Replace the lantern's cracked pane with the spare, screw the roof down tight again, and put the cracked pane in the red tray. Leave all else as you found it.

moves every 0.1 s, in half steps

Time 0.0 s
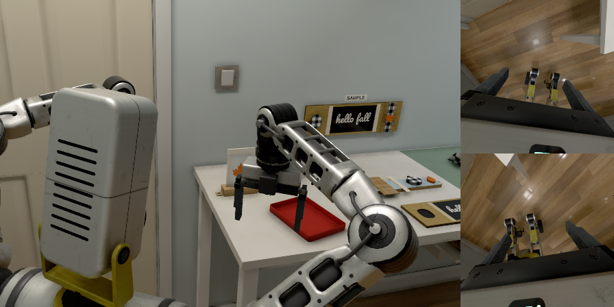C523 R524622449500600500596500473110e559589390 L440627500500600500596500473110e382586460

hold
R500498500 L500498500
R500490500e500490500 L500490500e500490500
R500480500e500480500 L500480500e500480500
R500472500e500472500 L500472500e500472500
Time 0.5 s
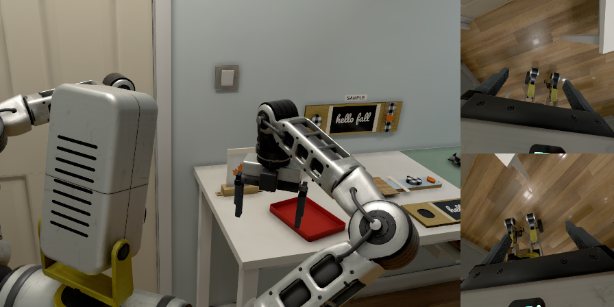C523 R524620449500600500596500473110e559587390 L440624500500600500596500473110e382583460

R500466500e500466500 L500466500e500466500
R500458500e500460500 L500458500e500460500
R500450500e497456501 L500450500e503456499
R500452500e497456501 L500452500e503458499
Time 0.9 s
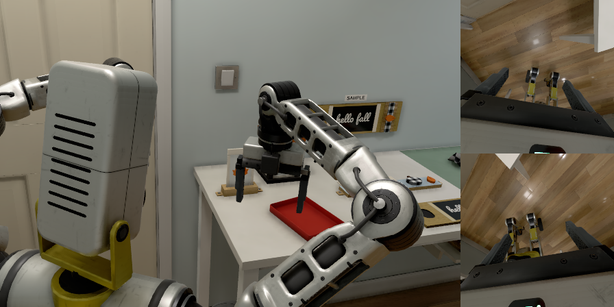C523 R524610449500600500596500473110e558578390 L440615500500600500596500473110e382575460

R500456500e500460500 L500456500e500460500
R500460500e500460500 L500460500e500460500
R500462500e500460500 L500460500e500460500
R500464500e500460500 L500462500e500460500
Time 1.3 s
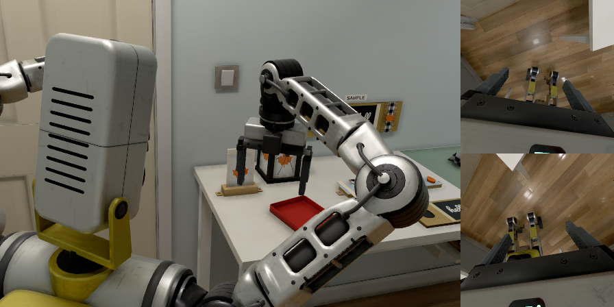C523 R524601449500600500596500473110e558569390 L440605500500600500596500473110e382566460

R500460500e500460500 L500462500e500460500
R500460500e500460500 L500462500e500460500
R500460500e500460500 L500460500e500460500
R500462500e500460500 L500462500e500460500
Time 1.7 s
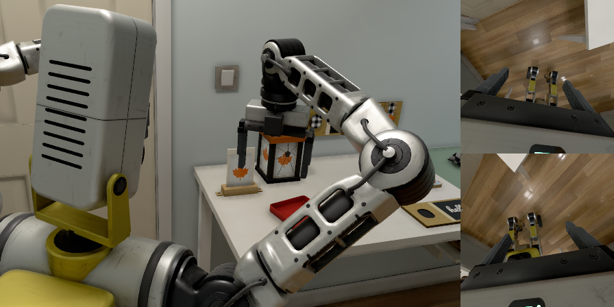C523 R524592449500600500596500473110e558560390 L440596500500600500596500473110e382557460

R500460500e500460500 L500460500e500460500
R500460500e500460500 L500460500e500460500
R500460500e500460500 L500460500e500460500
R500462500e502462501 L500462500e500460500
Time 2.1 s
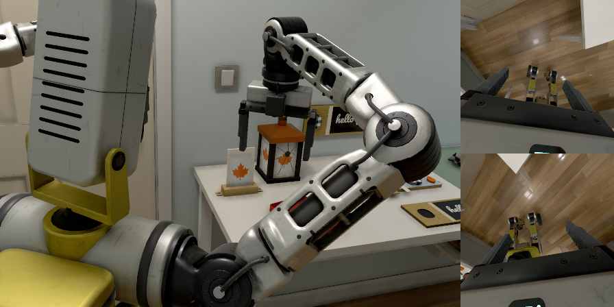C523 R524583449500600500596500473110e558551390 L440587500500600500596500473110e382548460

R500462500e500460500 L500460500e500460500
R500460500e500460500 L500460500e500460500
R500460500e500460500 L500460500e499460502
R500460500e500460500 L500460500e500460500
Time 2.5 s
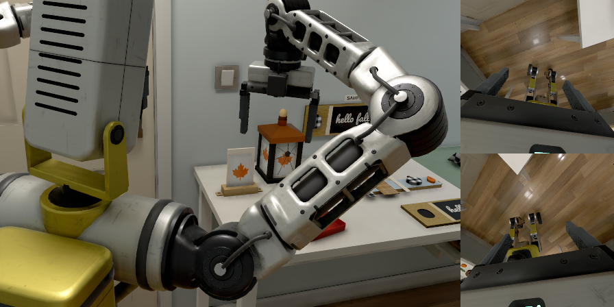C523 R524574449500600500596500473110e558542390 L440578500500600500596500473110e382539460

R500462500e500462500 L500462500e500462500
R500462500e500462500 L500462500e500462500
R500462500e500462500 L500462500e500462500
R500462500e500462500 L500462500e500462500
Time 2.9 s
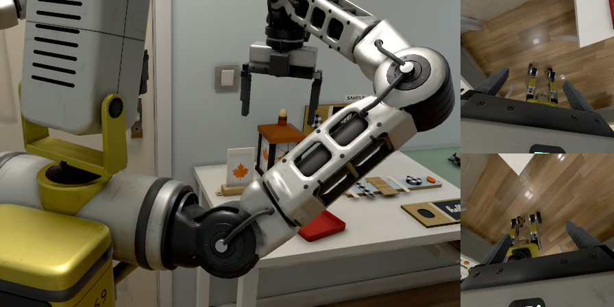C523 R524565449500600500596500473110e558534390 L440570500500600500596500473110e382530460

R500464500e500462500 L500464500e500462500
R500468500e503464499 L500468500e497462501
R500476500e505468498 L500476500e497466503
R500486500e503480499 L500486500e497480501
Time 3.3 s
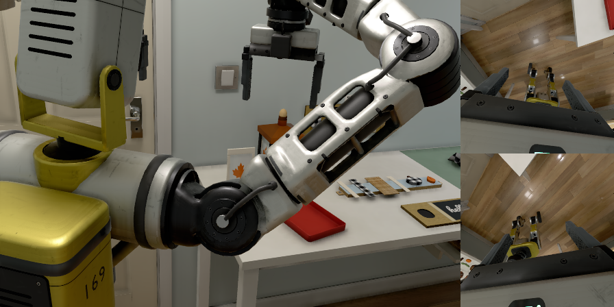C523 R524558449500600500596500473110e559526390 L440563500500600500596500473110e382522460

hold
hold
hold
B506500505
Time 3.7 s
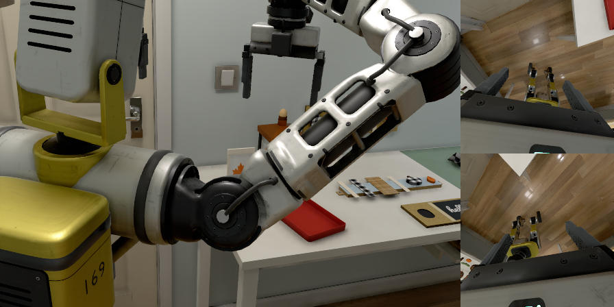C523 R524558449500600500596500473110e559525390 L440562500500600500596500473110e382521460

B516500513
B526500522
B535501529
L499502504 B544502536
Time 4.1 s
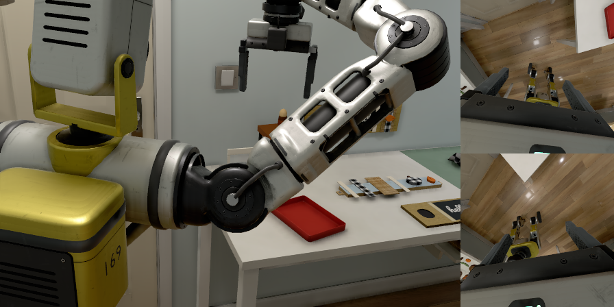C523 R523558464500600500598500479110e561525407 L436562509500600500598500479110e380521466

B551502542
R498500506 B557502547
R499500504 B561503551
B564503554
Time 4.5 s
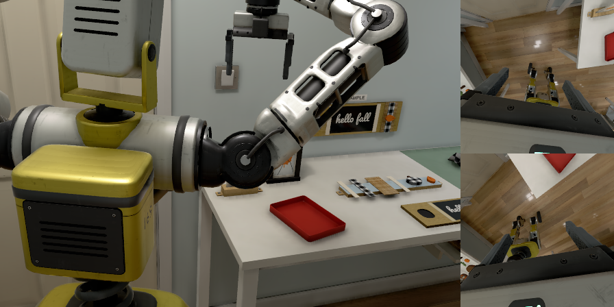C523 R516558498500600500600500493110e561525447 L423562531500600500600500493110e374521480

B566503555
B566504555
B564504553
B560503550
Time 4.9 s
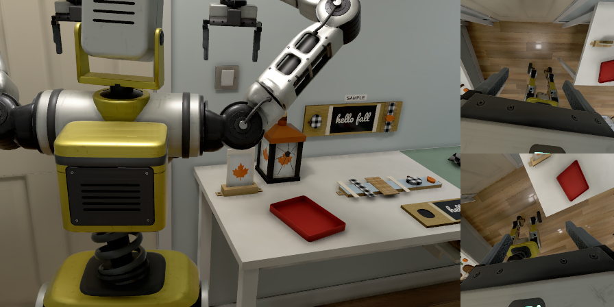C523 R500558537500600500599500510110e554525495 L404562554500600500599500510110e364521495

L499498497 B555502547
B549502542
B542502535
B534501528
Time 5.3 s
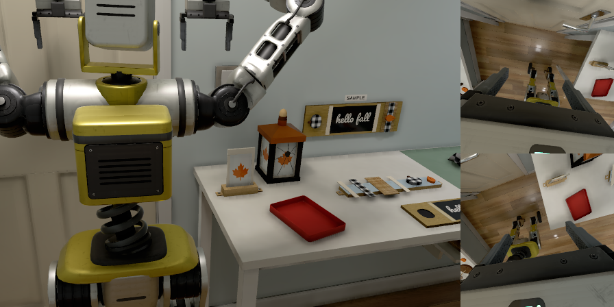C523 R484558565500600500597500523110e543525530 L386562569500600500597500523110e355521505

B525500521
L503498497 B515500513
hold
hold
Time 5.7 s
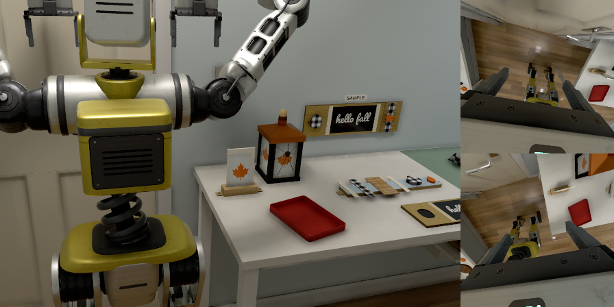C523 R478558574500600500596500527110e539525541 L380562573500600500596500527110e351521508

hold
R503500499
hold
hold
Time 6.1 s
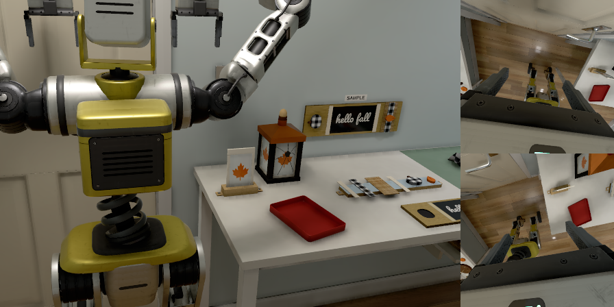C523 R479558573500600500596500527110e539525540 L380562572500600500596500527110e351521508

hold
R520514514500532500460e515520510
R540528530500566500460
R550534538500584500460e529534507
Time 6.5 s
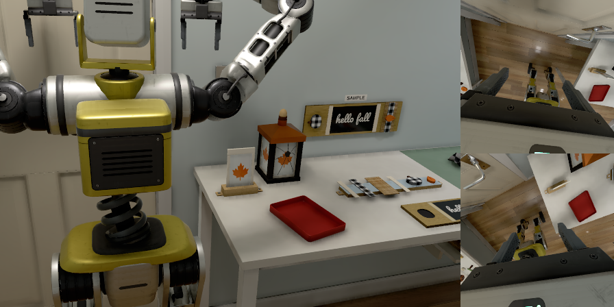C523 R483561576500600500600500503070e542528542 L380562572500600500596500527110e351521508

R550532538500594500500
R549532535500600500500e526534504
R545530534500600500500
R543526533500600500500e520530503
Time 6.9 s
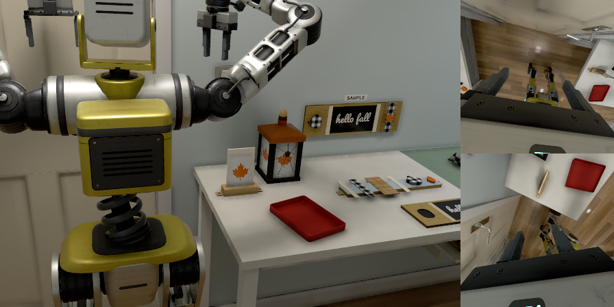C523 R494568584500600500575500434056e548536542 L380562572500600500596500527110e351521508

R542524531500600500500
R540524530500600500500
R540524530501600498500e514524503
R539522527500600500500e512522502
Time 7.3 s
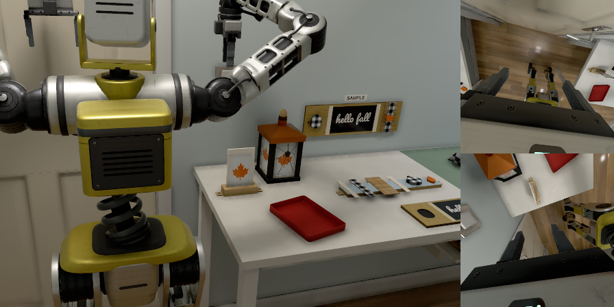C523 R503573591500600500508500400056e551541543 L380562572500600500596500527110e351521508

R537522527500600500500e511516498
R536522529500600500500e509520504
R536522529500600500500
R537520527500600500500
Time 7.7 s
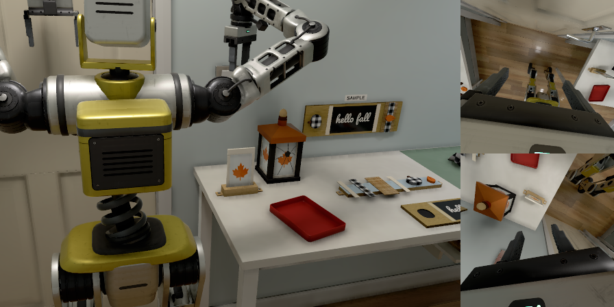C523 R511578598499600500436499423056e554545543 L380562572500600500596500527110e351521508

R537520527501600498500
R537522527501600498500
R537520527500600500500
R537520527500600500500
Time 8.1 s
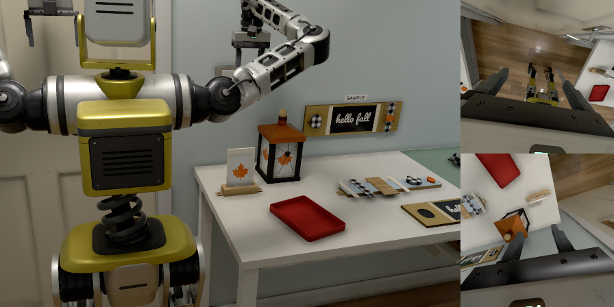C523 R519583604500600500401500489056e555548544 L380562572500600500596500527110e351521508

R536520529500600500500
R536522529500600500500e501516509
R538522529500600500500
R540522530500600500500
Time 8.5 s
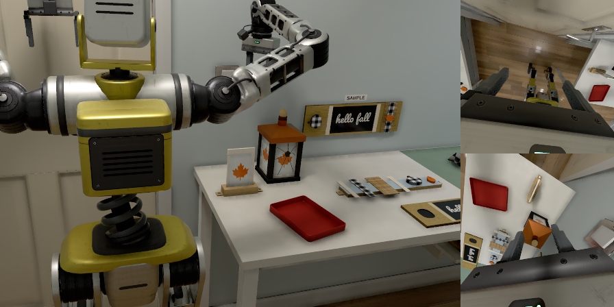C523 R528588610500600500421500562056e554550545 L380562572500600500596500527110e351521508

R540520530500600500500
R540522530501600498500
R542524531501600498500
R546526532500600500500
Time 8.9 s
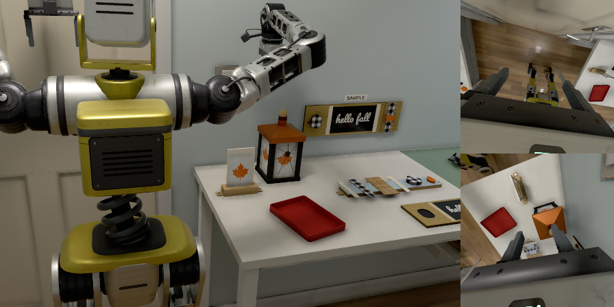C523 R537593617500600500487500599056e553551548 L380562572500600500596500527110e351521508

R547526535500600500500e487514523
R548532537500600500500e486520527
R550540538500596500500
R549554535500576500500
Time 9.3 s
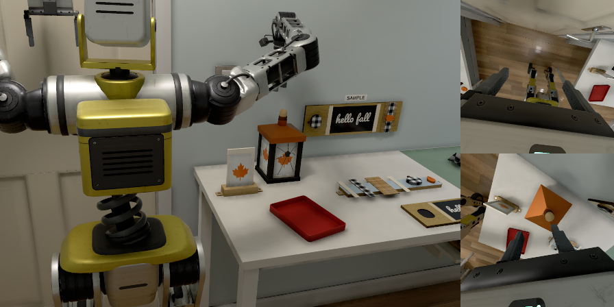C523 R548600625500600500559500581056e549555554 L381562572500600500596500527110e351521508

R542566531500552500500
R526566521501526498500
R512554509501508498500
R502532501
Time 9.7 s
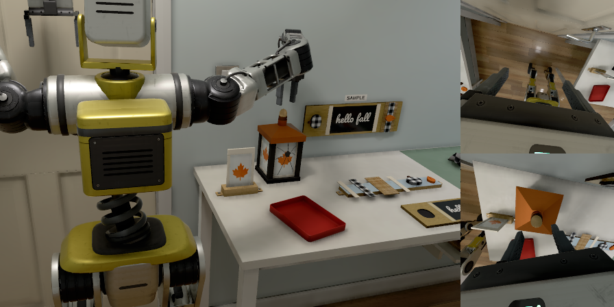C523 R554614630500600499577500563056e547560558 L380562573500600500596500527110e351521508

R498512499
R500504500
hold
hold
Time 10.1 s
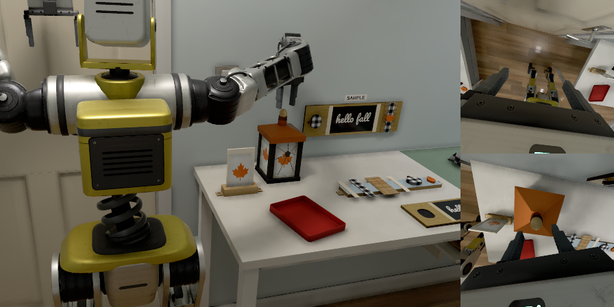C523 R554616630500600500577500564056e547561558 L380562572500600500596500527110e351521508

hold
hold
R496514505
R493528508
R494536504
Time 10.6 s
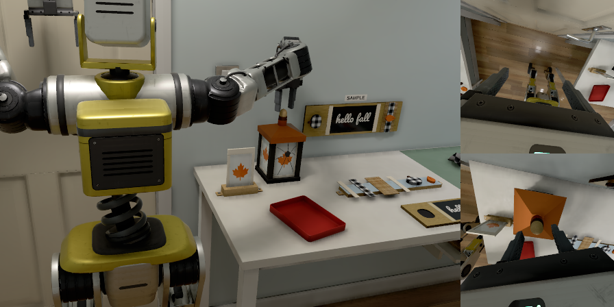C523 R553620631500600500577500564056e546562559 L380562572500600500596500527110e351521508

R497538501502500501500
R500534500
R500526500
R500514500
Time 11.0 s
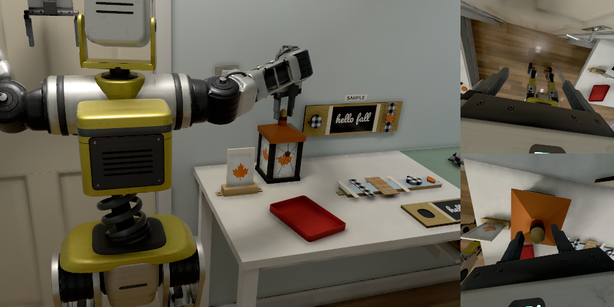C523 R553627631500600500577500564056e547564559 L380562572500600500596500527110e351521508

hold
hold
R500500500500500500460
R500500500500500500460
R500500500500500500460
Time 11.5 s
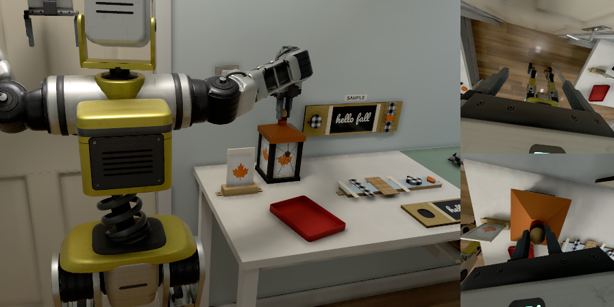C523 R553627631500600501577500564027e547565559 L380562572500600500596500527110e351521508

R500500500500500500490
R500500500500500500490
R500500500500500500490
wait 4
R500508500
R500516500500498500500
R500518500500484500500
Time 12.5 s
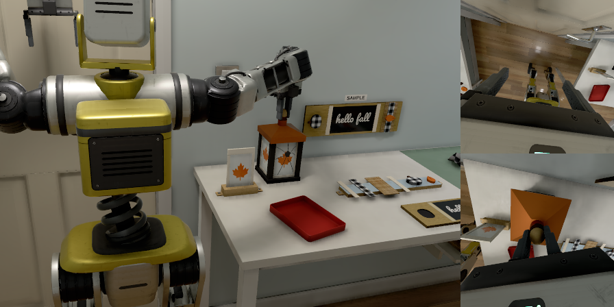C523 R553627631500600501576500565027e547565559 L380562572500600500596500527110e351521508

R500518500498464499500
R500518500498432499500
R500518500498404499500
R500518500498392499500
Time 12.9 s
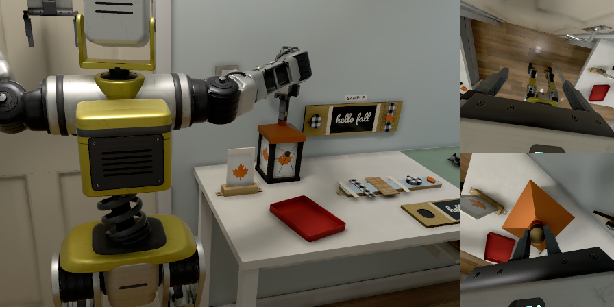C523 R553627631500600501530499595027e547566559 L380562572500600500596500527110e351521508

R500518500498396499500
R500518500498434499500
hold
hold
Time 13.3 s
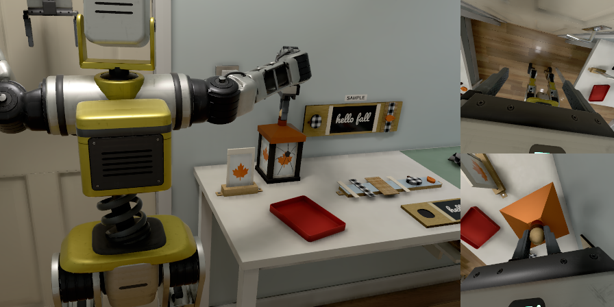C523 R553627631499600500491500600027e547566559 L380562572500600500596500527110e351521508

R500518500500498500500
hold
hold
R500510500498484499500
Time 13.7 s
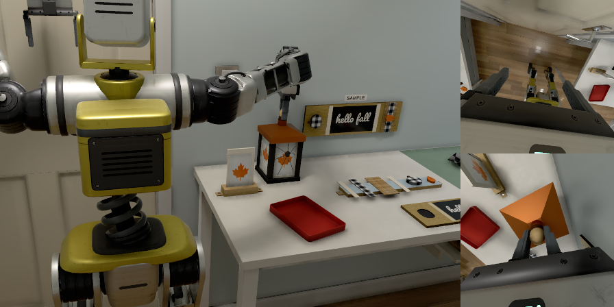C523 R553627631499600501489499599027e547566559 L380562572500600500596500527110e351521508

R500504500498464499500
R500502500498432499500
R500502500501406498500
R501502498501396498500
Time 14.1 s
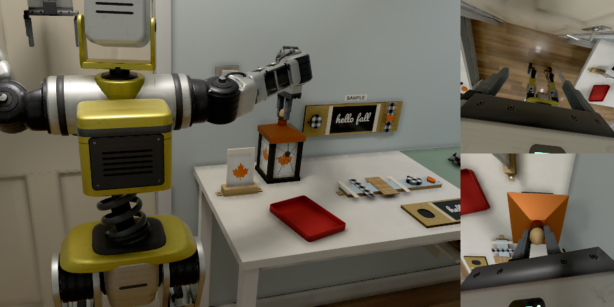C523 R553627631500600501438499578027e548567559 L380562572500600500596500527110e351521508

R501502498501394498500
R501502498501392498500
R500502500501392498500
R500502500501392498500
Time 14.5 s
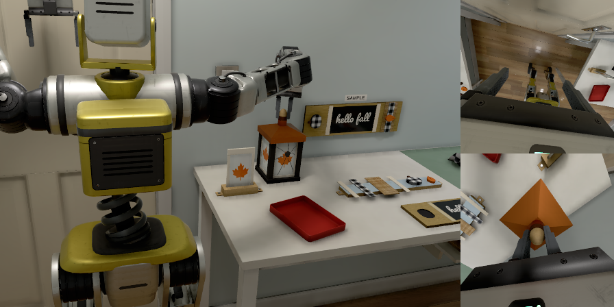C523 R553627631500600500400500507027e548568559 L380562572500600500596500527110e351521508

R501502498501394498500
R501502498501394498500e502498501
R501502498501392498500
R501502498501392498500
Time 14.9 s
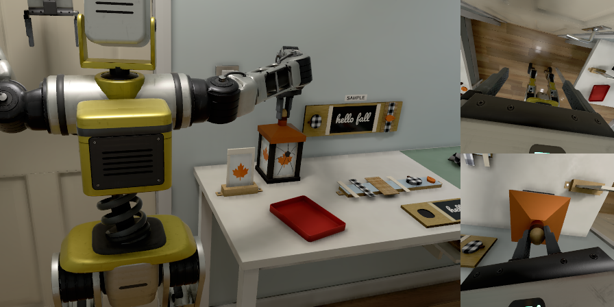C523 R553627631499600500427500432027e548568559 L380562572500600500596500527110e351521508

R502504501501394498500
R502504501501394498500
R503502499501392498500
R503502499501392498500
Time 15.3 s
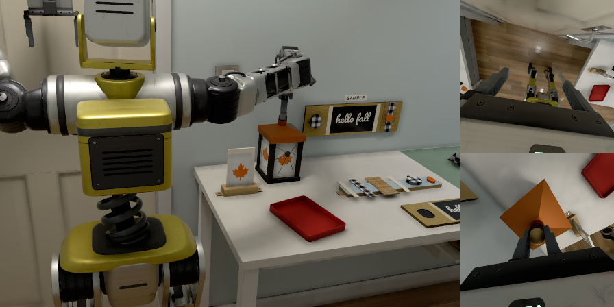C523 R553627631500600500500500400027e548569559 L380562572500600500596500527110e351521508

R502502501501394498500
R502504501501394498500e499494497
R502504501502394501500
R502504501500392500500
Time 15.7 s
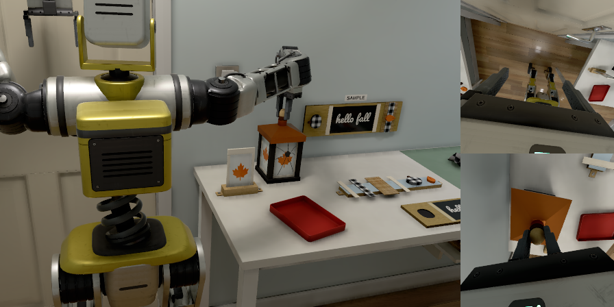C523 R553627631500600500572500431027e548568559 L380562572500600500596500527110e352522508

R502504501500400500500
R502504501500438500500
hold
hold
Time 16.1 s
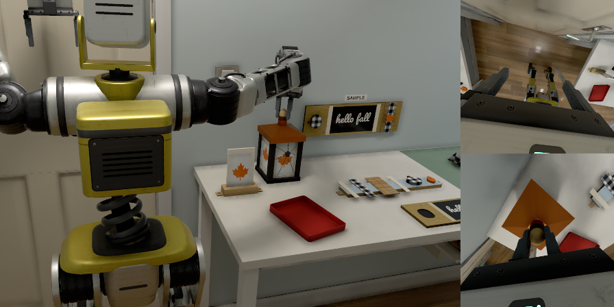C523 R553626631500600500593500463027e548569559 L380562572500600500596500527110e352522508

hold
R502504501500500500516
hold
hold
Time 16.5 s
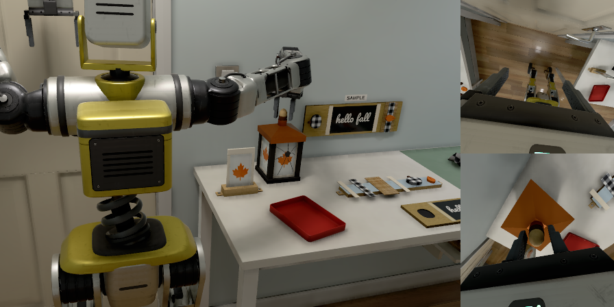C523 R553627631500600500593500463043e548569559 L381562573500600500596500527110e352522508

hold
R498498499502526501500
R497498501502570501500
R500500500500598500500
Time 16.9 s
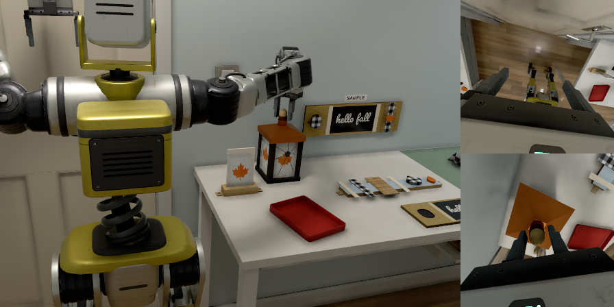C523 R553627631500600501575501433043e548569559 L381562572500600500596500527110e352522508

R500500500500606500500
R500500500500608500500
R500500500500610500500
R500500500499610502500e497490501
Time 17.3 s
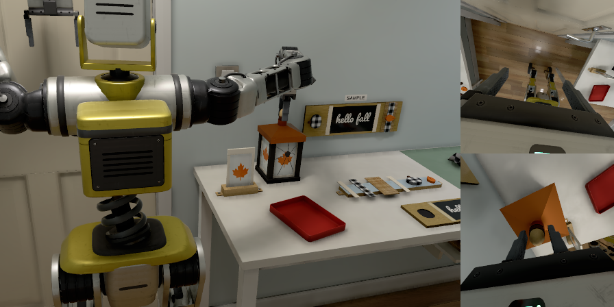C523 R553627631500600500501500400043e548569559 L380562572500600500596500527110e352522508

R500500500499608502500
R500500500500608500500
R500502500500608500500
R500500500500608500500
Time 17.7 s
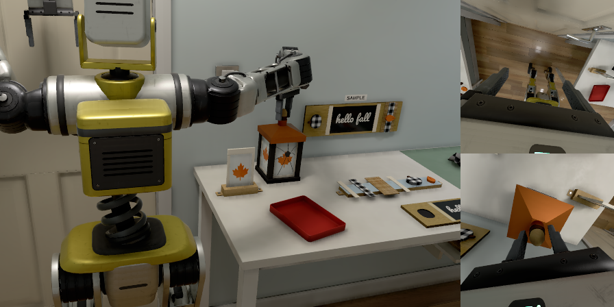C523 R553627631500600500427500432043e548568559 L380562572500600500596500527110e351521508

R500500500500608500500
R500500500500608500500
R500500500500608500500
R500500500500608500500
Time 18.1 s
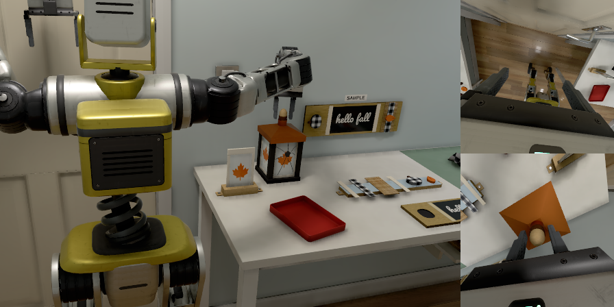C523 R553627631500600500400500507043e548568559 L380562572500600500596500527110e351521508

R500500500500608500500
R500500500499610502500e497494501
R500500500499610502500
R500500500500608500500
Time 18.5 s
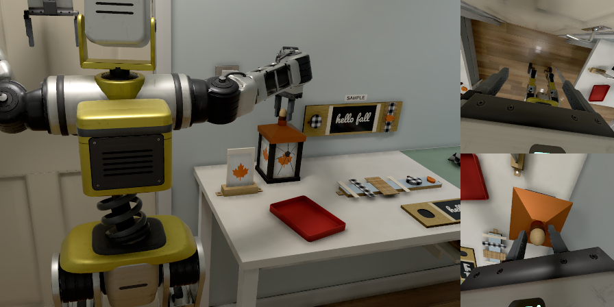C523 R553627631500600500439500579043e548567559 L380562572500600500596500527110e351521508

R500500500500608500500
R500500500500608500500
R500500500500608500500
R500498500500592500500e497490501
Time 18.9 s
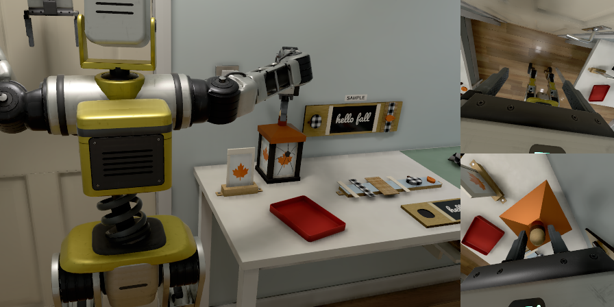C523 R553627631500600500515500599043e548567559 L380562572500600500596500527110e351521508

R500498500500562500500
R500498500500534500500
R500498500500514500500
hold
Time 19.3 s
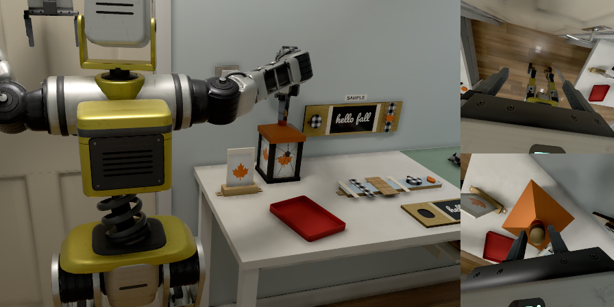C523 R553626631500600501538499593043e548566559 L380562572500600500596500527110e351521508

R500500500
R500500500500500500460
R500500500500500500460
R500500500500498500468
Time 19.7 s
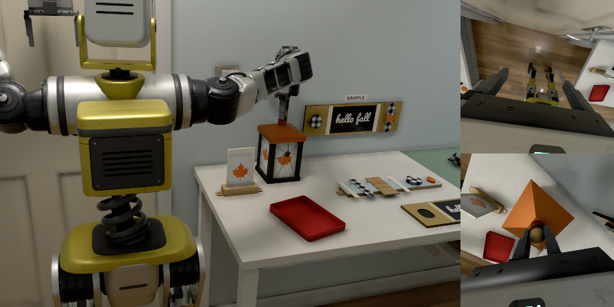C523 R553626631500600501538499593027e548566559 L380562573500600500596500527110e351521508

hold
R500502500500492500500
R500502500500478500500
R500502500500450500500
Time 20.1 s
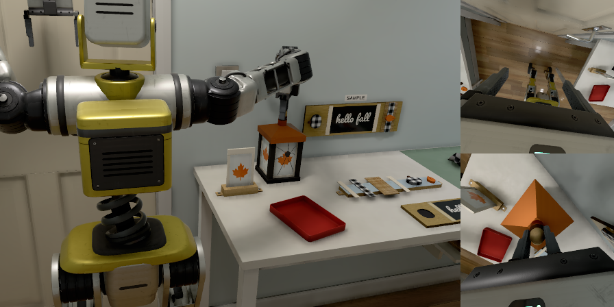C523 R553626631500600501525499597027e547566559 L380562572500600500596500527110e351521508

R500502500500418500500
R500502500500398500500
R500502500500392500500
R500502500500392500500
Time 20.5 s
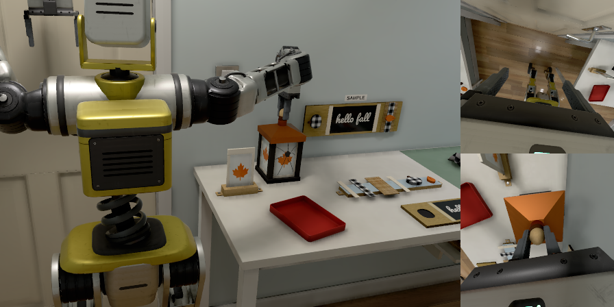C523 R553626631500600500450500587027e548567559 L380562572500600500596500527110e351521508

R500502500500392500500
R500502500501392498500
R500502500501390498500
R501502498500390500500
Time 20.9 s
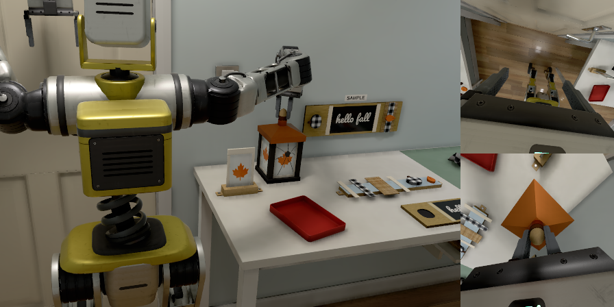C523 R553626631500600500402500522027e548568559 L380562572500600500596500527110e351521508

R501502498500392500500e500496500
R501502498501392498500
R500502500501392498500
R500504500500392500500
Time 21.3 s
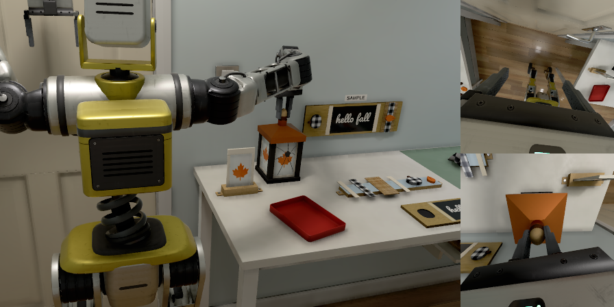C523 R553626631500600500418500443027e548567559 L380562572500600500596500527110e351521508

R501504498500390500500
R501504498501390498500
R500504500501392498500
R502504501500392500500
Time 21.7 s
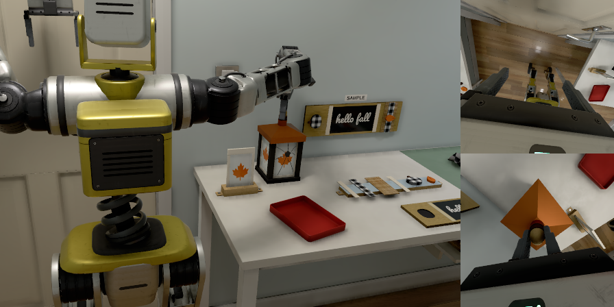C523 R553626631500600500487500401027e548568559 L380562572500600500596500527110e351521508

R502504501500392500500
R502504501500392500500e501498496
R502504501502392501500 Le500500500
R500504500502390501500e502496494
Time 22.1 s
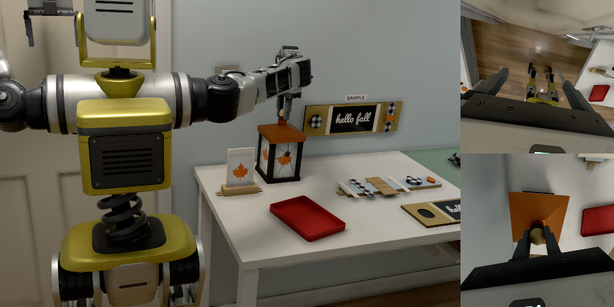C523 R553626631500600500564500424027e548569559 L380562572500600500596500527110e351521508

R502504501500390500500
R502504501500416500500
R500504500501462498500
R500504500501490498500
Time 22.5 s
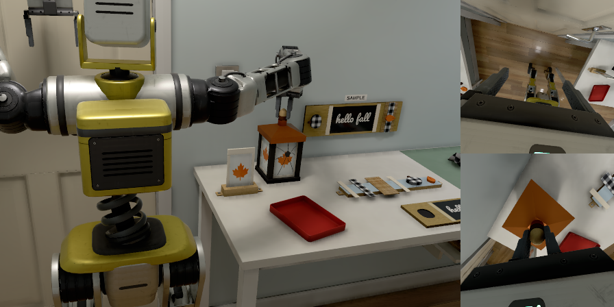C523 R553626631500600500593500463027e548568559 L380562572500600500596500527110e351521508

hold
hold
R502504501500502500516
hold
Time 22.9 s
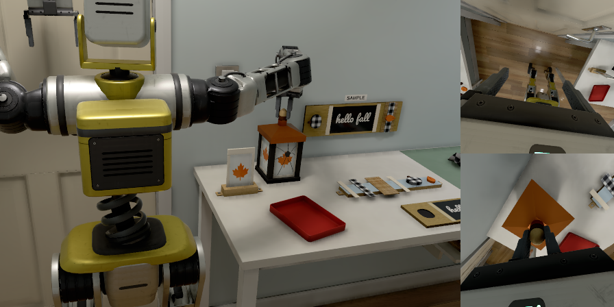C523 R553626631500600500593500463040e548568559 L380562572500600500596500527110e351521508

hold
R500500500
R498498499500526500500
R500498500500570500500
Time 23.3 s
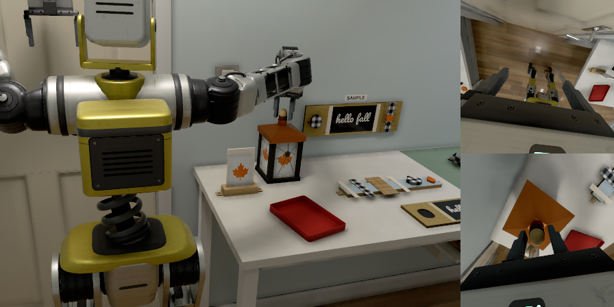C523 R553627631500600500586500449043e548568559 L380562572500600500596500527110e351521508

R500500500500598500500
R500500500500606500500
R500500500500608500500
R500500500500608500500
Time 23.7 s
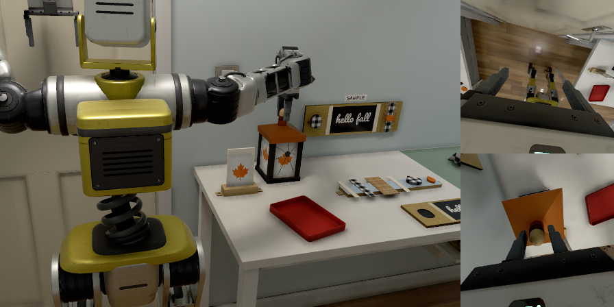C523 R553627631500600500522500402043e548569559 L380562572500600500596500527110e351521508

R500500500500608500500
R500500500500610500500
R500500500500610500500e498490499
R500500500502608501500
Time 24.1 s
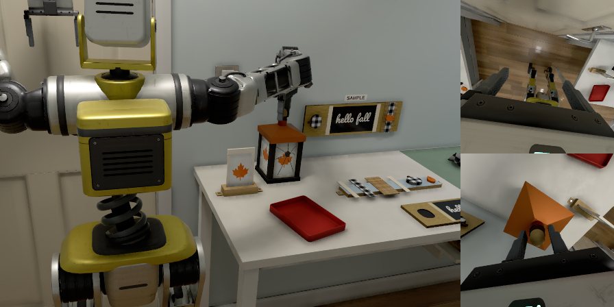C523 R553627631500600500442500418043e548568559 L380562572500600500596500527110e351521508

R499500502502608501500
R500500500500608500500
R500500500500608500500
R500500500500608500500
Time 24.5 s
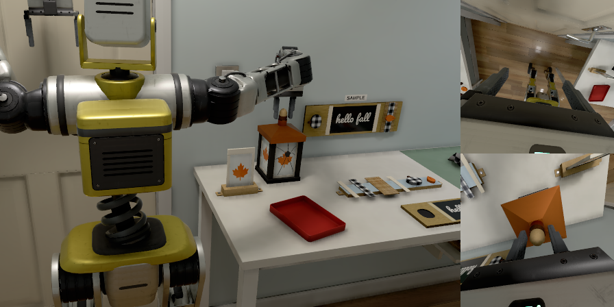C523 R553627631500600500401500487043e548567559 L380562572500600500596500527110e351521508

R500500500499608502500
R500500500499608502500
R500500500500608500500
R500500500500608500500
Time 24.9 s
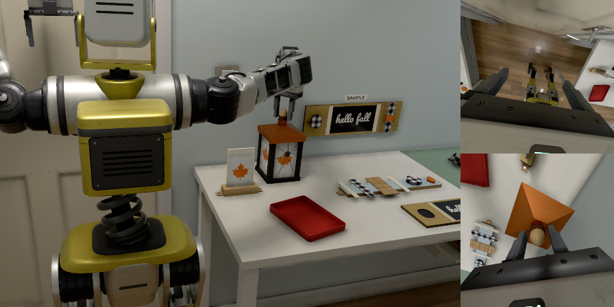C523 R553627631500600500423500564043e548568559 L380562572500600500596500527110e351521508

R500500500500610500500e498490499
R500500500500610500500
R500500500500608500500
R500500500499608502500
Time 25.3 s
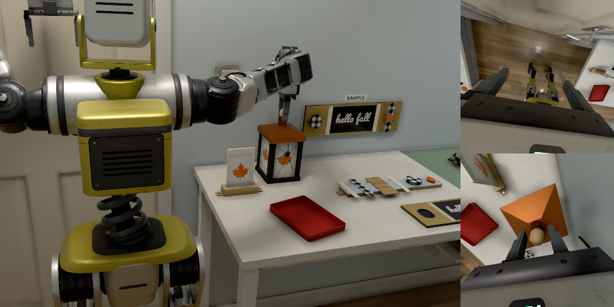C523 R553627631500600501496499600043e548566559 L380562572500600500596500527110e351521508

R500500500499592502500
R500498500498562499500
R500498500498534499500
R500500500500514500500
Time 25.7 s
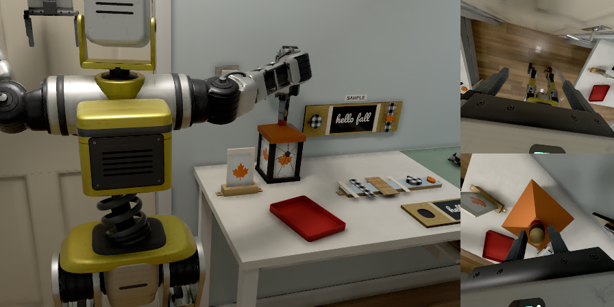C523 R553626631500600500537500593043e547566559 L380562572500600500596500527110e351521508

hold
hold
R500498500500498500460
R500498500500498500460
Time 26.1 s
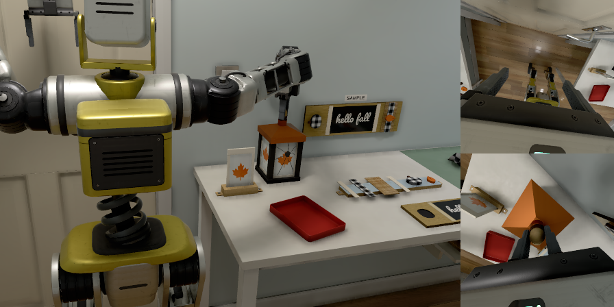C523 R553626631500600500537500593027e547566559 L380562572500600500596500527110e351521508

R500500500500500500471
hold
R500500500500492500500
R500502500500476500500
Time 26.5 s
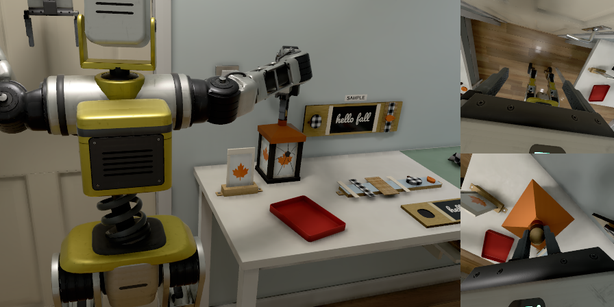C523 R553626631500600500532500595027e547566559 L380562572500600500596500527110e351521508

R500502500500450500500
R500502500500418500500
R500502500500398500500
R500502500500392500500
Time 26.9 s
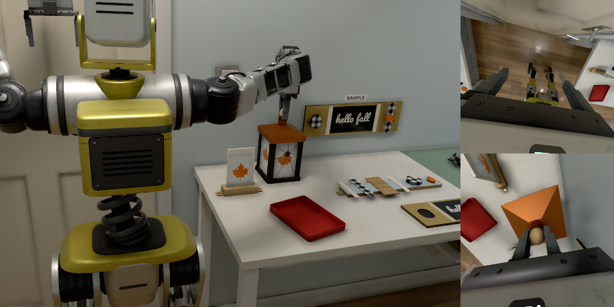C523 R553626631500600500469500595027e547567559 L380562572500600500596500527110e351521508

R500502500500392500500
R500502500500392500500e499496497
R500502500500392500500
R500502500500392500500
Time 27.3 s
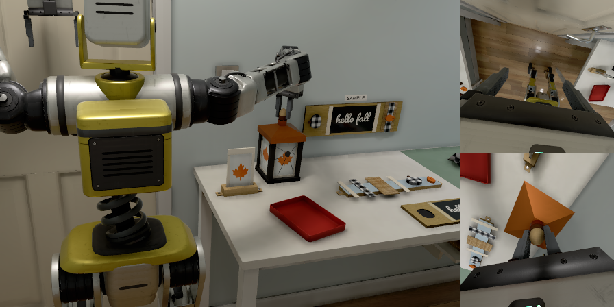C523 R553626631500600500409500542027e547567559 L380562572500600500596500527110e351521508

R500502500502392501500
R501502498502392501500
R501502498500390500500
R500502500500390500500
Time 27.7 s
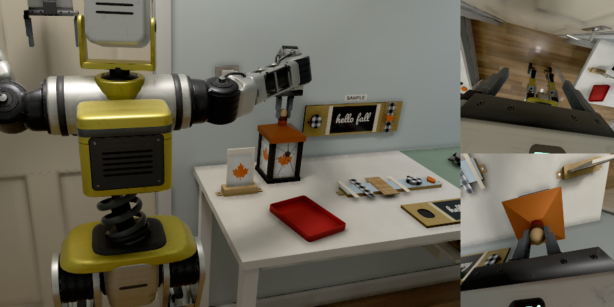C523 R553626631500600500408500461027e548568559 L380562572500600500596500527110e351521508

R500502500500392500500
R501502498500392500500
R501502498502392501500e504494495
R503502499502392501500
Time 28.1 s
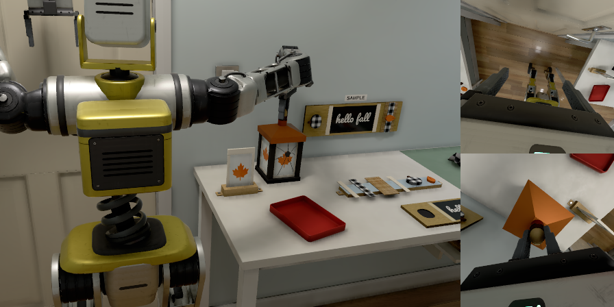C523 R553626631500600500467500406027e548568559 L380562572500600500596500527110e351521508

R502502501500390500500
R502504501500390500500
R502502501502392501500
R502502501500392500500
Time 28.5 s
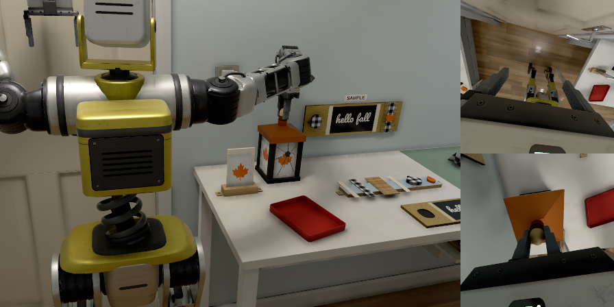C523 R553626631500600500548500412027e548568559 L380562572500600500596500527110e351521508

R502502501502392501500
R502504501502392501500
R502504501500416500500
R502504501502460501500
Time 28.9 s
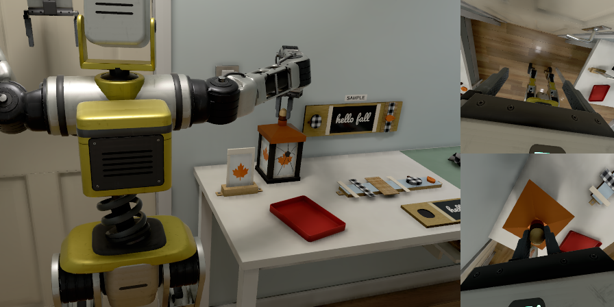C523 R553626631500600500592500462027e548569559 L380562572500600500596500527110e351521508

hold
R502504501500500500500
hold
hold
R502504501500500500516
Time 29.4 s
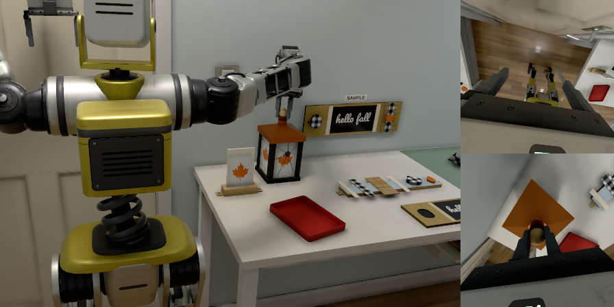C523 R553626631500600500593500463027e548569559 L380562572500600500596500527110e351521508

hold
R500502500
hold
R500498500500526500500
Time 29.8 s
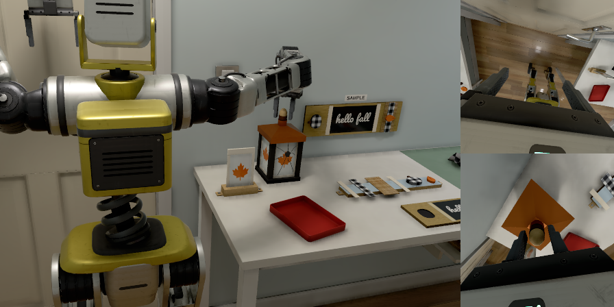C523 R553627631500600500592500461043e548569559 L380562572500600500596500527110e352522508

R500500500500570500500
R499500502500600500500e498492499
R500500500500608500500
R499498502502608501500
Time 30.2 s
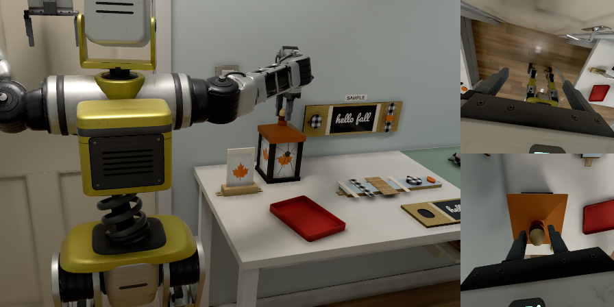C523 R553627631500600500541500409043e548568559 L380562572500600500596500527110e351521508

R500500500500608500500
R500500500500608500500
R500500500500608500500
R500500500500608500500
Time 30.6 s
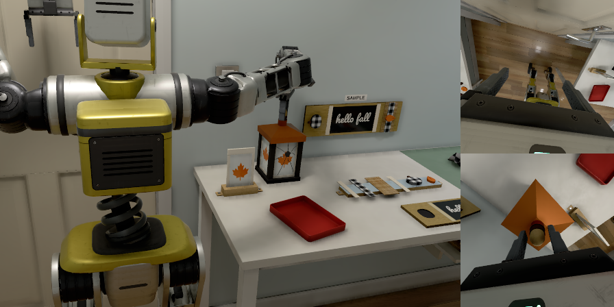C523 R553627631500600500461500408043e548568559 L380562572500600500596500527110e351521508

R500500500500608500500
R500500500500608500500e499492497
R500500500500608500500
R500500500500608500500
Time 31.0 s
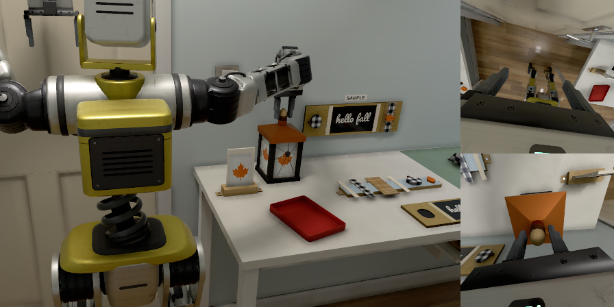C523 R553626631500600500406500467043e548567559 L380562572500600500596500527110e351521508

R500500500500610500500
R500500500500610500500
R500500500500608500500
R500500500500608500500
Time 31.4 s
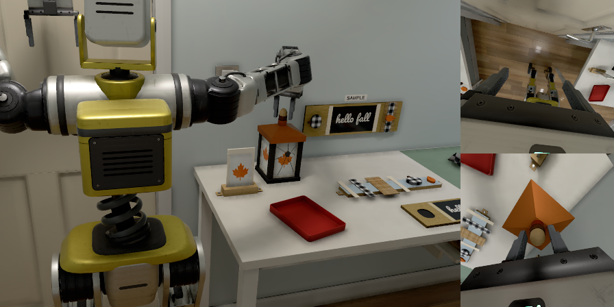C523 R553627631500600500412500547043e548568559 L380562572500600500596500527110e351521508

R500500500500608500500e498492499
R500500500500608500500
R498500499500608500500
R500500500500608500500
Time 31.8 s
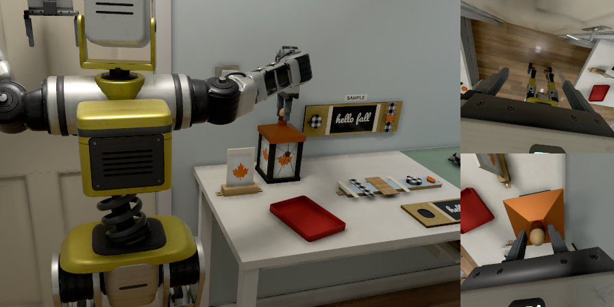C523 R553627631500600500476500597043e547566559 L380562572500600500596500527110e351521508

R502500501500608500500
R500500500500592500500
R498498499500564500500
R500498500500534500500
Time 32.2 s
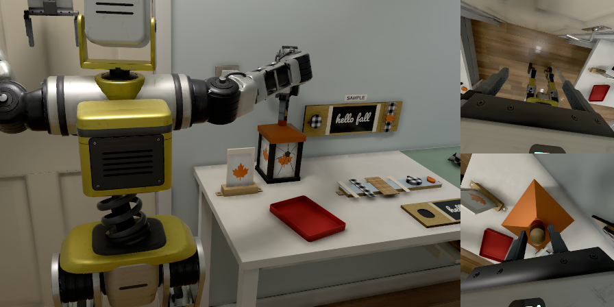C523 R553626631500600500535500594043e548566559 L380562572500600500596500527110e351521508

R500498500500514500500
R500500500
hold
R500500500500498500460
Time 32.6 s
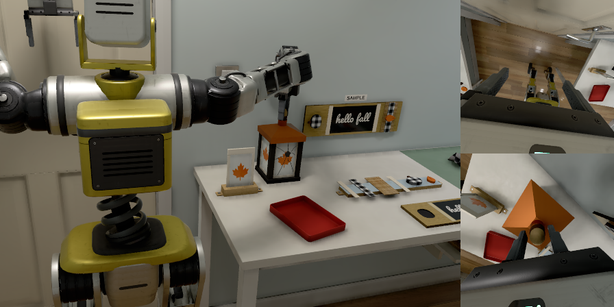C523 R553626631500600500538500593043e548566559 L380562572500600500596500527110e351521508

R500500500500498500460
R500500500500500500468
hold
R500500500500492500500
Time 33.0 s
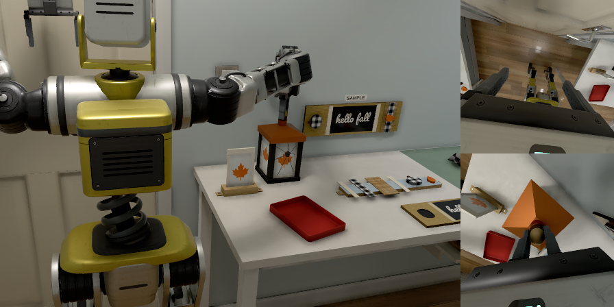C523 R553626631500600500537500593027e547566559 L380562572500600500596500527110e351521508

R500502500500476500500
R500502500500450500500
R500502500500418500500
R500502500500398500500e499498502
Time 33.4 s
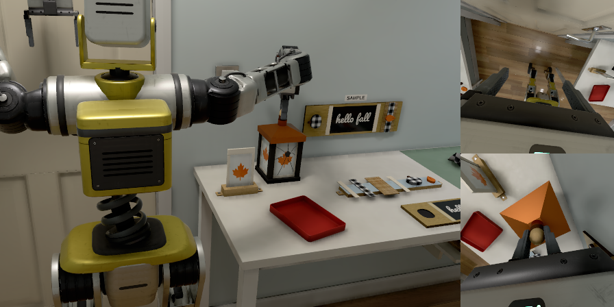C523 R553626631500600500490500599027e548567559 L380562572500600500596500527110e351521508

R500502500500392500500
R500502500500392500500
R500502500500392500500
R500502500500392500500
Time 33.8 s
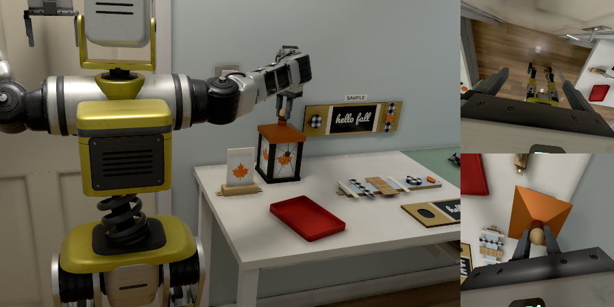C523 R553626631500600500420500560027e547567559 L380562572500600500596500527110e351521508

R500502500500392500500
R500502500500390500500
R500502500500390500500
R500502500500392500500e500498500
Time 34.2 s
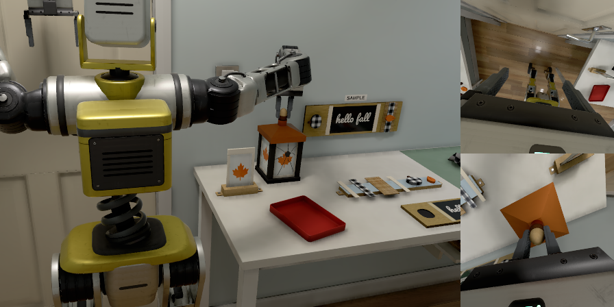C523 R553626631500600500402500481027e548568559 L380562572500600500596500527110e351521508

R500502500500392500500
R500502500500392500500
R500502500500392500500
R500502500502390501500
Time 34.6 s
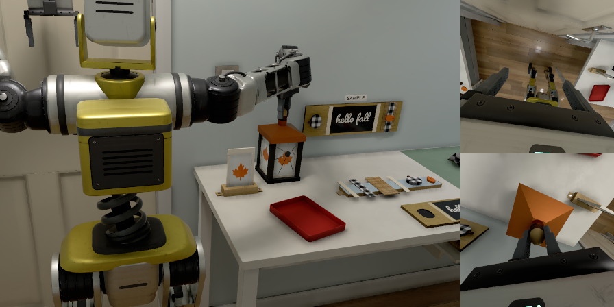C523 R553626631500600500448500415027e548568559 L380562572500600500596500527110e351521508

R500502500502390501500
R502502501500392500500
R502502501500392500500e497496501
R502502501502392501500
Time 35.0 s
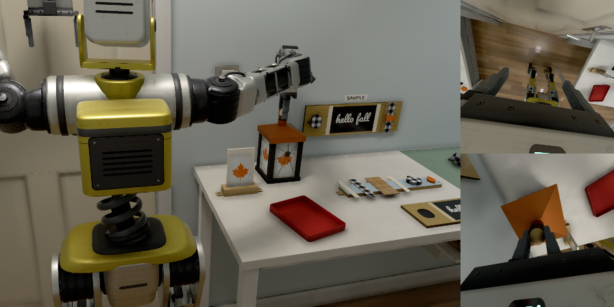C523 R553626631500600500528500404027e548568559 L380562572500600500596500527110e351521508

R502502501500392500500
R500502500500392500500
R500504500502392501500
R502504501502416501500
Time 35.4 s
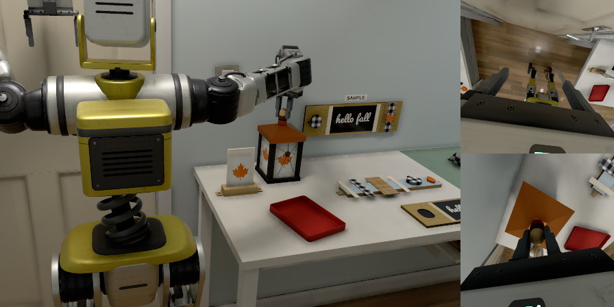C523 R553626631500600500589501454027e548569559 L380562572500600500596500527110e351521508

R502504501500460500500
hold
hold
R502492501
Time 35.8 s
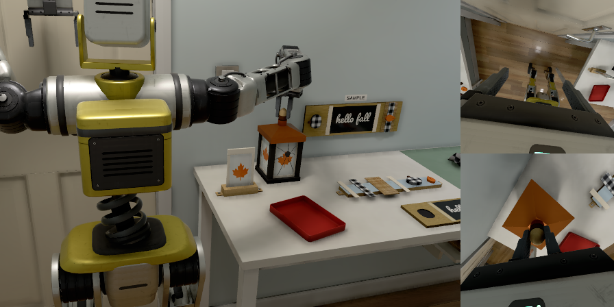C523 R553626631500600500593500463027e548569559 L380562572500600500596500527110e351521508

R502482501
R500478500500500500500
R500480500
R500488500
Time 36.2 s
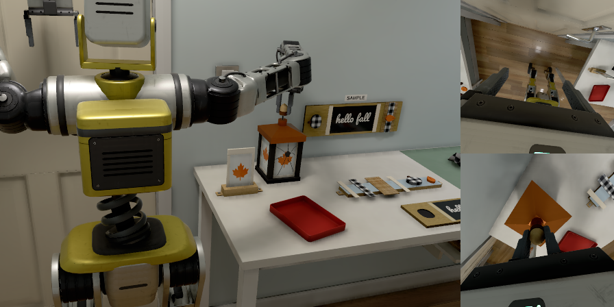C523 R553622631500600500593500463027e548567559 L380562572500600500596500527110e351521508

hold
hold
R505490491500502500500
R512484479500506500500
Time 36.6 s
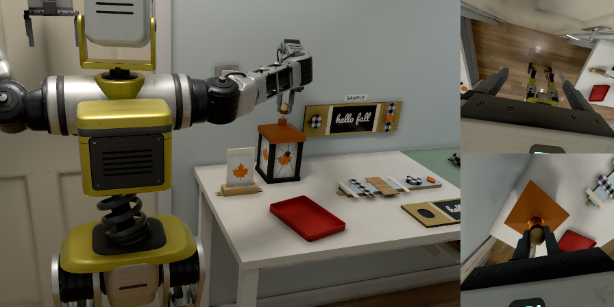C523 R554620629500600500592500462027e548567558 L380562573500600500596500527110e351521508

R527498457500510500500
R541518436500514500500
R550534425500520500500
R551544421500522500500
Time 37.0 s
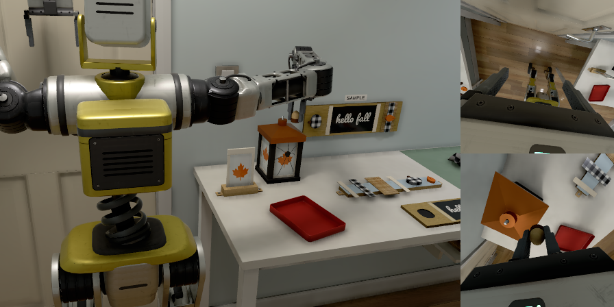C523 R563625615500600500587500450027e560570545 L381562572500600500596500527110e351521508

R550550423500524500500
R547554426499526502500
R543562431499526502500
R540572438500526500500
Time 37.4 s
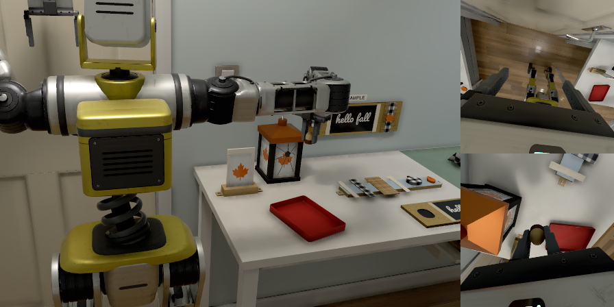C523 R573638599500600500575501434027e568576529 L380562572500600500596500527110e351521508

R535582447500526500500
R527588457500524500500
R522594465500522500500
R518596475500522500500
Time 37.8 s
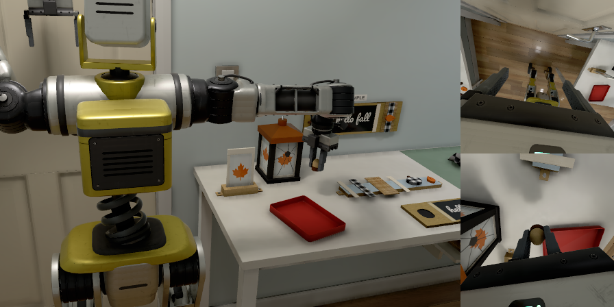C523 R579659590500600500562500421027e569577523 L380562572500600500596500527110e351521508

R512596485500516500500
R508592490501510498500
R504574495501506498500
R501552498
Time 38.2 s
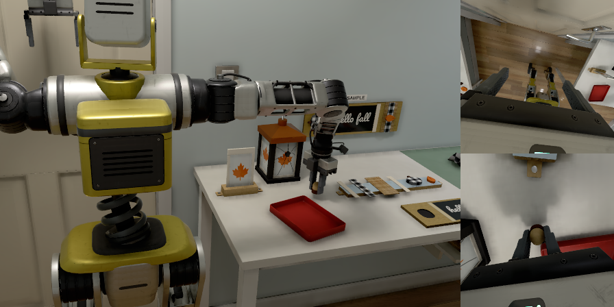C523 R581677588500600500556500417027e567579531 L380562572500600500596500527110e351521508

R500538500
R500528500500500500523
R500516500
hold
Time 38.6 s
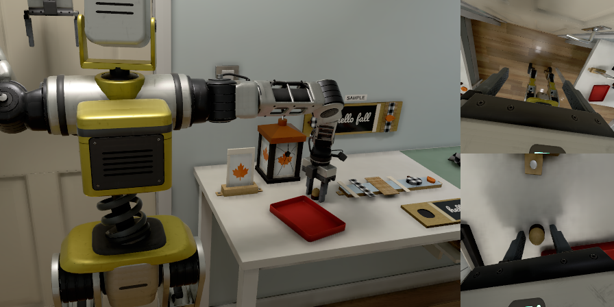C523 R581682588500600500556500417050e565580535 L380562572500600500596500527110e351521508

hold
hold
hold
R500472500
R500442500500500500505
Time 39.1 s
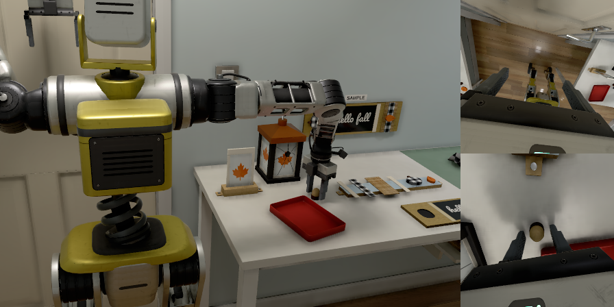C523 R581678588500600500556500417050e566579534 L380562573500600500596500527110e351521508

R499422502
R497412503500498500500
R495404509500496500500
R491400514
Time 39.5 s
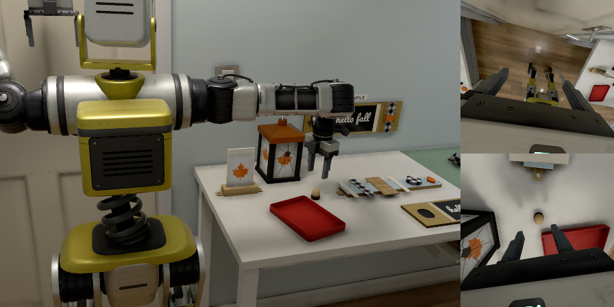C523 R580658590500600501557500418055e569577523 L380562572500600500596500527110e351521508

R485400522499496502500
R480404531
R472410541498496499500
R466416551498494499500
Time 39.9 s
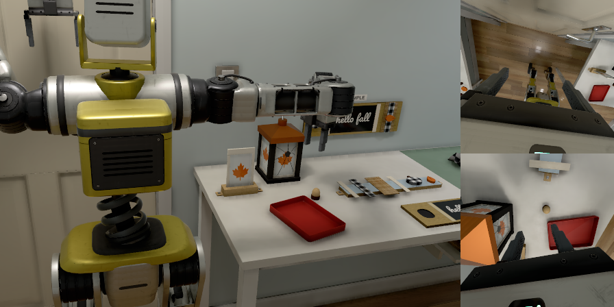C523 R575636597500600500560500420055e569576524 L381562572500600500596500527110e351521508

R460426562500494500500
R455438569500496500500
R453446574500496500500
R450454577500496500500
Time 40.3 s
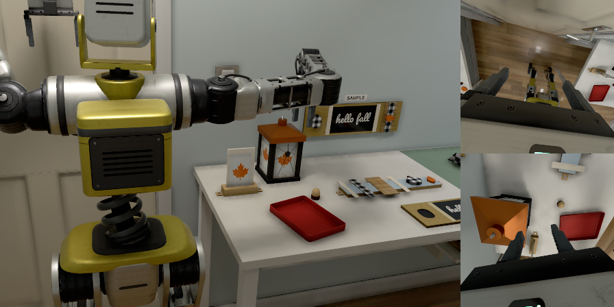C523 R565623613500600500562500422055e564573538 L380562572500600500596500527110e351521508

R448460581500496500500e449476579
R449466579
R458480567
R468500550
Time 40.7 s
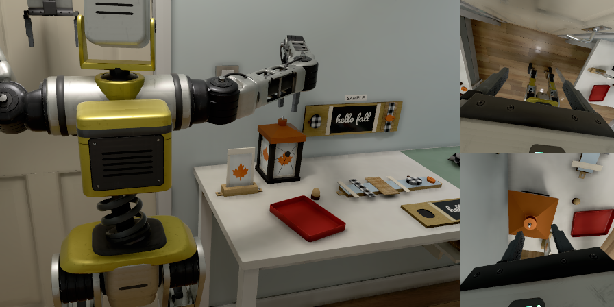C523 R554617628500600500564500423055e552569555 L380562572500600500596500527110e352522508

R483516528
R494526511
R499520502
hold
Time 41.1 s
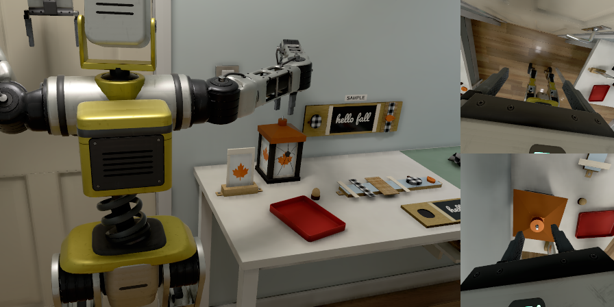C523 R553621631500600500564500423055e548570559 L381562572500600500596500527110e352522508

hold
hold
R500520500
R499542502
R501546503
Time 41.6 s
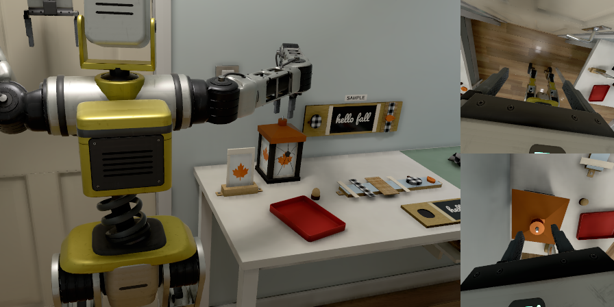C523 R553626631500600500564500423055e548572559 L380562572500600500596500527110e352522508

R500538500
R498522499
R500508500
hold
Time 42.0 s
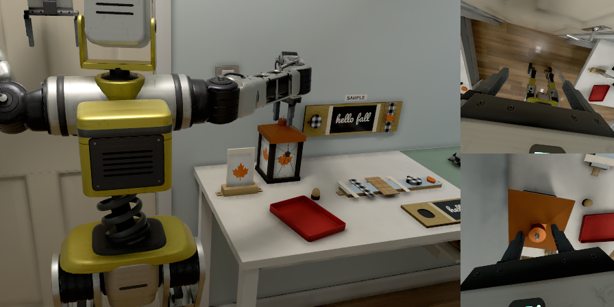C523 R553631631500600500564500423055e548574559 L380562572500600500596500527110e352522508

R500500500500498500460
R500500500500498500460
R500498500500500500466
hold
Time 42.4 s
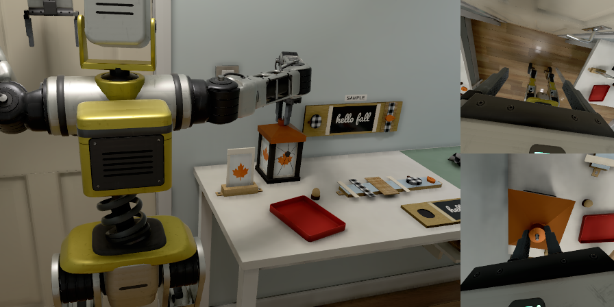C523 R553631631500600500564500423029e548574559 L380562572500600500596500527110e352522508

hold
hold
R500500500
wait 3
R500472500
R500444500
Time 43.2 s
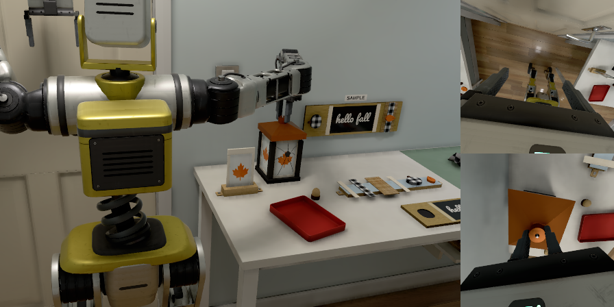C523 R553627631500600500564500423029e548573559 L381562573500600500596500527110e352522508

R498426499
R498420499
R499424497
R498436493
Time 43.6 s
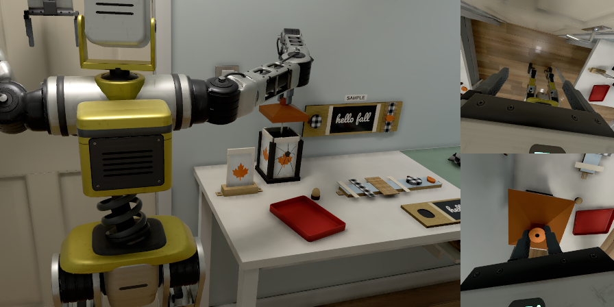C523 R553610630500600500564500423029e547567559 L380562572500600500596500527110e352522508

R489456472
R477472447
R469488422
R464502409
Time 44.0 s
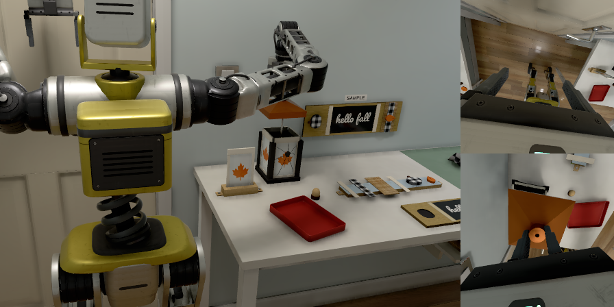C523 R547605617501600501564500423029e556567550 L381562572500600500596500527110e352522508

R459512404
R459518405
R459524405
R459528405
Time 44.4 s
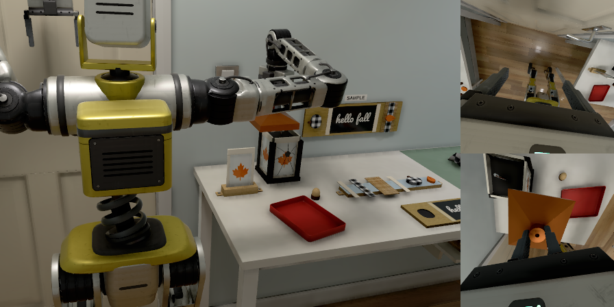C523 R539610597501600501564500423029e566573534 L380562572500600500596500527110e352522508

R460534408
R463542411
R464550414
R464556418e510522440
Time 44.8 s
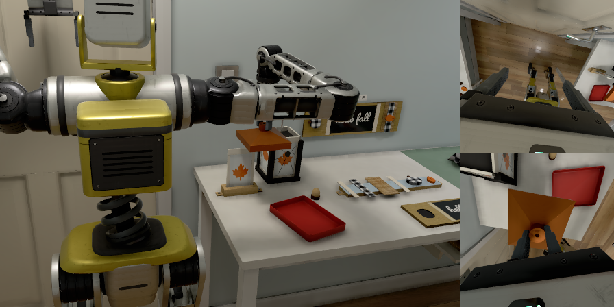C523 R531619577501600501564500423029e570577520 L380562572500600500596500527110e352522508

R467566423e508520443
R470574433e504516450
R475582441
R480586452
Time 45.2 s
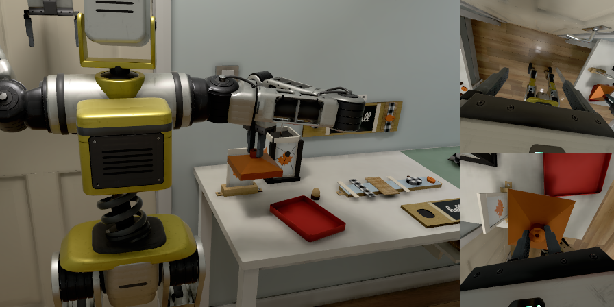C523 R525637563500600500564500423029e572580509 L380562572500600500596500527110e351521508

R484592462
R487596472
R490594481e499498519
R496588488
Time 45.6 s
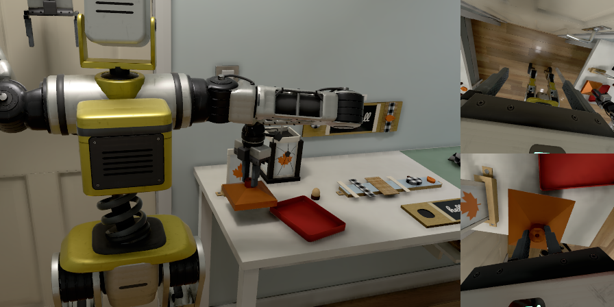C523 R522658557500600500564500423029e572579509 L380562572500600500596500527110e351521508

R500568496
R501548498
R500536500e498490533
R500530500500500500526e495490530
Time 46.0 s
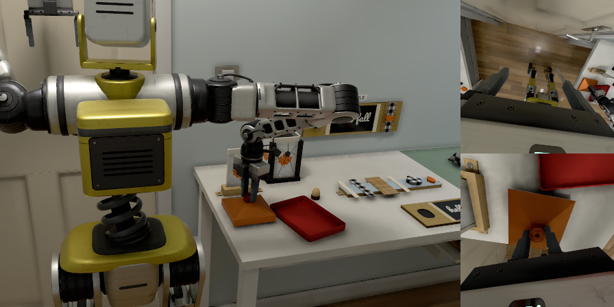C523 R522669557500600500564500423029e571577517 L380562572500600500596500527110e351521508

R498518499
hold
R500500500
hold
hold
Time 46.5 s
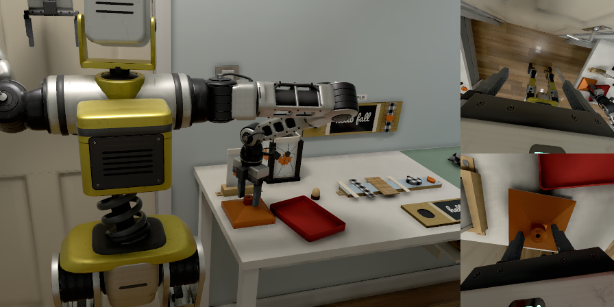C523 R522670557500600500564500423055e570577519 L380562572500600500596500527110e351521508

R502470501500502500477
R502438505
R512418519500506500500
R524412539500512500500
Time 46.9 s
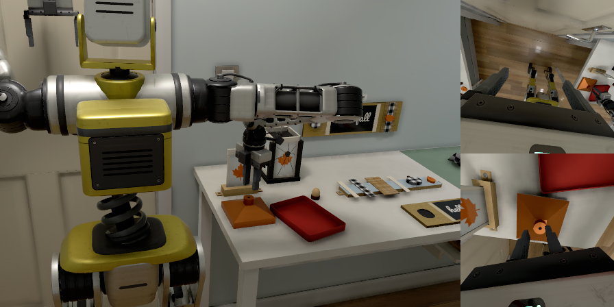C523 R524656560500600501561501421032e571576512 L380562572500600500596500527110e351521508

R534420558500516500500
R542432571498516499500
R544442581498516499500
R547452586500518500500
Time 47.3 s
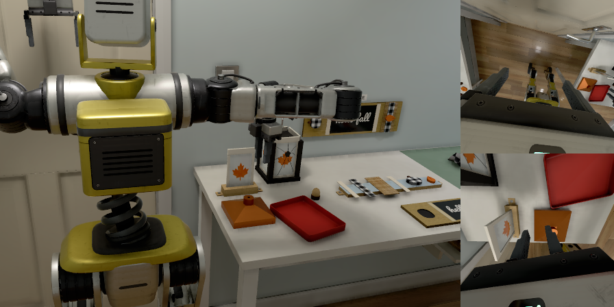C523 R533642576500600500550500414032e571576515 L380562572500600500596500527110e351521508

R550458589500520500500
R552464590500518500500
R552468590500518500500
R553470592501518498500
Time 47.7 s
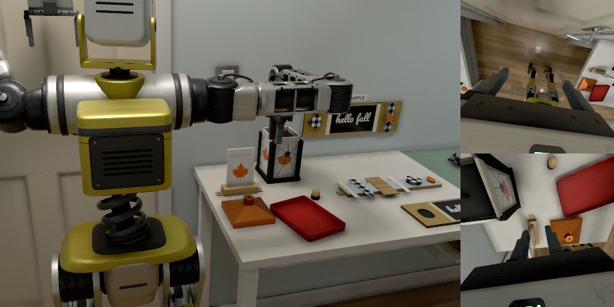C523 R544634597499600499537500407032e568575527 L380562572500600500596500527110e351521508

R553474592503514499500
R552480590503512499500
R547492580501508498500
R538504563501504498500
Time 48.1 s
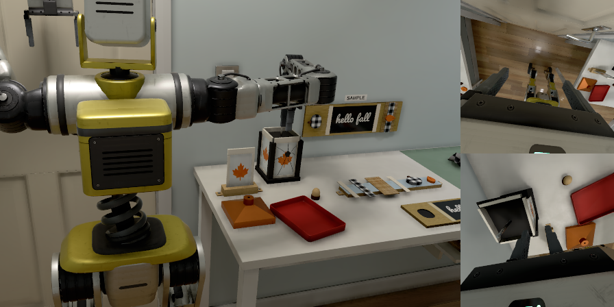C523 R555630615499600500530500405032e562574542 L380562572500600500596500527110e351521508

R523518536
R510526514
R504520501
hold
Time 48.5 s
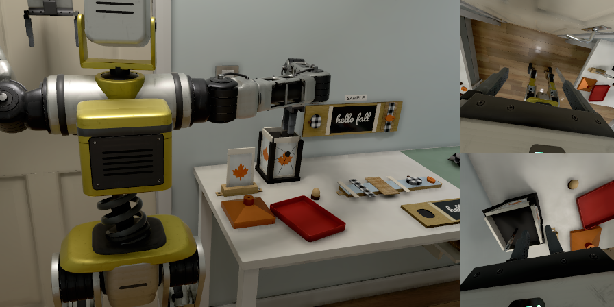C523 R557634618500600500530500405032e559575546 L380562572500600500596500527110e351521508

R500500500
hold
R500502500
R500520500e499496504 Le500502500
R500536500
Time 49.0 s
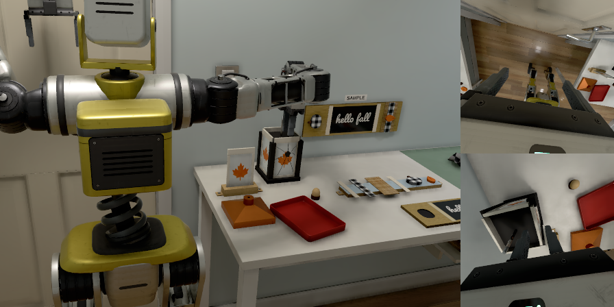C523 R557637618500600500530500405032e559575546 L380562572500600500596500527110e351521508

R499538502
R500534500
R500520500
hold
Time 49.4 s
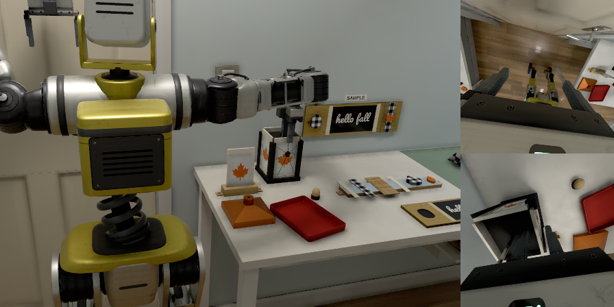C523 R556643619500600500530500405032e558576547 L380562572500600500596500527110e351521508

hold
R500500500500500500468
hold
hold
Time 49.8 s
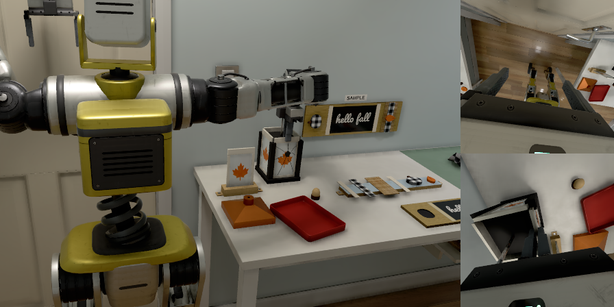C523 R556643619500600500530500405005e558576547 L380562572500600500596500527110e351521508

hold
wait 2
R500472500
R500440500
R500422500
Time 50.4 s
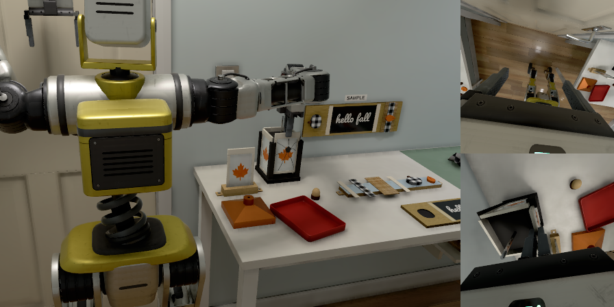C523 R557636619500600500530500405005e559575547 L381562573500600500596500527110e351521508

R500414500
R500412500
R500412500
R500414500
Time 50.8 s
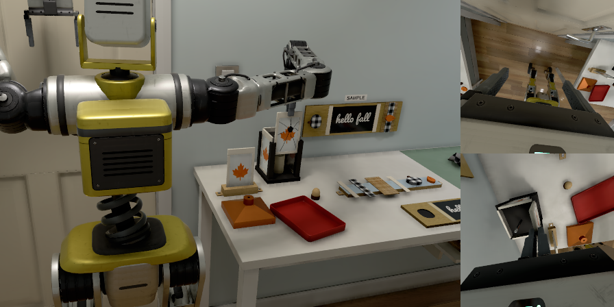C523 R557617619500600500530500405005e559571547 L380562572500600500596500527110e351521508

R500418500
R501436496
R502460488502498501500
R508488462506496502500
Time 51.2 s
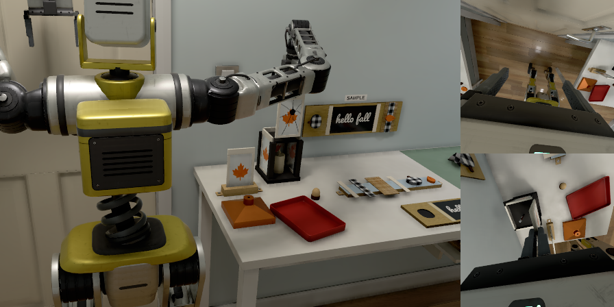C523 R557603617500600501530501405005e558567547 L380562573500600500596500527110e351521508

R513508437509496504500
R516526418515494506500
R515536409519492507500
R514540407520490510500e533550372
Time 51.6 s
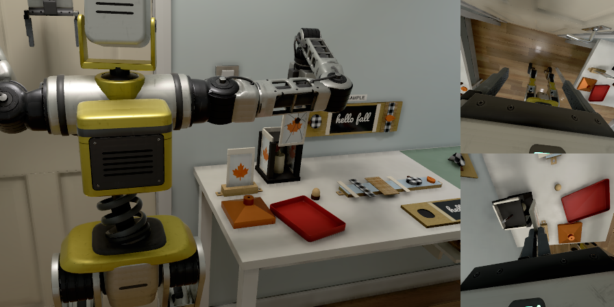C523 R560608601496599512535513407005e569575525 L381562572500600500596500527110e351521508

R514542407520488510500e520554368
R514542407520488510500e504554369
R516540408522488510500e488558372
R516540408522488510500e473558372
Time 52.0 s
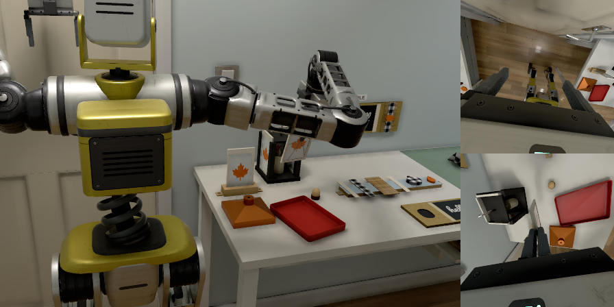C523 R564617580487595528541531414005e570587496 L380562572500600500596500527110e351521508

R516542406519490511500e460556380
R516546408517490511500e449554391
R513548415516492508500e443550408
R509542437511494506500e455536438
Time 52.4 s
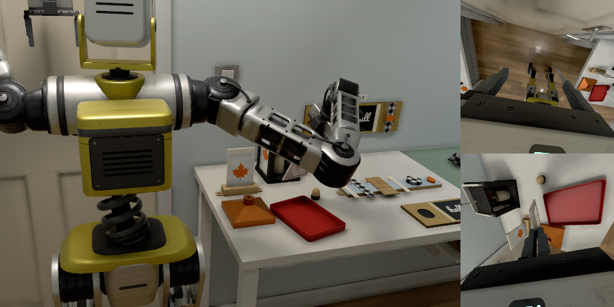C523 R567627560477589540544546423005e560600472 L380562572500600500596500527110e351521508

R505536463505496504500
R505534476501498503500e487480467
R504534478502498501500e500416455
R504534478e506394462
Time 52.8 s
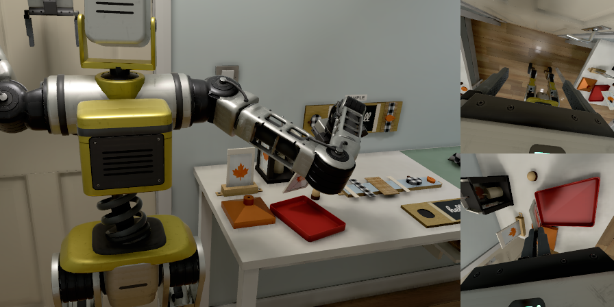C523 R568635553474587542545549426005e556594463 L381562573500600500596500527110e351521508

R504538484502500501500e502446484
R502536494
R502520501
hold
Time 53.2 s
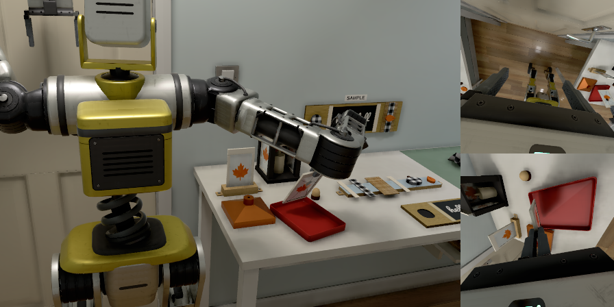C523 R568642551474586543545550426005e556587461 L381562573500600500596500527110e351521508

R498500499
hold
R500504504
R501512515500502500500e512484513
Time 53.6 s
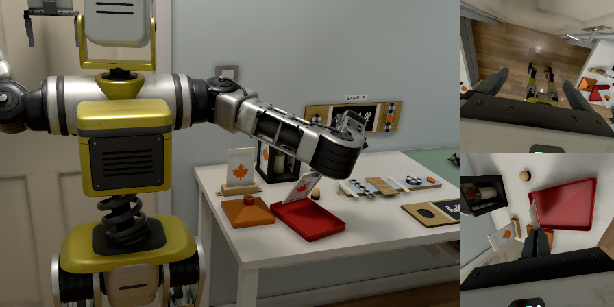C523 R568642552474587543545550426005e557588461 L380562572500600500596500527110e351521508

R498520523e518476520
R496526522
R496528518
R493526514
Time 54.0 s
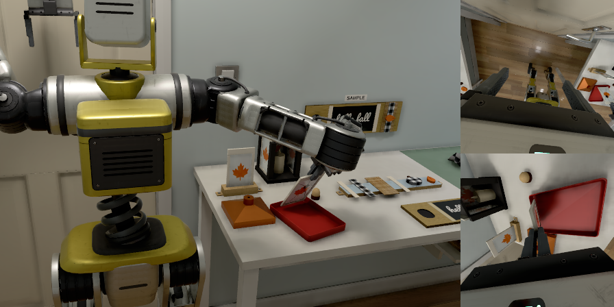C523 R568648556474587543544550426005e560585465 L380562572500600500596500527110e351521508

R493520512500500500535e510494514
R498510506e507488509
Re502494501
R498500499
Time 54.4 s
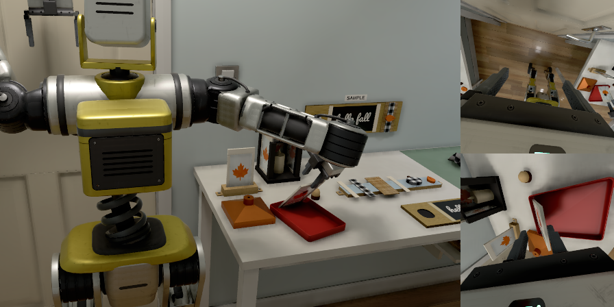C523 R567650558474587543544550426040e561584467 L380562572500600500596500527110e351522508

R501504498
R505516491
R508530484e500494500
R514542475e499494497
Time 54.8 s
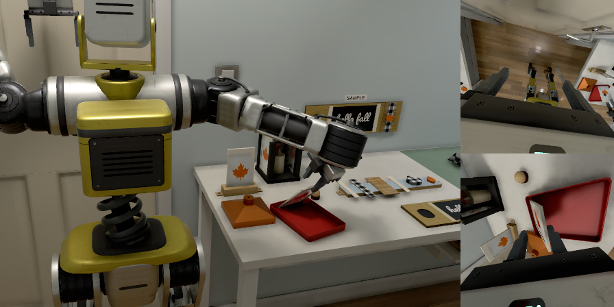C523 R568654556474587543544550426040e561584467 L381562572500600500596500527110e351521508

R518552470
R518554470
R516554474
R513552477
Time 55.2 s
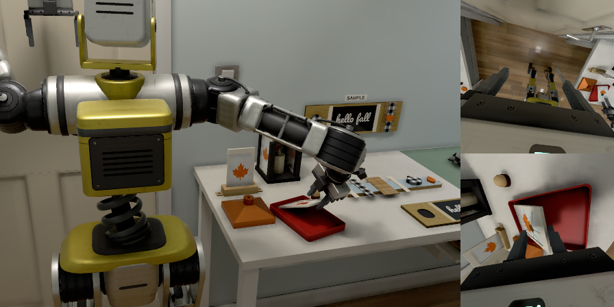C523 R571666549474587543544550426040e560588466 L380562572500600500596500527110e351521508

R508546484
R506536489
R505528493
R504524495
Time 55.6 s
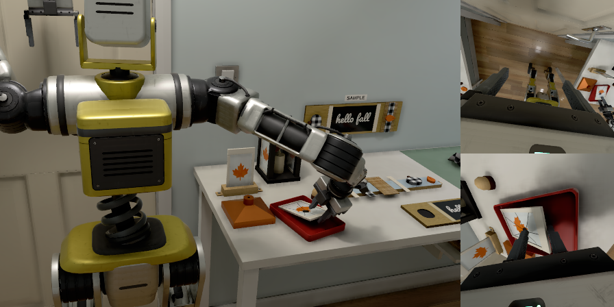C523 R573674547474587543544550426040e559592466 L380562572500600500596500527110e351521508

R505520493
R507512488
R509504482
R511500481
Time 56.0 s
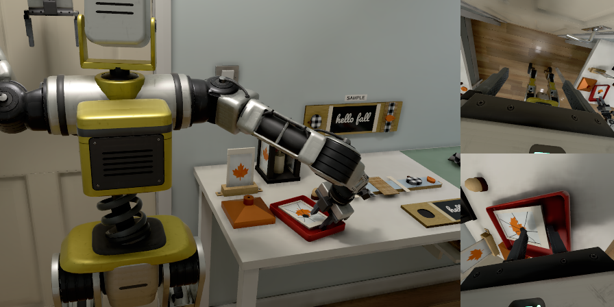C523 R575677544474587543544550426040e558593466 L380562572500600500596500527110e351521508

R511500483
hold
hold
hold
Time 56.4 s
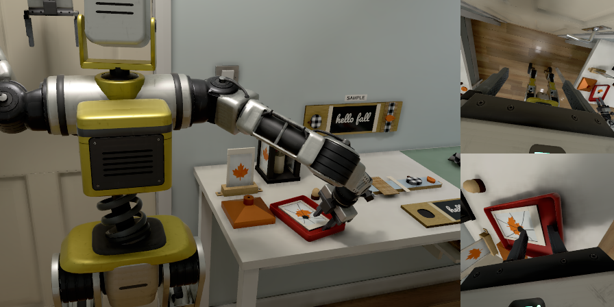C523 R576677542474587543544550426040e558593465 L380562572500600500596500527110e351521508

R504476495
R505452491500500500510
R501440492498502499500e504448489
R491436501494504498500e508432495
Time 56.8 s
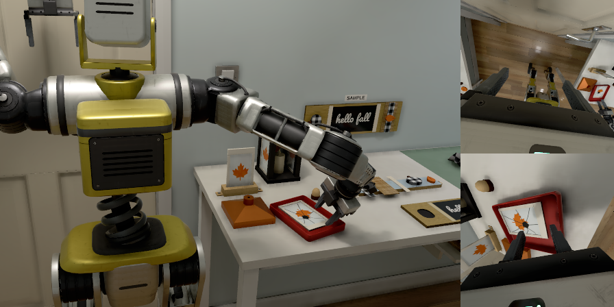C523 R577669541475587543544549425050e558587462 L380562572500600500596500527110e351521508

R473436522491504495500e511430504
R454438543488506493500e519430522 Le499500502
R441448555484508492500e527432547
R433458560484508492500e529440558
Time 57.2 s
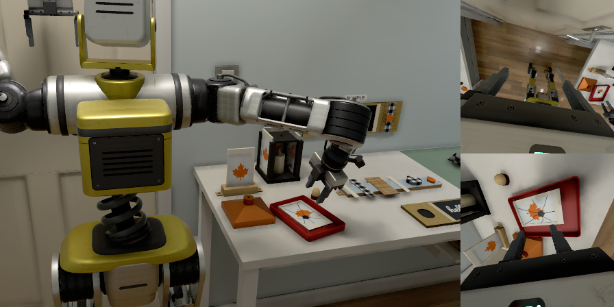C523 R567655548482592535543539419050e562571467 L380562572500600500596500527110e351521508

R432464562483510494500e530458569
R432466562481512493500e530472580
R431466564481512493500e529488588
R431466564481512493500e526506595
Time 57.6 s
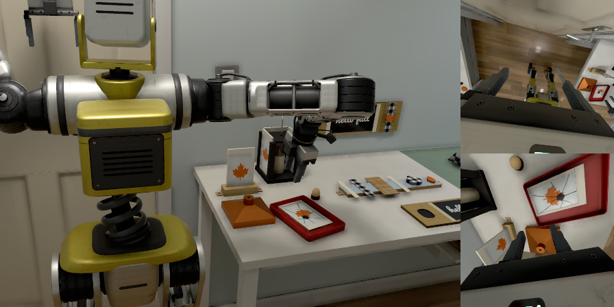C523 R552647562490597523539525411050e568564485 L380562572500600500596500527110e351521508

R432466562481512493500e521518598
R430464561481510493500e515524608
R430464561481510493500e506534614
R431464564485510494500
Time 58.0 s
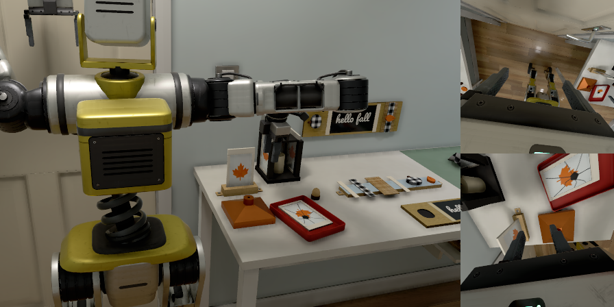C523 R536639576497600509533509406050e572569509 L381562572500600500596500527110e351521508

R429468563484508496500
R432470562488506498500
R440484552494504498500
R455496541498500499500
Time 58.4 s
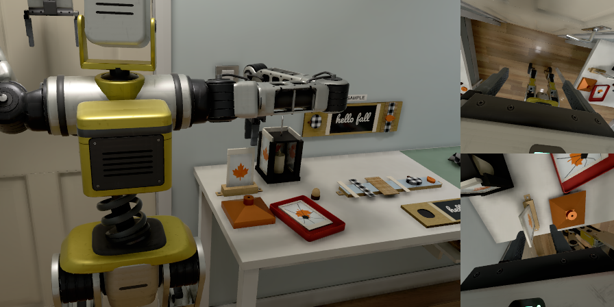C523 R521633589500600500528500404050e566576532 L380562573500600500596500527110e351522508

R476510523
R493522508
R499518502
R500506500
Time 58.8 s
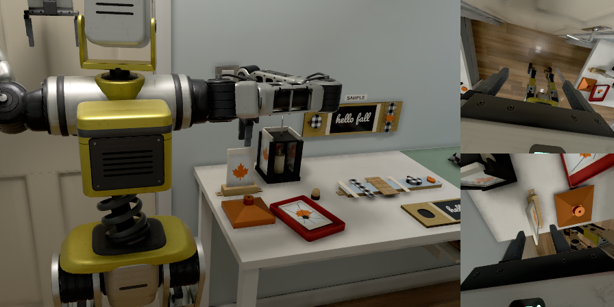C523 R518636592500600500528500404050e564578537 L381562572500600500596500527110e351522508

hold
hold
hold
hold
R496518505
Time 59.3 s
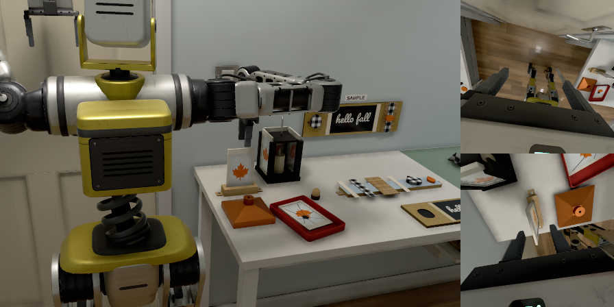C523 R518637592500600500529500404050e565578537 L380562572500600500596500527110e351522508

R493536508
R493542506
R497536501
R500520500
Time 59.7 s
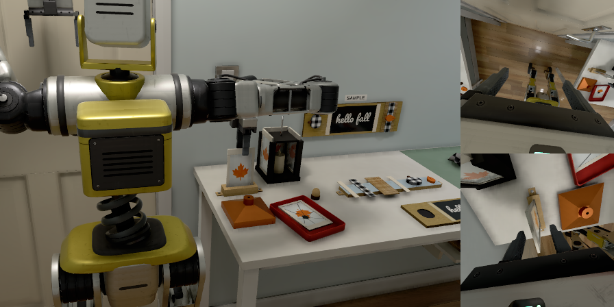C523 R517645593500600500529500404050e563580539 L380562572500600500596500527110e351522508

hold
hold
R500500500500500500460
R500500500500500500460
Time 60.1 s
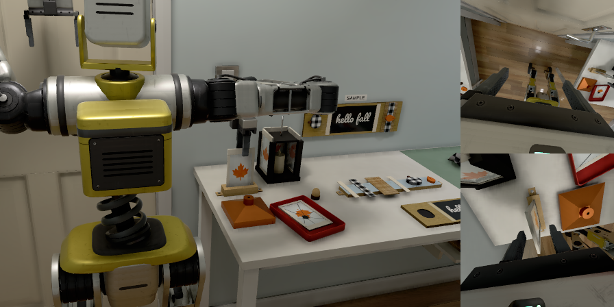C523 R517645593500600500529500404033e563580539 L380562572500600500596500527110e351522508

R500500500500500500460
R500500500500500500483
hold
hold
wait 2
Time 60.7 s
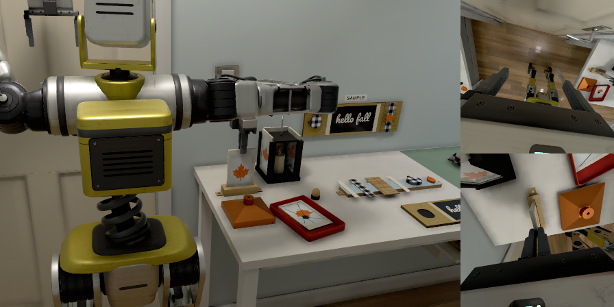C523 R517645593500600500529500404005e563580539 L380562572500600500596500527110e351522508

R500470500
R502440501
R508416501
R518404503
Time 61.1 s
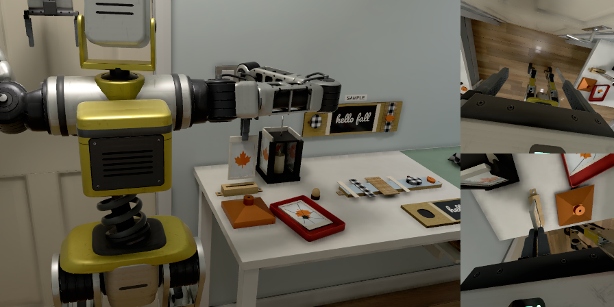C523 R518631593500600500529500404005e564578538 L380562572500600500596500527110e351522508

R533402508
R550408515
R564418522
R573430527
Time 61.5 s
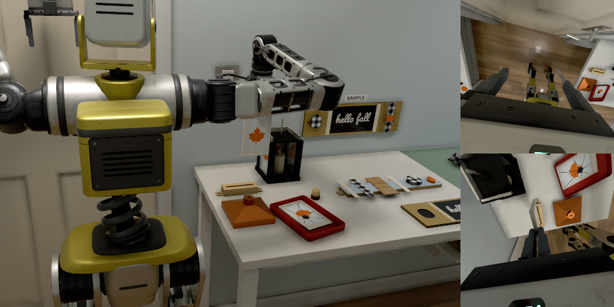C523 R530611597499600500529500404005e565576536 L380562572500600500596500527110e351522508

R578440538501498498500e491490512
R580448547e486490525
R579454557e476490540
R574462564e468488552
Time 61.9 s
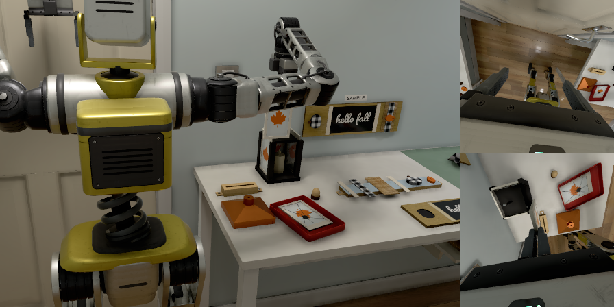C523 R548600608499600500529500404005e562574542 L380562572500600500596500527110e351521508

R562476562e466488549
R550492555e467486547
R529514537501500498500
R511528517
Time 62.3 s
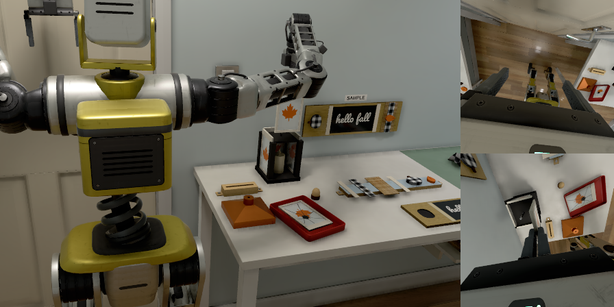C523 R556600618499600500529500404005e555571551 L380562573500600500596500527110e351522508

R504524506
R501512503
hold
hold
hold
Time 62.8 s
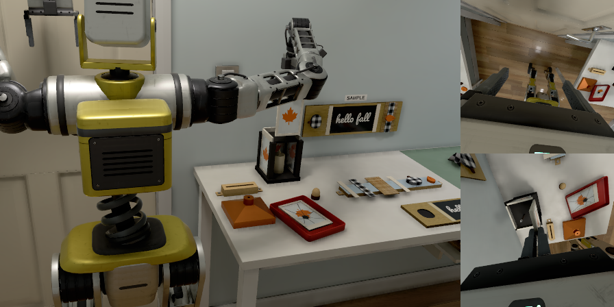C523 R557602618500600500530500404005e556572551 L380562572500600500596500527110e351522508

R500510500
R500520500
R500522500
R500518500
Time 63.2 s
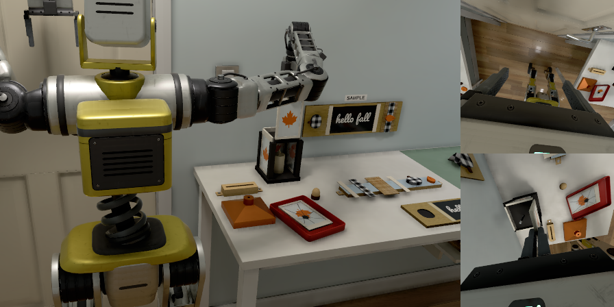C523 R557606618500600500529500404005e556573550 L380562572500600500596500527110e351522508

R500516500
R500512500
R500510500
R500508500
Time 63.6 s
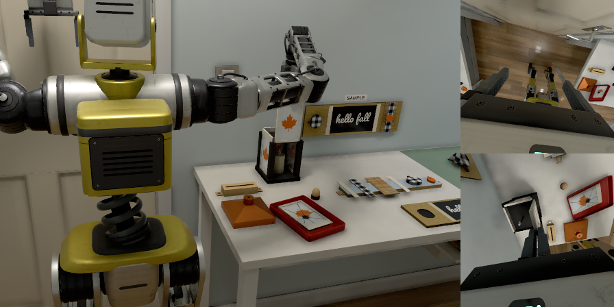C523 R557609618500600500530500404005e557574549 L380562572500600500596500527110e351522508

hold
hold
hold
R500526500
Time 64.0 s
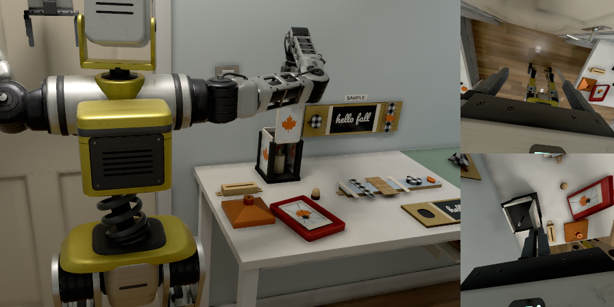C523 R557610619500600500530500404005e557574549 L380562572500600500596500527110e351522508

R500556500
R500572500
R500578500
R500582500
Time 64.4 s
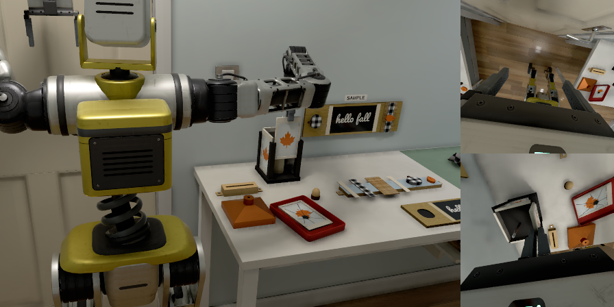C523 R557627619500600500529500404005e559578547 L380562572500600500596500527110e351522508

R500580500
R500568500
R500554500
R500538500
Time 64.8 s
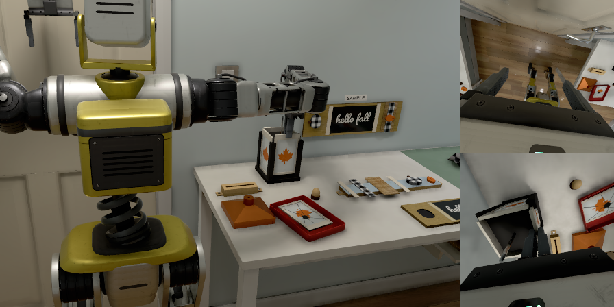C523 R557641618500600500529500404005e559582546 L380562572500600500596500527110e351522508

R500524500500500500527
R500512500
hold
hold
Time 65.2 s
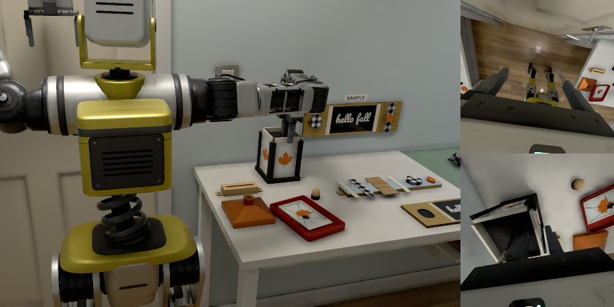C523 R557643618500600500529500404032e558582547 L380562572500600500596500527110e351522508

hold
hold
R500478500500498500523
R499456497
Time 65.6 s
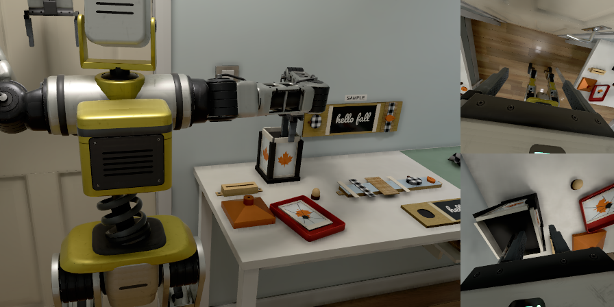C523 R557640619500600500530500405055e558582547 L380562573500600500596500527110e351522508

R491456484500498500500
R481470465500496500500
R466486442500490500500
R456500424500486500500
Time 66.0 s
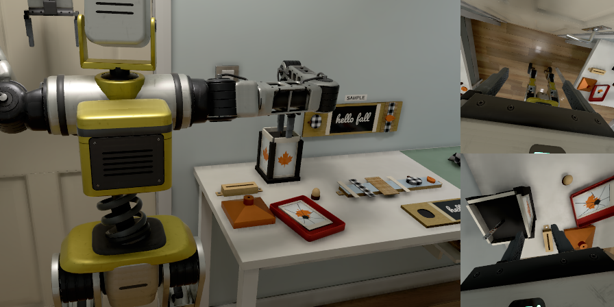C523 R551634609500600500536500407055e563579539 L380562573500600500596500527110e351522508

R453512416500486500500
R451518415499484502500
R449520415499482502500
R449520413499482502500
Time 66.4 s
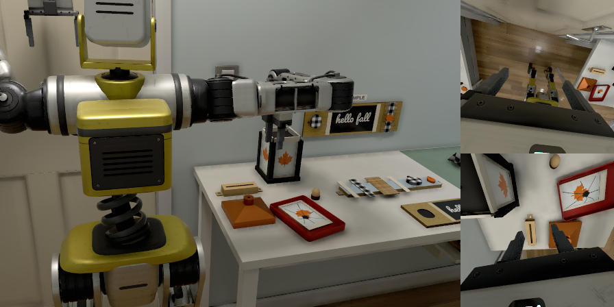C523 R540638590500600501547501412055e569574525 L380562572500600500596500527110e351522508

R449520413497482501500
R451520415498482499500e511486455
R451520415500484500500
R450522417499486502500
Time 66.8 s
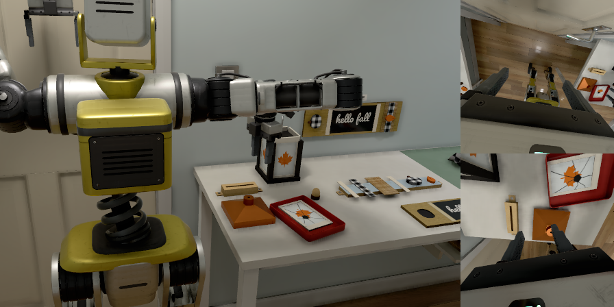C523 R530642570500600501558500419055e571570515 L381562572500600500596500527110e351521508

R455534421497486501500
R461546432500488500500
R473556453500494500500
R486558475
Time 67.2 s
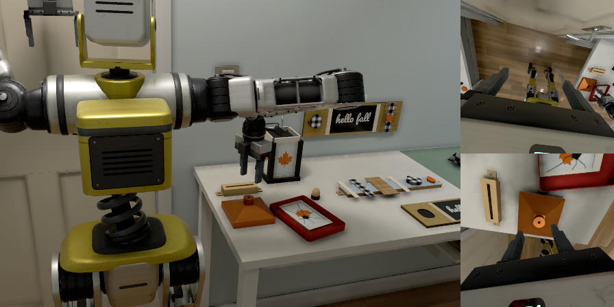C523 R522653557500600500563500423055e571568513 L380562572500600500596500527110e351521508

R493550489
R499538497
R500522500
hold
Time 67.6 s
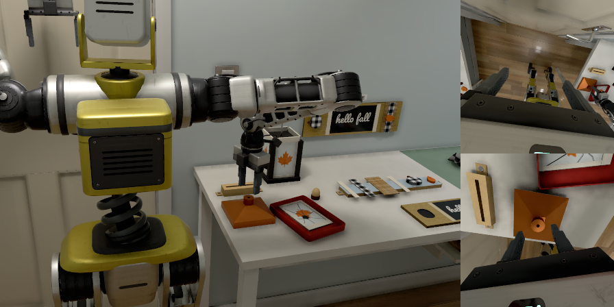C523 R522660557500600500563500423055e571570517 L380562572500600500596500527110e351521508

hold
hold
R503520499
R504542500
R502546501
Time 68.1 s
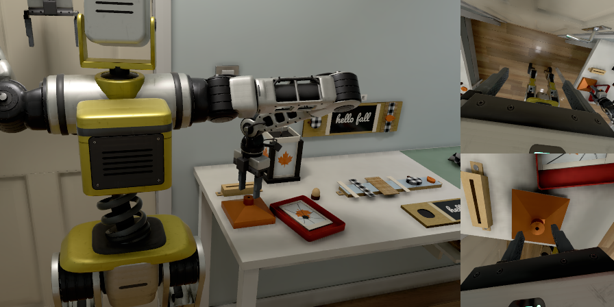C523 R522665557500600500563500423055e570571519 L380562572500600500596500527110e351521508

R500538500
R500522500
hold
hold
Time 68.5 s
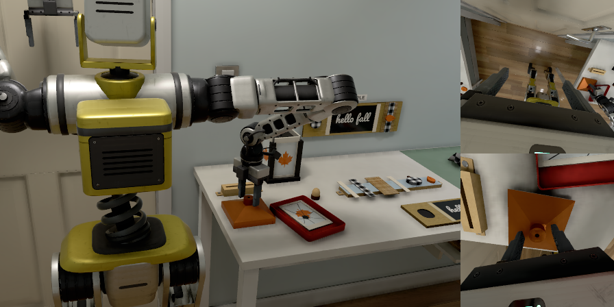C523 R522670556500600500563500423055e570573522 L380562572500600500596500527110e351521508

R500500500500500500460
R500500500499500502460
R500500500499500502460
R500500500500500500490
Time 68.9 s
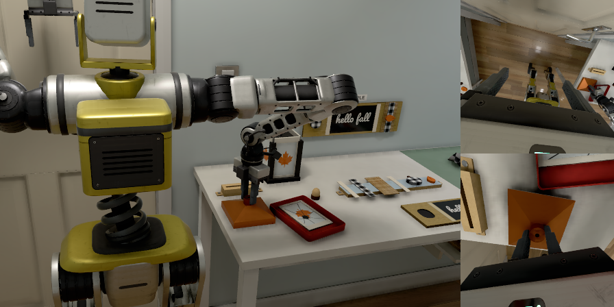C523 R522670557499600500563500423029e570573522 L380562572500600500596500527110e351521508

R500500500500500500490
R500500500500500500490
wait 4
R500472500
R500442500
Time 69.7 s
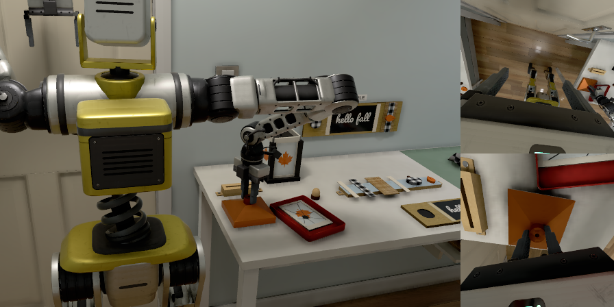C523 R522668557500600500563500423029e570572520 L381562573500600500596500527110e351521508

R501418503
R502404507e506480451
R506400513
R511402523
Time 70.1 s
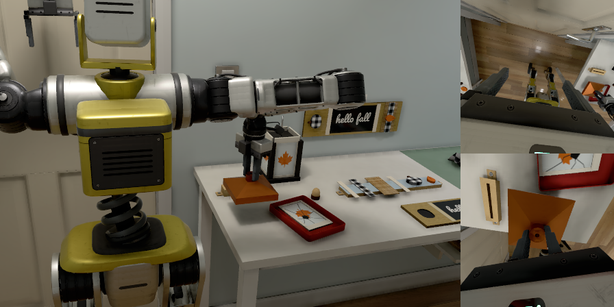C523 R523648558500600500563500423029e571567510 L380562572500600500596500527110e351521508

R515404533
R518408543
R522416555
R527422566
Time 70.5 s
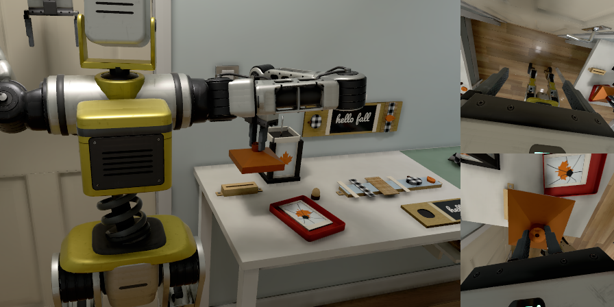C523 R527627567500600500563500423029e571568511 L380562572500600500596500527110e351521508

R530432573
R532442578
R535452584
R537460589
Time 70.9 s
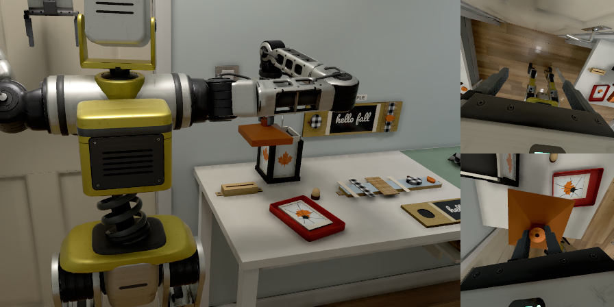C523 R534614585499600499563500423029e569572523 L380562572500600500596500527110e351521508

R538468591501498498500
R540474594
R539480596503500499500
R541486596
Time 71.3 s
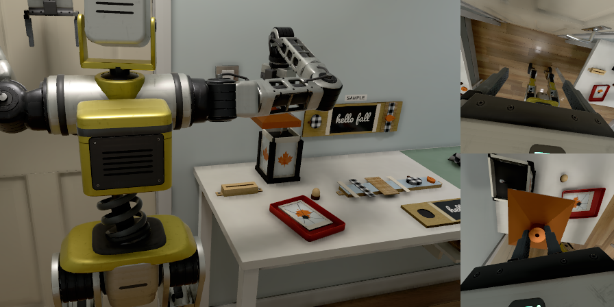C523 R542607606499600499564500423029e562576541 L380562572500600500596500527110e351521508

R543490597e449498579 Le502500501
R541494596e443486579
R535502584
R529512566
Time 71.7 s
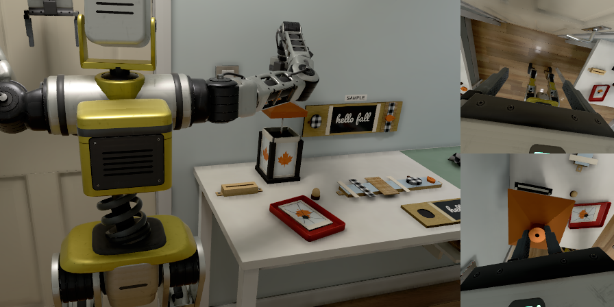C523 R550606626498600499564500423029e550575558 L380562573500600500596500527110e351521508

R519518541
R509522516
R505516504501500498500
hold
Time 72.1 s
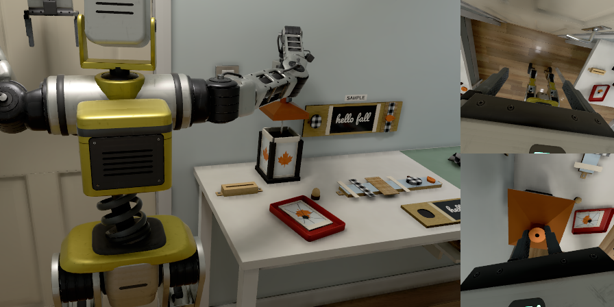C523 R553610631499600500564500423029e545574562 L381562572500600500596500527110e351521508

hold
hold
R500516500
R500534500
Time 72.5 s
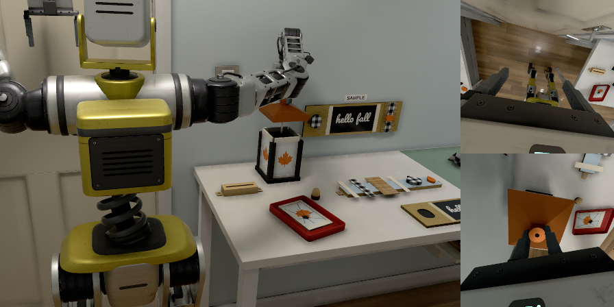C523 R553613631500600500564500423029e545575562 L380562572500600500596500527110e351521508

R500542500
R500542500
R500542500
R500542500
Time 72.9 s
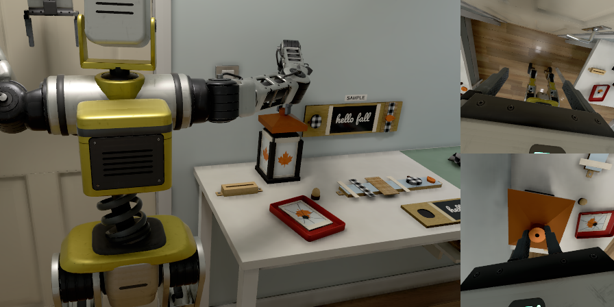C523 R553623631500600500564500423029e546579560 L380562572500600500596500527110e351521508

R500538500
R501532498
R500518500
R500504500
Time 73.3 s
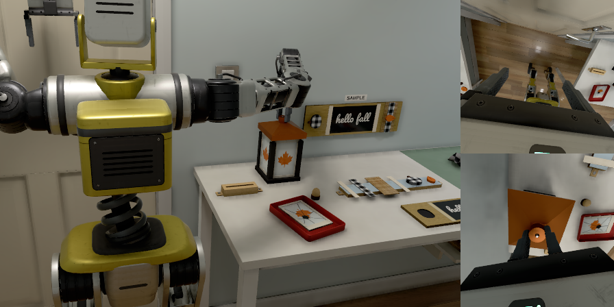C523 R553629631500600500564500423029e547582560 L381562572500600500596500527110e351521508

hold
hold
R500504500
R500510500
R500514500
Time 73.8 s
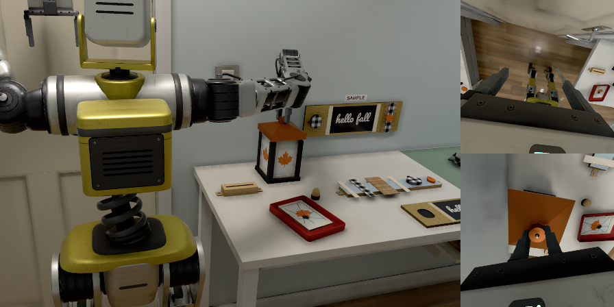C523 R553630631500600500564500423029e547582559 L380562572500600500596500527110e351521508

R500512500500500500526
hold
R500502500
hold
hold
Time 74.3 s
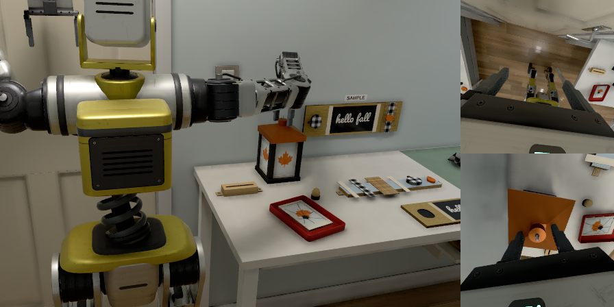C523 R553631631500600500564500423055e547583559 L380562572500600500596500527110e351521508

hold
R500474500
R501448498
R506440489
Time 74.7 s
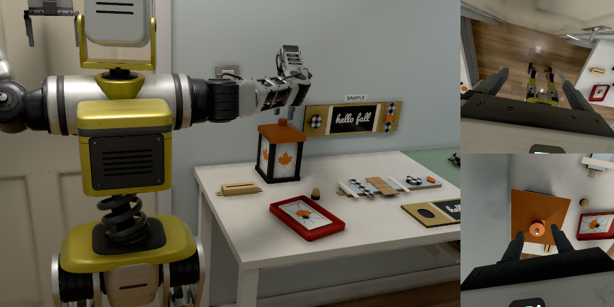C523 R553624631500600500564500423055e547581560 L380562572500600500596500527110e351521508

R514450475500502500500
R527472457500504500500
R540496438
R549518427500504500500
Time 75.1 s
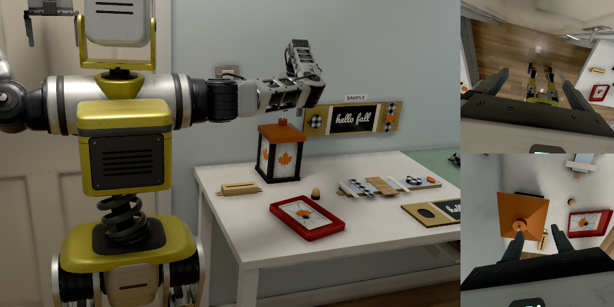C523 R560620620500600500562500422055e555579551 L380562572500600500596500527110e351521508

R550532423500504500500
R548542424500504500500
R546550428499504502500
R543558431499504502500
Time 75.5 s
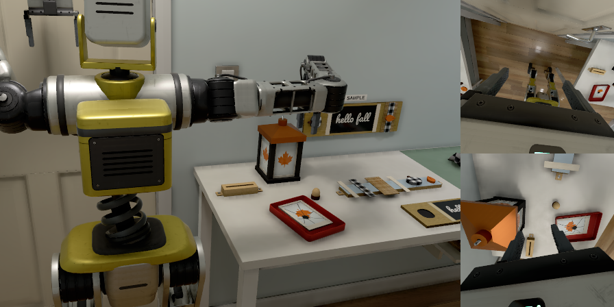C523 R571630603500600500560500420055e566576533 L380562572500600500596500527110e351521508

R541566436500504500500
R536574445500504500500
R530582454500504500500
R524590464500504500500
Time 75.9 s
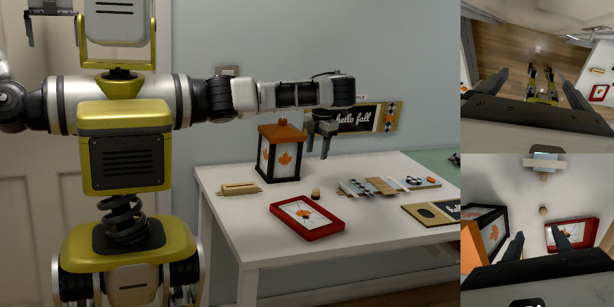C523 R578647592500600500557500418055e569572523 L380562572500600500596500527110e351521508

R516592474
R510590485500502500500
R507582492
R501564496
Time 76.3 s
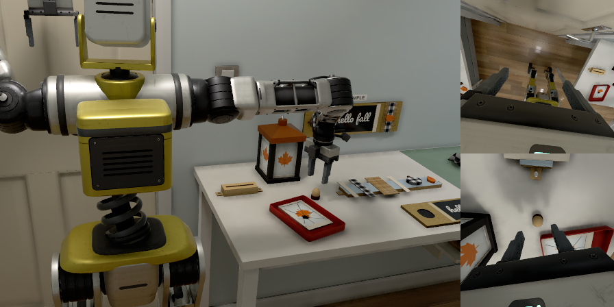C523 R581666588500600500556500417055e569575526 L380562572500600500596500527110e351521508

R501544498
R500522500
hold
hold
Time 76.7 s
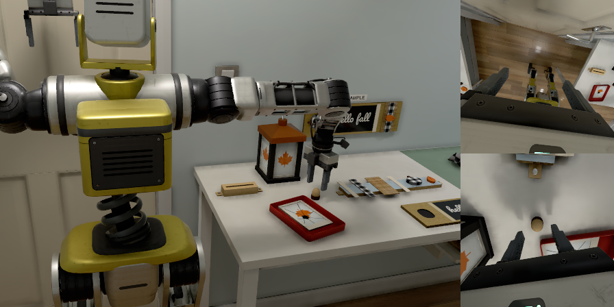C523 R581671588500600500556501417055e568577528 L380562572500600500596500527110e351521508

R502514501
R503528503
R501536503498500499500
R500538500
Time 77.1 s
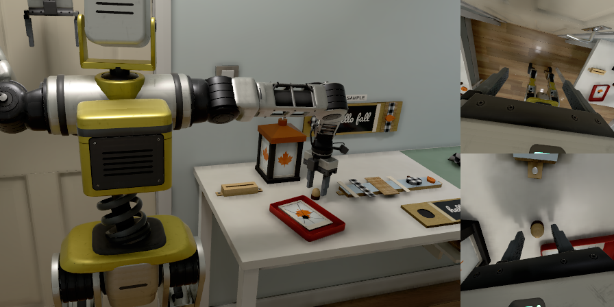C523 R581677589500600500556500417055e567580531 L380562572500600500596500527110e351521508

R500534500
R500526500
R501514498
R500504500
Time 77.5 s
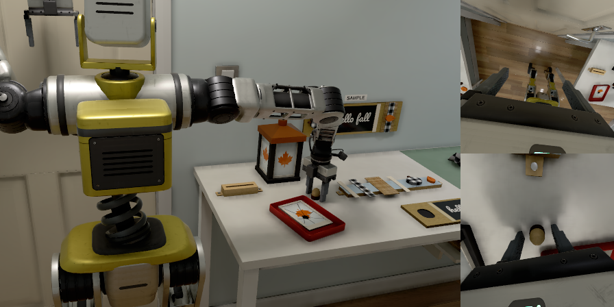C523 R581682588500600500556500417055e566584533 L380562572500600500596500527110e351521508

hold
R500500500500500500460
R500500500500500500460
R500500500500500500460
R500498500500500500490
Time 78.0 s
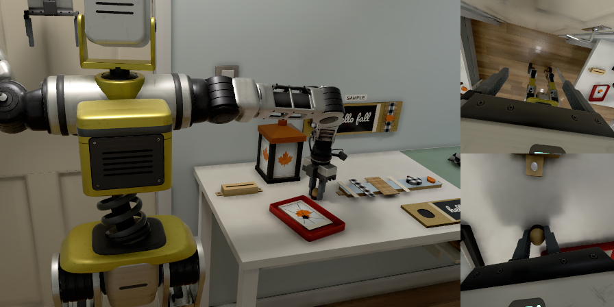C523 R581682589500600500556500417027e566584533 L380562572500600500596500527110e351521508

R500498500500500500490
R500500500500500500490
hold
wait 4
R499470502
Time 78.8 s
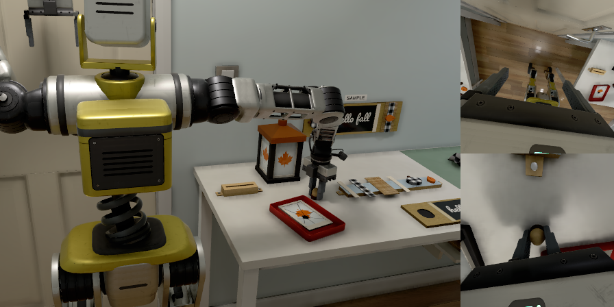C523 R581682588500600500556500417027e566584533 L380562572500600500596500527110e351521508

R499436502
R499410504
R493398508500498500500
R487394517
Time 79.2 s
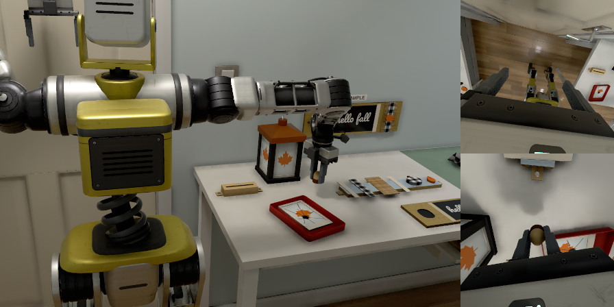C523 R580663590501600500557500418027e569575527 L380562572500600500596500527110e351521508

R485396524499498502500
R478402535
R470408544500498500500
R463416554
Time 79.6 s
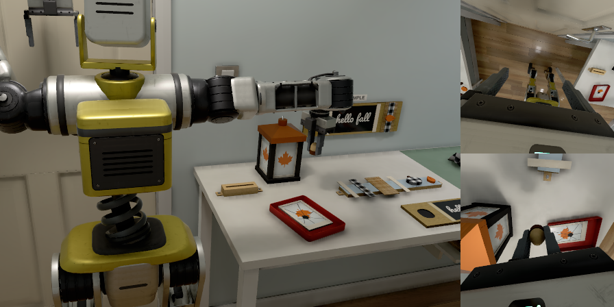C523 R575641597500600500558500418027e569574526 L380562572500600500596500527110e351521508

R459424564500498500500
R454434572500496500500
R450442577e462518580
R446450580e451508584
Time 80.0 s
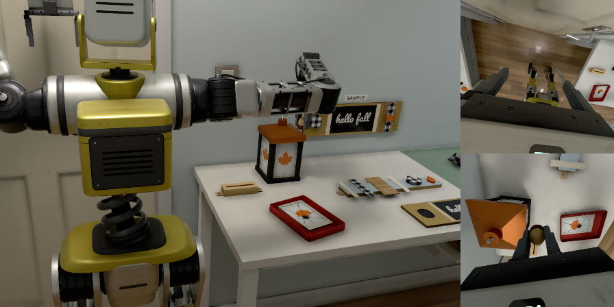C523 R565626612500600500559500420027e562579541 L381562572500600500596500527110e351521508

R446454580500498500500e442500587
R451466573
R456482565
R472506541
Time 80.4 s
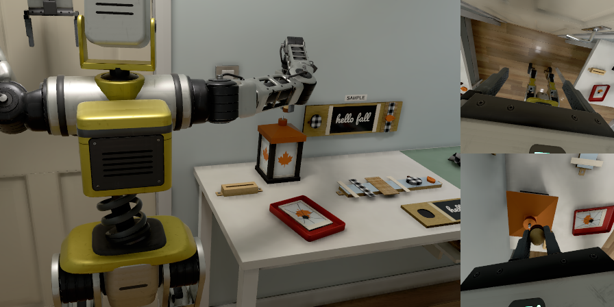C523 R554618629500600499560500420027e549578558 L380562573500600500596500527110e351522508

R489522519
R500522506
R500512500
hold
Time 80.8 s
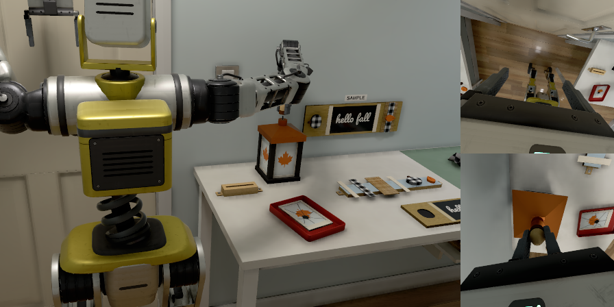C523 R552622631500600500560500420027e547579560 L381562572500600500596500527110e351522508

hold
hold
R500506500
R500512500
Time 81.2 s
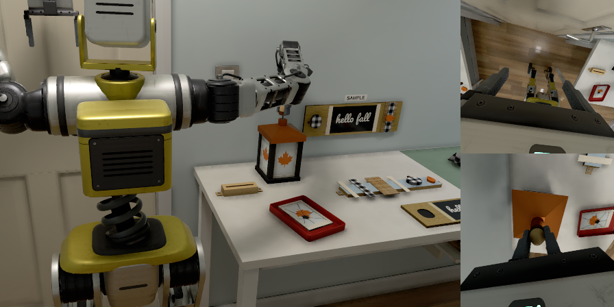C523 R552623631500600500560500420027e547579560 L380562572500600500596500527110e351522508

R500514500
R500514500
hold
R500504500
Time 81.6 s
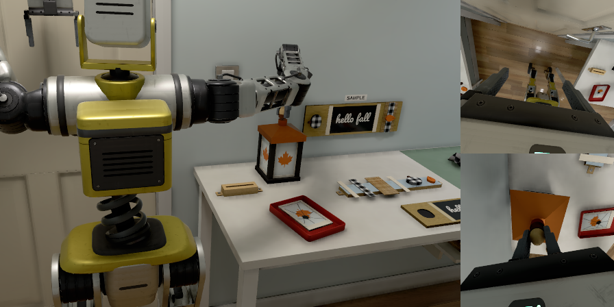C523 R552625631500600500560500420027e547580560 L380562572500600500596500527110e351522508

hold
hold
R500506500
R500512500500502500500
R500508500500516500500
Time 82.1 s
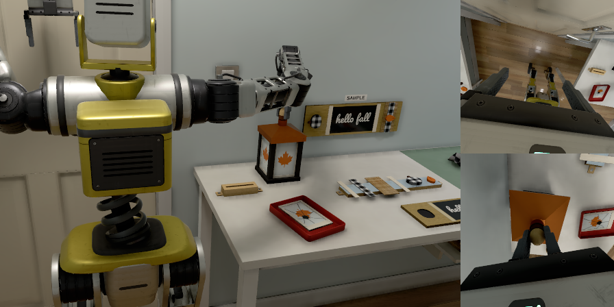C523 R553626631500600500560500420027e547581560 L380562572500600500596500527110e351522508

R500504500500534500500
R500504500500566500500
R500504500500594500500
R500504500500606500500
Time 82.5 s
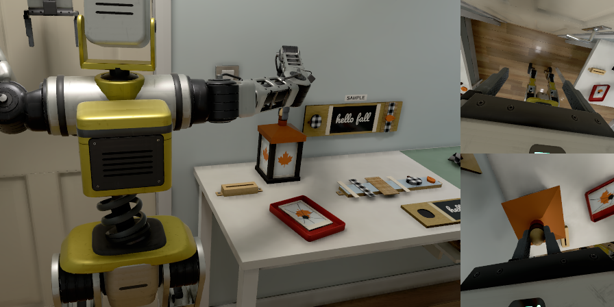C523 R553626631500600500517500401027e547581560 L380562572500600500596500527110e351522508

R500504500500608500500
R500504500500610500500
R500504500500610500500
R500504500500608500500
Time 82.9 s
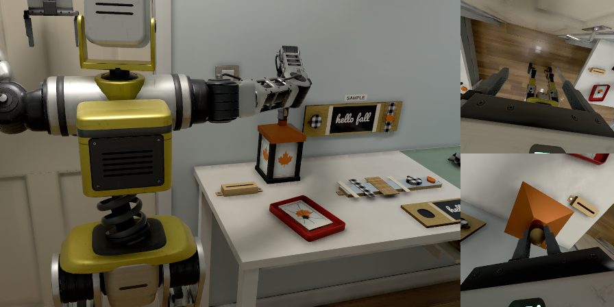C523 R553626631500600500439500421027e547582560 L380562572500600500596500527110e351522508

R500502500500608500500
R500502500500610500500
R498502499500610500500
R498502499500608500500
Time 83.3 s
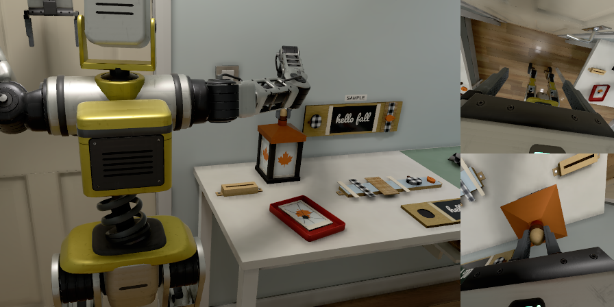C523 R553626631500600500400500492027e547582560 L380562572500600500596500527110e351522508

R500502500500608500500
R500502500500608500500
R500502500500608500500
R500502500500608500500
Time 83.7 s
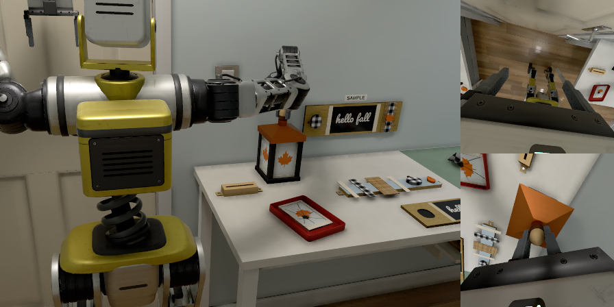C523 R553626631500600500426500568027e546583560 L380562572500600500596500527110e351522508

R498502499500608500500
R498502499500608500500
R500502500500608500500
R500502500500608500500
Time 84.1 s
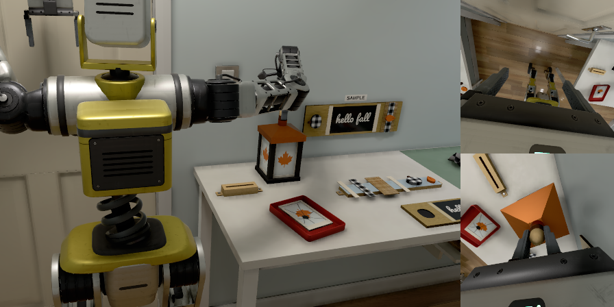C523 R553626631500600500500500600027e546584560 L381562572500600500596500527110e351522508

R500502500500608500500
R498502499500608500500
R498502499500608500500
R500502500500608500500
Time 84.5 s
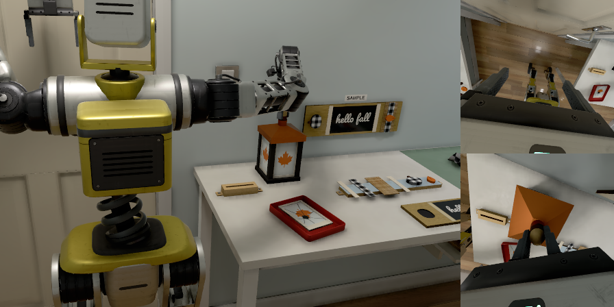C523 R553626631500600500574500568027e546585560 L380562572500600500596500527110e351522508

R500502500500600500500
R500502500500562500500
hold
hold
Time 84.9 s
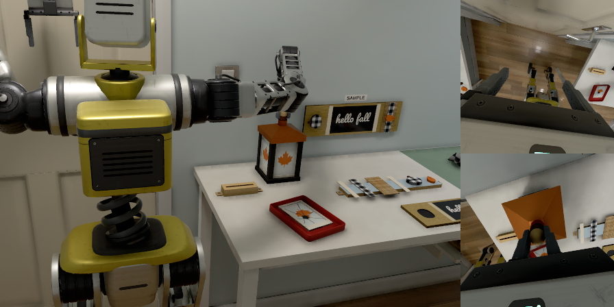C523 R553626631500600500597500526027e545585560 L380562572500600500596500527110e351522508

hold
R500502500500500500516
hold
hold
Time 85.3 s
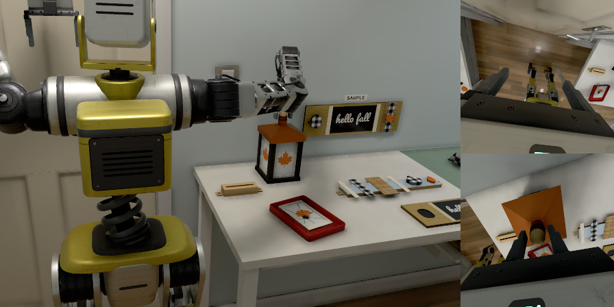C523 R552627631500600500597500526043e545585560 L380562572500600500596500527110e351522508

hold
R500498500500474500500
R500498500500430500500
R500500500500402500500
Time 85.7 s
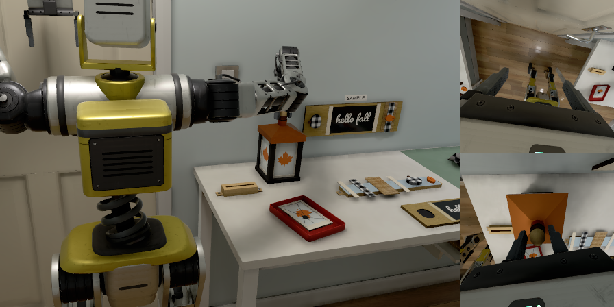C523 R553627631500600500582500557043e546585560 L380562572500600500596500527110e351522508

R500500500500394500500
R500500500500392500500
R500500500500390500500
R500500500500390500500
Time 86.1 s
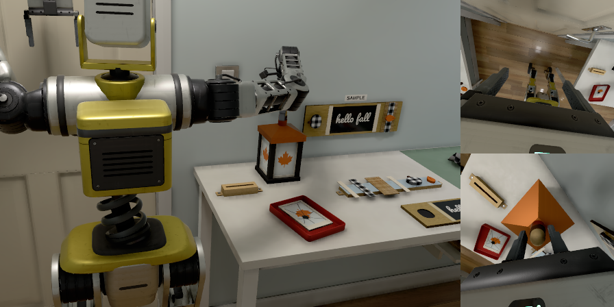C523 R552627631500600500513500599043e546584560 L380562572500600500596500527110e351522508

R499500502502392501500
R500500500500392500500
R500500500500392500500
R500500500500392500500
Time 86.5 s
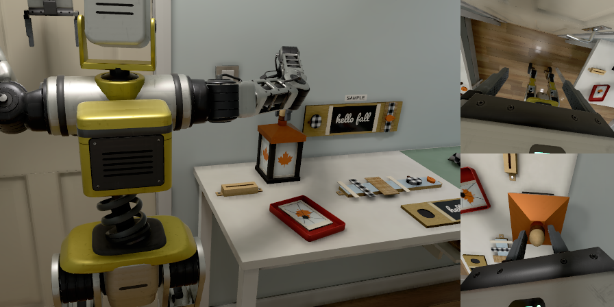C523 R552627631500600500436500576043e546583560 L380562572500600500596500527110e351522508

R500500500500392500500
R500500500500392500500
R500500500500392500500
R500500500500392500500
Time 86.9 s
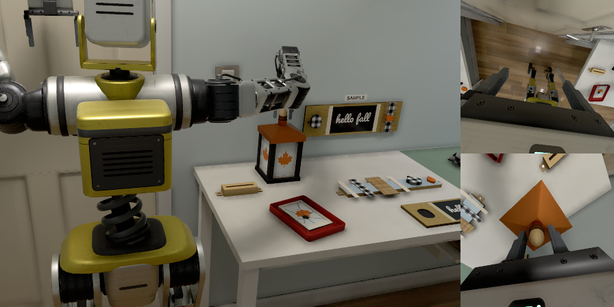C523 R552627631500600500400500504043e547582560 L380562572500600500596500527110e351522508

R502500501500392500500
R502500501500392500500
R500500500500392500500
R498500499500390500500
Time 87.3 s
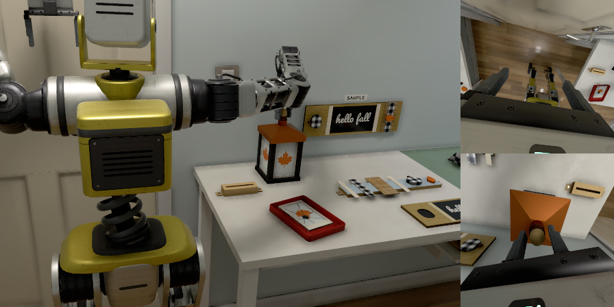C523 R553627631500600500430500429043e547582560 L380562572500600500596500527110e351522508

R500500500500390500500
R500500500500392500500
R500500500500392500500
R500500500500408500500
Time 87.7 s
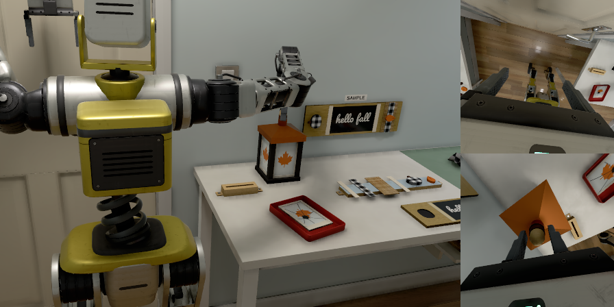C523 R553627631500600500504500400043e547581559 L380562572500600500596500527110e351522508

R500498500499438502500
R500498500499466502500
R500500500500486500500
R500500500
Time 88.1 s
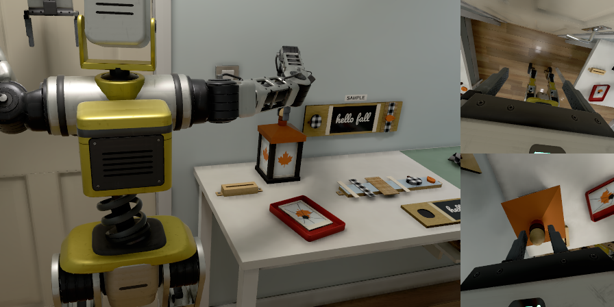C523 R553626631500600500526500404043e547581560 L380562572500600500596500527110e351522508

hold
R500500500500500500460
R500500500500500500460
R500500500500500500473
hold
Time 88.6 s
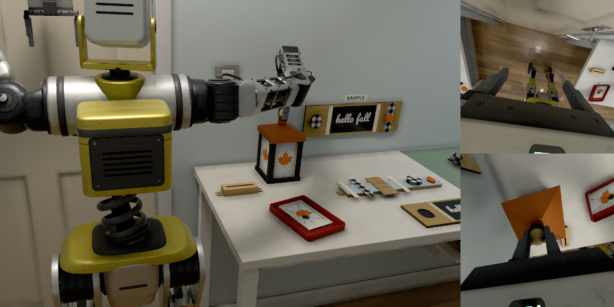C523 R553626631500600500527500404027e547581560 L380562572500600500596500527110e351522508

R500500500500510500500
R500502500500524500500
R500504500500550500500
R500504500500582500500
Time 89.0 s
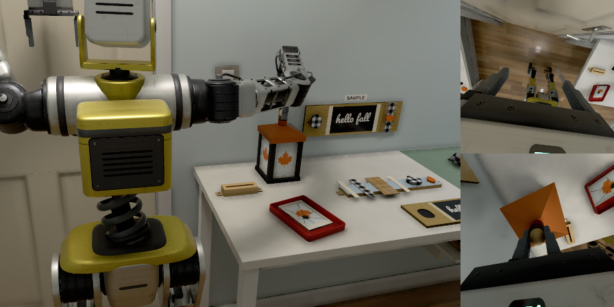C523 R553626631500600500506500400027e547581560 L380562572500600500596500527110e351522508

R500504500500602500500
R500504500500608500500
R500504500500610500500
R500504500500610500500
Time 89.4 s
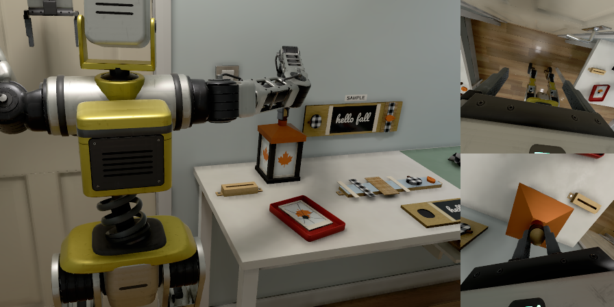C523 R553626631500600500433500426027e547582560 L380562572500600500596500527110e351522508

R500504500500608500500
R500502500500608500500
R500502500500610500500
R498502499499610502500
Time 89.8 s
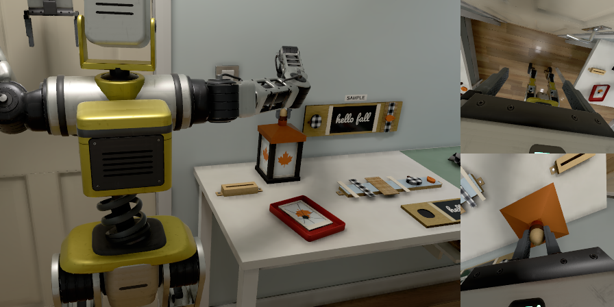C523 R553626631500600500400500500027e547582560 L380562572500600500596500527110e351522508

R500502500499608502500
R500502500499608502500
R500502500500610500500
R498502499500610500500
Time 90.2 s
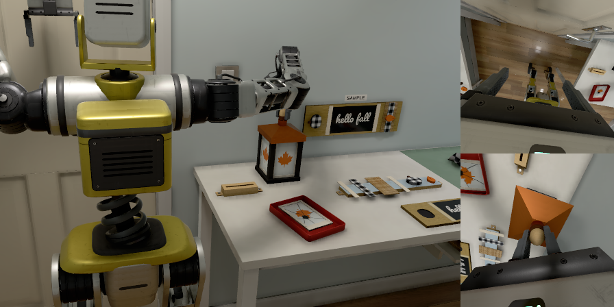C523 R553627631500600500433500574027e547583560 L380562572500600500596500527110e351522508

R498502499499608502500
R500502500500608500500
R500502500500608500500
R500502500500608500500
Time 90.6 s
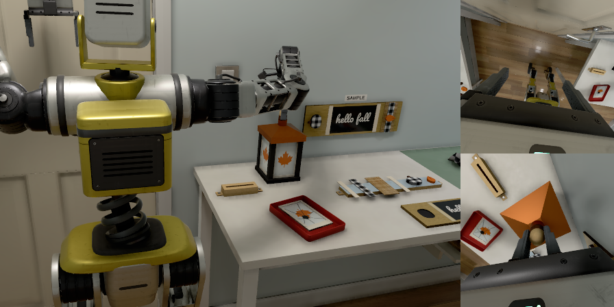C523 R553627631500600500509500600027e546583560 L380562572500600500596500527110e351522508

R500502500500608500500
R500502500500608500500
R500502500500610500500
R500502500500610500500
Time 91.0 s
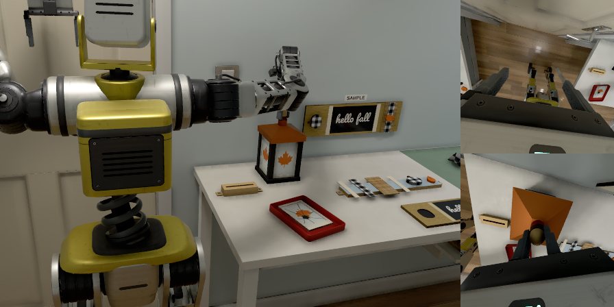C523 R553627631500600500580500560027e546584560 L380562572500600500596500527110e351522508

R500502500500584500500e496512500
R500502500500538500500
R500502500500510500500
hold
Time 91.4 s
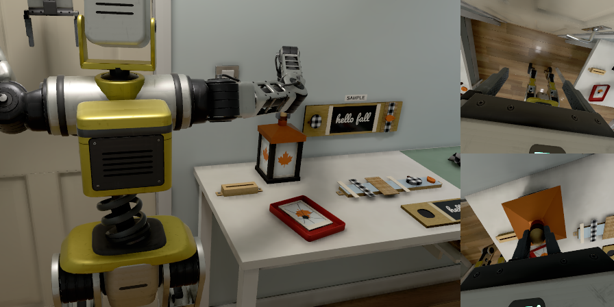C523 R553627631500600500597500526027e545586561 L380562572500600500596500527110e351522508

hold
R500502500500498500516
hold
hold
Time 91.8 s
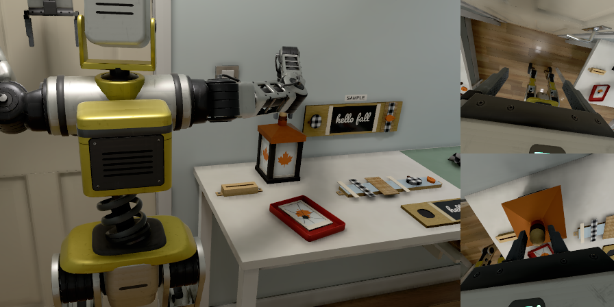C523 R553627631500600500597500526043e545586561 L380562572500600500596500527110e351522508

hold
R500498500500476500500
R500500500500432500500
R500500500502402501500
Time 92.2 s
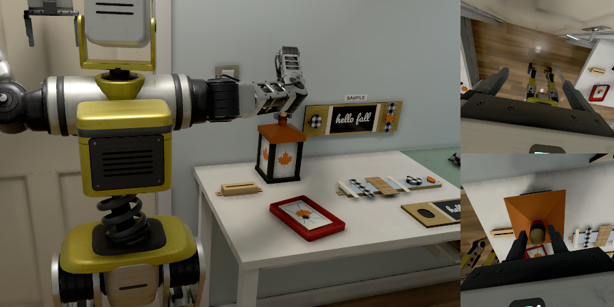C523 R553627631500600499587500549043e545585561 L380562572500600500596500527110e351522508

R500498500502392501500
R500500500500390500500
R499500502500392500500
R499500502500392500500
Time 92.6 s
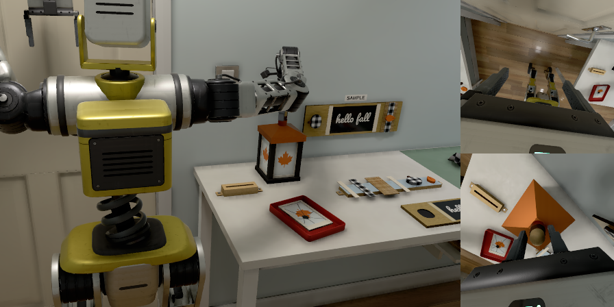C523 R553627631500600500523500597043e546584560 L380562572500600500596500527110e351522508

R500500500500392500500
R500500500500392500500
R500500500500392500500
R500500500500392500500
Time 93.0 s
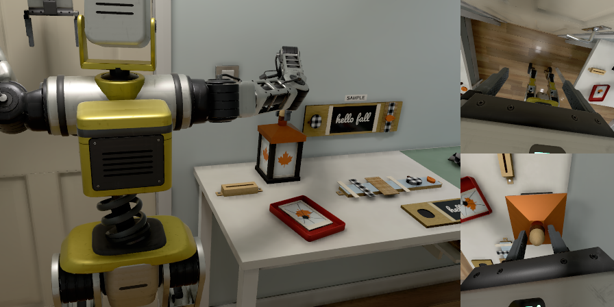C523 R552627631500600499444500583043e546583560 L380562572500600500596500527110e351522508

R500500500502390501500
R500500500502390501500
R500500500500392500500
R500500500500392500500
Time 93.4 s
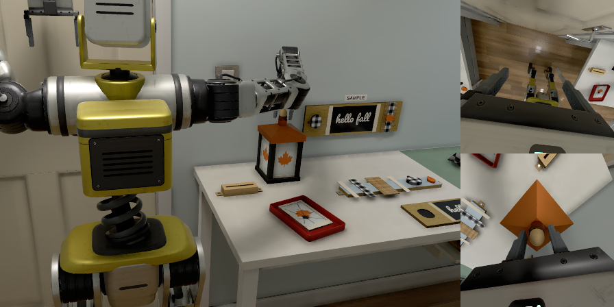C523 R552627631500600500401500514043e546583560 L380562572500600500596500527110e351522508

R500500500500392500500
R500500500500392500500
R500500500500392500500
R500500500502392501500
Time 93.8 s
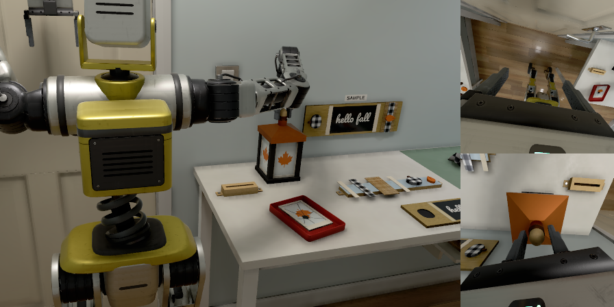C523 R552627631500600499423500436043e547582560 L380562572500600500596500527110e351522508

R500500500502392501500
R500500500500392500500
R500500500500392500500
R500500500500408500500
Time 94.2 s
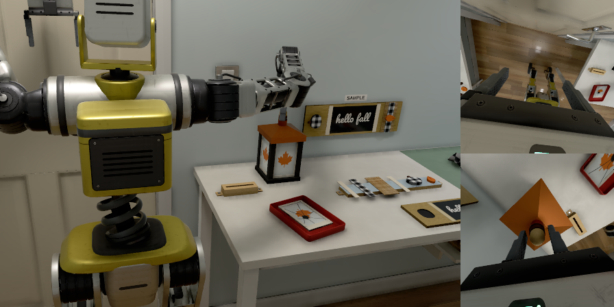C523 R552627631500600500495500400043e547581560 L380562572500600500596500527110e351522508

R500498500500436500500
R500498500500464500500
hold
hold
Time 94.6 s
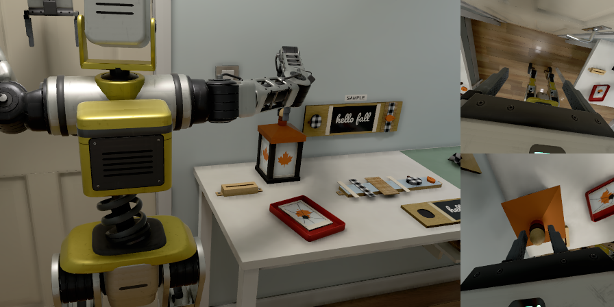C523 R552627631500600500526500404043e547581560 L380562572500600500596500527110e351522508

hold
R500500500500500500460
R500500500500500500460
R500500500500500500465
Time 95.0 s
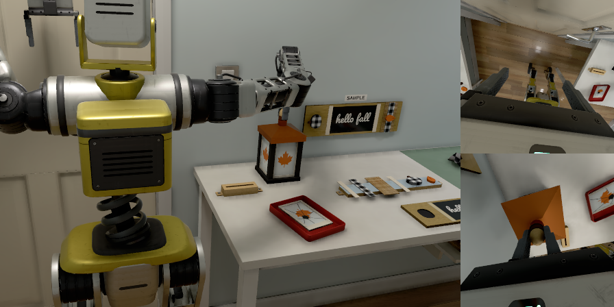C523 R553627631500600500526500403027e547581560 L380562572500600500596500527110e351522508

hold
R500500500500508500500
R500502500500524500500
R500504500500550500500
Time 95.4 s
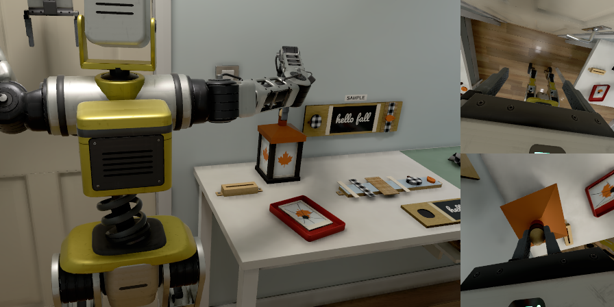C523 R553627631500600500513500401027e547581560 L380562572500600500596500527110e351522508

R500504500500582500500
R500504500500602500500
R500504500500608500500
R500504500500608500500
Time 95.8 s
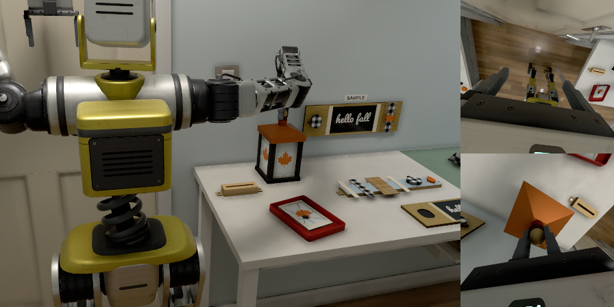C523 R553627631500600500441500419027e547582560 L380562572500600500596500527110e351522508

R500504500500608500500
R500502500500610500500
R500502500499610502500
R500502500499608502500
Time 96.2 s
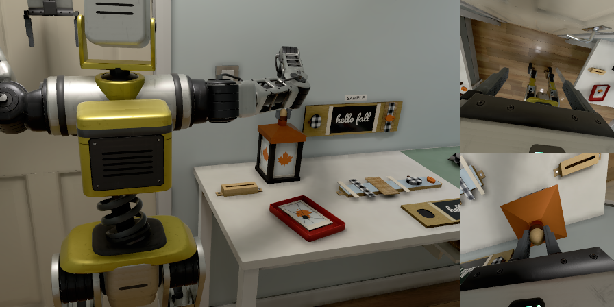C523 R553627631500600500401500490027e547582560 L380562572500600500596500527110e351522508

R500502500500608500500
R498502499499610502500
R498502499499610502500
R498502499499608502500
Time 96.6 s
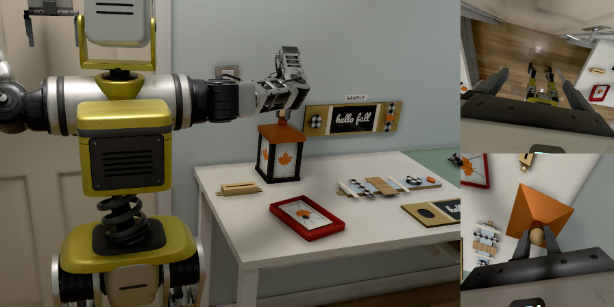C523 R553627631500600500425500567027e547583560 L380562572500600500596500527110e351522508

R500502500499608502500
R500502500500608500500
R498502499500608500500
R498502499500608500500
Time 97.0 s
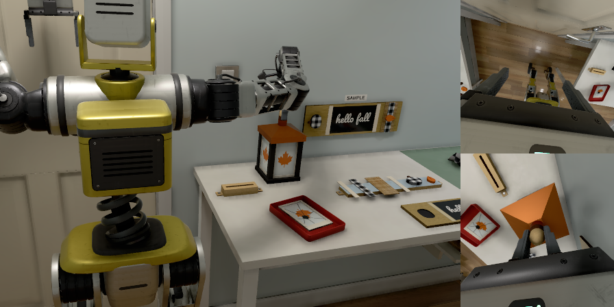C523 R553627631500600500499500600027e546584560 L380562572500600500596500527110e351522508

R498502499500608500500
R500502500500610500500
R500502500500610500500
R500502500500608500500
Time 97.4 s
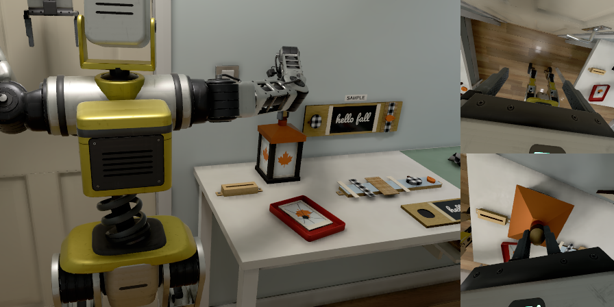C523 R553627631500600500573500568027e546584560 L380562572500600500596500527110e351522508

R500502500500608500500
R500502500500584500500
R500502500500540500500
hold
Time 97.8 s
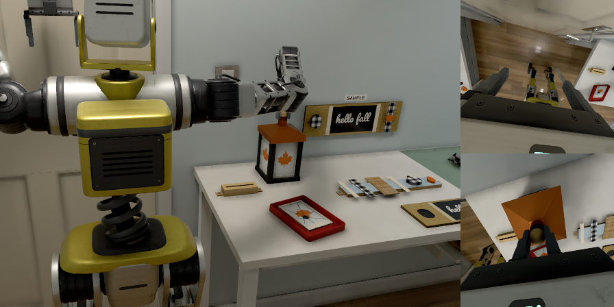C523 R553627631500600500597500526027e546585560 L380562572500600500596500527110e351522508

hold
R500502500500500500516
hold
hold
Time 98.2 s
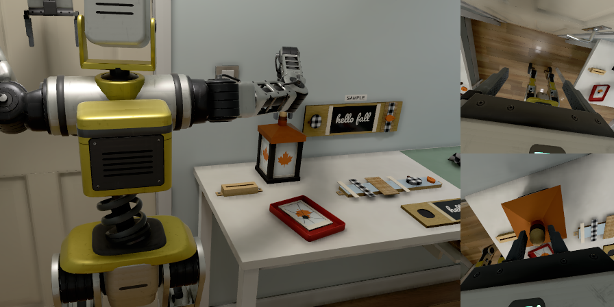C523 R553627631500600499597500525043e546585560 L380562572500600500596500527110e351522508

hold
R500498500502492501500
R500498500502452501500
R500500500500412500500
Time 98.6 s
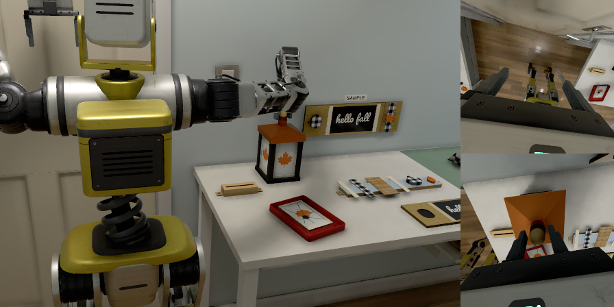C523 R553627631500600500587500549043e546585560 L380562572500600500596500527110e351522508

R499500502500396500500
R499500502500392500500
R500500500500390500500
R500500500500392500500
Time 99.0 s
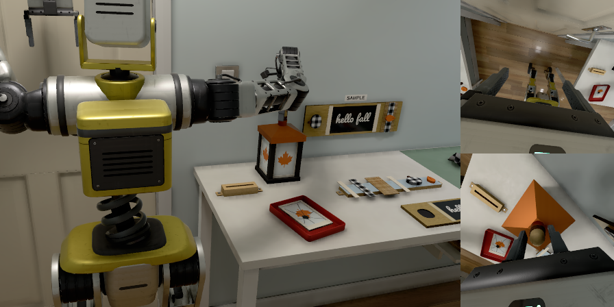C523 R553627631500600500523500597043e546584560 L380562572500600500596500527110e351522508

R500500500500392500500
R500500500500392500500
R500500500502392501500
R500500500502392501500
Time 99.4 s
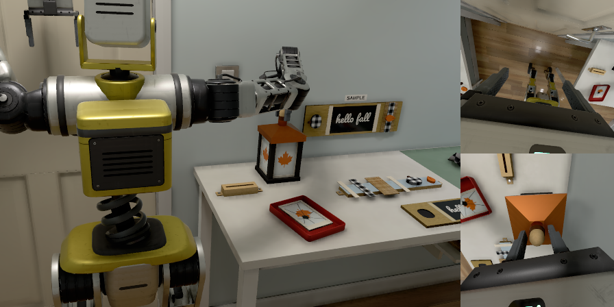C523 R552627631500600500444500583043e546583560 L380562572500600500596500527110e351522508

R500500500500392500500
R500500500500392500500
R500500500500390500500
R502500501500390500500
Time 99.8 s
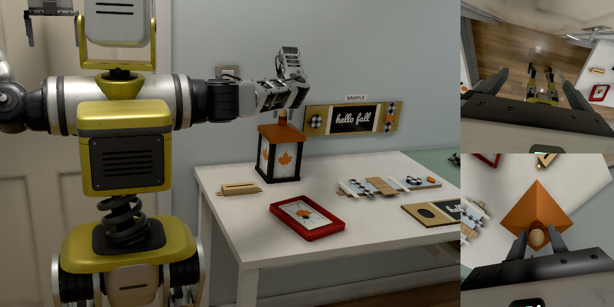C523 R552627631500600499401500514043e547582560 L380562572500600500596500527110e351522508

R500500500502392501500
R500500500502392501500
R500500500500392500500
R500500500500392500500
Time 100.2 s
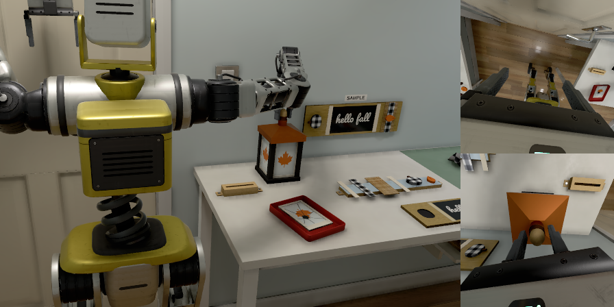C523 R552627631500600500423499436043e547582560 L380562572500600500596500527110e351522508

R500500500500392500500
R500500500500392500500
R500500500500392500500
R500500500500396500500
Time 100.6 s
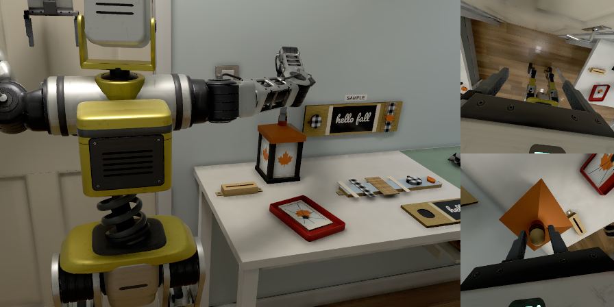C523 R553627631500600500494500400043e547581560 L380562572500600500596500527110e351522508

R500498500500422500500
R500498500500452500500
R500498500500476500500
R500500500
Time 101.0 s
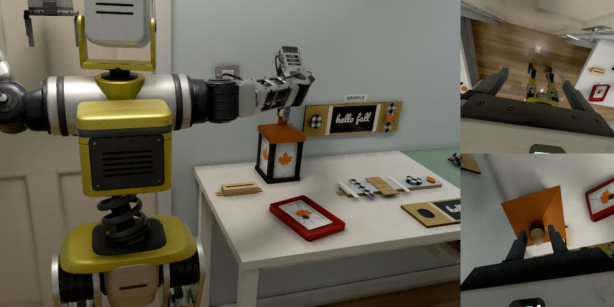C523 R552627631500600500527500404043e547581560 L380562572500600500596500527110e351522508

hold
R500500500500502500460
R500500500500502500460
R500500500500500500465
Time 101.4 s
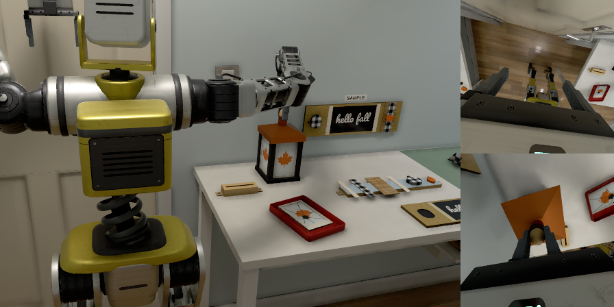C523 R553627631500600500526500403027e547581560 L380562572500600500596500527110e351522508

hold
R500500500500502500500
R500502500500516500500
R500504500500534500500
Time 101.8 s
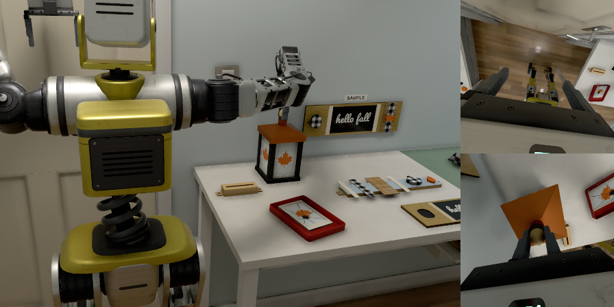C523 R553627631500600500518500402027e547581560 L380562572500600500596500527110e351522508

R500504500500562500500
R500504500500588500500
R500504500500600500500
R500504500500602500500
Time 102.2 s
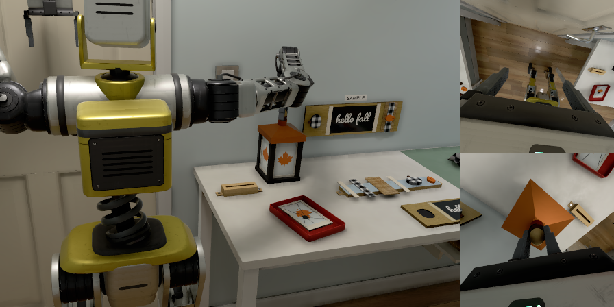C523 R553627631500600500454500411027e547581560 L380562572500600500596500527110e351522508

R500504500500602500500
R500504500500602500500
R500504500500602500500
R500504500500602500500
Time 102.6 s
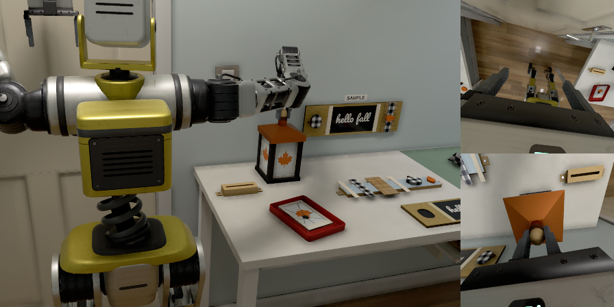C523 R553627631500600500405500469027e547582560 L380562572500600500596500527110e351522508

R500504500500602500500
R500504500500602500500
R500504500500602500500
R498504499500602500500
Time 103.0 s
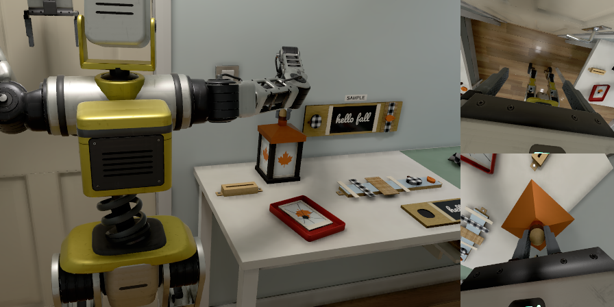C523 R553627631500600500410500544027e547582560 L380562572500600500596500527110e351522508

R498502499500602500500
R500504500500602500500
R500502500499602502500
R498502499499602502500
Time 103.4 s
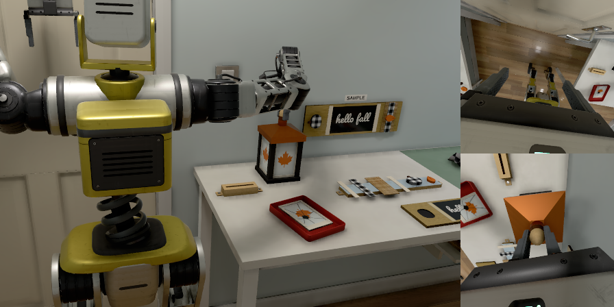C523 R553627631500600500468500595027e547583560 L380562572500600500596500527110e351522508

R498502499500602500500
R498502499499600502500
R500502500499600502500
R498504499500596500500
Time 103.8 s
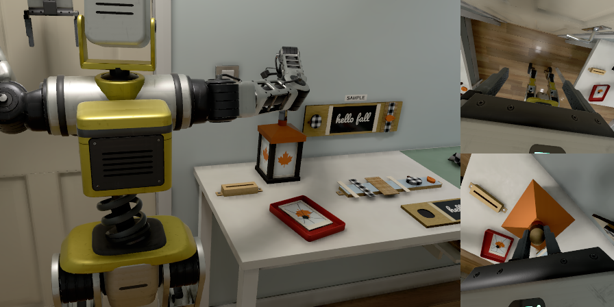C523 R553627631500600500542500591027e546584560 L380562572500600500596500527110e351522508

R498508499500574500500
R500512500499552502500
R499514502499556502500
R500514500500568500500
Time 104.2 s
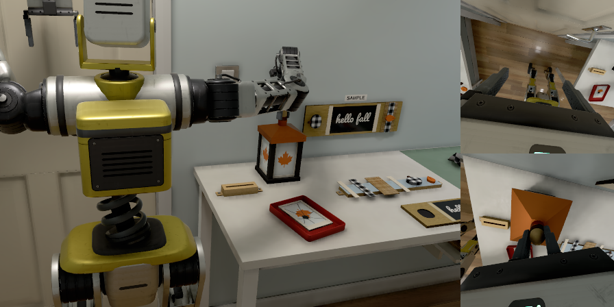C523 R553627631500600501579500561027e546584560 L380562572500600500596500527110e351522508

R500514500500566500500
R500514500497556501500e495510502
R500512500497540501500e492512504
R500512500497524501500
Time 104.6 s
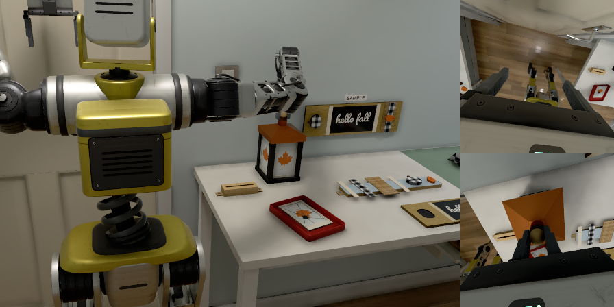C523 R553627631500600500595500530027e546586560 L380562572500600500596500527110e351521508

R500512500499514502500
hold
hold
R500506500498502499500
R500502500498502499523
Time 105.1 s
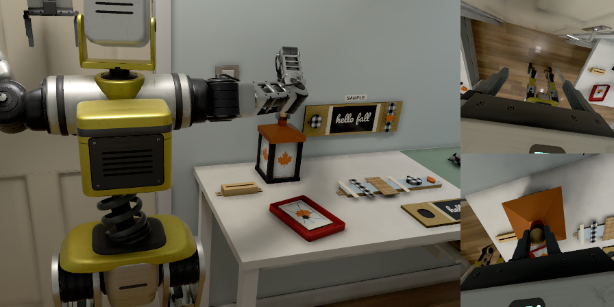C523 R552627631500600500596500527027e546586560 L380562572500600500596500527110e351521508

hold
hold
R500500500500500500500
R500494500
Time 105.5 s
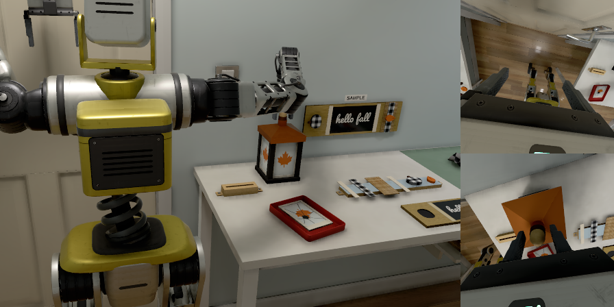C523 R552627631500600500596500527050e545586560 L380562572500600500596500527110e351521508

R500474500
R500450500500498500520
R498440493500492500500
R493442485500484500500
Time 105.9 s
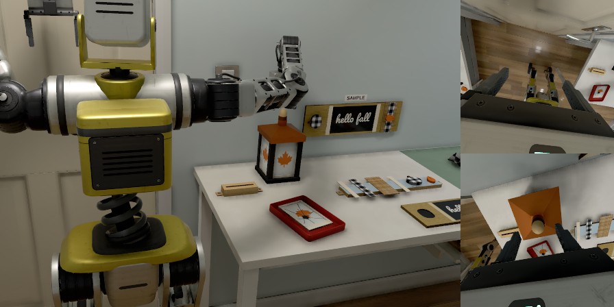C523 R552616630500600500595500531070e545582561 L380562572500600500596500527110e351521508

R486456469500476500500
R479470454500468500500
R477484447500466500500
R475492446500466500500
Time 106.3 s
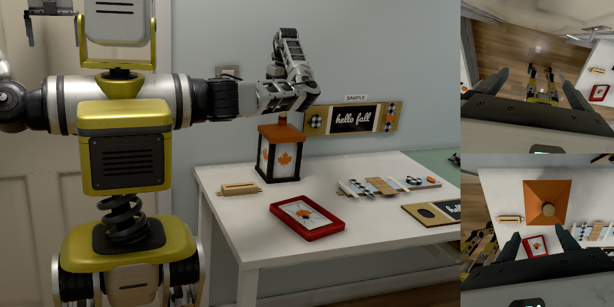C523 R548610620500600501585499552070e553582554 L380562572500600500596500527110e351521508

R473494441497466501500
R472496438497468501500
R475498446499478502500
R481500459499488502500
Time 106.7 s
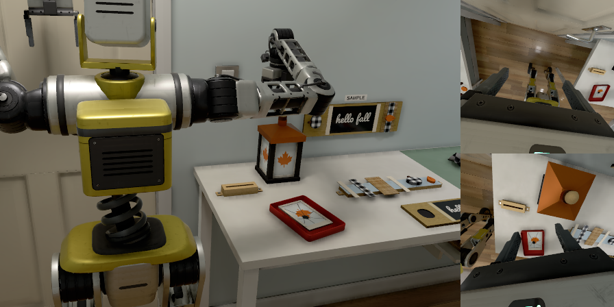C523 R542609607500600500573500568070e560581544 L380562572500600500596500527110e351521508

R489500477
hold
hold
hold
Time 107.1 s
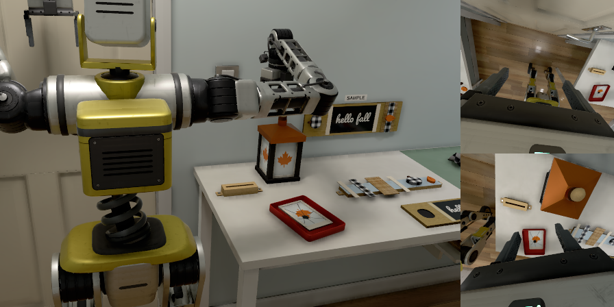C523 R541610606500600500572500569070e562580541 L380562572500600500596500527110e351521508

hold
hold
hold
hold
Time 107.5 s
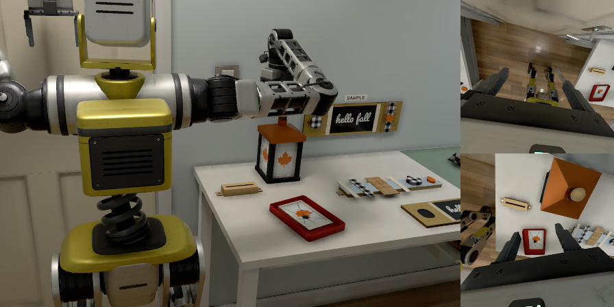C523 R541610606500600500572500569070e562580541 L380562572500600500596500527110e351521508

hold
hold
hold
hold
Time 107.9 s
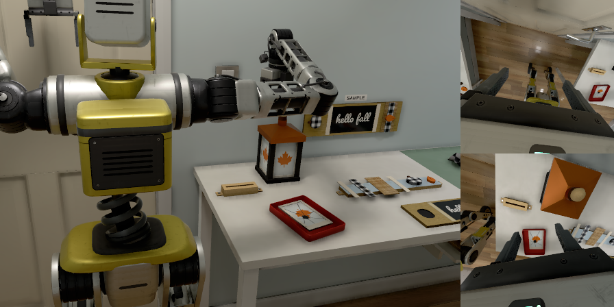C523 R541610606500600500572500569070e562580541 L380562572500600500596500527110e351521508

done
